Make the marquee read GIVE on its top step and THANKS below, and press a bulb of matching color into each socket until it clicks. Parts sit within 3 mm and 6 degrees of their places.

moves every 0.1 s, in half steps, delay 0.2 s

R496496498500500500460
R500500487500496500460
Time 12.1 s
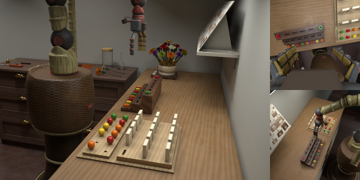C518 R503565612500600500463500407132e413444625

R502504469500490500460
R509512440500480500500
R514518412500472500500
R517524393500466500460
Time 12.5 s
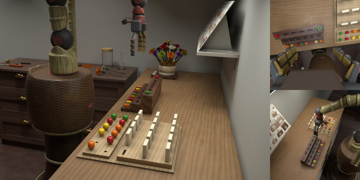C518 R504566607500600500470500405129e415444623

R517526385499462498460
R518526382499460498460
R518526382499460498460
R519528384499462498460
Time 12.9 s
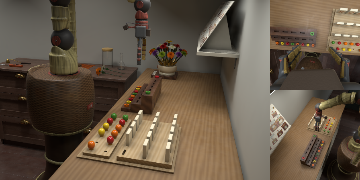C518 R508572584500600501495501400096e425447616

R519528384497462500460
R519528384497460500460
R519528384496460498460
R519530384497460497467
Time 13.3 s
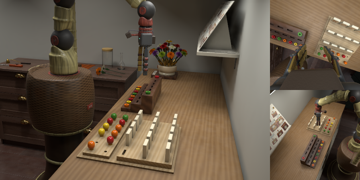C518 R512578561499600502523502403059e436453604

R517530385499460498500
R519530384499460498500
R520530385497462500500
R519532387497462500500
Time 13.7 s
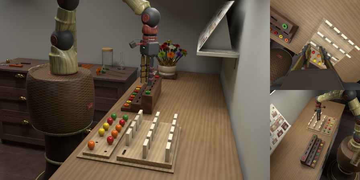C518 R516585537499600502549502413026e445461590

R519532387497460500500
R520532385497460497500
R521532387497462497500
R520534388499462498500
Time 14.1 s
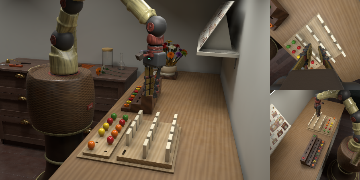C518 R520592514499600502570502429026e452473576

R521534390497460500500
R521536390497460500500
R521536392496462498500
R519538397497464497500
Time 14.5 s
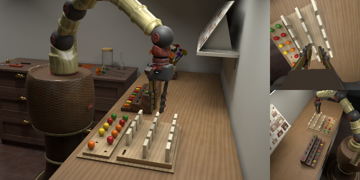C518 R524599491498600502587502451026e459489561

R517542406497466497500
R513538426497474500500
R509532452497482500500
R506516476
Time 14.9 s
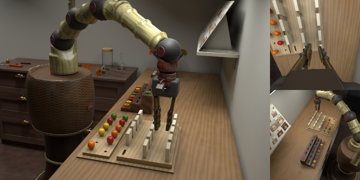C518 R527608471498600502596502472026e463510548

R500504494497496497500
hold
hold
hold
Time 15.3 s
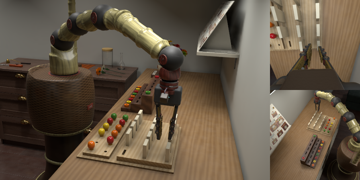C518 R528611467499600501597501476026e464514546

hold
hold
R500494506
R498492507
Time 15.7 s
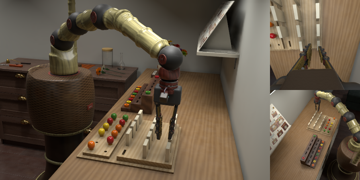C518 R528611467499600500597501476026e464514546

hold
hold
hold
R504500502
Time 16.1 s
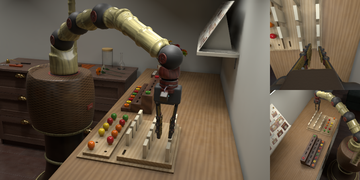C518 R528611468499600500597501476026e464514546

R513502500
R517506498
R517506498
R508508501
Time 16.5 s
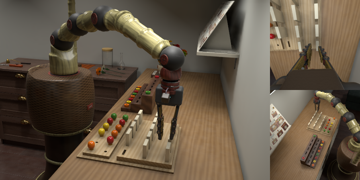C518 R531612467499600500597501476026e465517546

R503512503
R497522503
R497532505
R497538505
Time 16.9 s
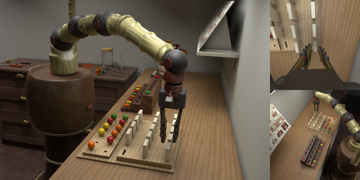C518 R532615467499600500597501476026e466521545

R498534504500500500474
R497524503
R497512503
hold
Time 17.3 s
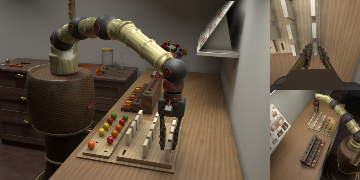C518 R532623467499600501597501476026e467526544

R497498505
hold
hold
hold
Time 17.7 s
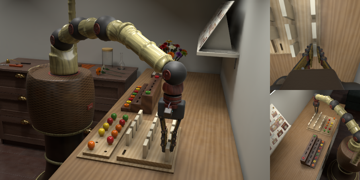C518 R532624467499600501597501476014e467526544

hold
hold
hold
hold
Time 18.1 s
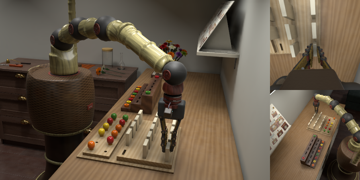C518 R532624467499600501597501476013e467526544

R495494504
hold
hold
R497482505
R497466505
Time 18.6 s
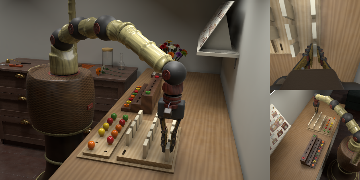C518 R532624467500600501597501476013e467525544

R497438505
R497420508
R498410523
R498414544
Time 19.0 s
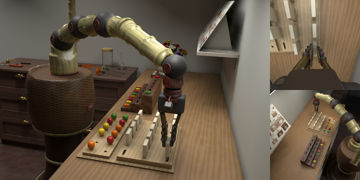C518 R532614467499600500597501476013e466519546

R500430574
R500444595
R499460609
R497468613
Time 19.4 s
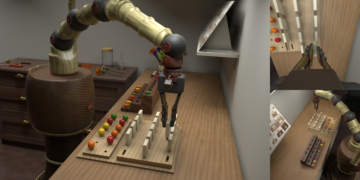C518 R532600480500600500597500476013e464501555

R498474615
R500476616
R500478616
R500480616
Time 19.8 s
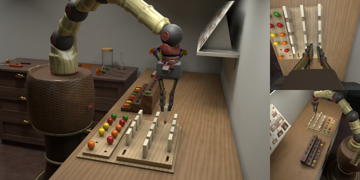C518 R532595502500600500597500476013e461484568

R500480616
R500482616
R498484618
R500486616
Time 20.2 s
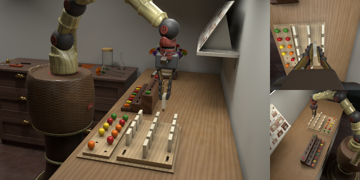C518 R532592526500600500597500476013e458473582

R500486616
R498486615
R498486615
R498488615
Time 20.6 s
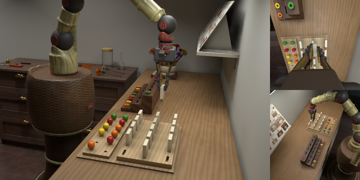C518 R533590549499600500597500476013e455466594

R498490615
R498490615500498500500
R498492615
R498492615
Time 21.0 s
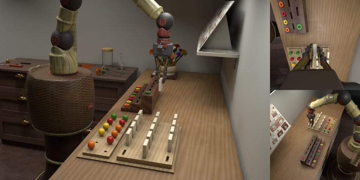C518 R533588573499600499597500476013e452461605

R498492615503500500500
R497492613
R498492612
R497496613
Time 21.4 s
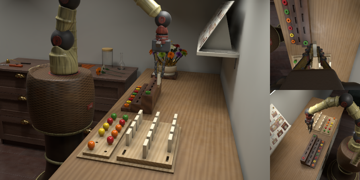C518 R533587596499600499597500477013e449458616

R500496613
R498496615
R498498615
R497500613
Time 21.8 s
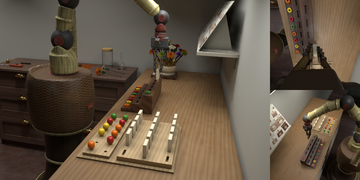C518 R533587620499600499597500477013e448457625

R498502612
R498504612
R498512602
R497518589
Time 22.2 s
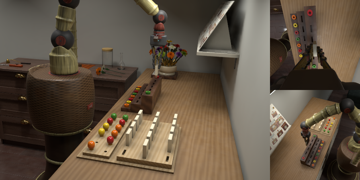C518 R533588643499600499597501477013e449458634

R499520564
R500516540502498499500
R497510515
hold
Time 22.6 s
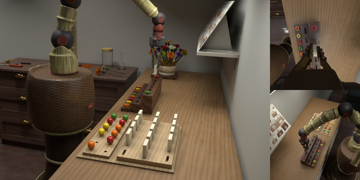C518 R534592658499600499597501477013e452460640

hold
hold
hold
hold
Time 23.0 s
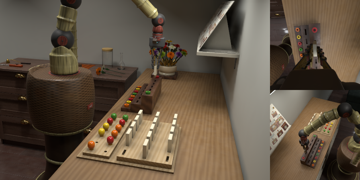C518 R534593658500600500597500477013e452461640

hold
R497496497
R498496494
hold
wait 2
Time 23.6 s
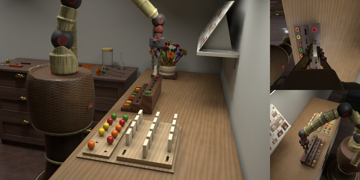C518 R534593658500600500597500477013e452461640

R497508500
R496518501502500499500
R496524501
R497522500
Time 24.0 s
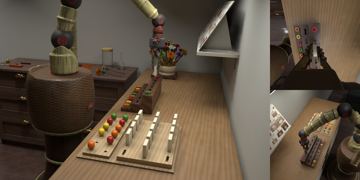C518 R534595658500600500597500477013e453461640

R496522498
R496520498
R496512498
R499502498
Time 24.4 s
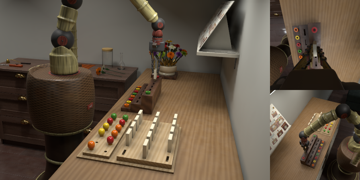C518 R534600658500600500597500477013e455463640

hold
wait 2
R497506500
R497516500500500500513
R497514500
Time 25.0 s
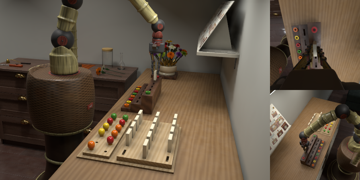C518 R534601658500600500597500477013e456464640

hold
hold
R496498498
hold
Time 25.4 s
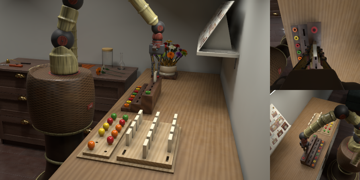C518 R534604658500600500597500477016e457465641

hold
hold
R493498480
R488500455
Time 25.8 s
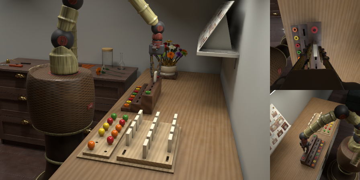C518 R534604658500600500597500477026e457465641

R480502422
R477502399
R470502386
R471502383
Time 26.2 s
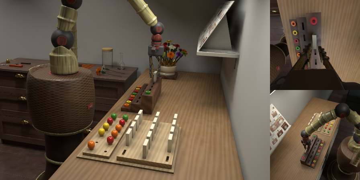C518 R531605644500600501597500477026e455463634

R469504381
R472504382
R472504382498502501500
R471502380
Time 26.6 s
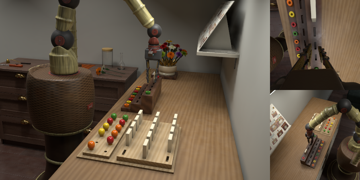C518 R525606621500600501597500477026e452462624

R471504380
R471504380
R471504380
R471504380
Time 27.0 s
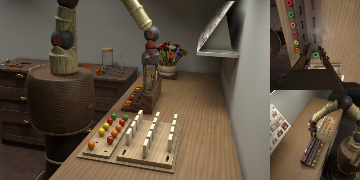C518 R520608597500600502597501477026e450462613

R471506380
R471506380
R472508382
R472510382
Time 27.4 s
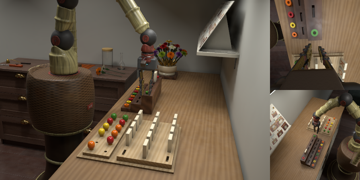C518 R514609573500600502597501477026e449464602

R473516392
R478518403497502500500
R483520431
R491516455
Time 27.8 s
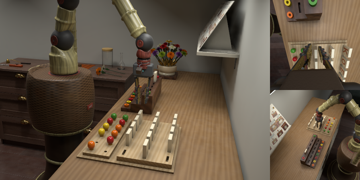C518 R509613551500600502597501476026e449468591

R496510480
hold
hold
hold
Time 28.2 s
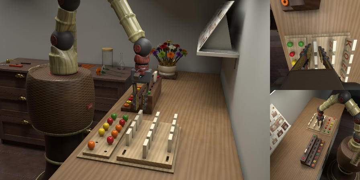C518 R507616544500600501597501476026e450470587

hold
hold
R500496503
hold
hold
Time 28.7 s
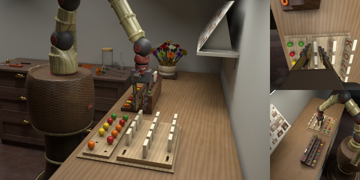C518 R508616545500600500597501476026e450470587

R497498503
hold
hold
R498510501
R498524501
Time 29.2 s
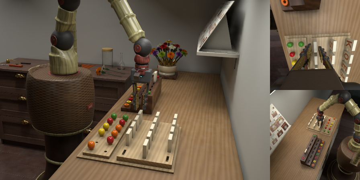C518 R507616545500600500597501476026e450470587

R498534501
R500530500499500498474
R498522501
R498514501
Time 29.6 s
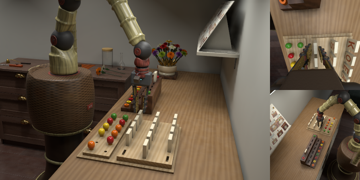C518 R508621545499600501597501476026e453473585

hold
R497500500
hold
hold
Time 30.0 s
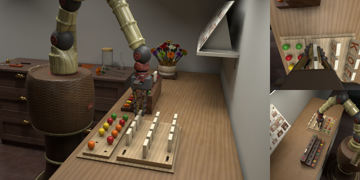C518 R508624545500600500597500476014e454474585

R498496501
hold
hold
R498484501
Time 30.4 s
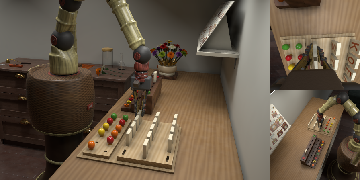C518 R508624545500600500597500476013e454474585

R498466501
R498440501
R500422506
R504414523
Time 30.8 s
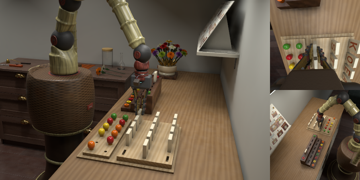C518 R508620545500600500597500476013e451471587

R508420546
R516434574
R521450595
R524464608
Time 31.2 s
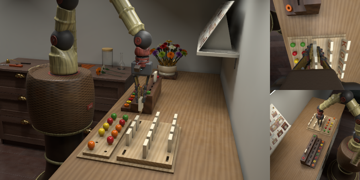C518 R509604551500600499597500476013e445462596

R524470614503498500500
R524474614
R523476612
R524478614
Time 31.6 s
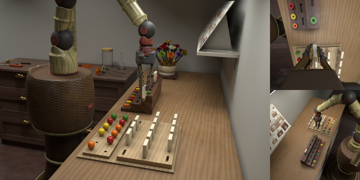C518 R514597573500600499597500476013e443458607

R524482614
R524484614
R524484614
R524486614
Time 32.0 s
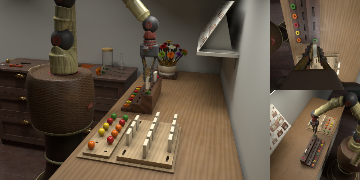C518 R519594596500600499597500477013e442456617

R524490614502498499500
R524494614
R524498614
R523508604503500500500
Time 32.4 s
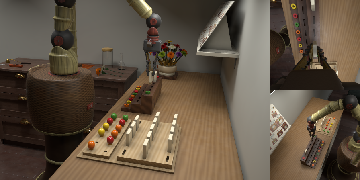C518 R525592619500600499597500477013e444456625

R519518589
R512524563
R507520539
R502512517
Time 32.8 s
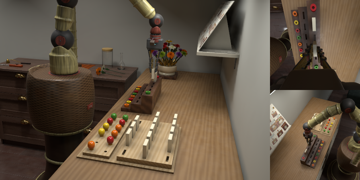C518 R530594639500600499597500477013e449459633

hold
hold
hold
hold
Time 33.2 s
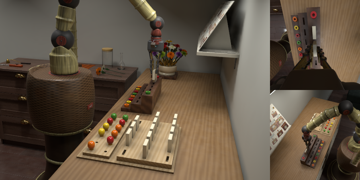C518 R530596643500600500597500477013e450460633

hold
hold
R497496497
hold
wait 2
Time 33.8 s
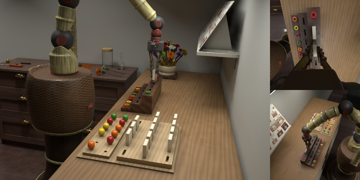C518 R530596643500600500597500477013e450460633

R496504498
R496512498
R496520498
R497520500
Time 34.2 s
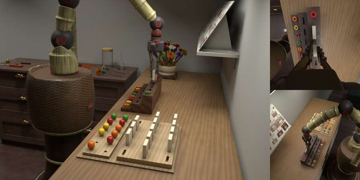C518 R530598642500600500597500477013e451461633

R496512498
hold
hold
hold
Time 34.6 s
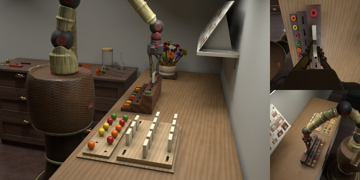C518 R530601642500600500597500477013e452462634

hold
R499506498
R499516498499498498513
R497514500
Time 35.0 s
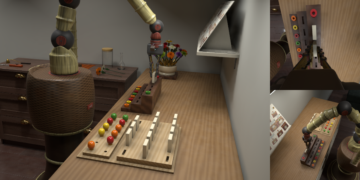C518 R530601642500600501597500477013e453462633

R496504498500500500500
hold
hold
hold
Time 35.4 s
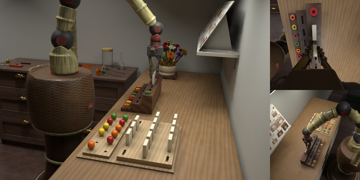C518 R530604642500600500597500478021e454463634

hold
hold
R498478491
R497460481
R495442457
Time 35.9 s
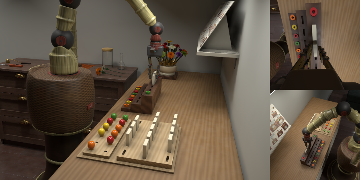C518 R530603642500600500598500478026e453462633

R491440434
R490448408
R488464391
R485482381
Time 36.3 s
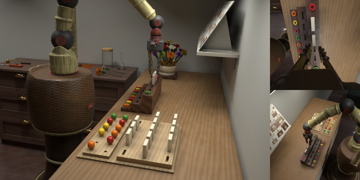C518 R529592630501600501598500478026e447458628

R487490380
R487498380
R488500379
R487504377
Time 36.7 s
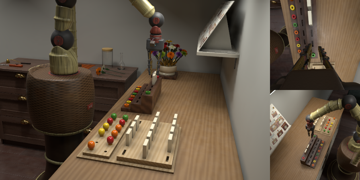C518 R527590606500600501598500478026e444457619

R485508378
R485510378497502500500
R487512380
R487514380
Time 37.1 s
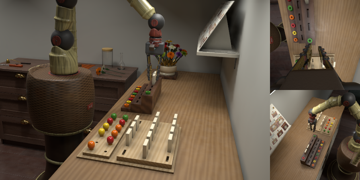C518 R524591582500600501597500477026e446459609

R488516379
R488518379
R488518379
R487520380
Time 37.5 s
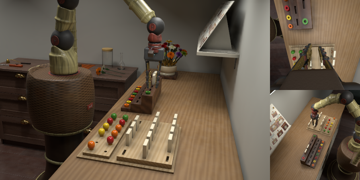C518 R522595558500600501597500477026e449463598

R488520381
R486524383
R489524383
R489528383
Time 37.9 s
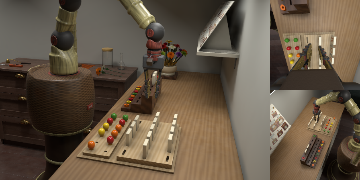C518 R520599533500600501597500477026e451470585

R489528383
R486532385
R489534388497502500500
R489538398
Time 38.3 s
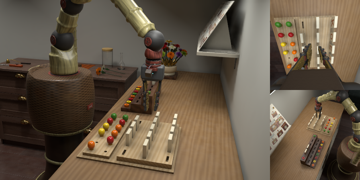C518 R517605509500600501597500477026e454480571

R491544413
R493540437
R497530460
R500514484
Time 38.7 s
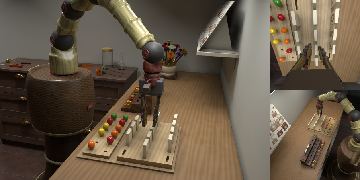C518 R516614491500600501597501476026e456491559

Re511510485
hold
hold
hold
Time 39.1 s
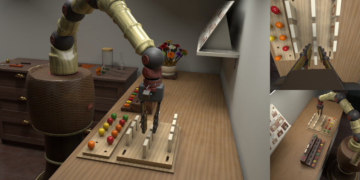C518 R516616488500600500597500476026e457493557

hold
hold
R500496506
hold
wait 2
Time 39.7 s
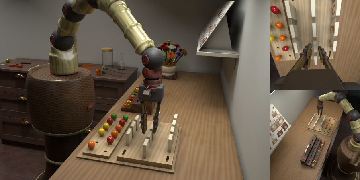C518 R516616489500600500597500476026e457493557

R500504503
R500514503
R498526504
R498528504500500500474
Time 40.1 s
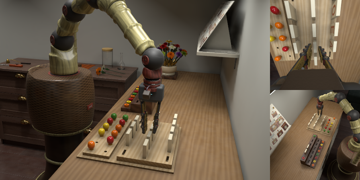C518 R516618489500600500597500476026e457494557

R498524504
R498514504
R500504503
hold
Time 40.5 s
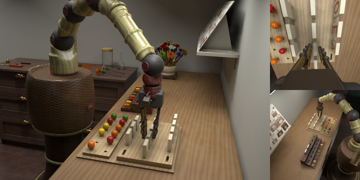C518 R516623489500600500597500476026e458497556

R498496501
hold
hold
hold
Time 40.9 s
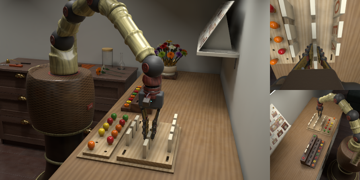C518 R516624489500600500597500476014e458497556

hold
R498482504
R498464504
R500436503
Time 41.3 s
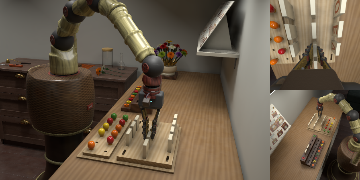C518 R516623489500600500597500476013e458497556

R498418507
R500408524
R502412546
R507428576
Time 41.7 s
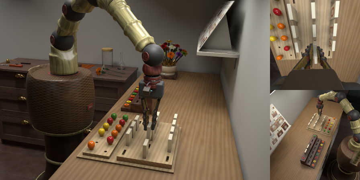C518 R516609490500600500597500476013e455488560

R508446598
R507464615
R507470618
R507476618
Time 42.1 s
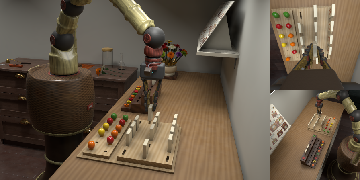C518 R517598508500600499597500476013e452476573

R507480618
R508484620503498500500
R508486623
R508488623
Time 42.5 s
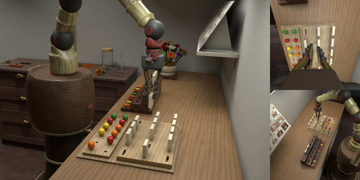C518 R519594532500600499597500477013e450467586

R506488621
R508490620
R508492620
R508492620
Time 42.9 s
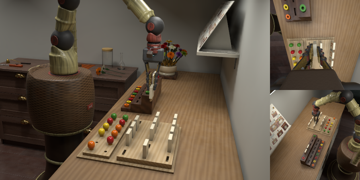C518 R521592557500600500597500477013e447461599

R508494620
R505496620
R507496618
R508496620
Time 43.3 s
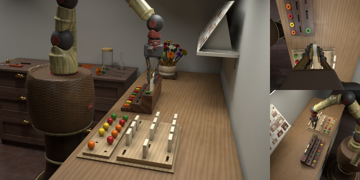C518 R523592581500600499597500477013e445458610

R508498620
R508500617502498499500
R507502615
R506508608
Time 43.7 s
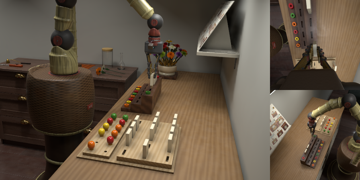C518 R525592605500600499597500477013e444457619

R505514595
R505516567
R502514543
R500506518
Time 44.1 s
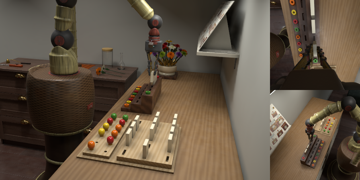C518 R526595625500600499598500478013e446458626

hold
Re518498500
hold
hold
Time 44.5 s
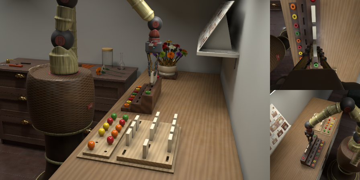C518 R527596627500600500597500478013e447458627

hold
R497498500
hold
R495498497
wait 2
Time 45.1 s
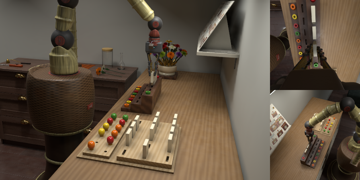C518 R527596627500600500597500478013e448458627

hold
R499506498
R499514498
R497520500
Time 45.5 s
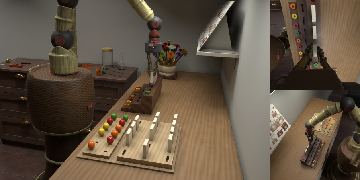C518 R527596627500600500597500478013e448458627

R497518500
R497512500
hold
hold
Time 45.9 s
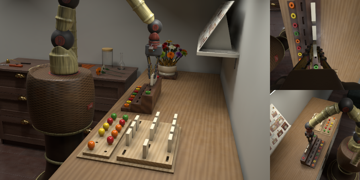C518 R527601627500600500597500478013e450459627

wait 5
R499506498
R499514498500500500513
R496514498
hold
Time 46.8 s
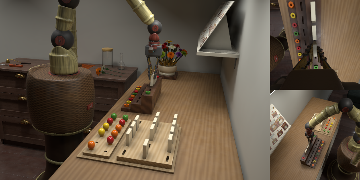C518 R527602627500600500597500478013e452460627

hold
hold
hold
hold
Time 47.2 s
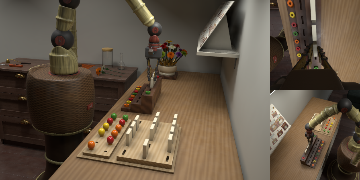C518 R527604627500600500597500478025e452461627

hold
R499478498
R499456493
R500436476
R501430455
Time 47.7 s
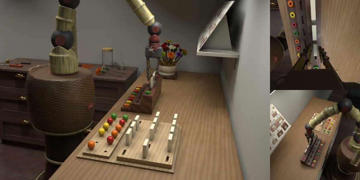C518 R527600627500600500597500478026e450459627

R507440428
R510460407
R511480393
R511492387
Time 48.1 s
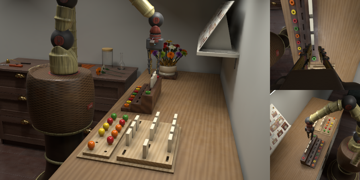C518 R528589614500600500597500478026e445456622

R510502389
R510506389
R508512390
R510514389499502498500
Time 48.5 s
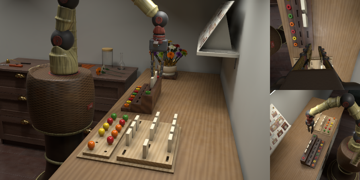C518 R531589592500600501598500478026e448458613

R510516389
R510518389
R510522389
R511524390
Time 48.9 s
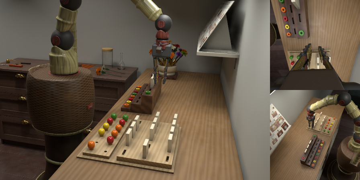C518 R533592569500600501597500477026e454463602

R510524392
R508526393
R510526392
R510528392
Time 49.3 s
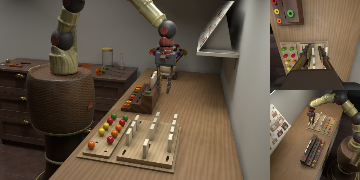C518 R535598547500600501597500477026e459471591

R511530393
R511532396
R511532396497502500500
R509534397
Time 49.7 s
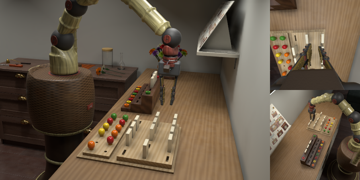C518 R538604525500600501597500477026e464482578

R508538408
R509540421
R506534445
R504524465
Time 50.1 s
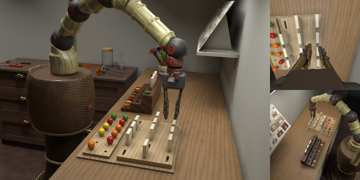C518 R540612505500600501597501476026e468495566

R501510486
hold
hold
hold
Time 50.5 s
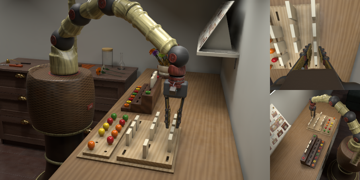C518 R540616500500600500597500476026e469500563

hold
R501498504
R501498507
hold
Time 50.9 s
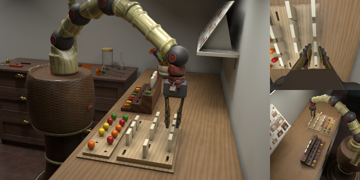C518 R541616500500600500597500476026e469500563

hold
hold
R497506503
R498516501
R497528503
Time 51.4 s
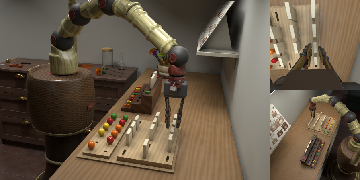C518 R541616501500600500597500476026e470500563

R498528501500500500474
R497522503
R500512503
hold
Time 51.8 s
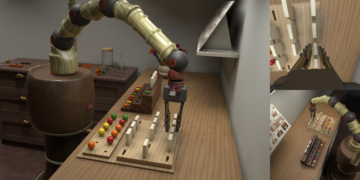C518 R541622501500600501597500476026e471504562

R498500504
hold
hold
hold
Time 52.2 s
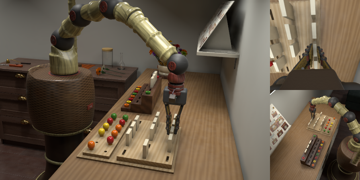C518 R541624501500600500597500476013e471504562

hold
R498482501
R498466501
R500436503
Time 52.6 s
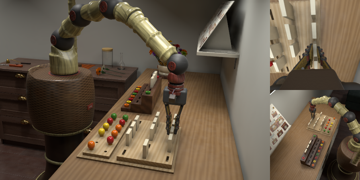C518 R541624501500600500597500476013e471504562

R497416508
R495404525
R492410546
R489426573
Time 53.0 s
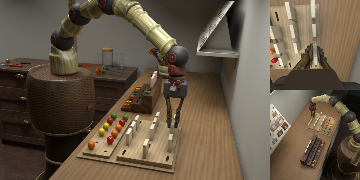C518 R540611501500600500597500476013e468495565

R484444595
R482460611
R481468613
R480476618
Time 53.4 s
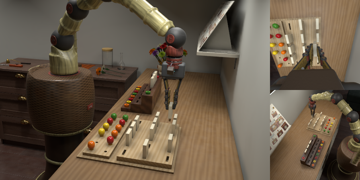C518 R538598517501600500597499476013e462480577

R480482618
R480484618
R480486618503498500500
R480488618
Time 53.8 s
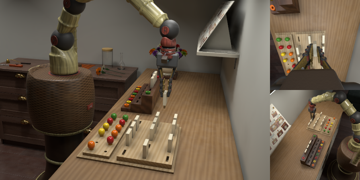C518 R534594540500600499597500476013e457469590

R480490618
R480492618501500502500
R481492616
R480496615
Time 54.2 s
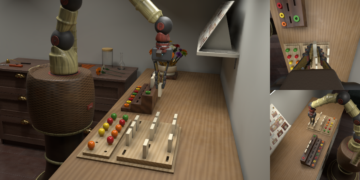C518 R531592564501600500597499477013e451462603

R480496615
R478500616
R480502615
R482508605502498499500
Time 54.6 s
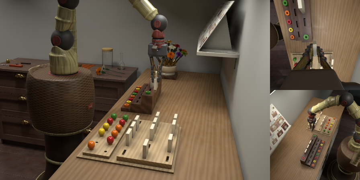C518 R527592588500600499597500477013e447458613

R483512591
R485516566
R491514542
R496508517
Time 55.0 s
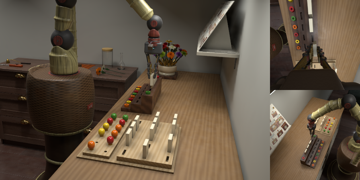C518 R524594609501600499597499478013e445457621

hold
hold
R497496500
hold
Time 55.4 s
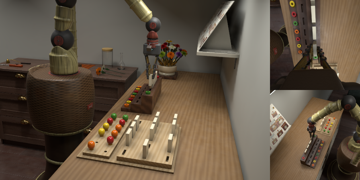C518 R523596612500600500597500478013e445457621

hold
hold
R496496495
hold
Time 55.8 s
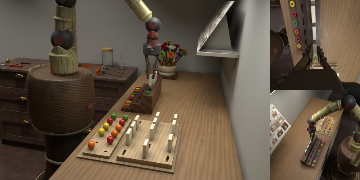C518 R523596612501600500597499478013e445457621

R496496495
hold
hold
hold
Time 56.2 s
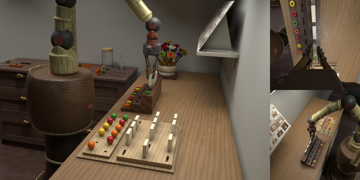C518 R523596612501600500597500478013e445457621

R497504500
R497512500
R497520500
R497522500
R496514498
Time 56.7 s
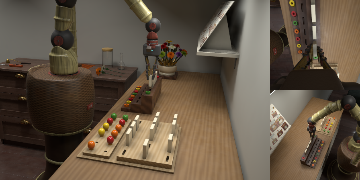C518 R523598612500600500597500478013e447458621

R496504498500500500500
hold
hold
R499496498
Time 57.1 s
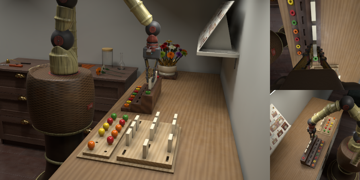C518 R523601612500600500597500478013e448459621

R499502498
R499512498
R497516500500500500513
hold
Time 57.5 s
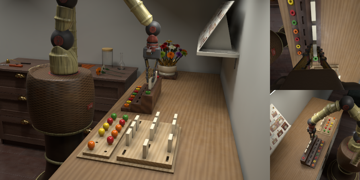C518 R523602612500600500598500478013e449460621

hold
hold
hold
hold
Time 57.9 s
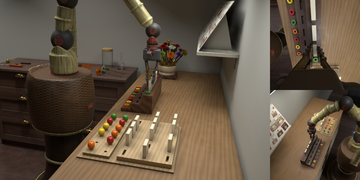C518 R523604612500600500598500478015e450460621

hold
hold
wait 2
R497478497
R497460490
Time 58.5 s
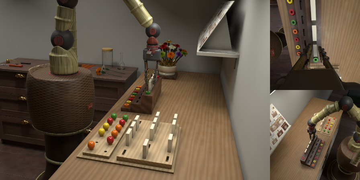C518 R523604612500600500598500478026e450460621

R498442470
R497442444
R499456416
R500478395
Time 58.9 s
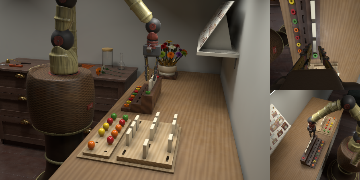C518 R523594607500600500598500478026e444457619

R500496384
R501506381500502500500
R501514381
R498518381
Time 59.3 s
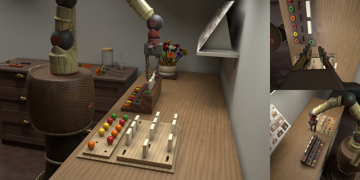C518 R524593584500600501597500477026e446458610

R498522381
R499524382
R500530384
R500532384
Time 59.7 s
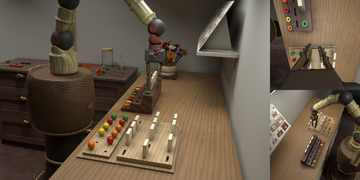C518 R524597560500600502597500477026e450464598

R499538385
R500542389
R499548401497502500500
R500552413
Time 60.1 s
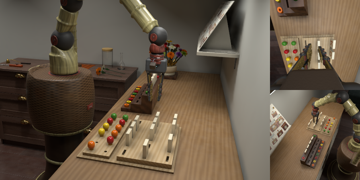C518 R524605537500600502597501477026e456473585

R500548439
R500536463
R500518484
hold
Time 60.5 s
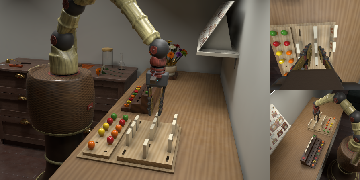C518 R524615523499600501597501476026e460481576

hold
hold
hold
hold
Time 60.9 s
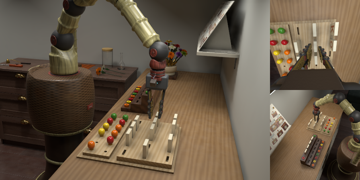C518 R524616522500600500597500476026e460482575

hold
R501496504
hold
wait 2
R497508503
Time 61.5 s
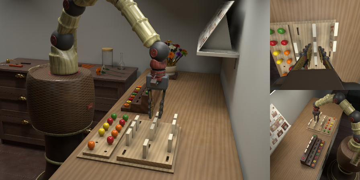C518 R524616523500600500597500476026e460482575

R497520503
R498530504
R501528502499500498474
R498524501
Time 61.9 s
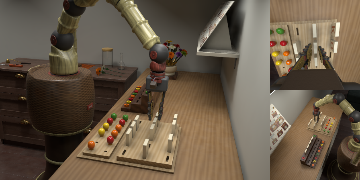C518 R524620523500600500597500476026e461484574

R497516503
Re515506487
hold
R498496501
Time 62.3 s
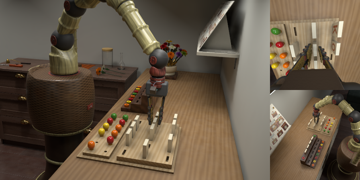C518 R524624523500600500597500476025e462486573

hold
hold
hold
hold
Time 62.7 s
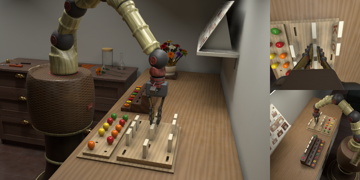C518 R524624523500600500597500476013e463486573

R498484501
R498466501
R500436503
R498416507
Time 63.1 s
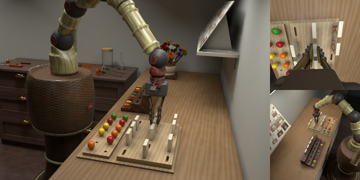C518 R524621523500600500597500476013e462484574

R498400520
R498400538
R499410564
R499424585
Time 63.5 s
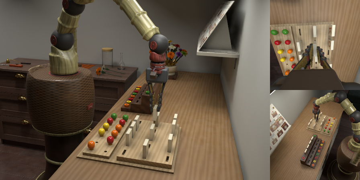C518 R524604526501600500597499476013e456474580

R499440601
R499450609
R497460613
R497466616
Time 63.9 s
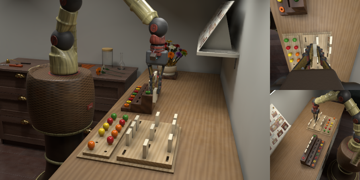C518 R524591545501600499597499476013e450464593

R497472616
R497476616
R497478616503498500500
R497480619
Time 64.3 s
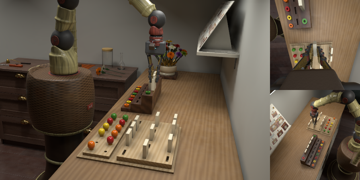C518 R524585568500600499597499476013e444457605

R497482619
R497486619
R497488616
R497490616
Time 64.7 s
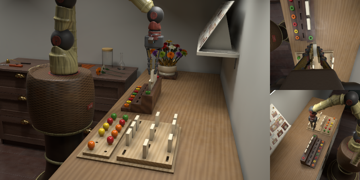C518 R524582592500600499597499477013e440454615

R497492616
R497496619
R497498619
R497500619
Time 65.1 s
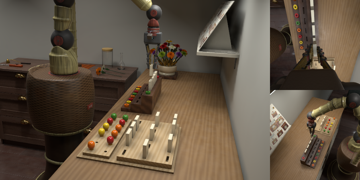C518 R523581616500600499597499477013e437452624

R495502617
R495506617
R497510616503498500500
R497516616
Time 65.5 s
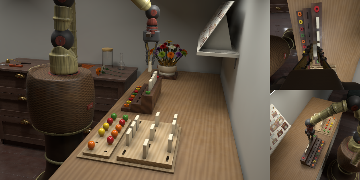C518 R523581640500600499597499477013e437452631

R497522616
R496530612
R497546600
R496564585
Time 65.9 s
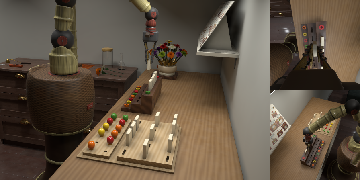C518 R523586663500600499597500478013e441455640

R497582561
R496590535
R496580514
R498558504
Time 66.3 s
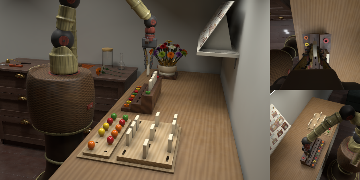C518 R523601676500600500597500478013e450462648

R497530500
hold
Re516502507
hold
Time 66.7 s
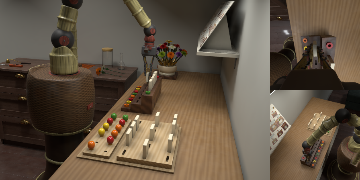C518 R523610677500600501597500478013e454466650

hold
hold
hold
hold
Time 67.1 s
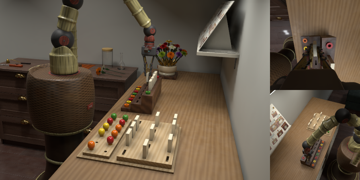C518 R523610677500600501597500478013e454465650

R496496495
hold
R495496497
hold
hold
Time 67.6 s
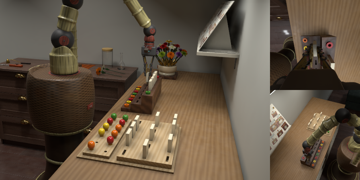C518 R523610676500600501597500478013e454465650

hold
R500506500
R500514500
R497522500
R497520500
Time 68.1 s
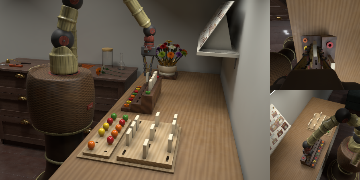C518 R523611677500600500597500478013e455466650

R497512500
hold
hold
hold
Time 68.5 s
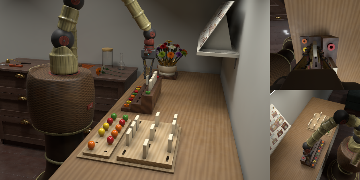C518 R523615677500600500597500478013e457468651

hold
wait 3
R499506498
R499516498500500500513
R497514500
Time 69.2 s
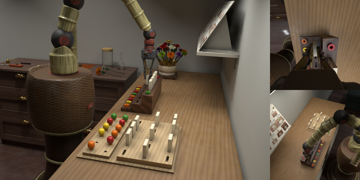C518 R523615677500600501597500478013e457468651

hold
R497498500
hold
hold
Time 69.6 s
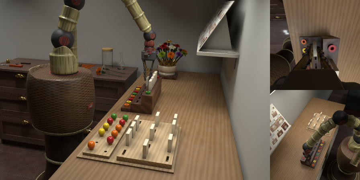C518 R523617677500600500597500478017e458469652

hold
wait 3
R497476500
R497454497
R497426487
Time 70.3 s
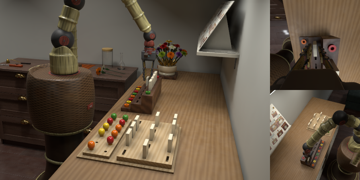C518 R523617677500600500597500478026e458469651

R492416472
R490418448
R489432425
R486450404
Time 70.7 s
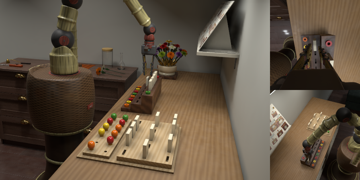C518 R522603673500600501597500478026e449460646

R484464392
R480476388
R482482387
R480486385
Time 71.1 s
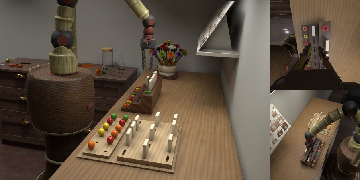C518 R520594654500600501597500478026e442455636

R480490385
R482494384
R482496384
R482498384
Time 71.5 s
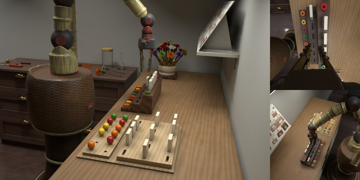C518 R516592631500600501597500478026e437453627

R482498384
R481502382
R481502382497502500500
R482504384
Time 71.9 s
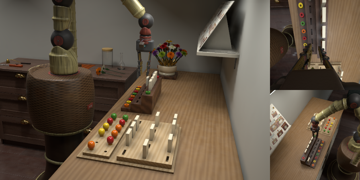C518 R512592608500600501597500478026e436453619

R482506384
R482508384
R480508385
R480508385
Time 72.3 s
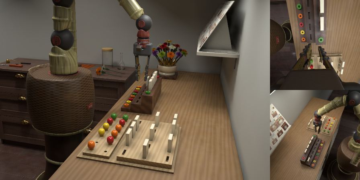C518 R509593585500600501597500477026e437454610

R482510384
R481512382
R482514384
R482514384
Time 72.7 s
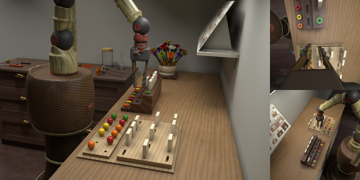C518 R505595562500600501597500477026e439457600

R482516387
R482518387
R482520387
R482522387
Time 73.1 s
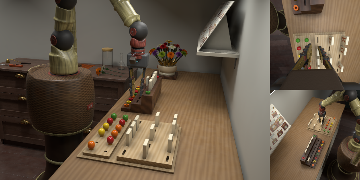C518 R502599539500600501597500477026e441462588

R483524388
R482528389
R484532392
R483540404
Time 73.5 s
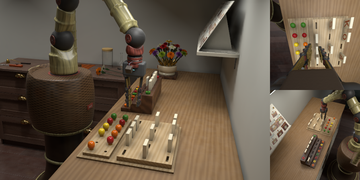C518 R498603516500600501597500477026e443470574

R488548418
R490546443
R496536464
R498518486
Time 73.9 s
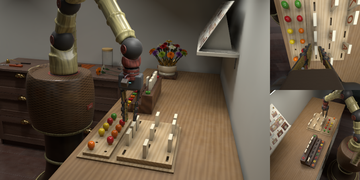C518 R495612497500600501597500477026e445480562

hold
hold
hold
hold
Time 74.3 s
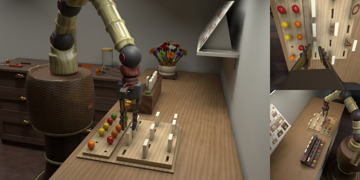C518 R495616494500600500597500477026e446482560

R500498503
R501498504
R500498506
hold
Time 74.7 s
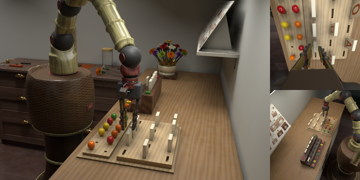C518 R495616494500600500597500477026e446482560

hold
hold
R498506501500502500500
R497516503
R497526503
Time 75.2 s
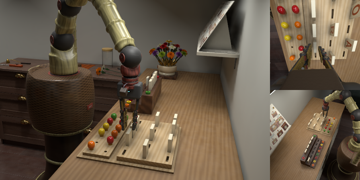C518 R495616494500600500597500477026e446483560

R498526501499500498474
R500522503
R498514504
hold
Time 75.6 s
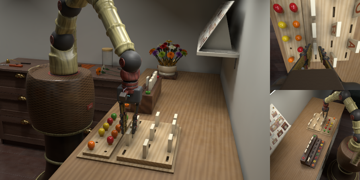C518 R495622494500600500597500476026e447486559

hold
R498496501
hold
hold
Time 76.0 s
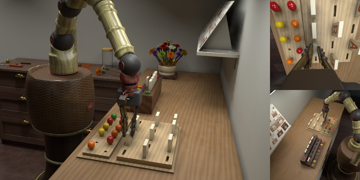C518 R495624494500600500597500476014e447486558

hold
hold
R500484503
R500466503
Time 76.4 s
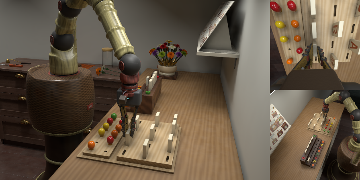C518 R495624494500600500597500476013e447486558

R500438503
R500416506
R500404521
R504406541
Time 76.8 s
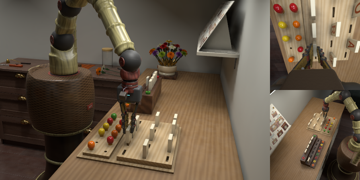C518 R495616494501600500597499476013e445481562

R509422569
R513440592
R513460607
R515472613
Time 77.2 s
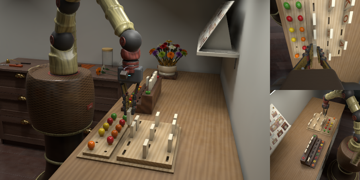C518 R496599504501600499597499476013e441469573

R516484618
R516488618
R515492619
R515494619503498500500
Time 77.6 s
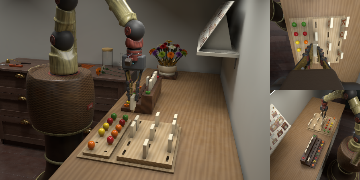C518 R500595526500600499597499476013e439462587

R515498619
R515500619
R514502617
R514502617
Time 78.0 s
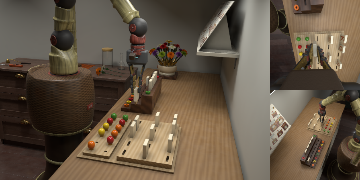C518 R503594550500600499597500477013e438457599

R514504617
R515506616
R515508616
R515506616
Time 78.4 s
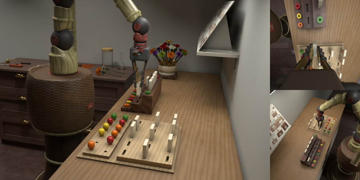C518 R506595573500600499597500477013e437455609

R515508616
R515510616
R514512615
R514510615
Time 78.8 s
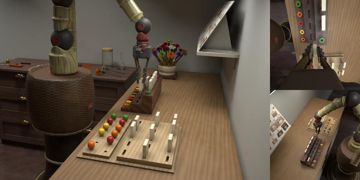C518 R510597597500600499597500477013e438455617

R514512615
R514512615502498499500
R515514613
R517516615
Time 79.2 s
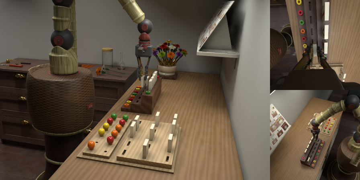C518 R513600620500600499597500477013e441456626

R514518615503500500500
R514520612
R512522603
R512526590
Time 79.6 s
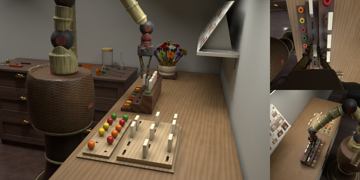C518 R517604643500600499597500477013e446459635

R506524566
R504520541
R500510518
R500502506
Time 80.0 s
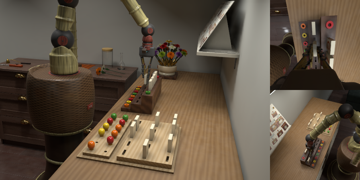C518 R519609660500600499597500477013e451463642

hold
hold
hold
hold
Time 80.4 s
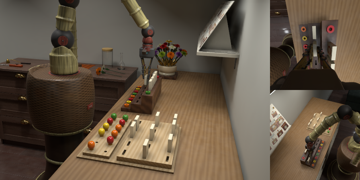C518 R519610661500600500597500477013e451463643

R497496497
hold
hold
hold
R497502500
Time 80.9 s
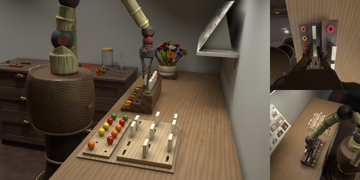C518 R519610661500600500597500477013e451463642

R496510498
R496518498
R496520498
R497512500
hold
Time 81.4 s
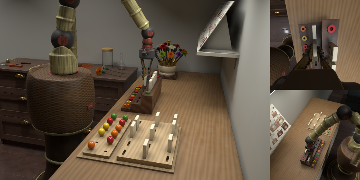C518 R519613661500600500597500477013e453465643

hold
hold
hold
R499508498
R499516498500500500513
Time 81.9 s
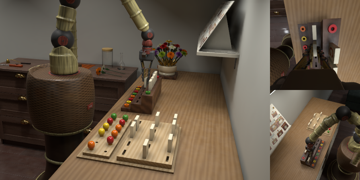C518 R519614661500600500597500477013e453465643

R499514498
R497504500
hold
hold
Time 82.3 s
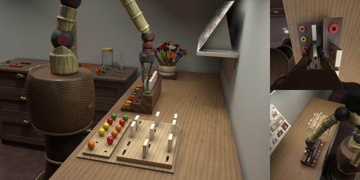C518 R519617661500600500597500477013e455467644

hold
hold
hold
hold
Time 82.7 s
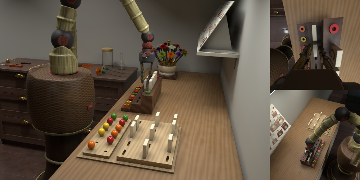C518 R519617661500600500597500477026e455467644

hold
R499476498
R499452498
R499422496
R497408487
R501412465
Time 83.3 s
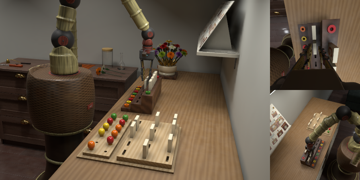C518 R519610661500600500597500477026e450463642

R503430439
R508454411
R511472393
R509488382
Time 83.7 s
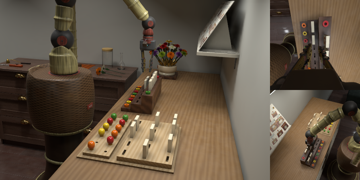C518 R520595650500600500597500478026e443457636

R509494379
R509500379
R509502379
R509504379
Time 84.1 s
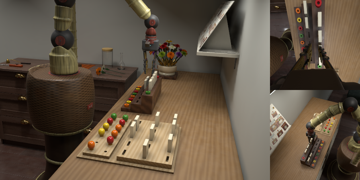C518 R523594626500600501597500477026e443456627

R509504379
R509506379
R509508379
R511510377
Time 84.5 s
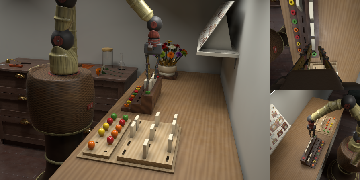C518 R525595602500600501597500477026e446458617

R512510379
R509512379
R509512379
R509514379
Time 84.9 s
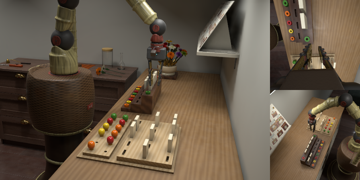C518 R527598578500600501597500477026e451462606

R511514380
R511514380
R509514379499502498500
R509516379
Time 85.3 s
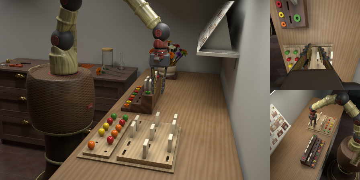C518 R530601554500600501597500477026e456469594

R509516382
R512516382
R510518383
R509518382
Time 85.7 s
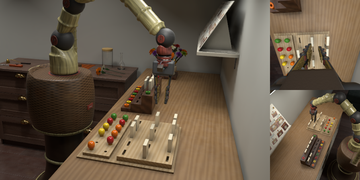C518 R532604530500600501597500477026e460478581

R510518383
R510520383
R510522386
R510526394
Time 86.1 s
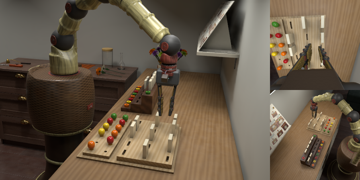C518 R534608505500600501597500477026e464491567

R510528410
R506526437
R503518461
R501506483
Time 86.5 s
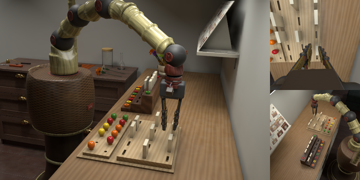C518 R536615486500600501597500477026e467506556

hold
hold
hold
hold
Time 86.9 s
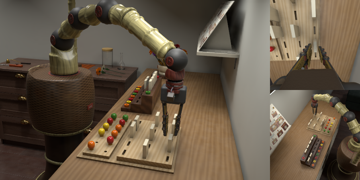C518 R536616483500600501597500477026e467509554

hold
hold
R498496507
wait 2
R498496504
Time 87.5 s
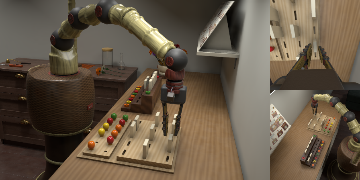C518 R536616484500600500597500477026e467508554

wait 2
R500506503500502500500
R498518501
R498528501
R498528501498500501474
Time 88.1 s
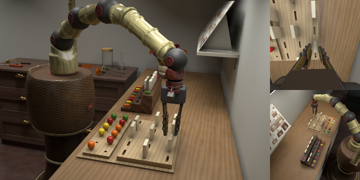C518 R536617484500600500597500476026e468510554

R498522504
R498514504
R500504503
Re509510495
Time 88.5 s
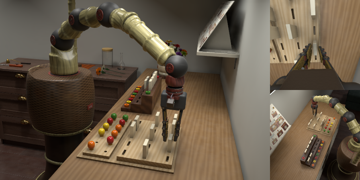C518 R536623484499600500597501476025e469513553

hold
hold
hold
hold
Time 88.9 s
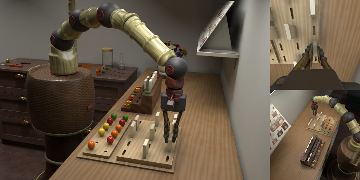C518 R537624484500600500597500476013e469512553

hold
R498482504
R498466504
R498436504
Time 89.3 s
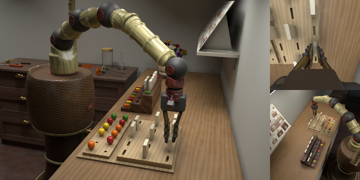C518 R537624484499600500597501476013e469512553

R497416505
R497400518
R493400538
R492410565500500500500
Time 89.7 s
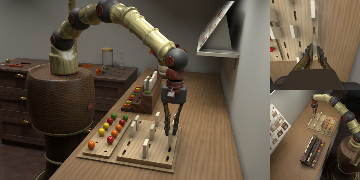C518 R536611484500600500597500476013e467503556

R488424584
R485442600
R485452608
R483462612
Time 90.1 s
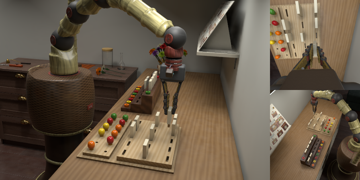C518 R535595497500600499597499476013e462486567

R484466614
R484472614
R483474615
R484478616
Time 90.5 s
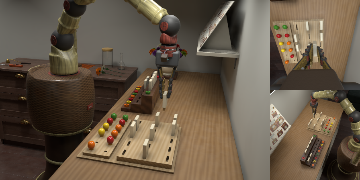C518 R532587520500600499597499476013e456472581

R484478616503498500500
R484484616
R483484615
R483486615
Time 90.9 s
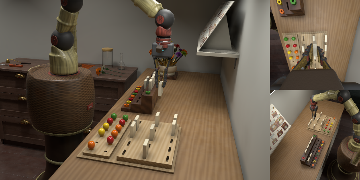C518 R529584543500600499597499476013e450463594

R483488615
R483490615
R483492615
R483494615
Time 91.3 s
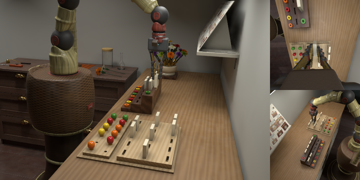C518 R526581566500600499597499477013e444457606

R483496615
R484498614
R483502615
R483504615501498502500
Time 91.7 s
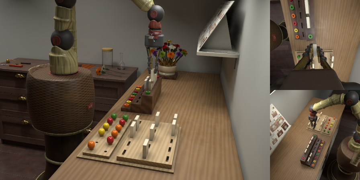C518 R523581590500600499597500476013e438453616

R481506613
R483510612e500494534
R484514611e505496533
R484522611e510502533
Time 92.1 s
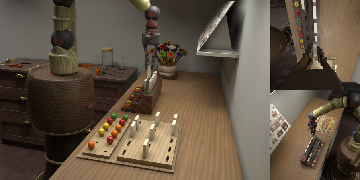C518 R520582613500600499597500477013e436452624

R483530607e516510537
R484546595e527516532
R488560581e539522530
R490580556e552532524
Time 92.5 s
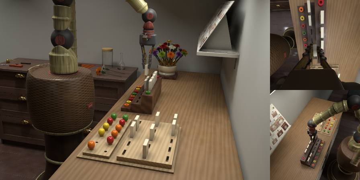C518 R517588636500600499597500477013e437452631

R495588534e559538520
R496578514e554536511
R498556504e542528506
R496528498e525516502
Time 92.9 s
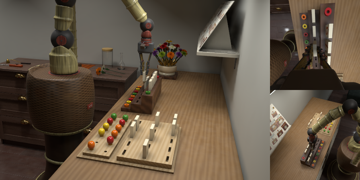C518 R516604646499600500597501477013e447459635

R496510498e514508501
Re508504501
hold
R499496498
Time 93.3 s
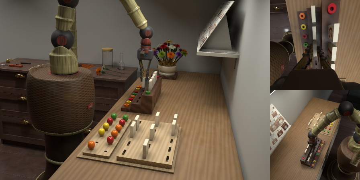C518 R516610646500600500597500477013e449460636

hold
hold
R498496494
hold
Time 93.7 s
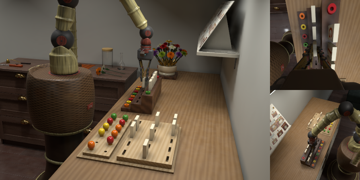C518 R516610646500600500597500477013e450460636

R496496495
hold
hold
R497506500
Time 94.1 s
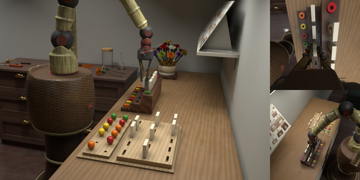C518 R516610646500600500597500477013e449460635

R497514500
R497522500
R497520500500498497500
R497512500
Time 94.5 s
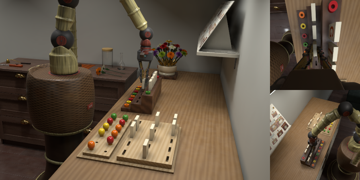C518 R516613646499600500597501477013e451462636

hold
hold
hold
hold
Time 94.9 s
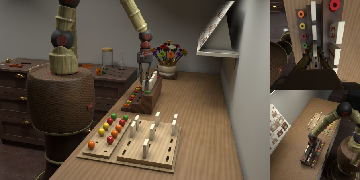C518 R516615646500600500598500478013e452463636

R499508498
R499516498500500500513
R496514498
hold
hold
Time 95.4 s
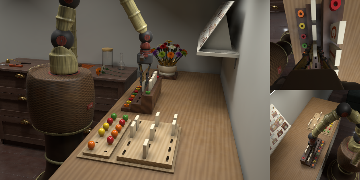C518 R516617646500600500598500478013e454464636

hold
hold
R499496498
hold
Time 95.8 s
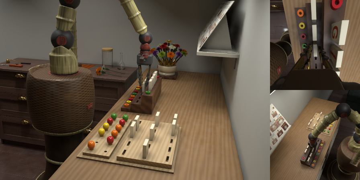C518 R515618646500600500598500478026e454464636

hold
R497476500
R497452497
R498424489
R495412473
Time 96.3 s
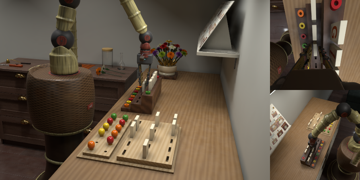C518 R516614646500600500598500478026e451462636

R494414447
R489430423
R489454401
R489474389498502501500
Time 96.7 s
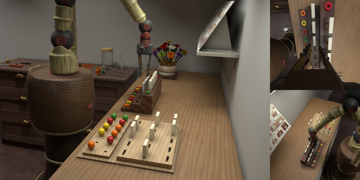C518 R515598636501600500598499478026e440454630

R486492383
R487498380
R485504378
R485508378
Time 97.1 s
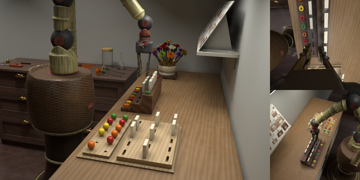C518 R512595614500600501597500477026e437453622

R484512380
R485516381
R485518381498502501500
R487520380
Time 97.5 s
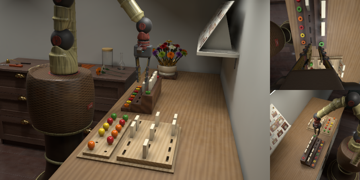C518 R510597590500600501597500477026e439455613

R485522381
R485524381
R485526384
R485528384
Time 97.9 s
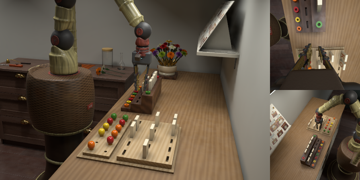C518 R508602566500600501597500477026e442459602

R486530383
R486534385
R488538394
R488540410
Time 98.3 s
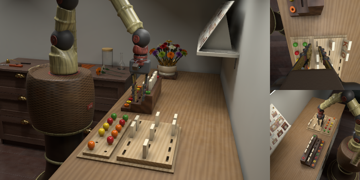C518 R505608543500600501597501477026e446465588

R491534434
R493526458
R497512481
hold
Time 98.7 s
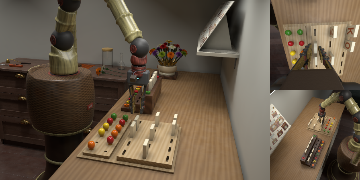C518 R504615528500600501597500477026e449472579

hold
hold
R498498501
hold
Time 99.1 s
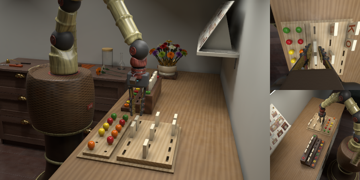C518 R503616527500600500597500477026e449472578

hold
R498498504
R500498506
hold
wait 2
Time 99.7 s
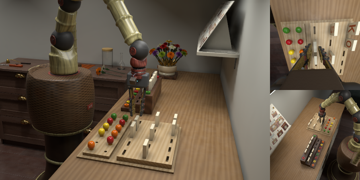C518 R504616528500600500597500477026e449473578

R497508503
R497520503499502498500
R498530501
R498530501499500498474
R498524501
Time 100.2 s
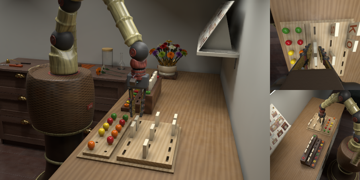C518 R503619528500600500597500476026e450474577

R498514501500500500500
R500504503
hold
hold
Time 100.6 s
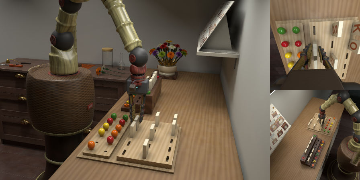C518 R504624528500600500597500476018e452477576

R498496501
hold
hold
hold
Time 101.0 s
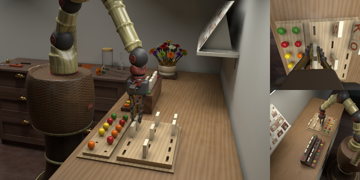C518 R504624528500600500597500476013e452477576

hold
hold
hold
R498494504
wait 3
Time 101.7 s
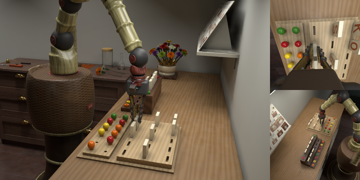C518 R504624528500600500597500476013e452476576

R498484501
R498470501
R500442506
R499424511
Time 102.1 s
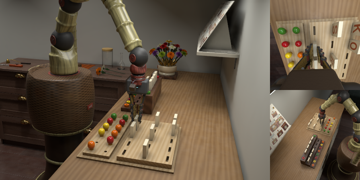C518 R504621528500600500597500476013e451475577

R501410528
R502414548
R506428574
R507444591
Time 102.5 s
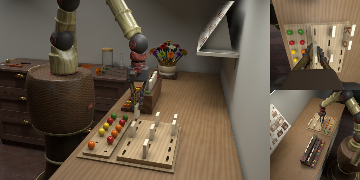C518 R504605533501600499597499476013e445466585

R508462604
R509474608
R508484611
R507490613503498500500
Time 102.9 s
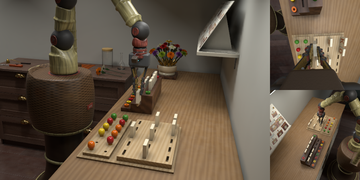C518 R506597552500600499597499476013e440459597

R507496613
R507498613
R507502613
R507504613
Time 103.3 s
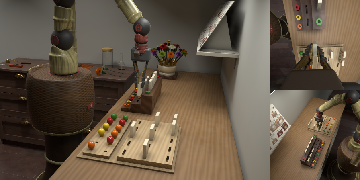C518 R508596575500600499597500477013e438455608

R506508611
R506508611
R507512610
R507514610502498499500
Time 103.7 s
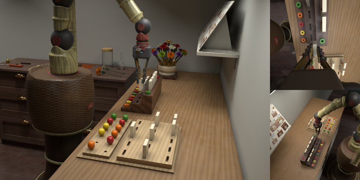C518 R509598598500600499597500477013e438454617

R507518610
R505522607
R504530591503500500500
R504536573
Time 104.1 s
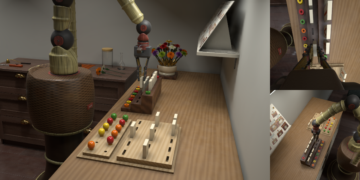C518 R511601620500600498597499477013e440455625

R502536546
R498530523
R498518507
hold
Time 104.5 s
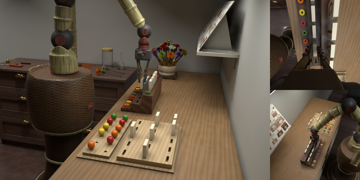C518 R512609631500600499597500477013e445459629

hold
hold
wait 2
R497498497
hold
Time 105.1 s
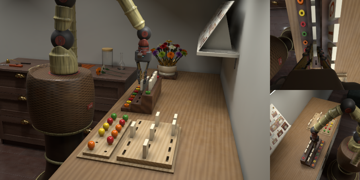C518 R512610631500600500597500477013e446459629

hold
R497496497
hold
hold
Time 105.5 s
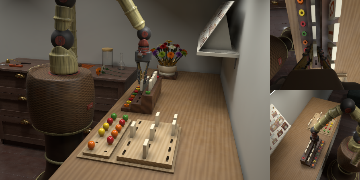C518 R512610631500600500597500477013e446459629

R497504500
R497512500
R497520500
R499520498
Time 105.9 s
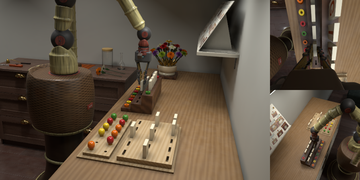C518 R512611631500600500597500477013e447460629

R496512498
hold
R497496500
hold
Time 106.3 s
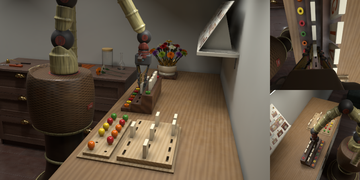C518 R512615631500600500597500477013e449461629

hold
R499508498
R499516498500500500513
R496514498
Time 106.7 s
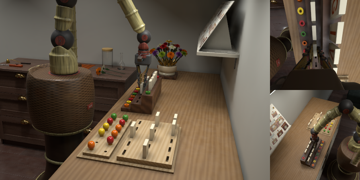C518 R512615631500600500597500477013e450462629

hold
hold
hold
hold
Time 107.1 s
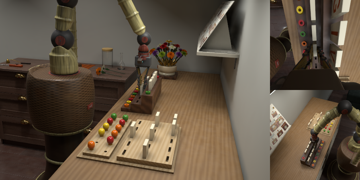C518 R512617631500600500597500477016e451463629

hold
hold
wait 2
R499476498
R499452498
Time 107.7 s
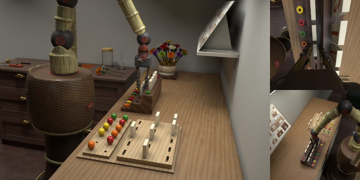C518 R512617631500600500597500477026e451463629

R502422490
R505410478
R516410454
R525424434
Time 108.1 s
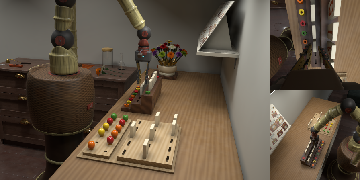C518 R513604629500600500597500477026e443457628

R534446410
R539464398
R541480391
R540490390
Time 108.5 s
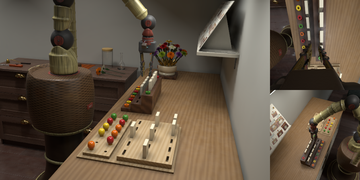C518 R519593612500600500597500477026e441455622

R538500388
R538504388
R540508390
R540514390499502498500
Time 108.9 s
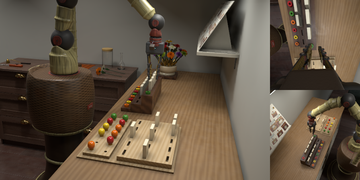C518 R528592590500600500597501477026e448459613

R540518390
R540522390
R539526392
R539532392
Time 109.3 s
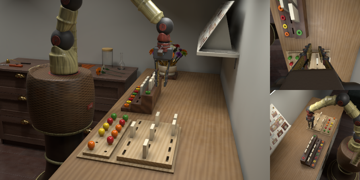C518 R536596568500600501597501477026e457466601

R539538395
R538544399
R531556410
R526562425
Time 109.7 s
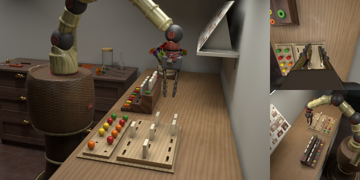C518 R544603547499600501597501477026e466478589

R518556448
R511544470
R504524489
R499508498
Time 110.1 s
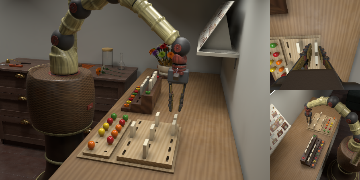C518 R549614535500600501597501477026e473489581

hold
hold
hold
hold
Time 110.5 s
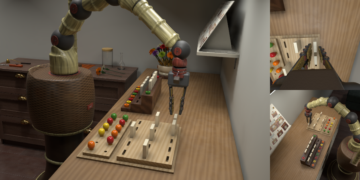C518 R549616535500600500597500477026e473490581

hold
R498498504
hold
hold
hold
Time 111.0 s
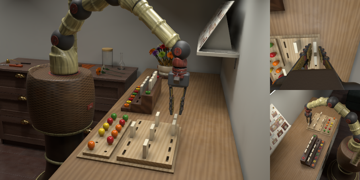C518 R549616535500600500597500477026e473490581

R497508500
R497520500500502500500
R497530500
R500528500500500500474
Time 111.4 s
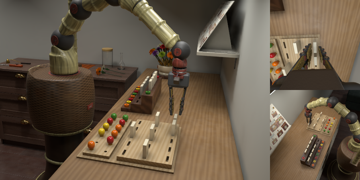C518 R549618535500600500597500476026e474491581

R498522501
R498512501500500500500
R498504501
hold
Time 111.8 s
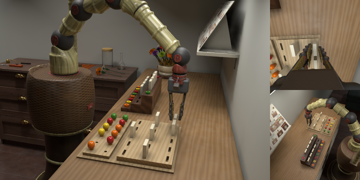C518 R549624535500600500597500476021e475494580

hold
hold
hold
hold
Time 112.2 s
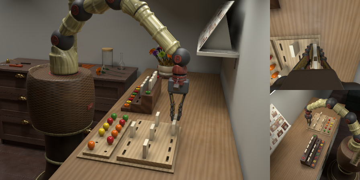C518 R549624535500600500597500476013e475494580

R497484500
R497468500
R498442501
R495422504
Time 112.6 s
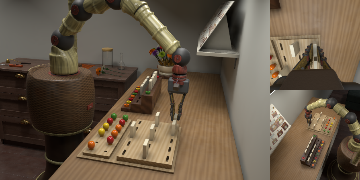C518 R549622535500600500597500476013e475493580

R490410516
R480412533
R472424556
R462434575
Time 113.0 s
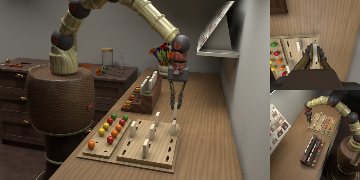C518 R548606538500600500597500476013e469483584

R452448589
R452452594
R450460595
R449464597501498502500
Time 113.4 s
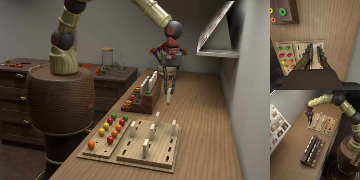C518 R539594554500600499597499476013e459469595

R449468597
R449470597
R447476598
R447480601
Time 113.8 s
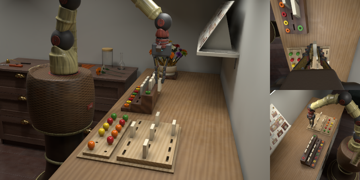C518 R529588574500600499597500477013e448460607

R447484601
R446492599
R447502598503498500500
R449514597
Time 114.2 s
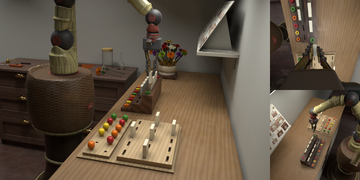C518 R519585595500600499597500477013e438454616

R454536584
R462558567
R475580545
R485590526
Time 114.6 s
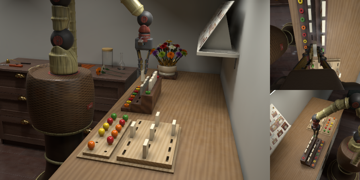C518 R510592612500600499597500478013e434453622

R491580511
R494556502
R496526498
R496506498
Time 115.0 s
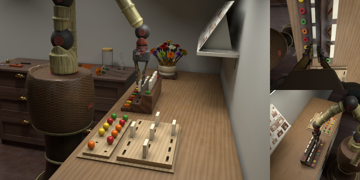C518 R509609615500600500597500478013e443458622

hold
hold
hold
hold
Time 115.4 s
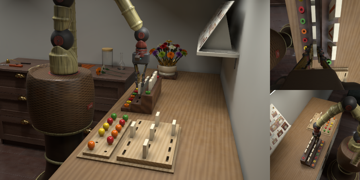C518 R509610615500600500597500478013e444459622

hold
R497496497
hold
hold
hold
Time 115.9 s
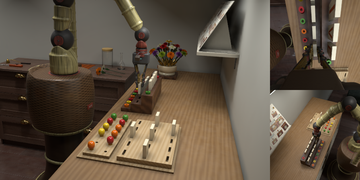C518 R509610615500600500597500478013e444459622

R496504498
R496514498
R496520498
R497520500
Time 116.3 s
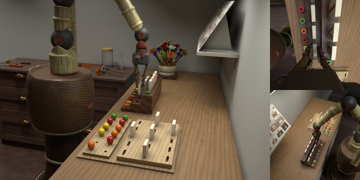C518 R508611615500600500597500478013e445460622

R497512500
hold
hold
R499496498
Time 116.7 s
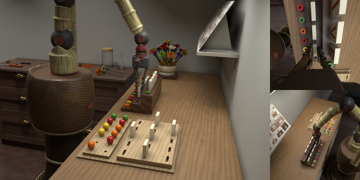C518 R508615615500600500597500478013e447461622

hold
R499502498
R497512500
R497516500500500500513
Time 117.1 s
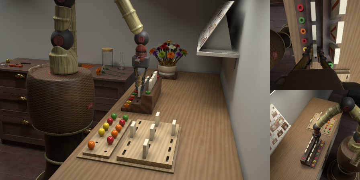C518 R509615615500600500597500478013e447461622

hold
hold
hold
hold
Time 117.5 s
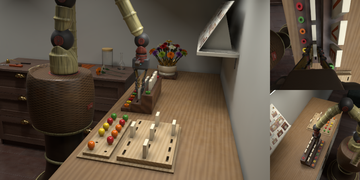C518 R509617615500600500597500478013e449462622

hold
hold
hold
hold
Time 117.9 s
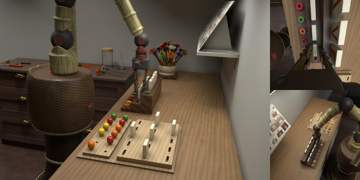C518 R509617615500600500597500478026e449462622

hold
R496478498
R497456497
R502432487
R503424473
R511430451
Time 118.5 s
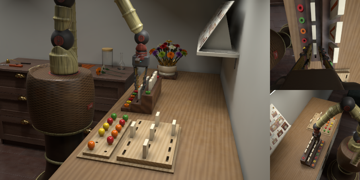C518 R509610614500600500597500478026e444459622

R517448428
R524472408
R528490397
R527504393
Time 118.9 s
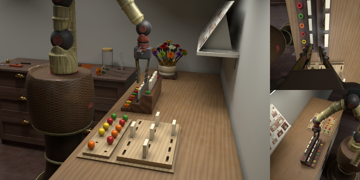C518 R512599601500600501597500478026e440456617

R524510393
R524514393497502500500
R524518393
R525522394
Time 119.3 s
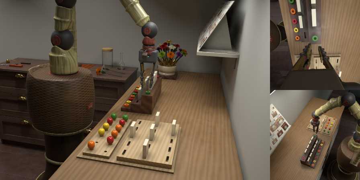C518 R518601580500600501597501477026e447461607

R527524393
R525528394
R525532397
R523536407
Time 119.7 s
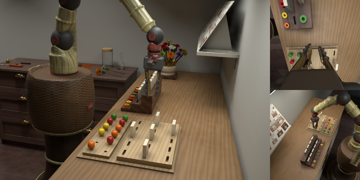C518 R523606558499600501597501477026e454468596

R520538419
R514534443
R507526465
R504512486
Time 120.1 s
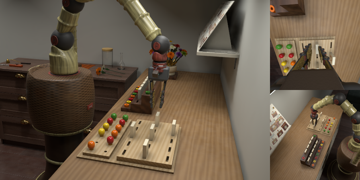C518 R528614541499600501597501477026e461477585

hold
hold
hold
Re516504491
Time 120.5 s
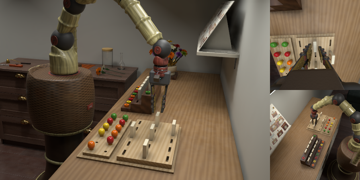C518 R528616539500600500597500477026e462479584

hold
hold
hold
hold
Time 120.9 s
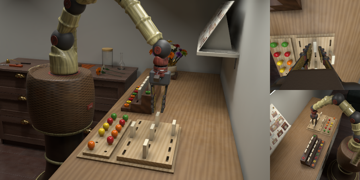C518 R528616539500600500597500477026e462478584

hold
R497496503
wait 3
R498506501500502500500
R497518503
R497528503
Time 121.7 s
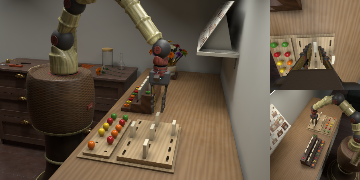C518 R528616540500600500597500477026e462478584

R498530501500500497474
R498524501
R498514501
R498504501
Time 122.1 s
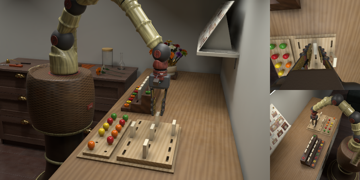C518 R528622540500600500597500476026e464481583

hold
hold
hold
hold
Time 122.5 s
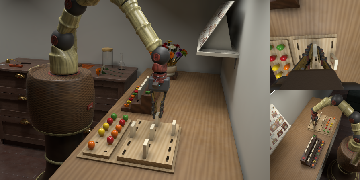C518 R528624540501600500597499476014e464482582

hold
R497484500
R497468500
R498442501
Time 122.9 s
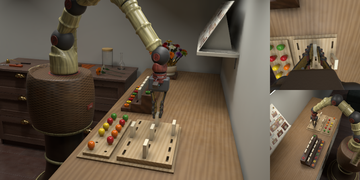C518 R528624540501600500597499476013e464482582

R497426503
R492418515
R486422533
R479434558
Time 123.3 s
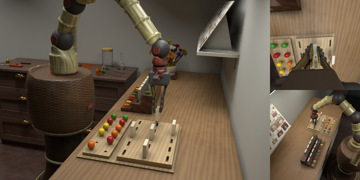C518 R528612540501600500597499476013e459474586

R470448579501498502500
R463460592
R460464598
R460472600
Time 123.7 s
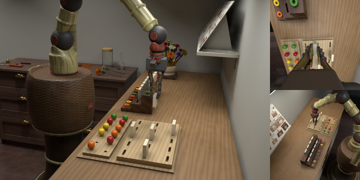C518 R523600552501600499597499477013e451464596

R458478602
R458486602
R458494602501498502500
R460508600
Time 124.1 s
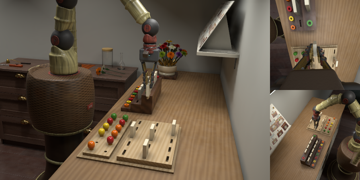C518 R516595573501600499597499477013e441457607

R461522596
R466544580e513502521
R471560562504500502500
R483560538
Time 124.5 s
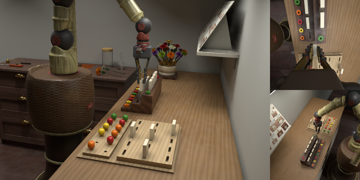C518 R508598593500600499597499477013e438455615

R489548520
R494524508
hold
R496496498
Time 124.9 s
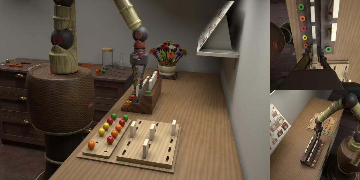C518 R505609600499600500597501477013e443458615

hold
hold
hold
hold
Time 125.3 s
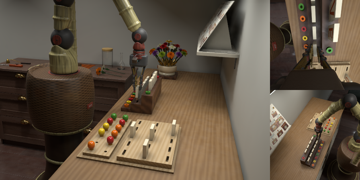C518 R505610600500600501597500477013e443458615

R497498497
hold
hold
R499496498
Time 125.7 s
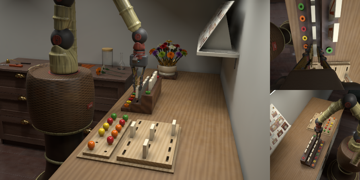C518 R505610600500600501597500477013e443458615

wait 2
R497506500
R497514500
R497520500
R499520498
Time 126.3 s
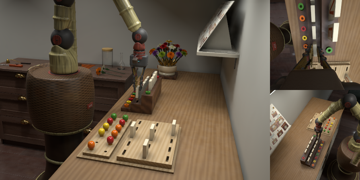C518 R505611600500600501597500477013e445459615

R497512500
R497504500499500498500
hold
hold
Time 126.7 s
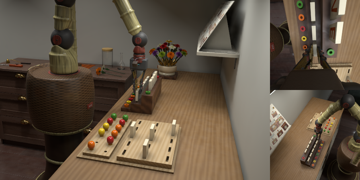C518 R505615600500600501597501477013e447460615

hold
R499508498
R499516498500500500513
R497514500
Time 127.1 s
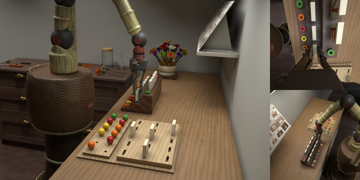C518 R505615600500600500597500478013e447461615

hold
R497500500
hold
hold
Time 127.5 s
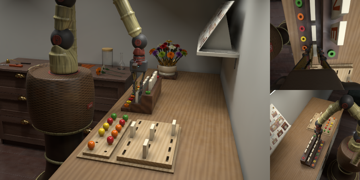C518 R505617600500600500597500478018e449462614

hold
hold
R497478500502500499513
R497456497
R496426493500504500500
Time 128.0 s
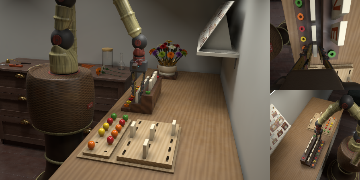C518 R505617600500600500597500478026e448461614

R494410487500510500500
R489412472500524500500
R485430458500538500500
R482456442501552502500
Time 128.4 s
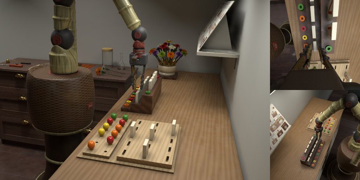C518 R505603598501600500596499473032e436454616

R481480432501560502500
R477502427500564503500
R476512429498564501500
R475520431497564500500
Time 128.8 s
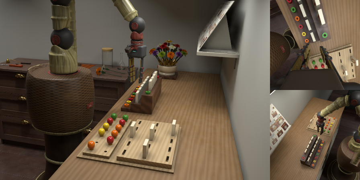C518 R501596587501600501580500440039e433452612

R475526431497564500500
R474532430498564501500
R476536429500564500500
R476540429499564498500
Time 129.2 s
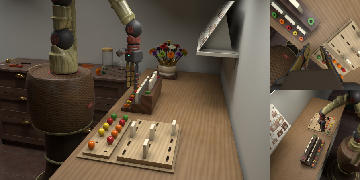C518 R497600573500600501545500411039e435455605

R475544431498564501500
R479548436498560501500
R482552445498552501500
R485546461497538500500
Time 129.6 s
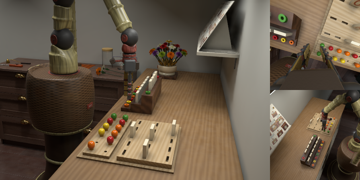C518 R492609558500600501501501400039e439460595

R489532475497524500500
R495514488497512500500
hold
R498498501
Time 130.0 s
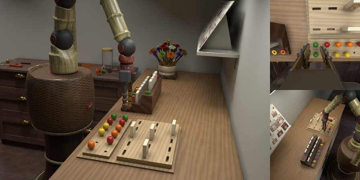C518 R490618550500600500477500403039e442465589

hold
hold
hold
hold
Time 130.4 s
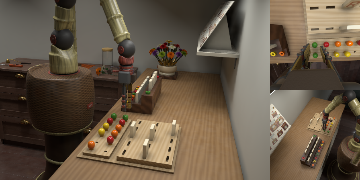C518 R490619550500600500476500403039e442465589

R498496504
hold
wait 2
R500522500
R500546500
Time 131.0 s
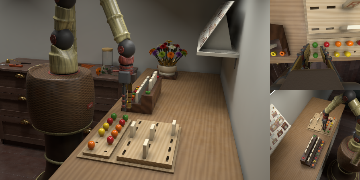C518 R490618551500600500476500403039e442465590

R498558501
R497550500500500497478
R497534500
R496522501
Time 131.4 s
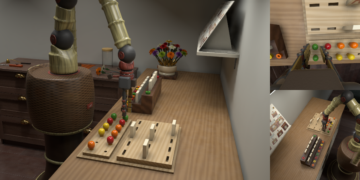C518 R490628550500600500476500403039e447471585

R498508501
hold
hold
hold
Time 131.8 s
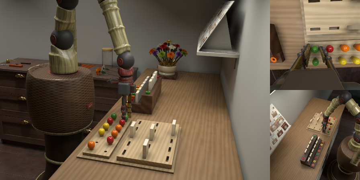C518 R490632550501600500476500403031e448473584

hold
hold
hold
R498482501
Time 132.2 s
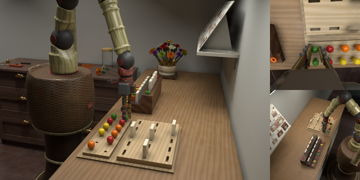C518 R490632550501600500476500403026e448473584

R498466501
R500440503
R502422509
R513410521
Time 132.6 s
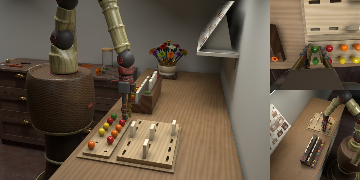C518 R490628550501600500476500403026e446469587

R525412539
R541426563
R552440582
R558454592501498502500
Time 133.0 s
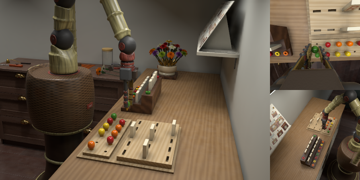C518 R493611556501600499476500403026e439460597

R561460595
R564466596
R562472594
R557486588
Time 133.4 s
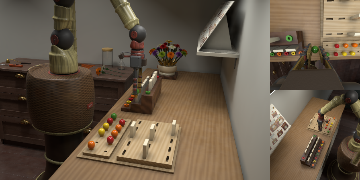C518 R506602574500600499477499403026e441457607

R551496578
R535506557
R521508534502498499500
R507506515
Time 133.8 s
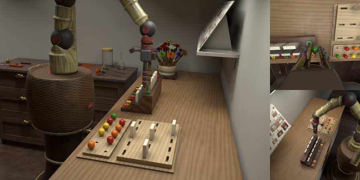C518 R517600591500600499477499403026e446458613

hold
hold
hold
hold
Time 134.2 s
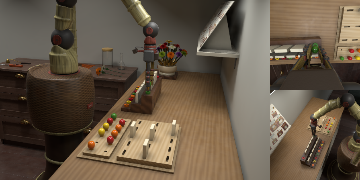C518 R519601594500600500478500402026e447458614

hold
hold
R497498497
hold
hold
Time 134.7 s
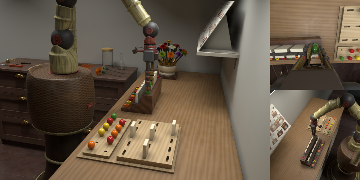C518 R519601594501600500478500402026e447459614

hold
R497502497
R497510497502500499500
R497516497
R496518498
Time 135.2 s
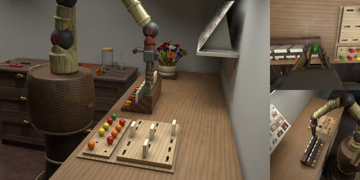C518 R519602594501600500478500402026e447459613

R496520498
R496520498
R497520500
R497522500
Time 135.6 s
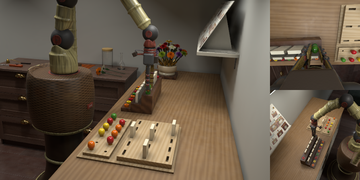C518 R519607594501600500478501402026e450461612

R497528497
R497534497
hold
hold
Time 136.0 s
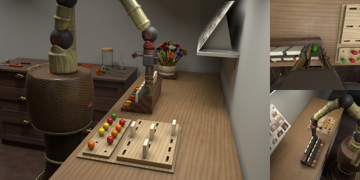C518 R519607594502600500478501402026e451462612

hold
hold
R496512498
R496496498
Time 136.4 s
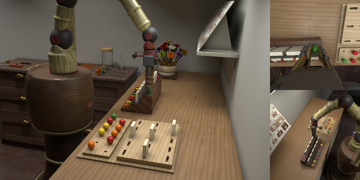C518 R519607594501600500478501402026e451462612

R496492498
R496490498
hold
hold
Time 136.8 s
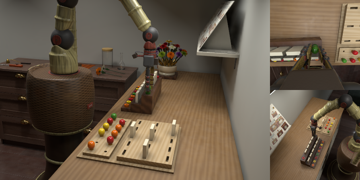C518 R519607594501600500478501402026e450461612

hold
R497490497500500500513
hold
hold
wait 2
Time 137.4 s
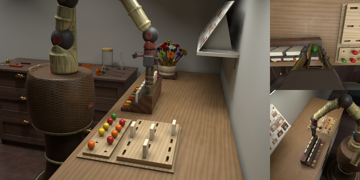C518 R519607594501600501478501403027e450461612

hold
hold
hold
hold
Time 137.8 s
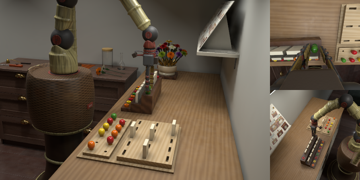C518 R519606593501600500478501402039e450461612

hold
hold
R497478500
R497456500
R497428497
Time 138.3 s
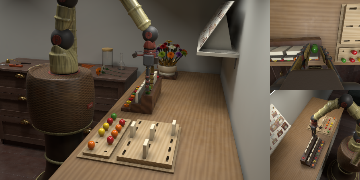C518 R519606593501600500478501402039e449460613

R493420492
R488430474
R477456451
R467484425
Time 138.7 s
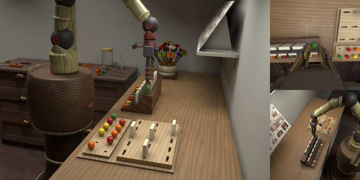C518 R518592592501600500478500402039e441455614

R459504406
R454516397
R453520396
R454522397497502500500
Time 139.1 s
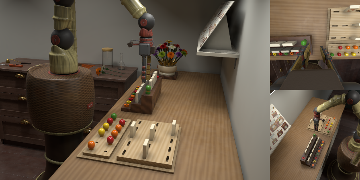C518 R511591574501600501478501402039e438455608

R454524397
R454524397
R453526396
R454526397
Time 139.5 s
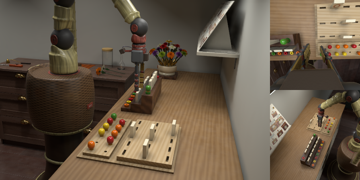C518 R502596554501600501477501403039e438457598

R454526397
R454528400
R455530399
R455530399
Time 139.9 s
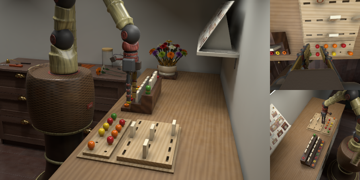C518 R493602533501600501477501403039e437462586

R457530400498502501500
R455532402
R456534403
R460536410
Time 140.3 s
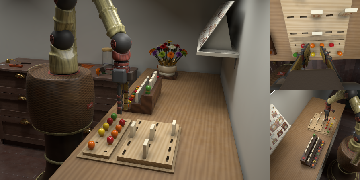C518 R484609512501600501476501403039e437469573

R466536424
R476532447
R485524468
R494510487
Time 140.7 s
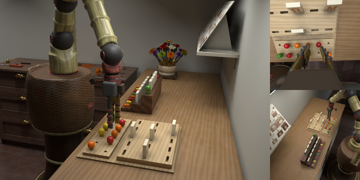C518 R477617496501600501476502403039e436477561

R497500497
hold
hold
hold
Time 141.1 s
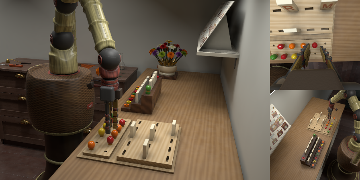C518 R476619494501600500476501403039e436478560

hold
hold
R500496506
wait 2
R500496503
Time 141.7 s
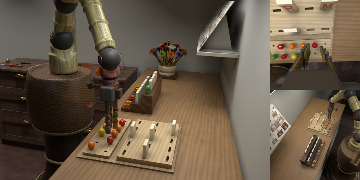C518 R476619494501600500476500403039e436478560

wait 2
R498520501
R497544503
R497558503
R500548500499500498478
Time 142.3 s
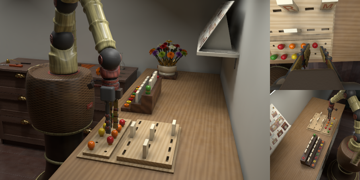C518 R476621494500600500476501403039e437481558

R500534503
R498520504
R498506504
hold
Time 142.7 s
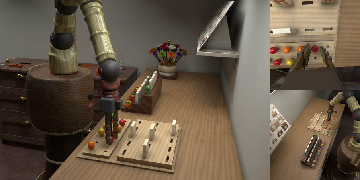C518 R476631494501600500476501403039e439485555

hold
hold
hold
hold
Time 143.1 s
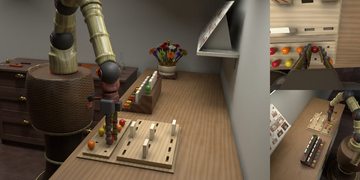C518 R476632494501600500476500403027e439486555

hold
R498484501
R498468501
R500442503
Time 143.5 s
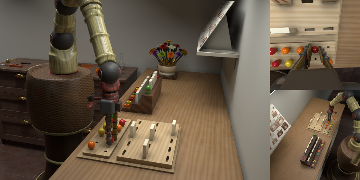C518 R476632494501600500476500403026e439485556

R501426510
R508420528
R513430549
R525444576
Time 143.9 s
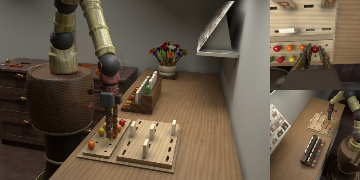C518 R476621495501600500476500403026e436477561

R532456596
R536466609
R534468610
R534470610
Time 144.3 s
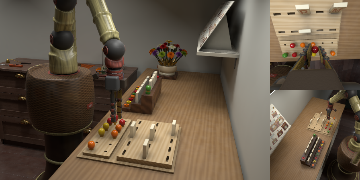C518 R482610511501600499476499403026e436468574

R534470610
R535472612
R537472613
R537472613
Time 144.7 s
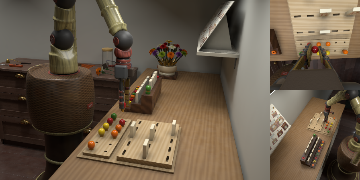C518 R489605533501600499476499403026e436461588

R537474613
R537474611
R537476611503498500500
R537476611
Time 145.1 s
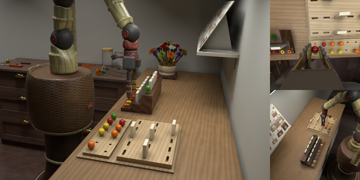C518 R497600555501600499476499403026e436457600

R535476612
R535478612
R535478612
R537478611
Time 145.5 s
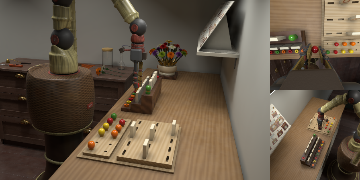C518 R504595578500600499477499403026e435454611

R537480611
R537480611
R537482611
R537482611
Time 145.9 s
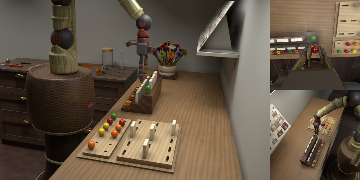C518 R512592600500600499477499403026e436453619

R535484612
R535486612
R538486612
R537490611
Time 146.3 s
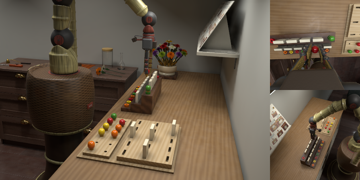C518 R520589623500600499477499403026e439453627

R538492612
R537496613
R535498612
R534508610
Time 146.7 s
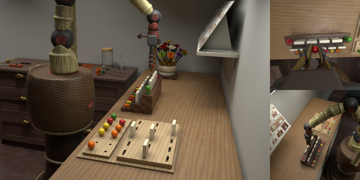C518 R528587645500600499477499403026e445456635

R536518606502498499500
R531536592
R524550571
R514554544
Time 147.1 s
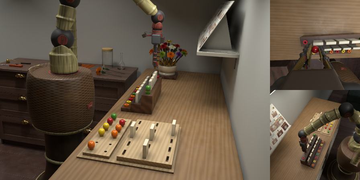C518 R535590667500600499478499402026e453462645

R505544522
R501524507
hold
hold
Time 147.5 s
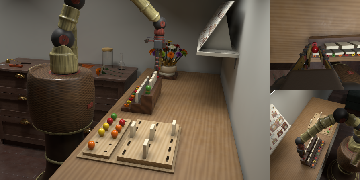C518 R538600676500600500478500402026e459467649

hold
hold
hold
hold
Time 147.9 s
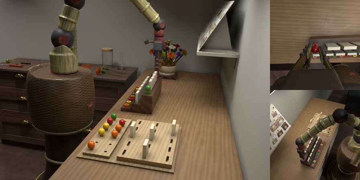C518 R538601676501600500478500402026e459467649

R496496495
R495496494
hold
hold
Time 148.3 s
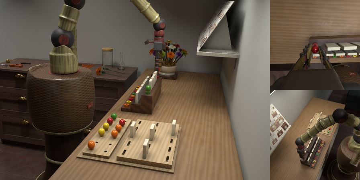C518 R538601675501600500478500402026e459467649

hold
R498504501
R498512501
R498518501
R499518498
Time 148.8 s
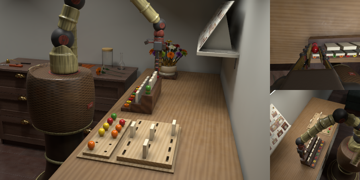C518 R538602676501600500478500402026e460468649

R497518500
R496520498
R497520500
R499522498
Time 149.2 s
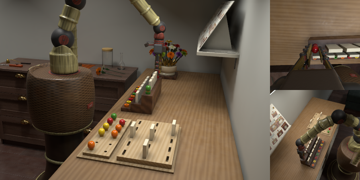C518 R538606676500600500478500402026e461470650

R499526498
R499532498
hold
hold
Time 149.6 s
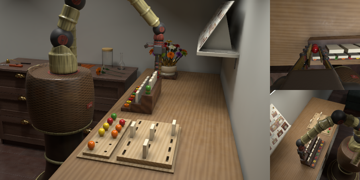C518 R538607676501600500478500402026e463471650

R497532500
hold
hold
R497512500
R497496500
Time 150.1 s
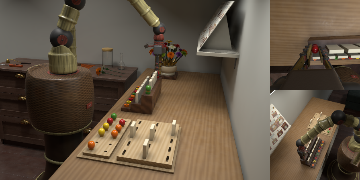C518 R538607676501600500478500402026e463471650

R497492500
hold
R497490500
hold
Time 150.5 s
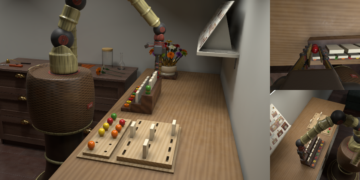C518 R538607676500600500478500402026e462470650

hold
R497490500500500500513
hold
hold
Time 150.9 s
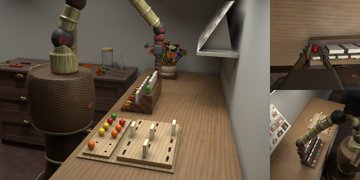C518 R538607676500600500478500402026e462470650

hold
hold
hold
hold
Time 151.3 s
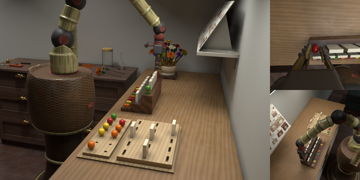C518 R538606676500600500478500402039e461469650

hold
hold
hold
hold
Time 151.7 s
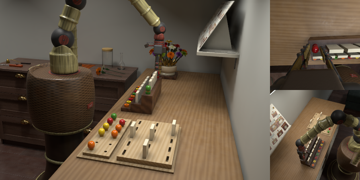C518 R538606676500600500478500402039e461470650

R499476498
R499452498
R496424495
R491416487
R487424466
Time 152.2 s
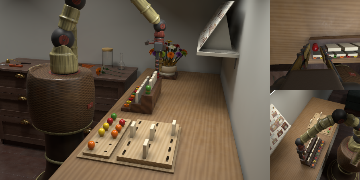C518 R538599675500600500478500402039e458466648

R480446443
R470474415500502500500
R463492395
R458504386
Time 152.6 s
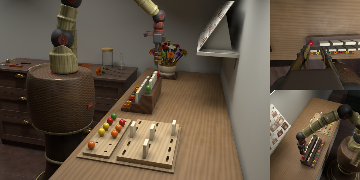C518 R535587665501600500478500403039e450459642

R458506386
R459510388
R458512386
R459514385
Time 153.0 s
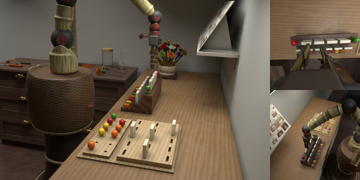C518 R526589642501600501477501403039e443456632

R458514386
R461514386
R461514386
R459516385
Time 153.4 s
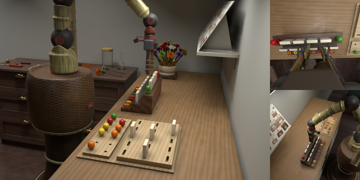C518 R518592620501600501477501403039e439454624

R458516386
R458518386
R459518385
R459518385
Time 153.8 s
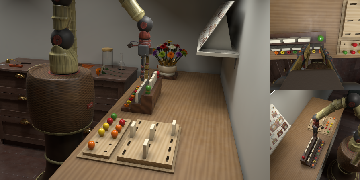C518 R510596597501600501477501403039e437454616

R461520386
R461520386
R461520386
R459520385
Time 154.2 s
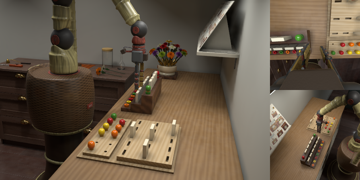C518 R503601574501600501477501403039e437456606

R458522386
R461522386497502500500
R461522386
R461522386
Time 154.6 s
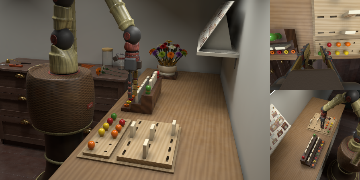C518 R494605551501600501477501403039e437460595

R460524389
R460524389
R462526391
R465530398
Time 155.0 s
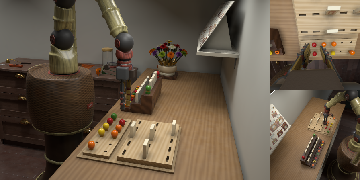C518 R486610528501600501476501403039e437465582

R469532411
R478528434
R486520459
R496508483
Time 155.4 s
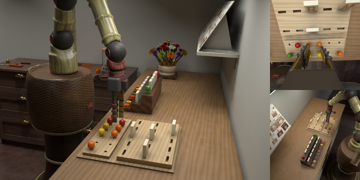C518 R480617510501600501476501403039e437473570

hold
R498496501
hold
R498498501
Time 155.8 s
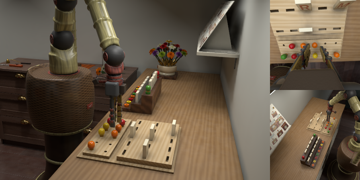C518 R479618508501600500476500403039e437474568

hold
hold
R501496504
hold
hold
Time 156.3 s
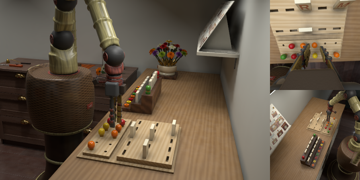C518 R479619508501600500476500403039e437474568

hold
R498520504
R498544504
R497558505501500502500
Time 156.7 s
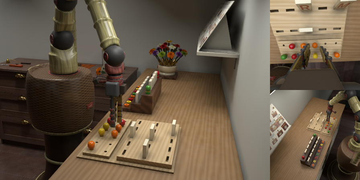C518 R480620508501600500476500403039e438475568

R500550503500500500478
R500534503
R498520504
R497506503
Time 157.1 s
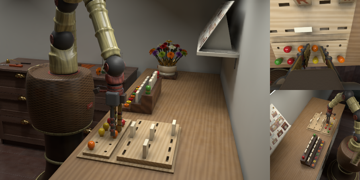C518 R480631508500600500476501403039e441481563

hold
hold
hold
hold
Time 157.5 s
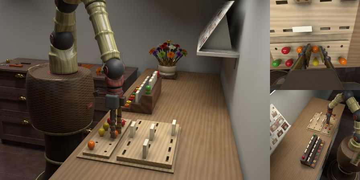C518 R479632508501600500476500403028e441482563

hold
hold
R500482503
R500466503
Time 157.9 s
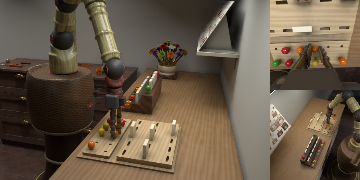C518 R479632508501600500476500403026e441482563

R500442503
R501428510
R503428529
R507442554
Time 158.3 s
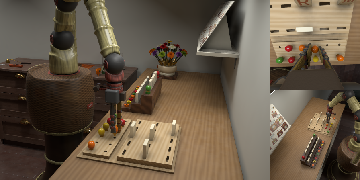C518 R480623509501600500476500403026e438476567

R513466586
R517480606
R519492618
R519494621
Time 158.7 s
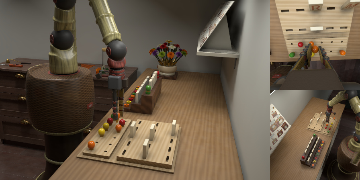C518 R482615524501600499476499403026e437468578

R519496621
R519496621
R519496621
R518498622
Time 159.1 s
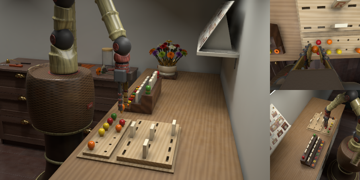C518 R486614548500600499476499403026e438463591

R518498619
R518498619
R519500618503498500500
R519500621
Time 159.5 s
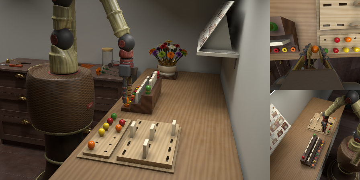C518 R490614572500600499476499403026e438460603

R519502621
R518500619
R519500618
R519500618
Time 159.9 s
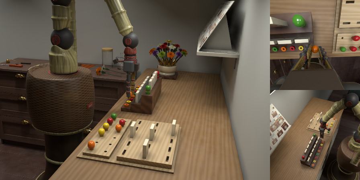C518 R495615596500600499477499403026e440459614

R519502618
R518502619
R518502619
R518502619
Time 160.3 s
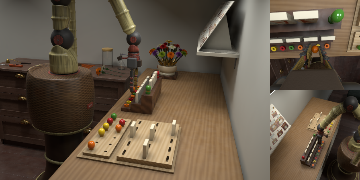C518 R499616620500600499477499403026e442459624

R519502618
R521504619
R521504619
R521504619
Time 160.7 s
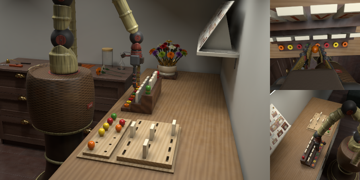C518 R503617644500600499477499403026e445461635

R519506618
R518508616
R517512609502498499500
R515516595
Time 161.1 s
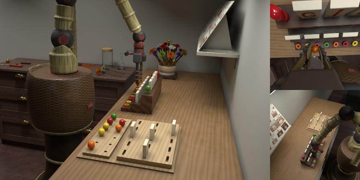C518 R507619668500600499477499403026e449465647

R512516569
R507512544
R504506520
hold
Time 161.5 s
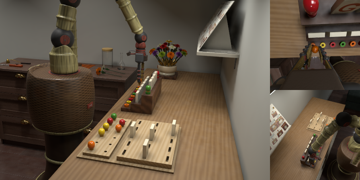C518 R510622683500600499478499402026e453469656

hold
hold
hold
hold
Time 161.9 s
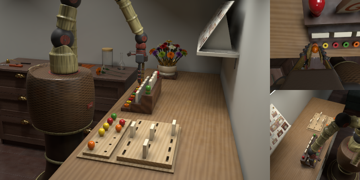C518 R510623684500600500478500402026e453470656

hold
R495496497
hold
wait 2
R497502500
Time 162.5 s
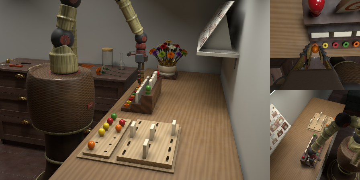C518 R510623684500600500478500402026e453470656

R497510500
R497516500
R497518500502502499500
R497520500
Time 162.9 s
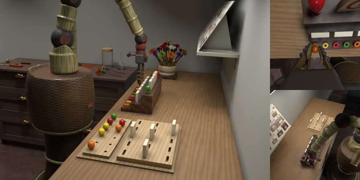C518 R510625684500600500478500402026e454471657

R496520498
R496520498
R497522500
R499528498
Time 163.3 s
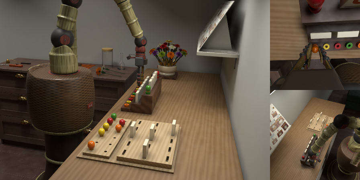C518 R510628684501600500477501403026e456473657

R499532498
R499534498
hold
hold
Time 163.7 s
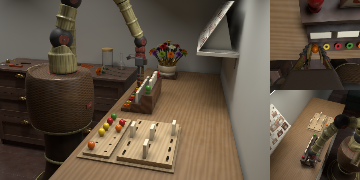C518 R510629684501600500477500403027e457474658

hold
hold
R497510500
R497494500
R497490500
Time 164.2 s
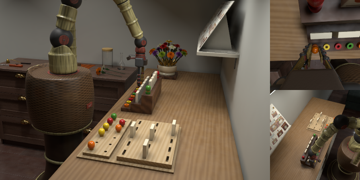C518 R510629684501600500477500403026e457474658

hold
hold
hold
hold
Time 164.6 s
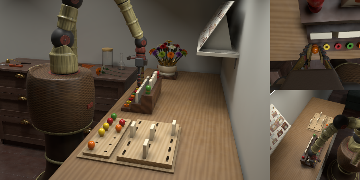C518 R510629684501600500477500403026e456473658

R497490500500500500513
hold
hold
hold
hold
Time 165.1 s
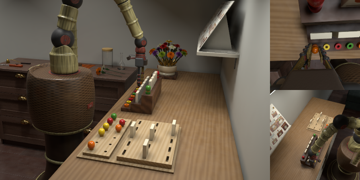C518 R510629684501600500477500403030e456473657

hold
hold
hold
hold
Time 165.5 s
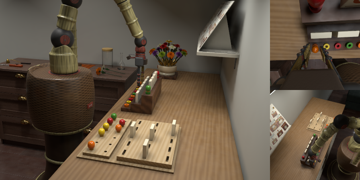C518 R510628684501600500477500403039e456473657

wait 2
R499476498
R499454498
R497426497
R492418488
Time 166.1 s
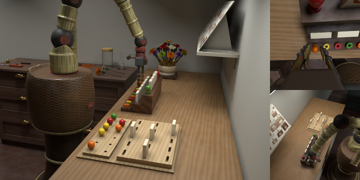C518 R510626684501600500477500403039e454470656

R492424470
R484446445
R478470416
R472484397
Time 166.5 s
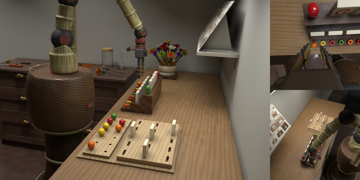C518 R508612680501600500477500403039e445462650

R468494385
R468496385
R466498384
R469498384
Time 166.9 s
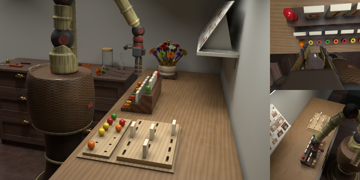C518 R503609660501600501477501403039e439458639

R469498384
R469500384
R469500384
R469502384
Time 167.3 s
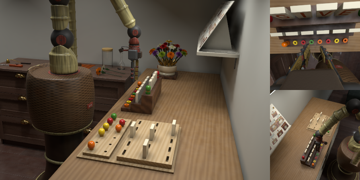C518 R497609637501600501477501403039e435455629

R469502384
R466502384
R468500383
R468502383
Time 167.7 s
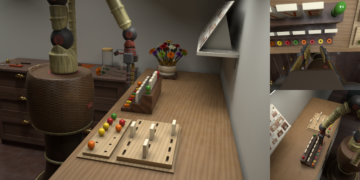C518 R491610613501600501477501403039e432455620

R469504384
R469504384
R471504383
R471504383
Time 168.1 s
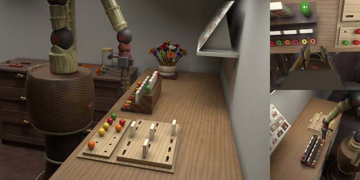C518 R485611590501600501477501403039e430455611

R468504383
R468504383
R469506384
R471508383497502500500
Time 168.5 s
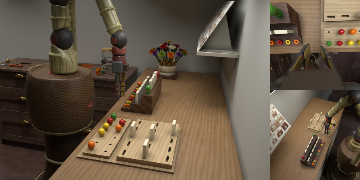C518 R479612567501600501477501403039e430458600

R471508383
R470510386
R471514396
R476518410
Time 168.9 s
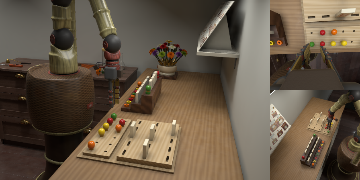C518 R473614544501600501476502403039e430462588

R482518433
R489514457
R494508481
hold
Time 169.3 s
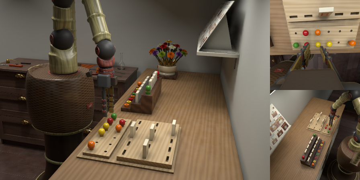C518 R468618527501600501476501403039e431466578

R500498503498500501500
hold
hold
R500522503
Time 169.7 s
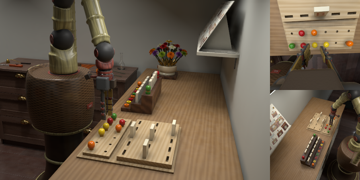C518 R468618525501600500476500403039e431467578

R498546504
R498558504
R501548502499500498478
R500536503
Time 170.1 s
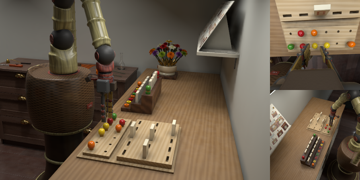C518 R468625526500600500476501403039e434471574

R498522504
R497508503
hold
hold
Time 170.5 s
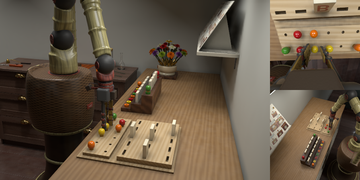C518 R468632525501600500476500403037e436475571

hold
hold
hold
hold
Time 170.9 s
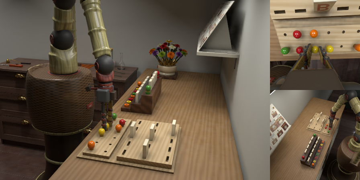C518 R468632525501600500476500403027e436475571

hold
R500496506
hold
hold
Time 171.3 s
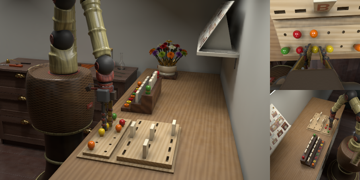C518 R468632525501600500476500403026e436475571

R500484506
R500466506
R500442506
R501428510
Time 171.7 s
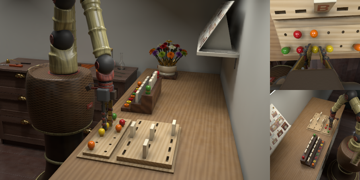C518 R468630526501600500476500403026e435473573

R507428526
R512442551
R520464578
R525480600501500502500
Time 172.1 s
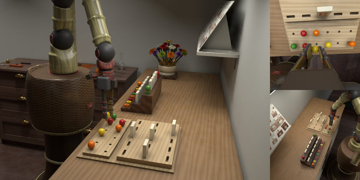C518 R470617531501600499476500403026e431465582

R527492614
R529494617
R528496618
R528496616
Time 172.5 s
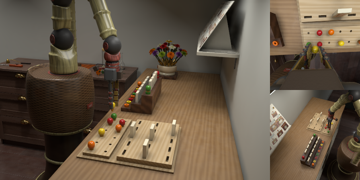C518 R475614552500600499476499403026e431460594

R528498616
R528500616
R528500616
R526500617
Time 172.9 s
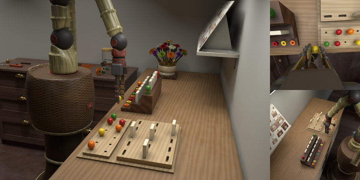C518 R482614575500600499476499403026e433458605

R528500616503498497500
R528502616
R528502613
R530502614
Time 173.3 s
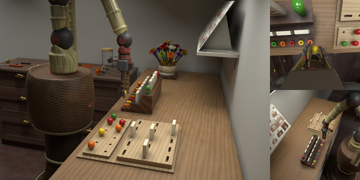C518 R488615599501600499477499403026e434457616

R530502614
R528504616
R527504614
R528504613
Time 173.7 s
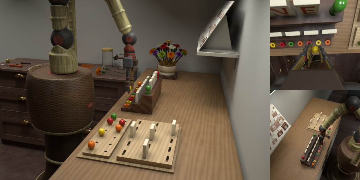C518 R494616622501600499477499403026e438458625

R530504614
R530504614
R528506616
R528508613
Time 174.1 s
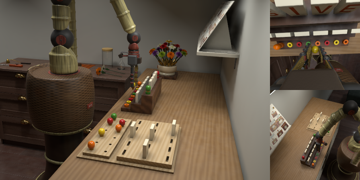C518 R500617645501600499477499403026e443461636

R526514604
R523518591
R516518565
R510514542
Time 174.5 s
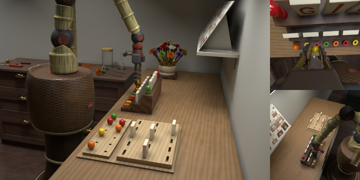C518 R505620666501600499477499403026e449465647

R503506519
R500500506
hold
hold
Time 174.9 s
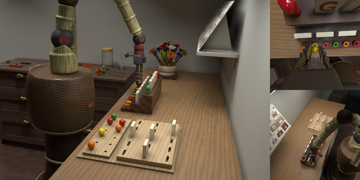C518 R507623672501600500477500403026e451467650

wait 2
R499498498
R497498497
hold
R497496497
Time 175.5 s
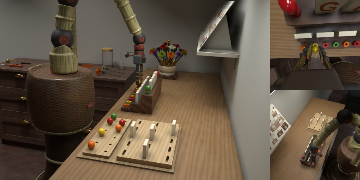C518 R507623672501600500477500403026e451467650

hold
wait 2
R497504497
R497512497499498498500
R497518497
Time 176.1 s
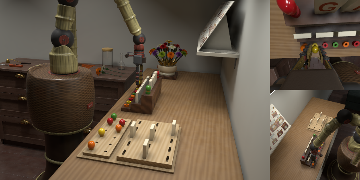C518 R507623672501600500477500403026e451468649

R497518500
R496518498
R496520498
R497520500
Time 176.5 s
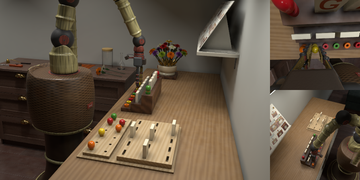C518 R507627671501600500478500402026e454470651

R499520498
R499528498
R497530497
R499532496
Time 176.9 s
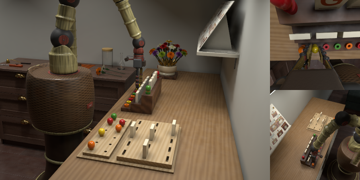C518 R507629672502600499478500402026e455471651

hold
R497528497
hold
hold
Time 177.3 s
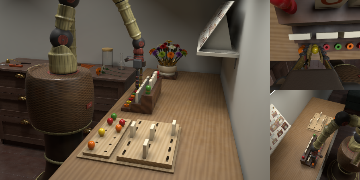C518 R507629672502600500478500403026e456472652

R497510497
R497496497
R497492497
hold
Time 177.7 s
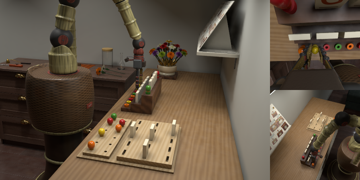C518 R507630672501600500478500403026e455472651

hold
R497490497
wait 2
R497490497500500500513
hold
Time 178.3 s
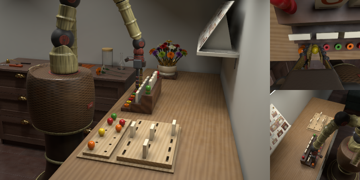C518 R507630672501600500478500402026e455471651

hold
hold
R497492497
hold
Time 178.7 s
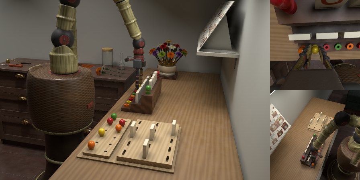C518 R507629671501600500478500403033e454471651

hold
hold
hold
hold
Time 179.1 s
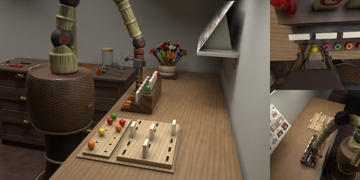C518 R507629671501600500478500403039e454471651

R497476500
R497452500
R499424498
R496412493
R496416477
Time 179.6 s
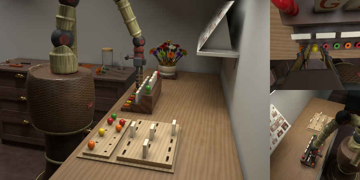C518 R507623672501600500478500402039e450466649

R492436454
R489464425
R485482402
R482494387
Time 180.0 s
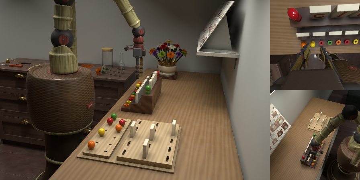C518 R506608665502600500478501402039e441458642

R481496382498502501500
R478500382
R479500384
R481502382
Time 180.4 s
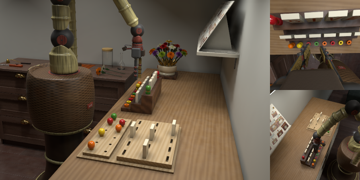C518 R503607643501600501477501403039e437456632

R482502381
R481504382
R481504382
R481504382
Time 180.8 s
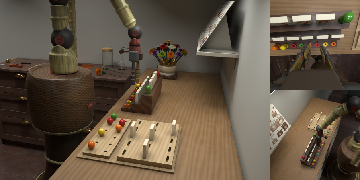C518 R499608619501600501477501403039e435456623

R479506381
R481506382
R481506382
R481506382
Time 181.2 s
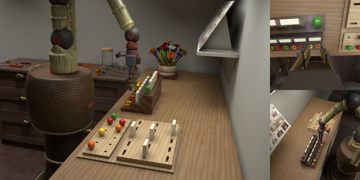C518 R495610596501600501477501403039e436457613

R481508382
R481510382498502501500
R482510381
R482510381
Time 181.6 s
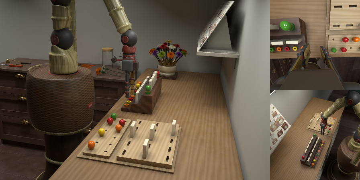C518 R492611573501600501477501403039e437459602

R482512384
R483518394
R484522408
R488520431
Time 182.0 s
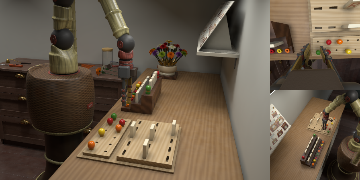C518 R488614549501600501476501403039e438464589

R492516457
R496508480
R497502497
hold
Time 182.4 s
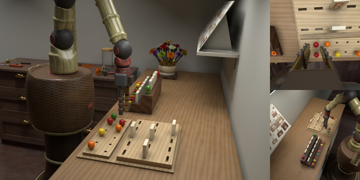C518 R486618536500600501476501403039e440468583

hold
hold
hold
hold
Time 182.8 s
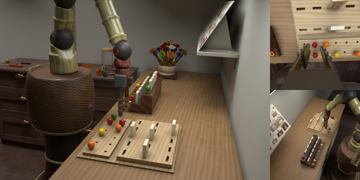C518 R486618536500600500476500403039e440468583

R500498503
hold
hold
R500496503
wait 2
R497520503
R497544503
R498558504
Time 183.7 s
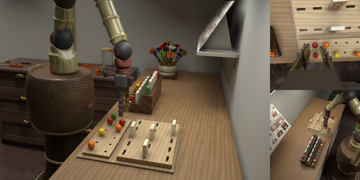C518 R487620536501600500476500403039e440469583

R501550502499500498478
R498536501
R497520503
R498506501
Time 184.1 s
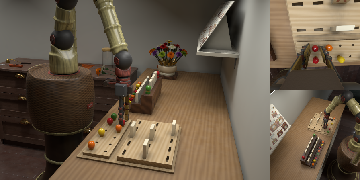C518 R487631536500600500476500403039e445475578

hold
R498498501
hold
hold
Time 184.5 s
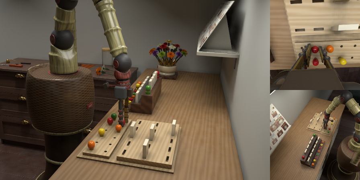C518 R487632536501600500476500403027e445476578

hold
hold
R498484501
R500468503
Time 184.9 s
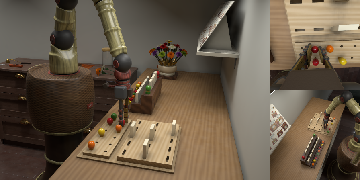C518 R487632536501600500476500403026e445476578

R500444503
R499430508
R502426524
R505440549
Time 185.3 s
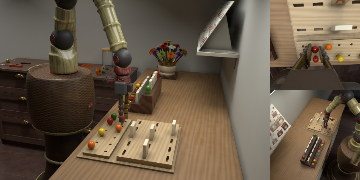C518 R487623537501600500476500403026e441470582

R510462579
R513480602
R515492616
R516494618
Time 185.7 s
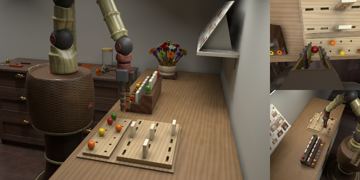C518 R488614551501600499476499403026e438463593

R514498617
R512498616
R512500616
R515500616
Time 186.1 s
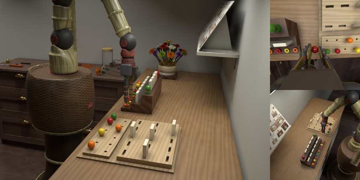C518 R492614574500600499476499403026e438460604

R515502616
R515502616
R514502615
R514504615
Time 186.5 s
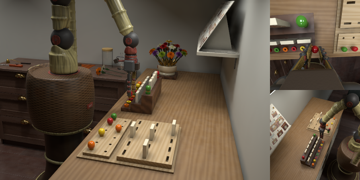C518 R495615598500600498476499403026e439459615

R514504615503498500500
R514504615
R514506615
R514508615
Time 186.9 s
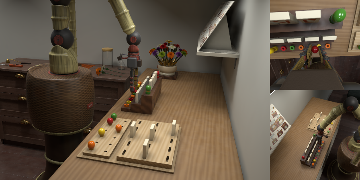C518 R499616621500600498477498403026e441459625

R514508615
R515508613
R512514606
R510520592
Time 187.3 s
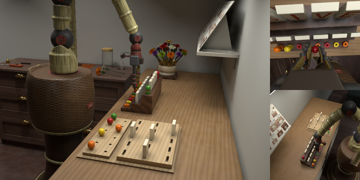C518 R502618644500600498477498403026e445462636

R506520566
R505516540
R503508519
hold
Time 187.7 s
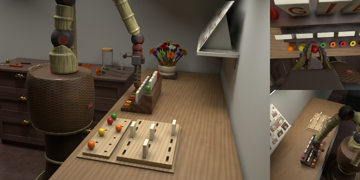C518 R504622659500600499477499403026e449465643

hold
hold
hold
hold
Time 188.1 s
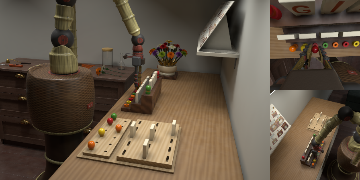C518 R504623660500600500477500403026e450466643

R496498498
hold
R496496495
hold
R499496498
hold
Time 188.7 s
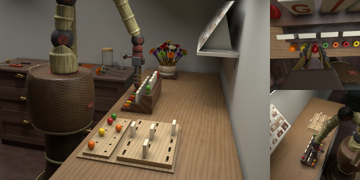C518 R504623659500600500477500403026e449465643

R497500500
R497506500500498497500
R496514501
R497518500
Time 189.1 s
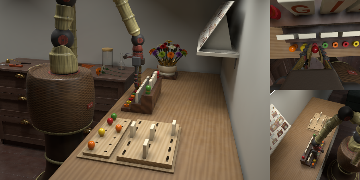C518 R504623659500600500477500403026e450466643

R497518500
R499518498
R499520498
R499520498
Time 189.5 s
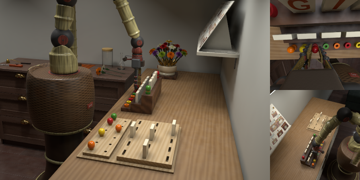C518 R504627660501600500478500402026e452468644

R499524498
R499530498
R499532498
R499532498
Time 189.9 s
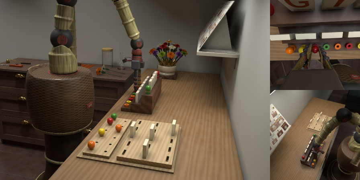C518 R504628660502600500478500402026e454469645

hold
hold
hold
R497510500
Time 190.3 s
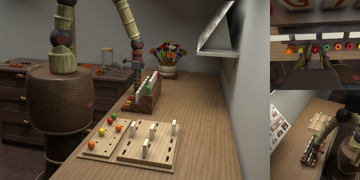C518 R504629660501600500478500402026e454470645

R497496500
R497492500
hold
hold
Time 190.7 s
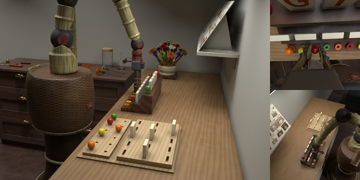C518 R504629660501600500478500402026e453469645

hold
hold
R497492500500500500513
hold
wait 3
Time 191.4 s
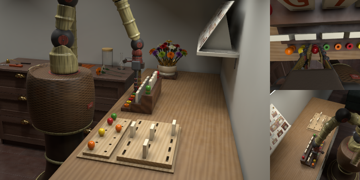C518 R504629660501600500478500403027e453469645

hold
hold
hold
hold
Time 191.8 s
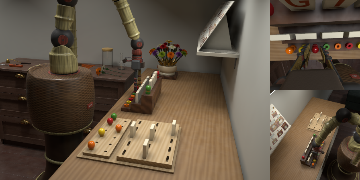C518 R504629660501600500478500402039e453469645

hold
R497476500
R499454498
R499426498
R495414494
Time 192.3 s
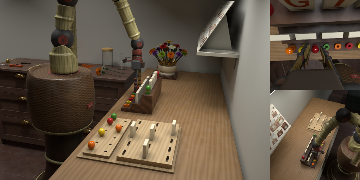C518 R504626660501600500478500402039e450466644

R495416478
R486436456
R480462428
R475482406
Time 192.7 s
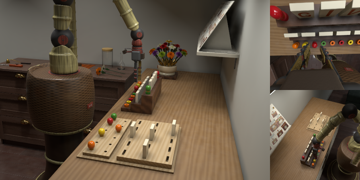C518 R503611657502600500478500402039e439458639

R470494391
R467498388
R467502388498502501500
R467504388
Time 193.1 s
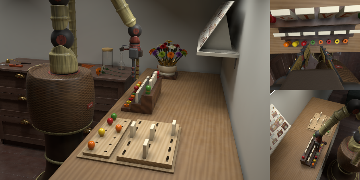C518 R499607638501600501478501402039e434455630

R467504388
R467504388
R467506388
R469506387
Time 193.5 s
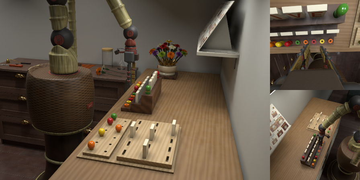C518 R492609616501600501477501403039e431454622

R469508387
R470508389
R469510390497502500500
R467510388
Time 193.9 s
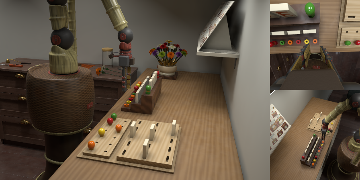C518 R486610593501600501477501403039e430455613

R467512388
R470514389
R471520398
R474524411
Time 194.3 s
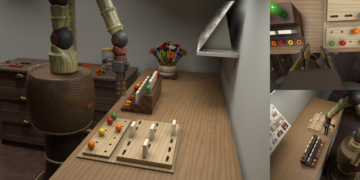C518 R480613571501600501476501403039e431458602

R481524438
R489518459
R494510481
hold
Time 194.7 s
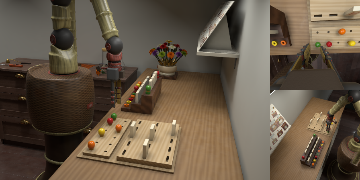C518 R476618555501600501476501403039e433462593

hold
hold
hold
hold
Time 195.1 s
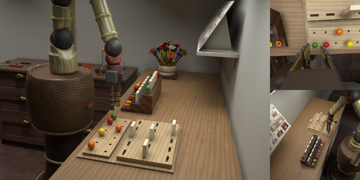C518 R475619554501600500476500403039e433462593

hold
R500496503
hold
hold
hold
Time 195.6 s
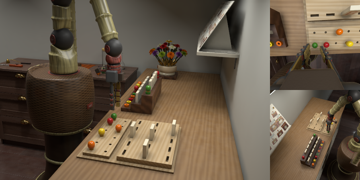C518 R476619554501600500476500403039e433462593

R497522500
R498546501
R497558503
R498550501500500500478
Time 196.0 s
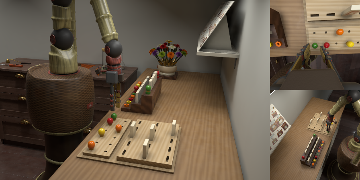C518 R475623554501600500476500403039e435465591

R497536503
R497522503
R497508503
hold
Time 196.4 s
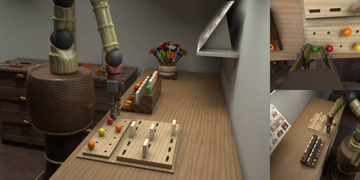C518 R475632554501600500476500403039e440470587

hold
R500498500
hold
hold
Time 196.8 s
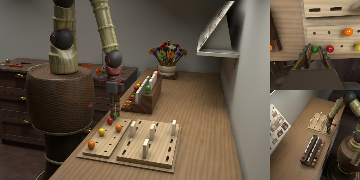C518 R475632554501600500476500403027e440470587

hold
R498486501
R498470501
R498444501
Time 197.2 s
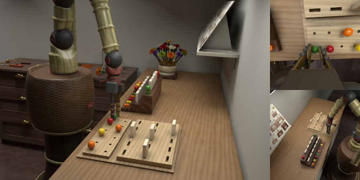C518 R475632554501600500476500403026e440470587

R500430506
R504428520
R510440542
R517460572
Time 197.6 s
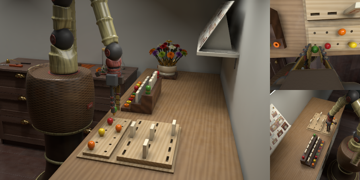C518 R476619555501600500476500403026e433462593

R525478594
R529492607
R528496610
R527500611
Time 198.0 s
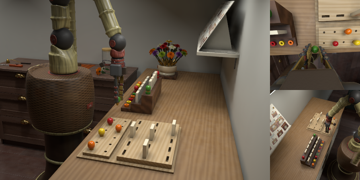C518 R481614572500600499476499403026e432458604

R526502610
R527502608
R528502610
R528504610502498499500
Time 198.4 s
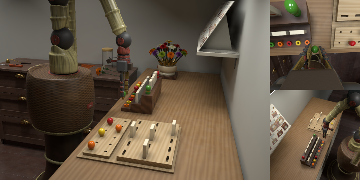C518 R487615594500600499476499403026e434457614

R528506610
R527506608
R527508608504500499500
R527508608
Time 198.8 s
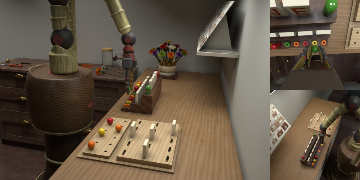C518 R493616617501600498477498403026e438458623

R527512606
R524516598
R522520587
R515520561
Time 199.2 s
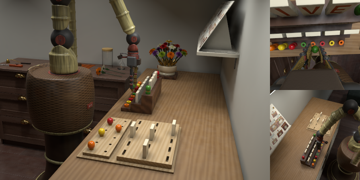C518 R499619638501600498477499403026e443461633

R508518538
R504510517
R500502506502498499500
R497498500
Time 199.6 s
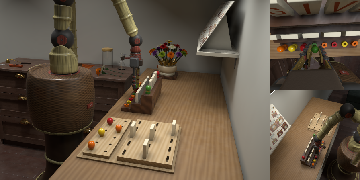C518 R502623647501600499477500403026e447464637

hold
hold
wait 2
R497496497
hold
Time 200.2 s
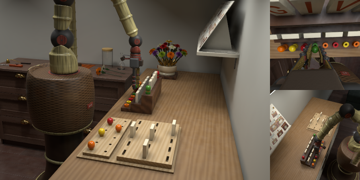C518 R501623648501600500478500402026e447464637

hold
hold
R497504500
R497512500500502500500
R496518498
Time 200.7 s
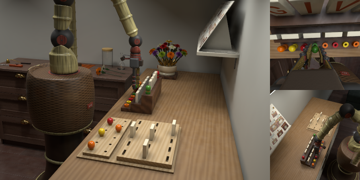C518 R501623647501600500478500402026e448464637

R499518498
R499518498
R496520498
R497522497
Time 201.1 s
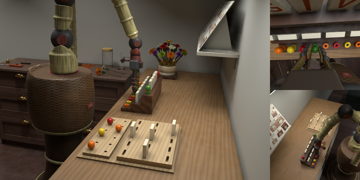C518 R501627647501600500477500403026e451467638

R497522497
R499526498
R499532498
hold
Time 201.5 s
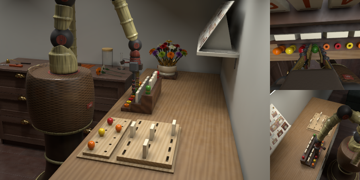C518 R501628647502600500477501403026e452468638

R497530497
hold
hold
hold
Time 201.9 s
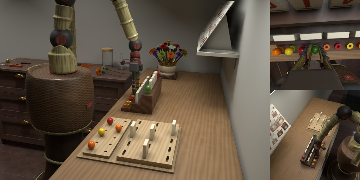C518 R501629647501600500477500403026e453469638

R497510497
R496496498
R496492498
hold
hold
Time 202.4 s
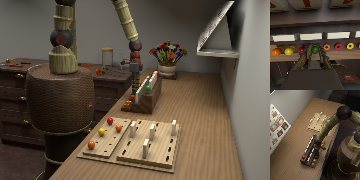C518 R501629647501600500477500403026e452468638

hold
hold
R499492498500500500513
hold
hold
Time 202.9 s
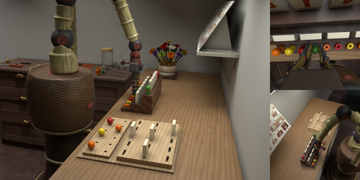C518 R501629647501600500477500403026e452468638

hold
hold
R497498500
hold
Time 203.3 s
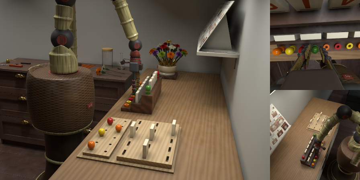C518 R501629647501600500477500403039e452468638

hold
R496476498
R497452497
R499424498
R498412494
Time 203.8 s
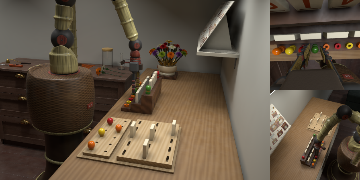C518 R501626647501600500477500403039e448465637

R496418477
R492438454
R486464422
R487482398
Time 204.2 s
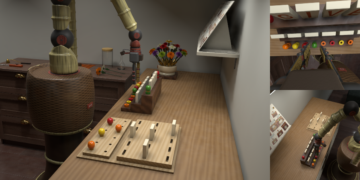C518 R501611644502600500477500403039e437457633

R480494385
R479500381
R479502381
R479502381
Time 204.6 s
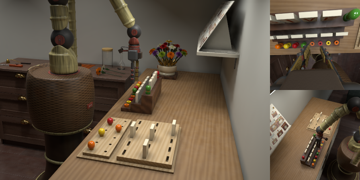C518 R498607624502600501477501403039e434455625

R479502381
R479504381
R481506379
R482506381
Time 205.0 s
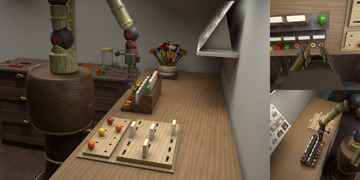C518 R494608600502600501477502403039e433456615

R482506381
R479506381
R481508379496502501500
R481508379
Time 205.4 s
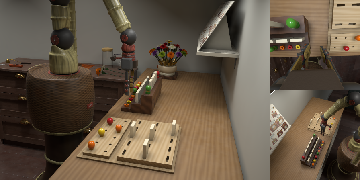C518 R491610577502600501477501403039e434458605

R482510381
R481510382498500501500
R481512382
R482514384
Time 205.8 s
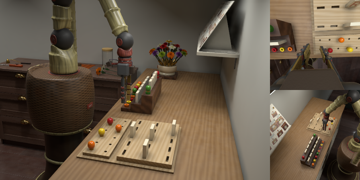C518 R488612553501600501476501403039e436462593

R484518392
R486522407
R490522433
R493518458
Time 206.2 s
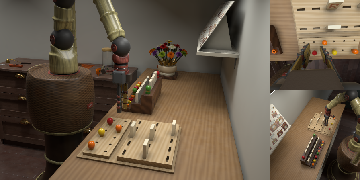C518 R484615530501600501476501403039e438468580

R497508481
R499500496
hold
hold
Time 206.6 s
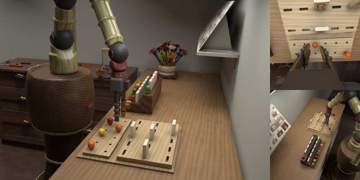C518 R483618522501600501476501403039e438471576

hold
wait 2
R500496506
hold
hold
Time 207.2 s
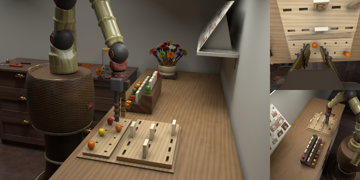C518 R483618522501600500476500403039e439471576

hold
R498522501
R498546501
R498560504
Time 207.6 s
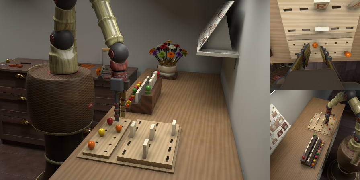C518 R483619522501600500476500403039e439471575

R500550503499500498478
R500536503
R498520501
hold
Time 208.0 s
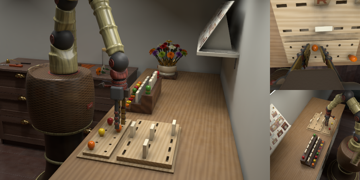C518 R483630522501600500476500403039e443478571

hold
hold
hold
R500498503
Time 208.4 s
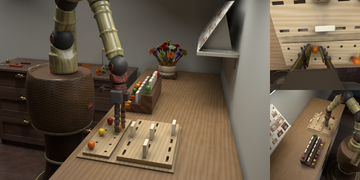C518 R483632522501600500476500403028e443478570

hold
hold
R498484504
R498468504
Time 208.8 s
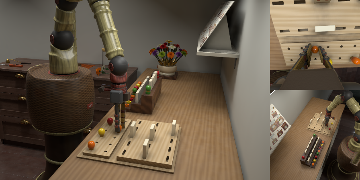C518 R483632522501600500476500403026e443479570

R500442503
R498428507
R502428524
R505442551
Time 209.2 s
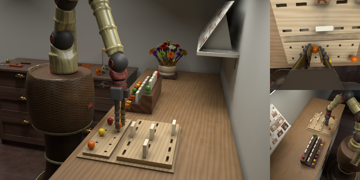C518 R483625522501600499476500403026e440473575

R511462580
R513478605
R514492617
R515496619
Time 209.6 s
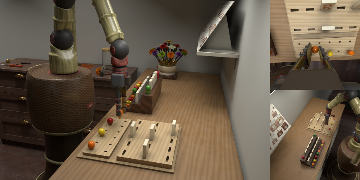C518 R485615534501600499476499403026e437465586

R514498617
R514498617
R514500617
R515500619
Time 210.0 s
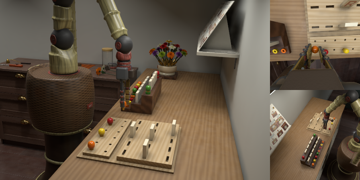C518 R488615558501600499476499403026e437461598

R514502617
R514502617
R515504616
R514504617
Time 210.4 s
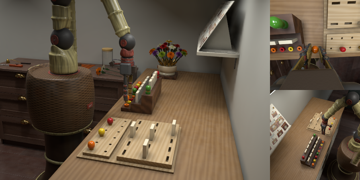C518 R491615581501600498476499403026e438459609

R514506617504498499500
R514506617
R514508615
R515510613502500499500
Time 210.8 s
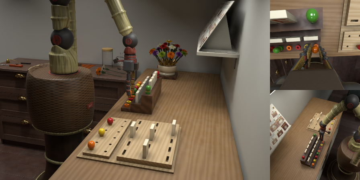C518 R494617605501600499477499403026e440459619

R513514605
R511518593
R508520567
R504516541
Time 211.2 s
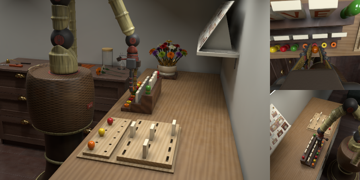C518 R498619627501600498477498403026e443461629

R503508519
hold
R497498500
hold
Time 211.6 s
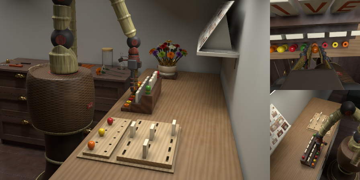C518 R499623635501600499477500403026e446463631

hold
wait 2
R497496497
hold
hold
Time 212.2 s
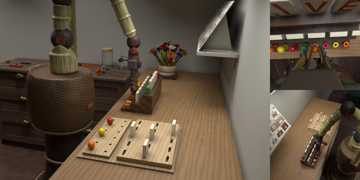C518 R499623635501600499477500403026e446463631

hold
R497504497
R497512497502498499500
R497518497
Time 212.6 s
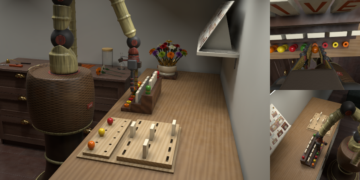C518 R499623635501600499477500403026e446463631

R499518498
R497520500
R497520500
R496522498
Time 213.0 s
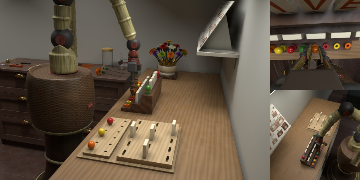C518 R499627635502600500478501402026e449466631

R499522498500500500500
R497528497
R497532497
R497534497
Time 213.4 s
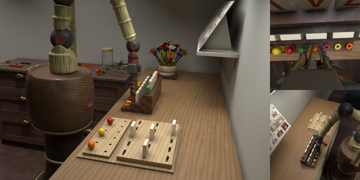C518 R499628635502600500478501402026e451467631

hold
hold
hold
hold
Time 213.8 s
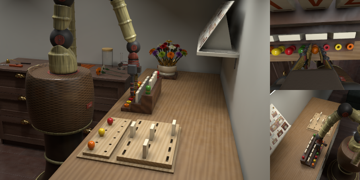C518 R499630635502600500478501402026e452468631

R497508497
R497496497
R497492497
hold
hold
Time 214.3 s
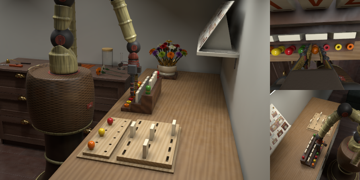C518 R499630635501600500478501403026e451467631

R497490497
hold
hold
R497490497500500500513
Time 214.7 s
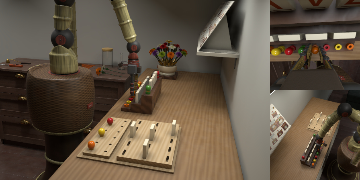C518 R499630635501600500478500402026e451467631

hold
hold
hold
hold
hold
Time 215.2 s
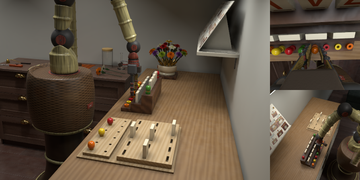C518 R499629635502600500478501403036e450466631

hold
hold
hold
hold
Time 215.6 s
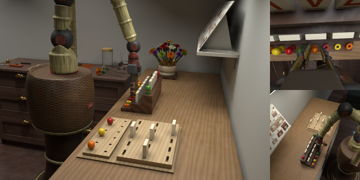C518 R499629635501600500478500402039e450467631

R497478500
R497454500
R499426498
R493412495
R493416480
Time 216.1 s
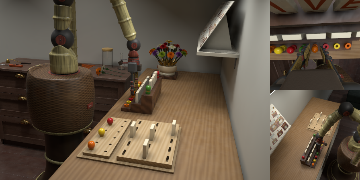C518 R499623635501600500478500402039e444462631

R486436456
R480464428
R475482406
R469494393
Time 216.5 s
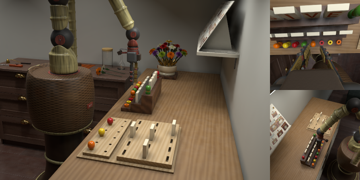C518 R497609629502600500478501402039e433455627

R467498388
R466504387498502501500
R466504387
R466506387
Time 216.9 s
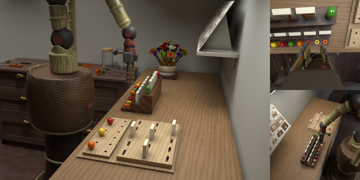C518 R491608608502600501478502403039e430454619

R466506387
R468508385
R468510385496500501500
R468510385
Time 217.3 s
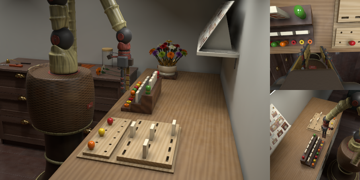C518 R485609586501600502477502403039e429455610

R466512387
R467512388
R469516390
R471520398497502500500
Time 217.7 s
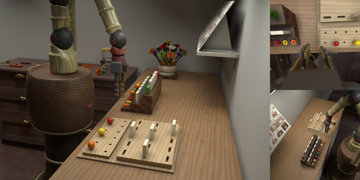C518 R478612563501600501477501403039e430458599

R474524411
R479524436
R486518459
R493510482
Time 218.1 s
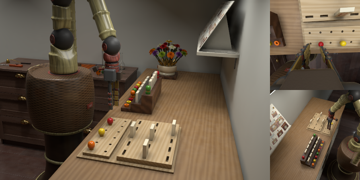C518 R473616543501600501476501403039e431463587

hold
hold
R500496503498500501500
hold
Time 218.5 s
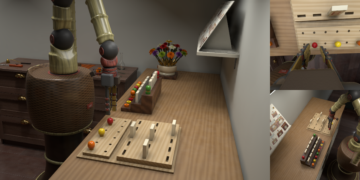C518 R472619540501600500476501403039e432464585

R500498500
hold
R498510501
R500532503
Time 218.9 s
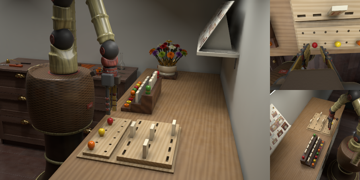C518 R472619539500600500476500403039e432464585

R498552504
R500556503
R498544501497500500478
R498528501
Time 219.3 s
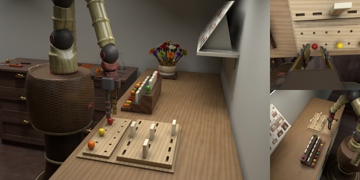C518 R472626540500600500476500403039e436470581

R497514503
hold
hold
hold
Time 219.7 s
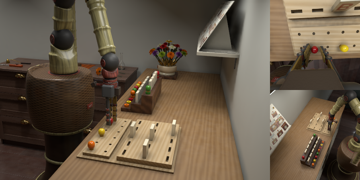C518 R472632539500600499476499403038e438472579

hold
hold
hold
hold
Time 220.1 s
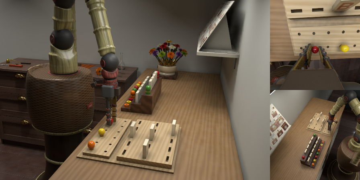C518 R472632540500600499476499403027e438472579

hold
R500496503
hold
hold
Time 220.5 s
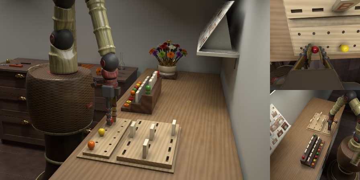C518 R472632540500600499476499403026e438472579

R500484503
R500468503
R500444503
R498430507
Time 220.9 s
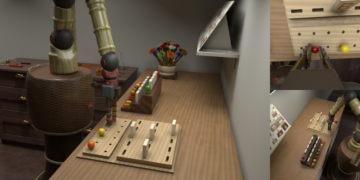C518 R472631540500600499476499403026e437471581

R504428523
R512440545
R520460575
R524480595503498500500
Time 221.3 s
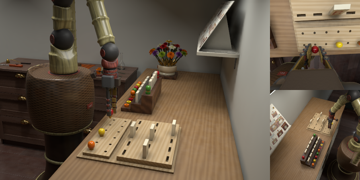C518 R473618542501600498476499403026e432462589

R527492608
R528498610
R530500612
R530502611
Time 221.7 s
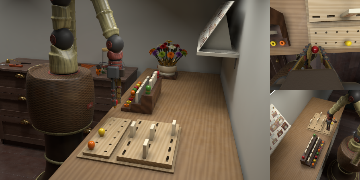C518 R478614561500600499477499403026e432459600

R530502611
R528504610
R528506610
R528508610
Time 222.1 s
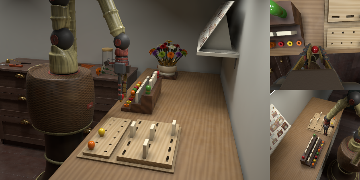C518 R485615584500600498477498403026e434458610

R530510609
R529512607503498497500
R526518598
R522522587
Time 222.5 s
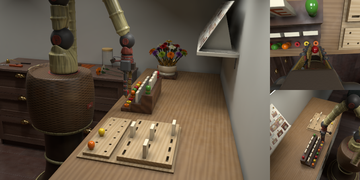C518 R491617606500600498477498403026e438459619

R515522561
R510518539
R504510517
hold
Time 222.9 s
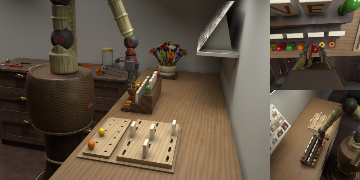C518 R495622622501600499478499402026e444462625

hold
hold
hold
hold
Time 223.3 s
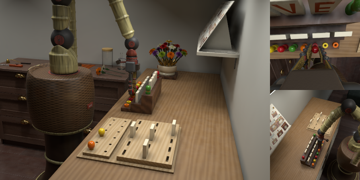C518 R496623623501600500478500403026e444462625

hold
R497498497
hold
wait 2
R496502498
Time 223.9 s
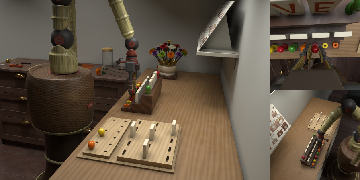C518 R496623623501600500478500403026e445462625

R496510498
R496516498
R497518497
R496520498
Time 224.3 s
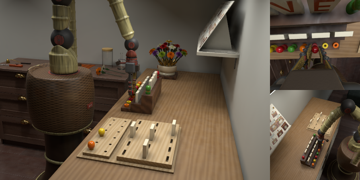C518 R496625623501600500478500403026e446464625

R497520500
R499520498
R499520498
R497526497
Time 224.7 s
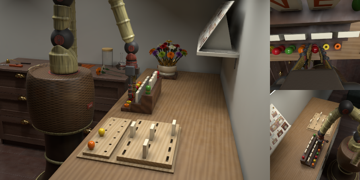C518 R496629623501600500478500403026e449466625

R499530496
R499530496
hold
hold
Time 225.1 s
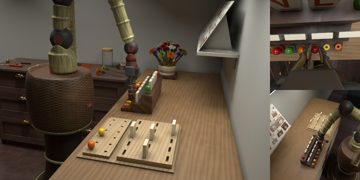C518 R496630623501600500478501403026e450467625

hold
hold
R496508495
R496496495
R496492495
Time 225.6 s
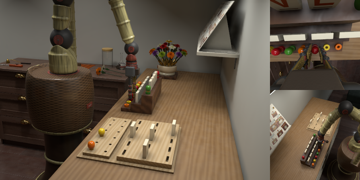C518 R496630623501600500478500403026e450467625

hold
hold
hold
hold
R496490495500500500513
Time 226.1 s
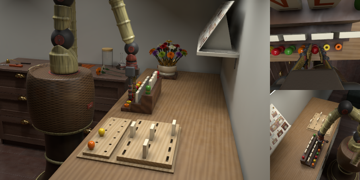C518 R496630623501600500478500403026e449466625

hold
hold
hold
hold
R500498500
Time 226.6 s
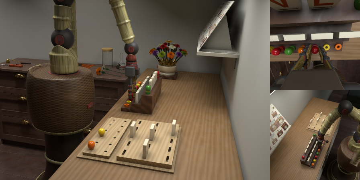C518 R495629622501600500478501403033e449466625

hold
hold
hold
hold
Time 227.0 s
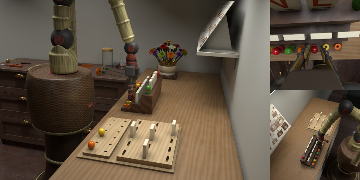C518 R496629622501600500478500403039e449466625

hold
R499476498
R499452498
R499424498
R495412494
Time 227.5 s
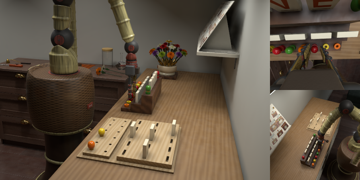C518 R496625622501600500478500403039e446463625

R492418475
R485436452
R479464423
R472482400
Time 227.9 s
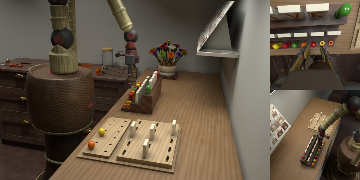C518 R494610618502600500478501403039e433455624

R466496387
R466498384498502501500
R466502384
R468504383
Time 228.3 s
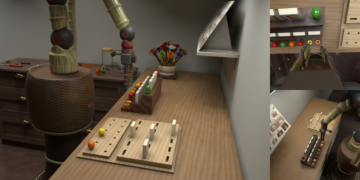C518 R489608597501600501477501403039e429454616

R465504382
R465504382
R467506381
R465508382
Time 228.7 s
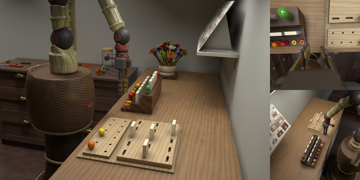C518 R482609574501600501477502403039e429456606

R467508381
R466508384
R466510384496502501500
R466512384
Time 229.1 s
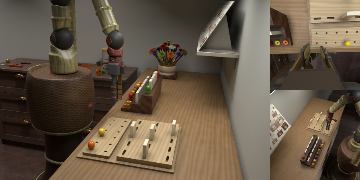C518 R476611550501600501477501403039e429459594

R466512384
R467514388
R471518396
R473524410
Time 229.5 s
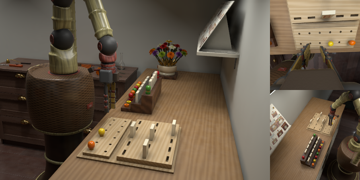C518 R469613527501600501476501403039e429464581

R480524433
R488518458
R494508481
hold
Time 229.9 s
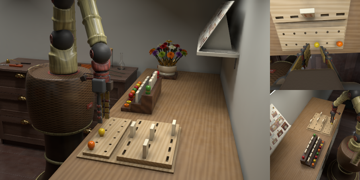C518 R465618512501600500476501403039e430470571

hold
hold
hold
hold
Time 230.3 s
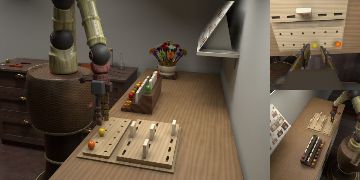C518 R465619511501600500476500403039e430470571

R501498504
hold
hold
hold
R495520504
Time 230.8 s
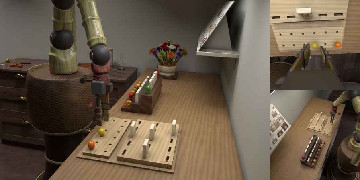C518 R465619511501600499476500403039e430470571

R495544504
R497556505
R501548502500500500478
R500534503
R498522504
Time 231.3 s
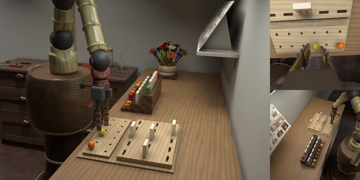C518 R465628512500600500476500403039e433476566

R497508503
hold
R498496501
hold
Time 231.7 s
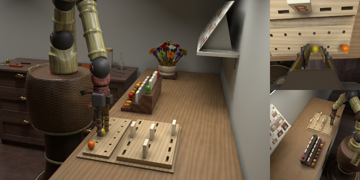C518 R465632512500600500476500403035e433478565

hold
hold
hold
R500482503
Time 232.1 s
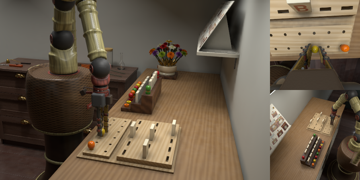C518 R465632512500600500476500403026e433478565

R500466503
R500442503
R499430508
R505428527
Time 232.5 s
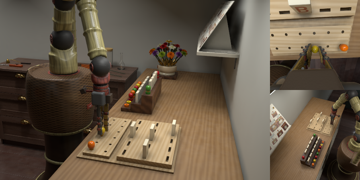C518 R465628512500600500476500403026e432475567

R512440551
R522462581
R528480603
R530494614
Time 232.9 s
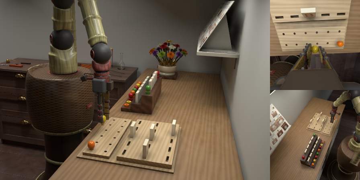C518 R467616518501600499476499403026e430466578

R531496616
R531500616
R530500614
R530502614502498499500
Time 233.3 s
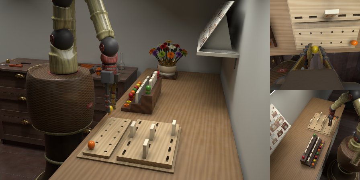C518 R473614541500600499476499403026e431462590

R531502616
R529504617
R531504616
R531504616
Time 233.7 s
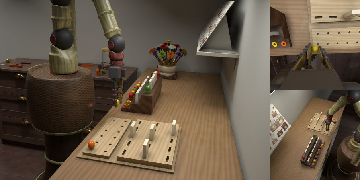C518 R480615564500600498477498403026e433459601

R532506615
R531508613
R530512611
R526516604504498499500
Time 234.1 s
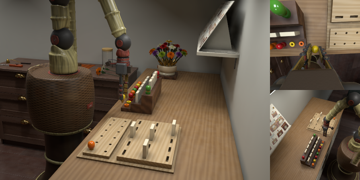C518 R486617587500600498477498403026e436459611

R523522591
R516522565
R511518541
R504508517
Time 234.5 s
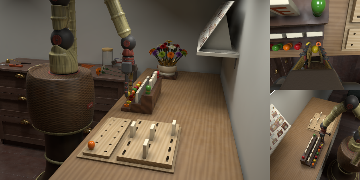C518 R492621607500600499478499403026e442461619

R500502506
hold
hold
hold
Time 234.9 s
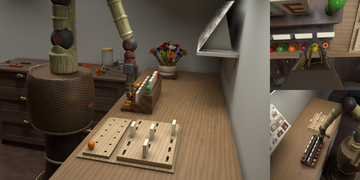C518 R493623611500600500478500403026e443462619

hold
R499496498
R497496497
hold
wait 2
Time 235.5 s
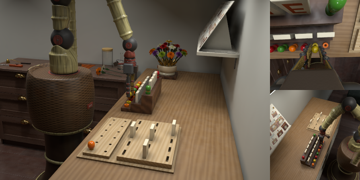C518 R493623611500600500478500403026e443462619

R496504498
R496512498
R496518498
R499518498
R499518498
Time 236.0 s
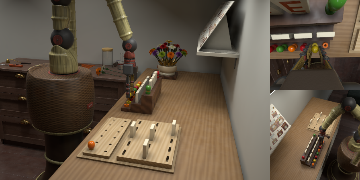C518 R493625611500600500478500403026e445464619

R497518500
R496520498
R496522498
R497528497
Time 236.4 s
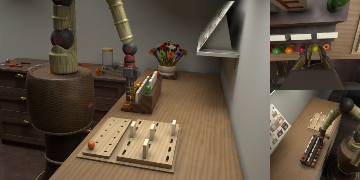C518 R493629611500600500478500403026e448466618

R497532497
R497532497
R497530497
hold
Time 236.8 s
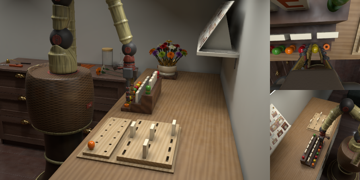C518 R493629611501600500478501403027e449466618

hold
hold
R496508498
R496496498
R497492497
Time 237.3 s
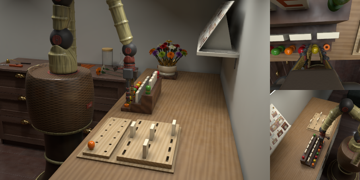C518 R493630611501600500478500403026e449467618

hold
R497490497
hold
hold
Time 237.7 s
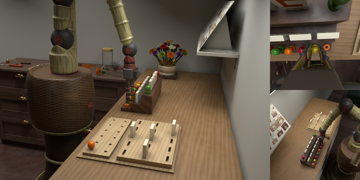C518 R493630611500600500478500403026e448466618

R497490497499500498513
hold
hold
hold
hold
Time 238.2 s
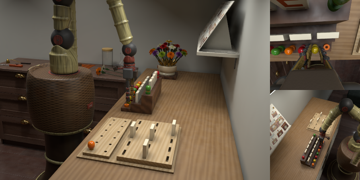C518 R493629611501600500478500403032e447466618

hold
hold
hold
R497498500
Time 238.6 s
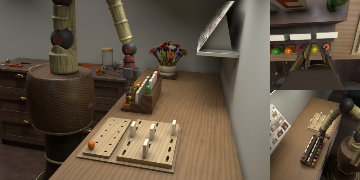C518 R493629611501600500478500403039e447466618

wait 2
R497478500
R497454500
R499426498500500500500
R498412494
R493418480
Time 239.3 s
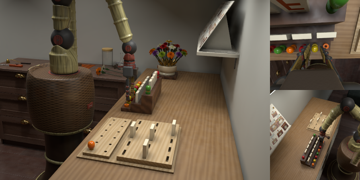C518 R493623611501600500478500403039e441461619

R489436459
R480462430
R474480409
R470494394
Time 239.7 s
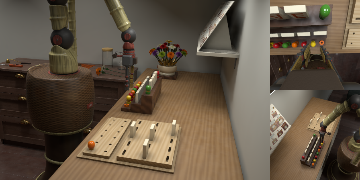C518 R491609605501600500478500403039e431455618

R470496389
R467500388
R467500388
R467502388
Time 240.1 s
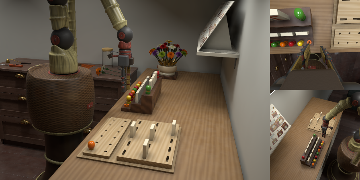C518 R486608584501600501478501403039e429455610

R467504388498502501500
R467506388
R469504387
R469504387
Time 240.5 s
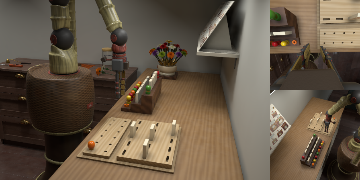C518 R479608562501600501477502403039e429457600

R467504388
R469506390
R469506390
R469508390
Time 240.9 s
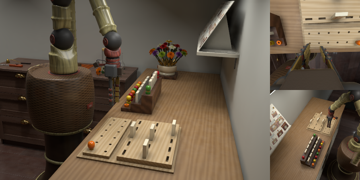C518 R473610540501600501477502403039e429461588

R470508389
R470508391
R470508391497502500500
R469510393
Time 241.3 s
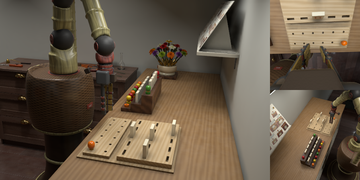C518 R467612517501600501477502403039e428466575

R471512393
R474516402
R477520415
R482520439
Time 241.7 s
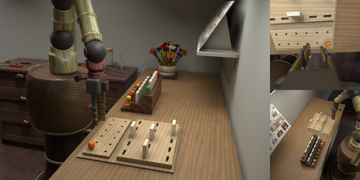C518 R461614495501600501476502403039e427474561

R489516462
R494508487
hold
R500496503
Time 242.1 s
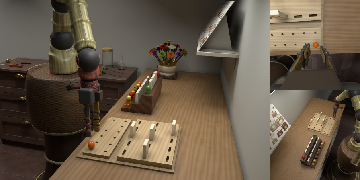C518 R458619483501600501476501403039e427480555

hold
hold
hold
hold
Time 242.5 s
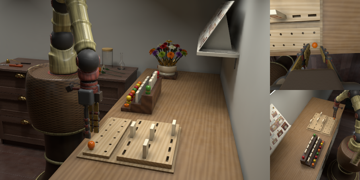C518 R458619483501600500476501403039e427480555

R500494506
hold
hold
hold
hold
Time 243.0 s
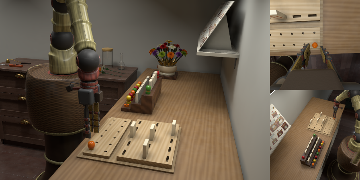C518 R458618483501600500476500403039e427479555

R500522503
R500546503
R498560504
R500550503499500498478
R498534504
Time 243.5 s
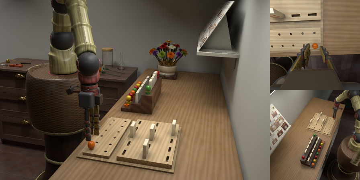C518 R458625483501600501476501403039e428484552

R498520504
hold
R500500503
hold
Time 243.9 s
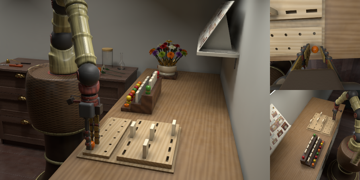C518 R458632484501600500476500403035e429487550

hold
hold
hold
R498484501
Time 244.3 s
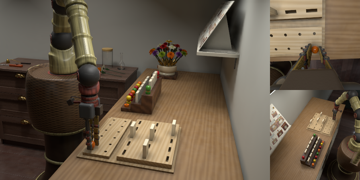C518 R458632484501600500476500403026e429487550

R498470501
R498444501
R499430508
R504426523
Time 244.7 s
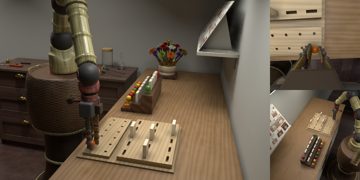C518 R458629483501600500476500403026e428484552

R509438545
R519460571
R524478593
R529492607
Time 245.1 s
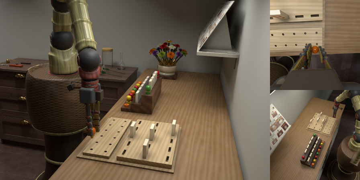C518 R460616489501600499476500403026e427474561

R528494610
R528496610
R527496608
R528498610503498500500
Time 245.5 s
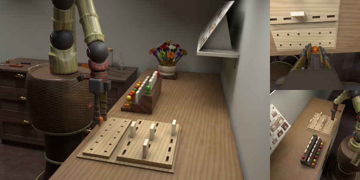C518 R466615510501600499476499403026e429468574

R528500610
R527502611
R528500610
R528500613
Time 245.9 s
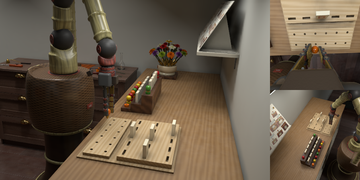C518 R472615532501600499477500403026e431464585

R530502611
R528504610502500499500
R528504610
R528504610
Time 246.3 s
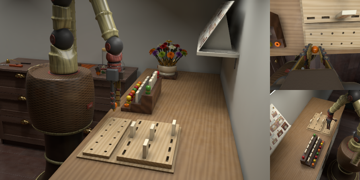C518 R478616554500600499477499403026e433461596

R530504609
R530508609
R529510607502498499500
R525514597
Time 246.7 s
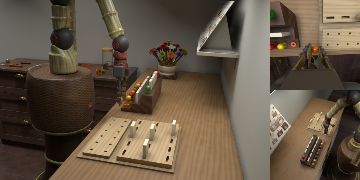C518 R484617576501600499477499403026e436460606

R522518584
R515518561
R510516539
R504508517
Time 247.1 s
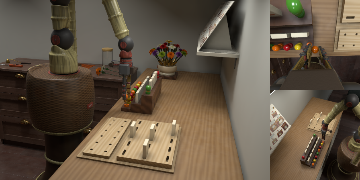C518 R489621595500600499478499402026e440461613

hold
hold
hold
hold
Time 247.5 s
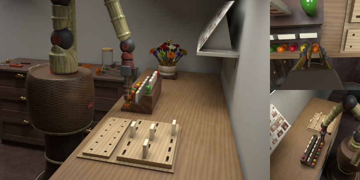C518 R490623599501600500478500402026e442462613

hold
hold
R497498497
hold
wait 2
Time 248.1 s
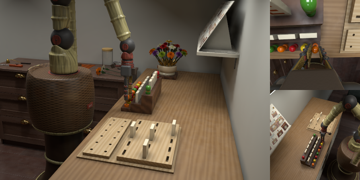C518 R490623599501600500478500402026e442462613

R499504498
R499510498
R499516498
R499518498
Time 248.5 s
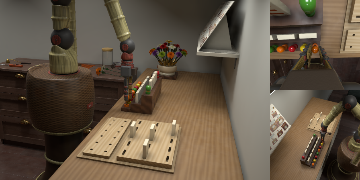C518 R490624599501600500478500403026e443463613

R497520500
R497520500500500497500
R497520500
R499522498
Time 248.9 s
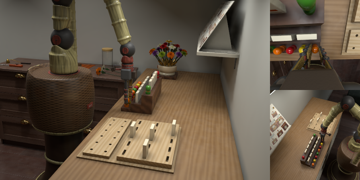C518 R490629599501600500478500403026e446465612

R500528500
R500532500
R499532498
hold
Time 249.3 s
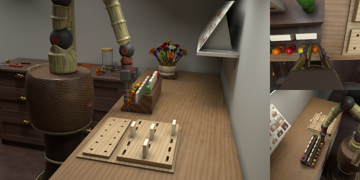C518 R490629599502600500478500403027e447466612

hold
hold
R499510498
R499496498
R499492498
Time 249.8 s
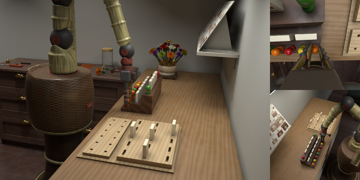C518 R490630598502600500478500403026e447467611

hold
R499490498
hold
hold
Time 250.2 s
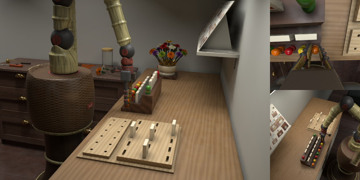C518 R490630598501600500478500403026e447466612

R499490498500500500513
hold
hold
hold
hold
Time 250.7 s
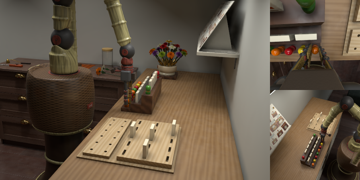C518 R490630598501600500478500403026e447466612

hold
hold
R497500500
hold
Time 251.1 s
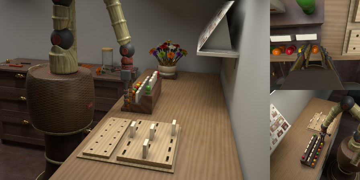C518 R490629598502600500478500403039e446466612

hold
hold
hold
R497474500
R497448503500500500540
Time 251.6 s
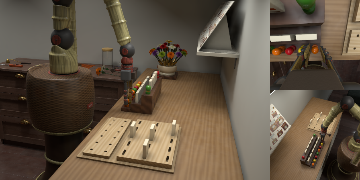C518 R490629598501600500478500403039e446466612

R495416510500500500540
R490398516500500500540
R485388526500500500540
R482390534500500500540
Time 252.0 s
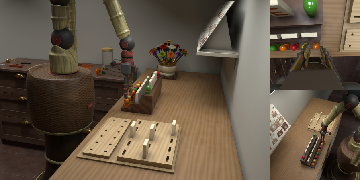C518 R490615600502600500478500403043e434457616

R477396544501500502540
R475400551
R470404557
R468410561
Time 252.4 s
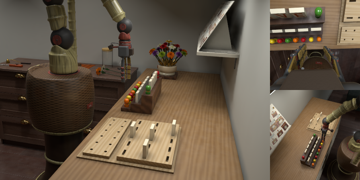C518 R485594609502600499478500402076e414448623

R470428554
R475450542
R487474522
R497488508
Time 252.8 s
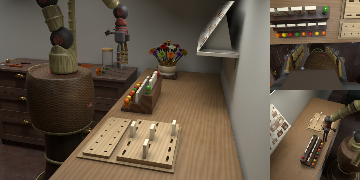C518 R480579620502600499478500402090e398445627

hold
hold
hold
hold
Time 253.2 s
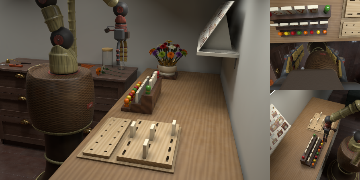C518 R480578621501600500478500403090e397445627

R496498498
R496498498
hold
R497496500
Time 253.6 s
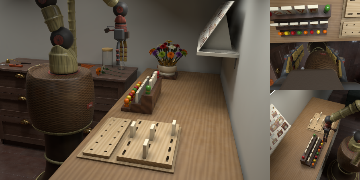C518 R480578621501600500478500402090e397445627

hold
hold
hold
hold
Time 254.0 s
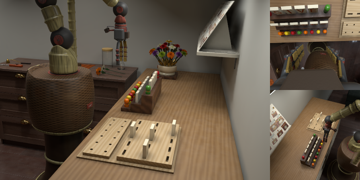C518 R480578621501600500478500403090e397445627

hold
hold
hold
hold
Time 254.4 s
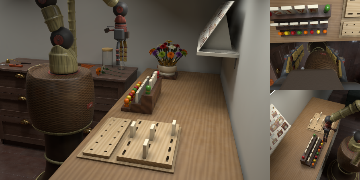C518 R480578621501600500478500403090e397445627

done
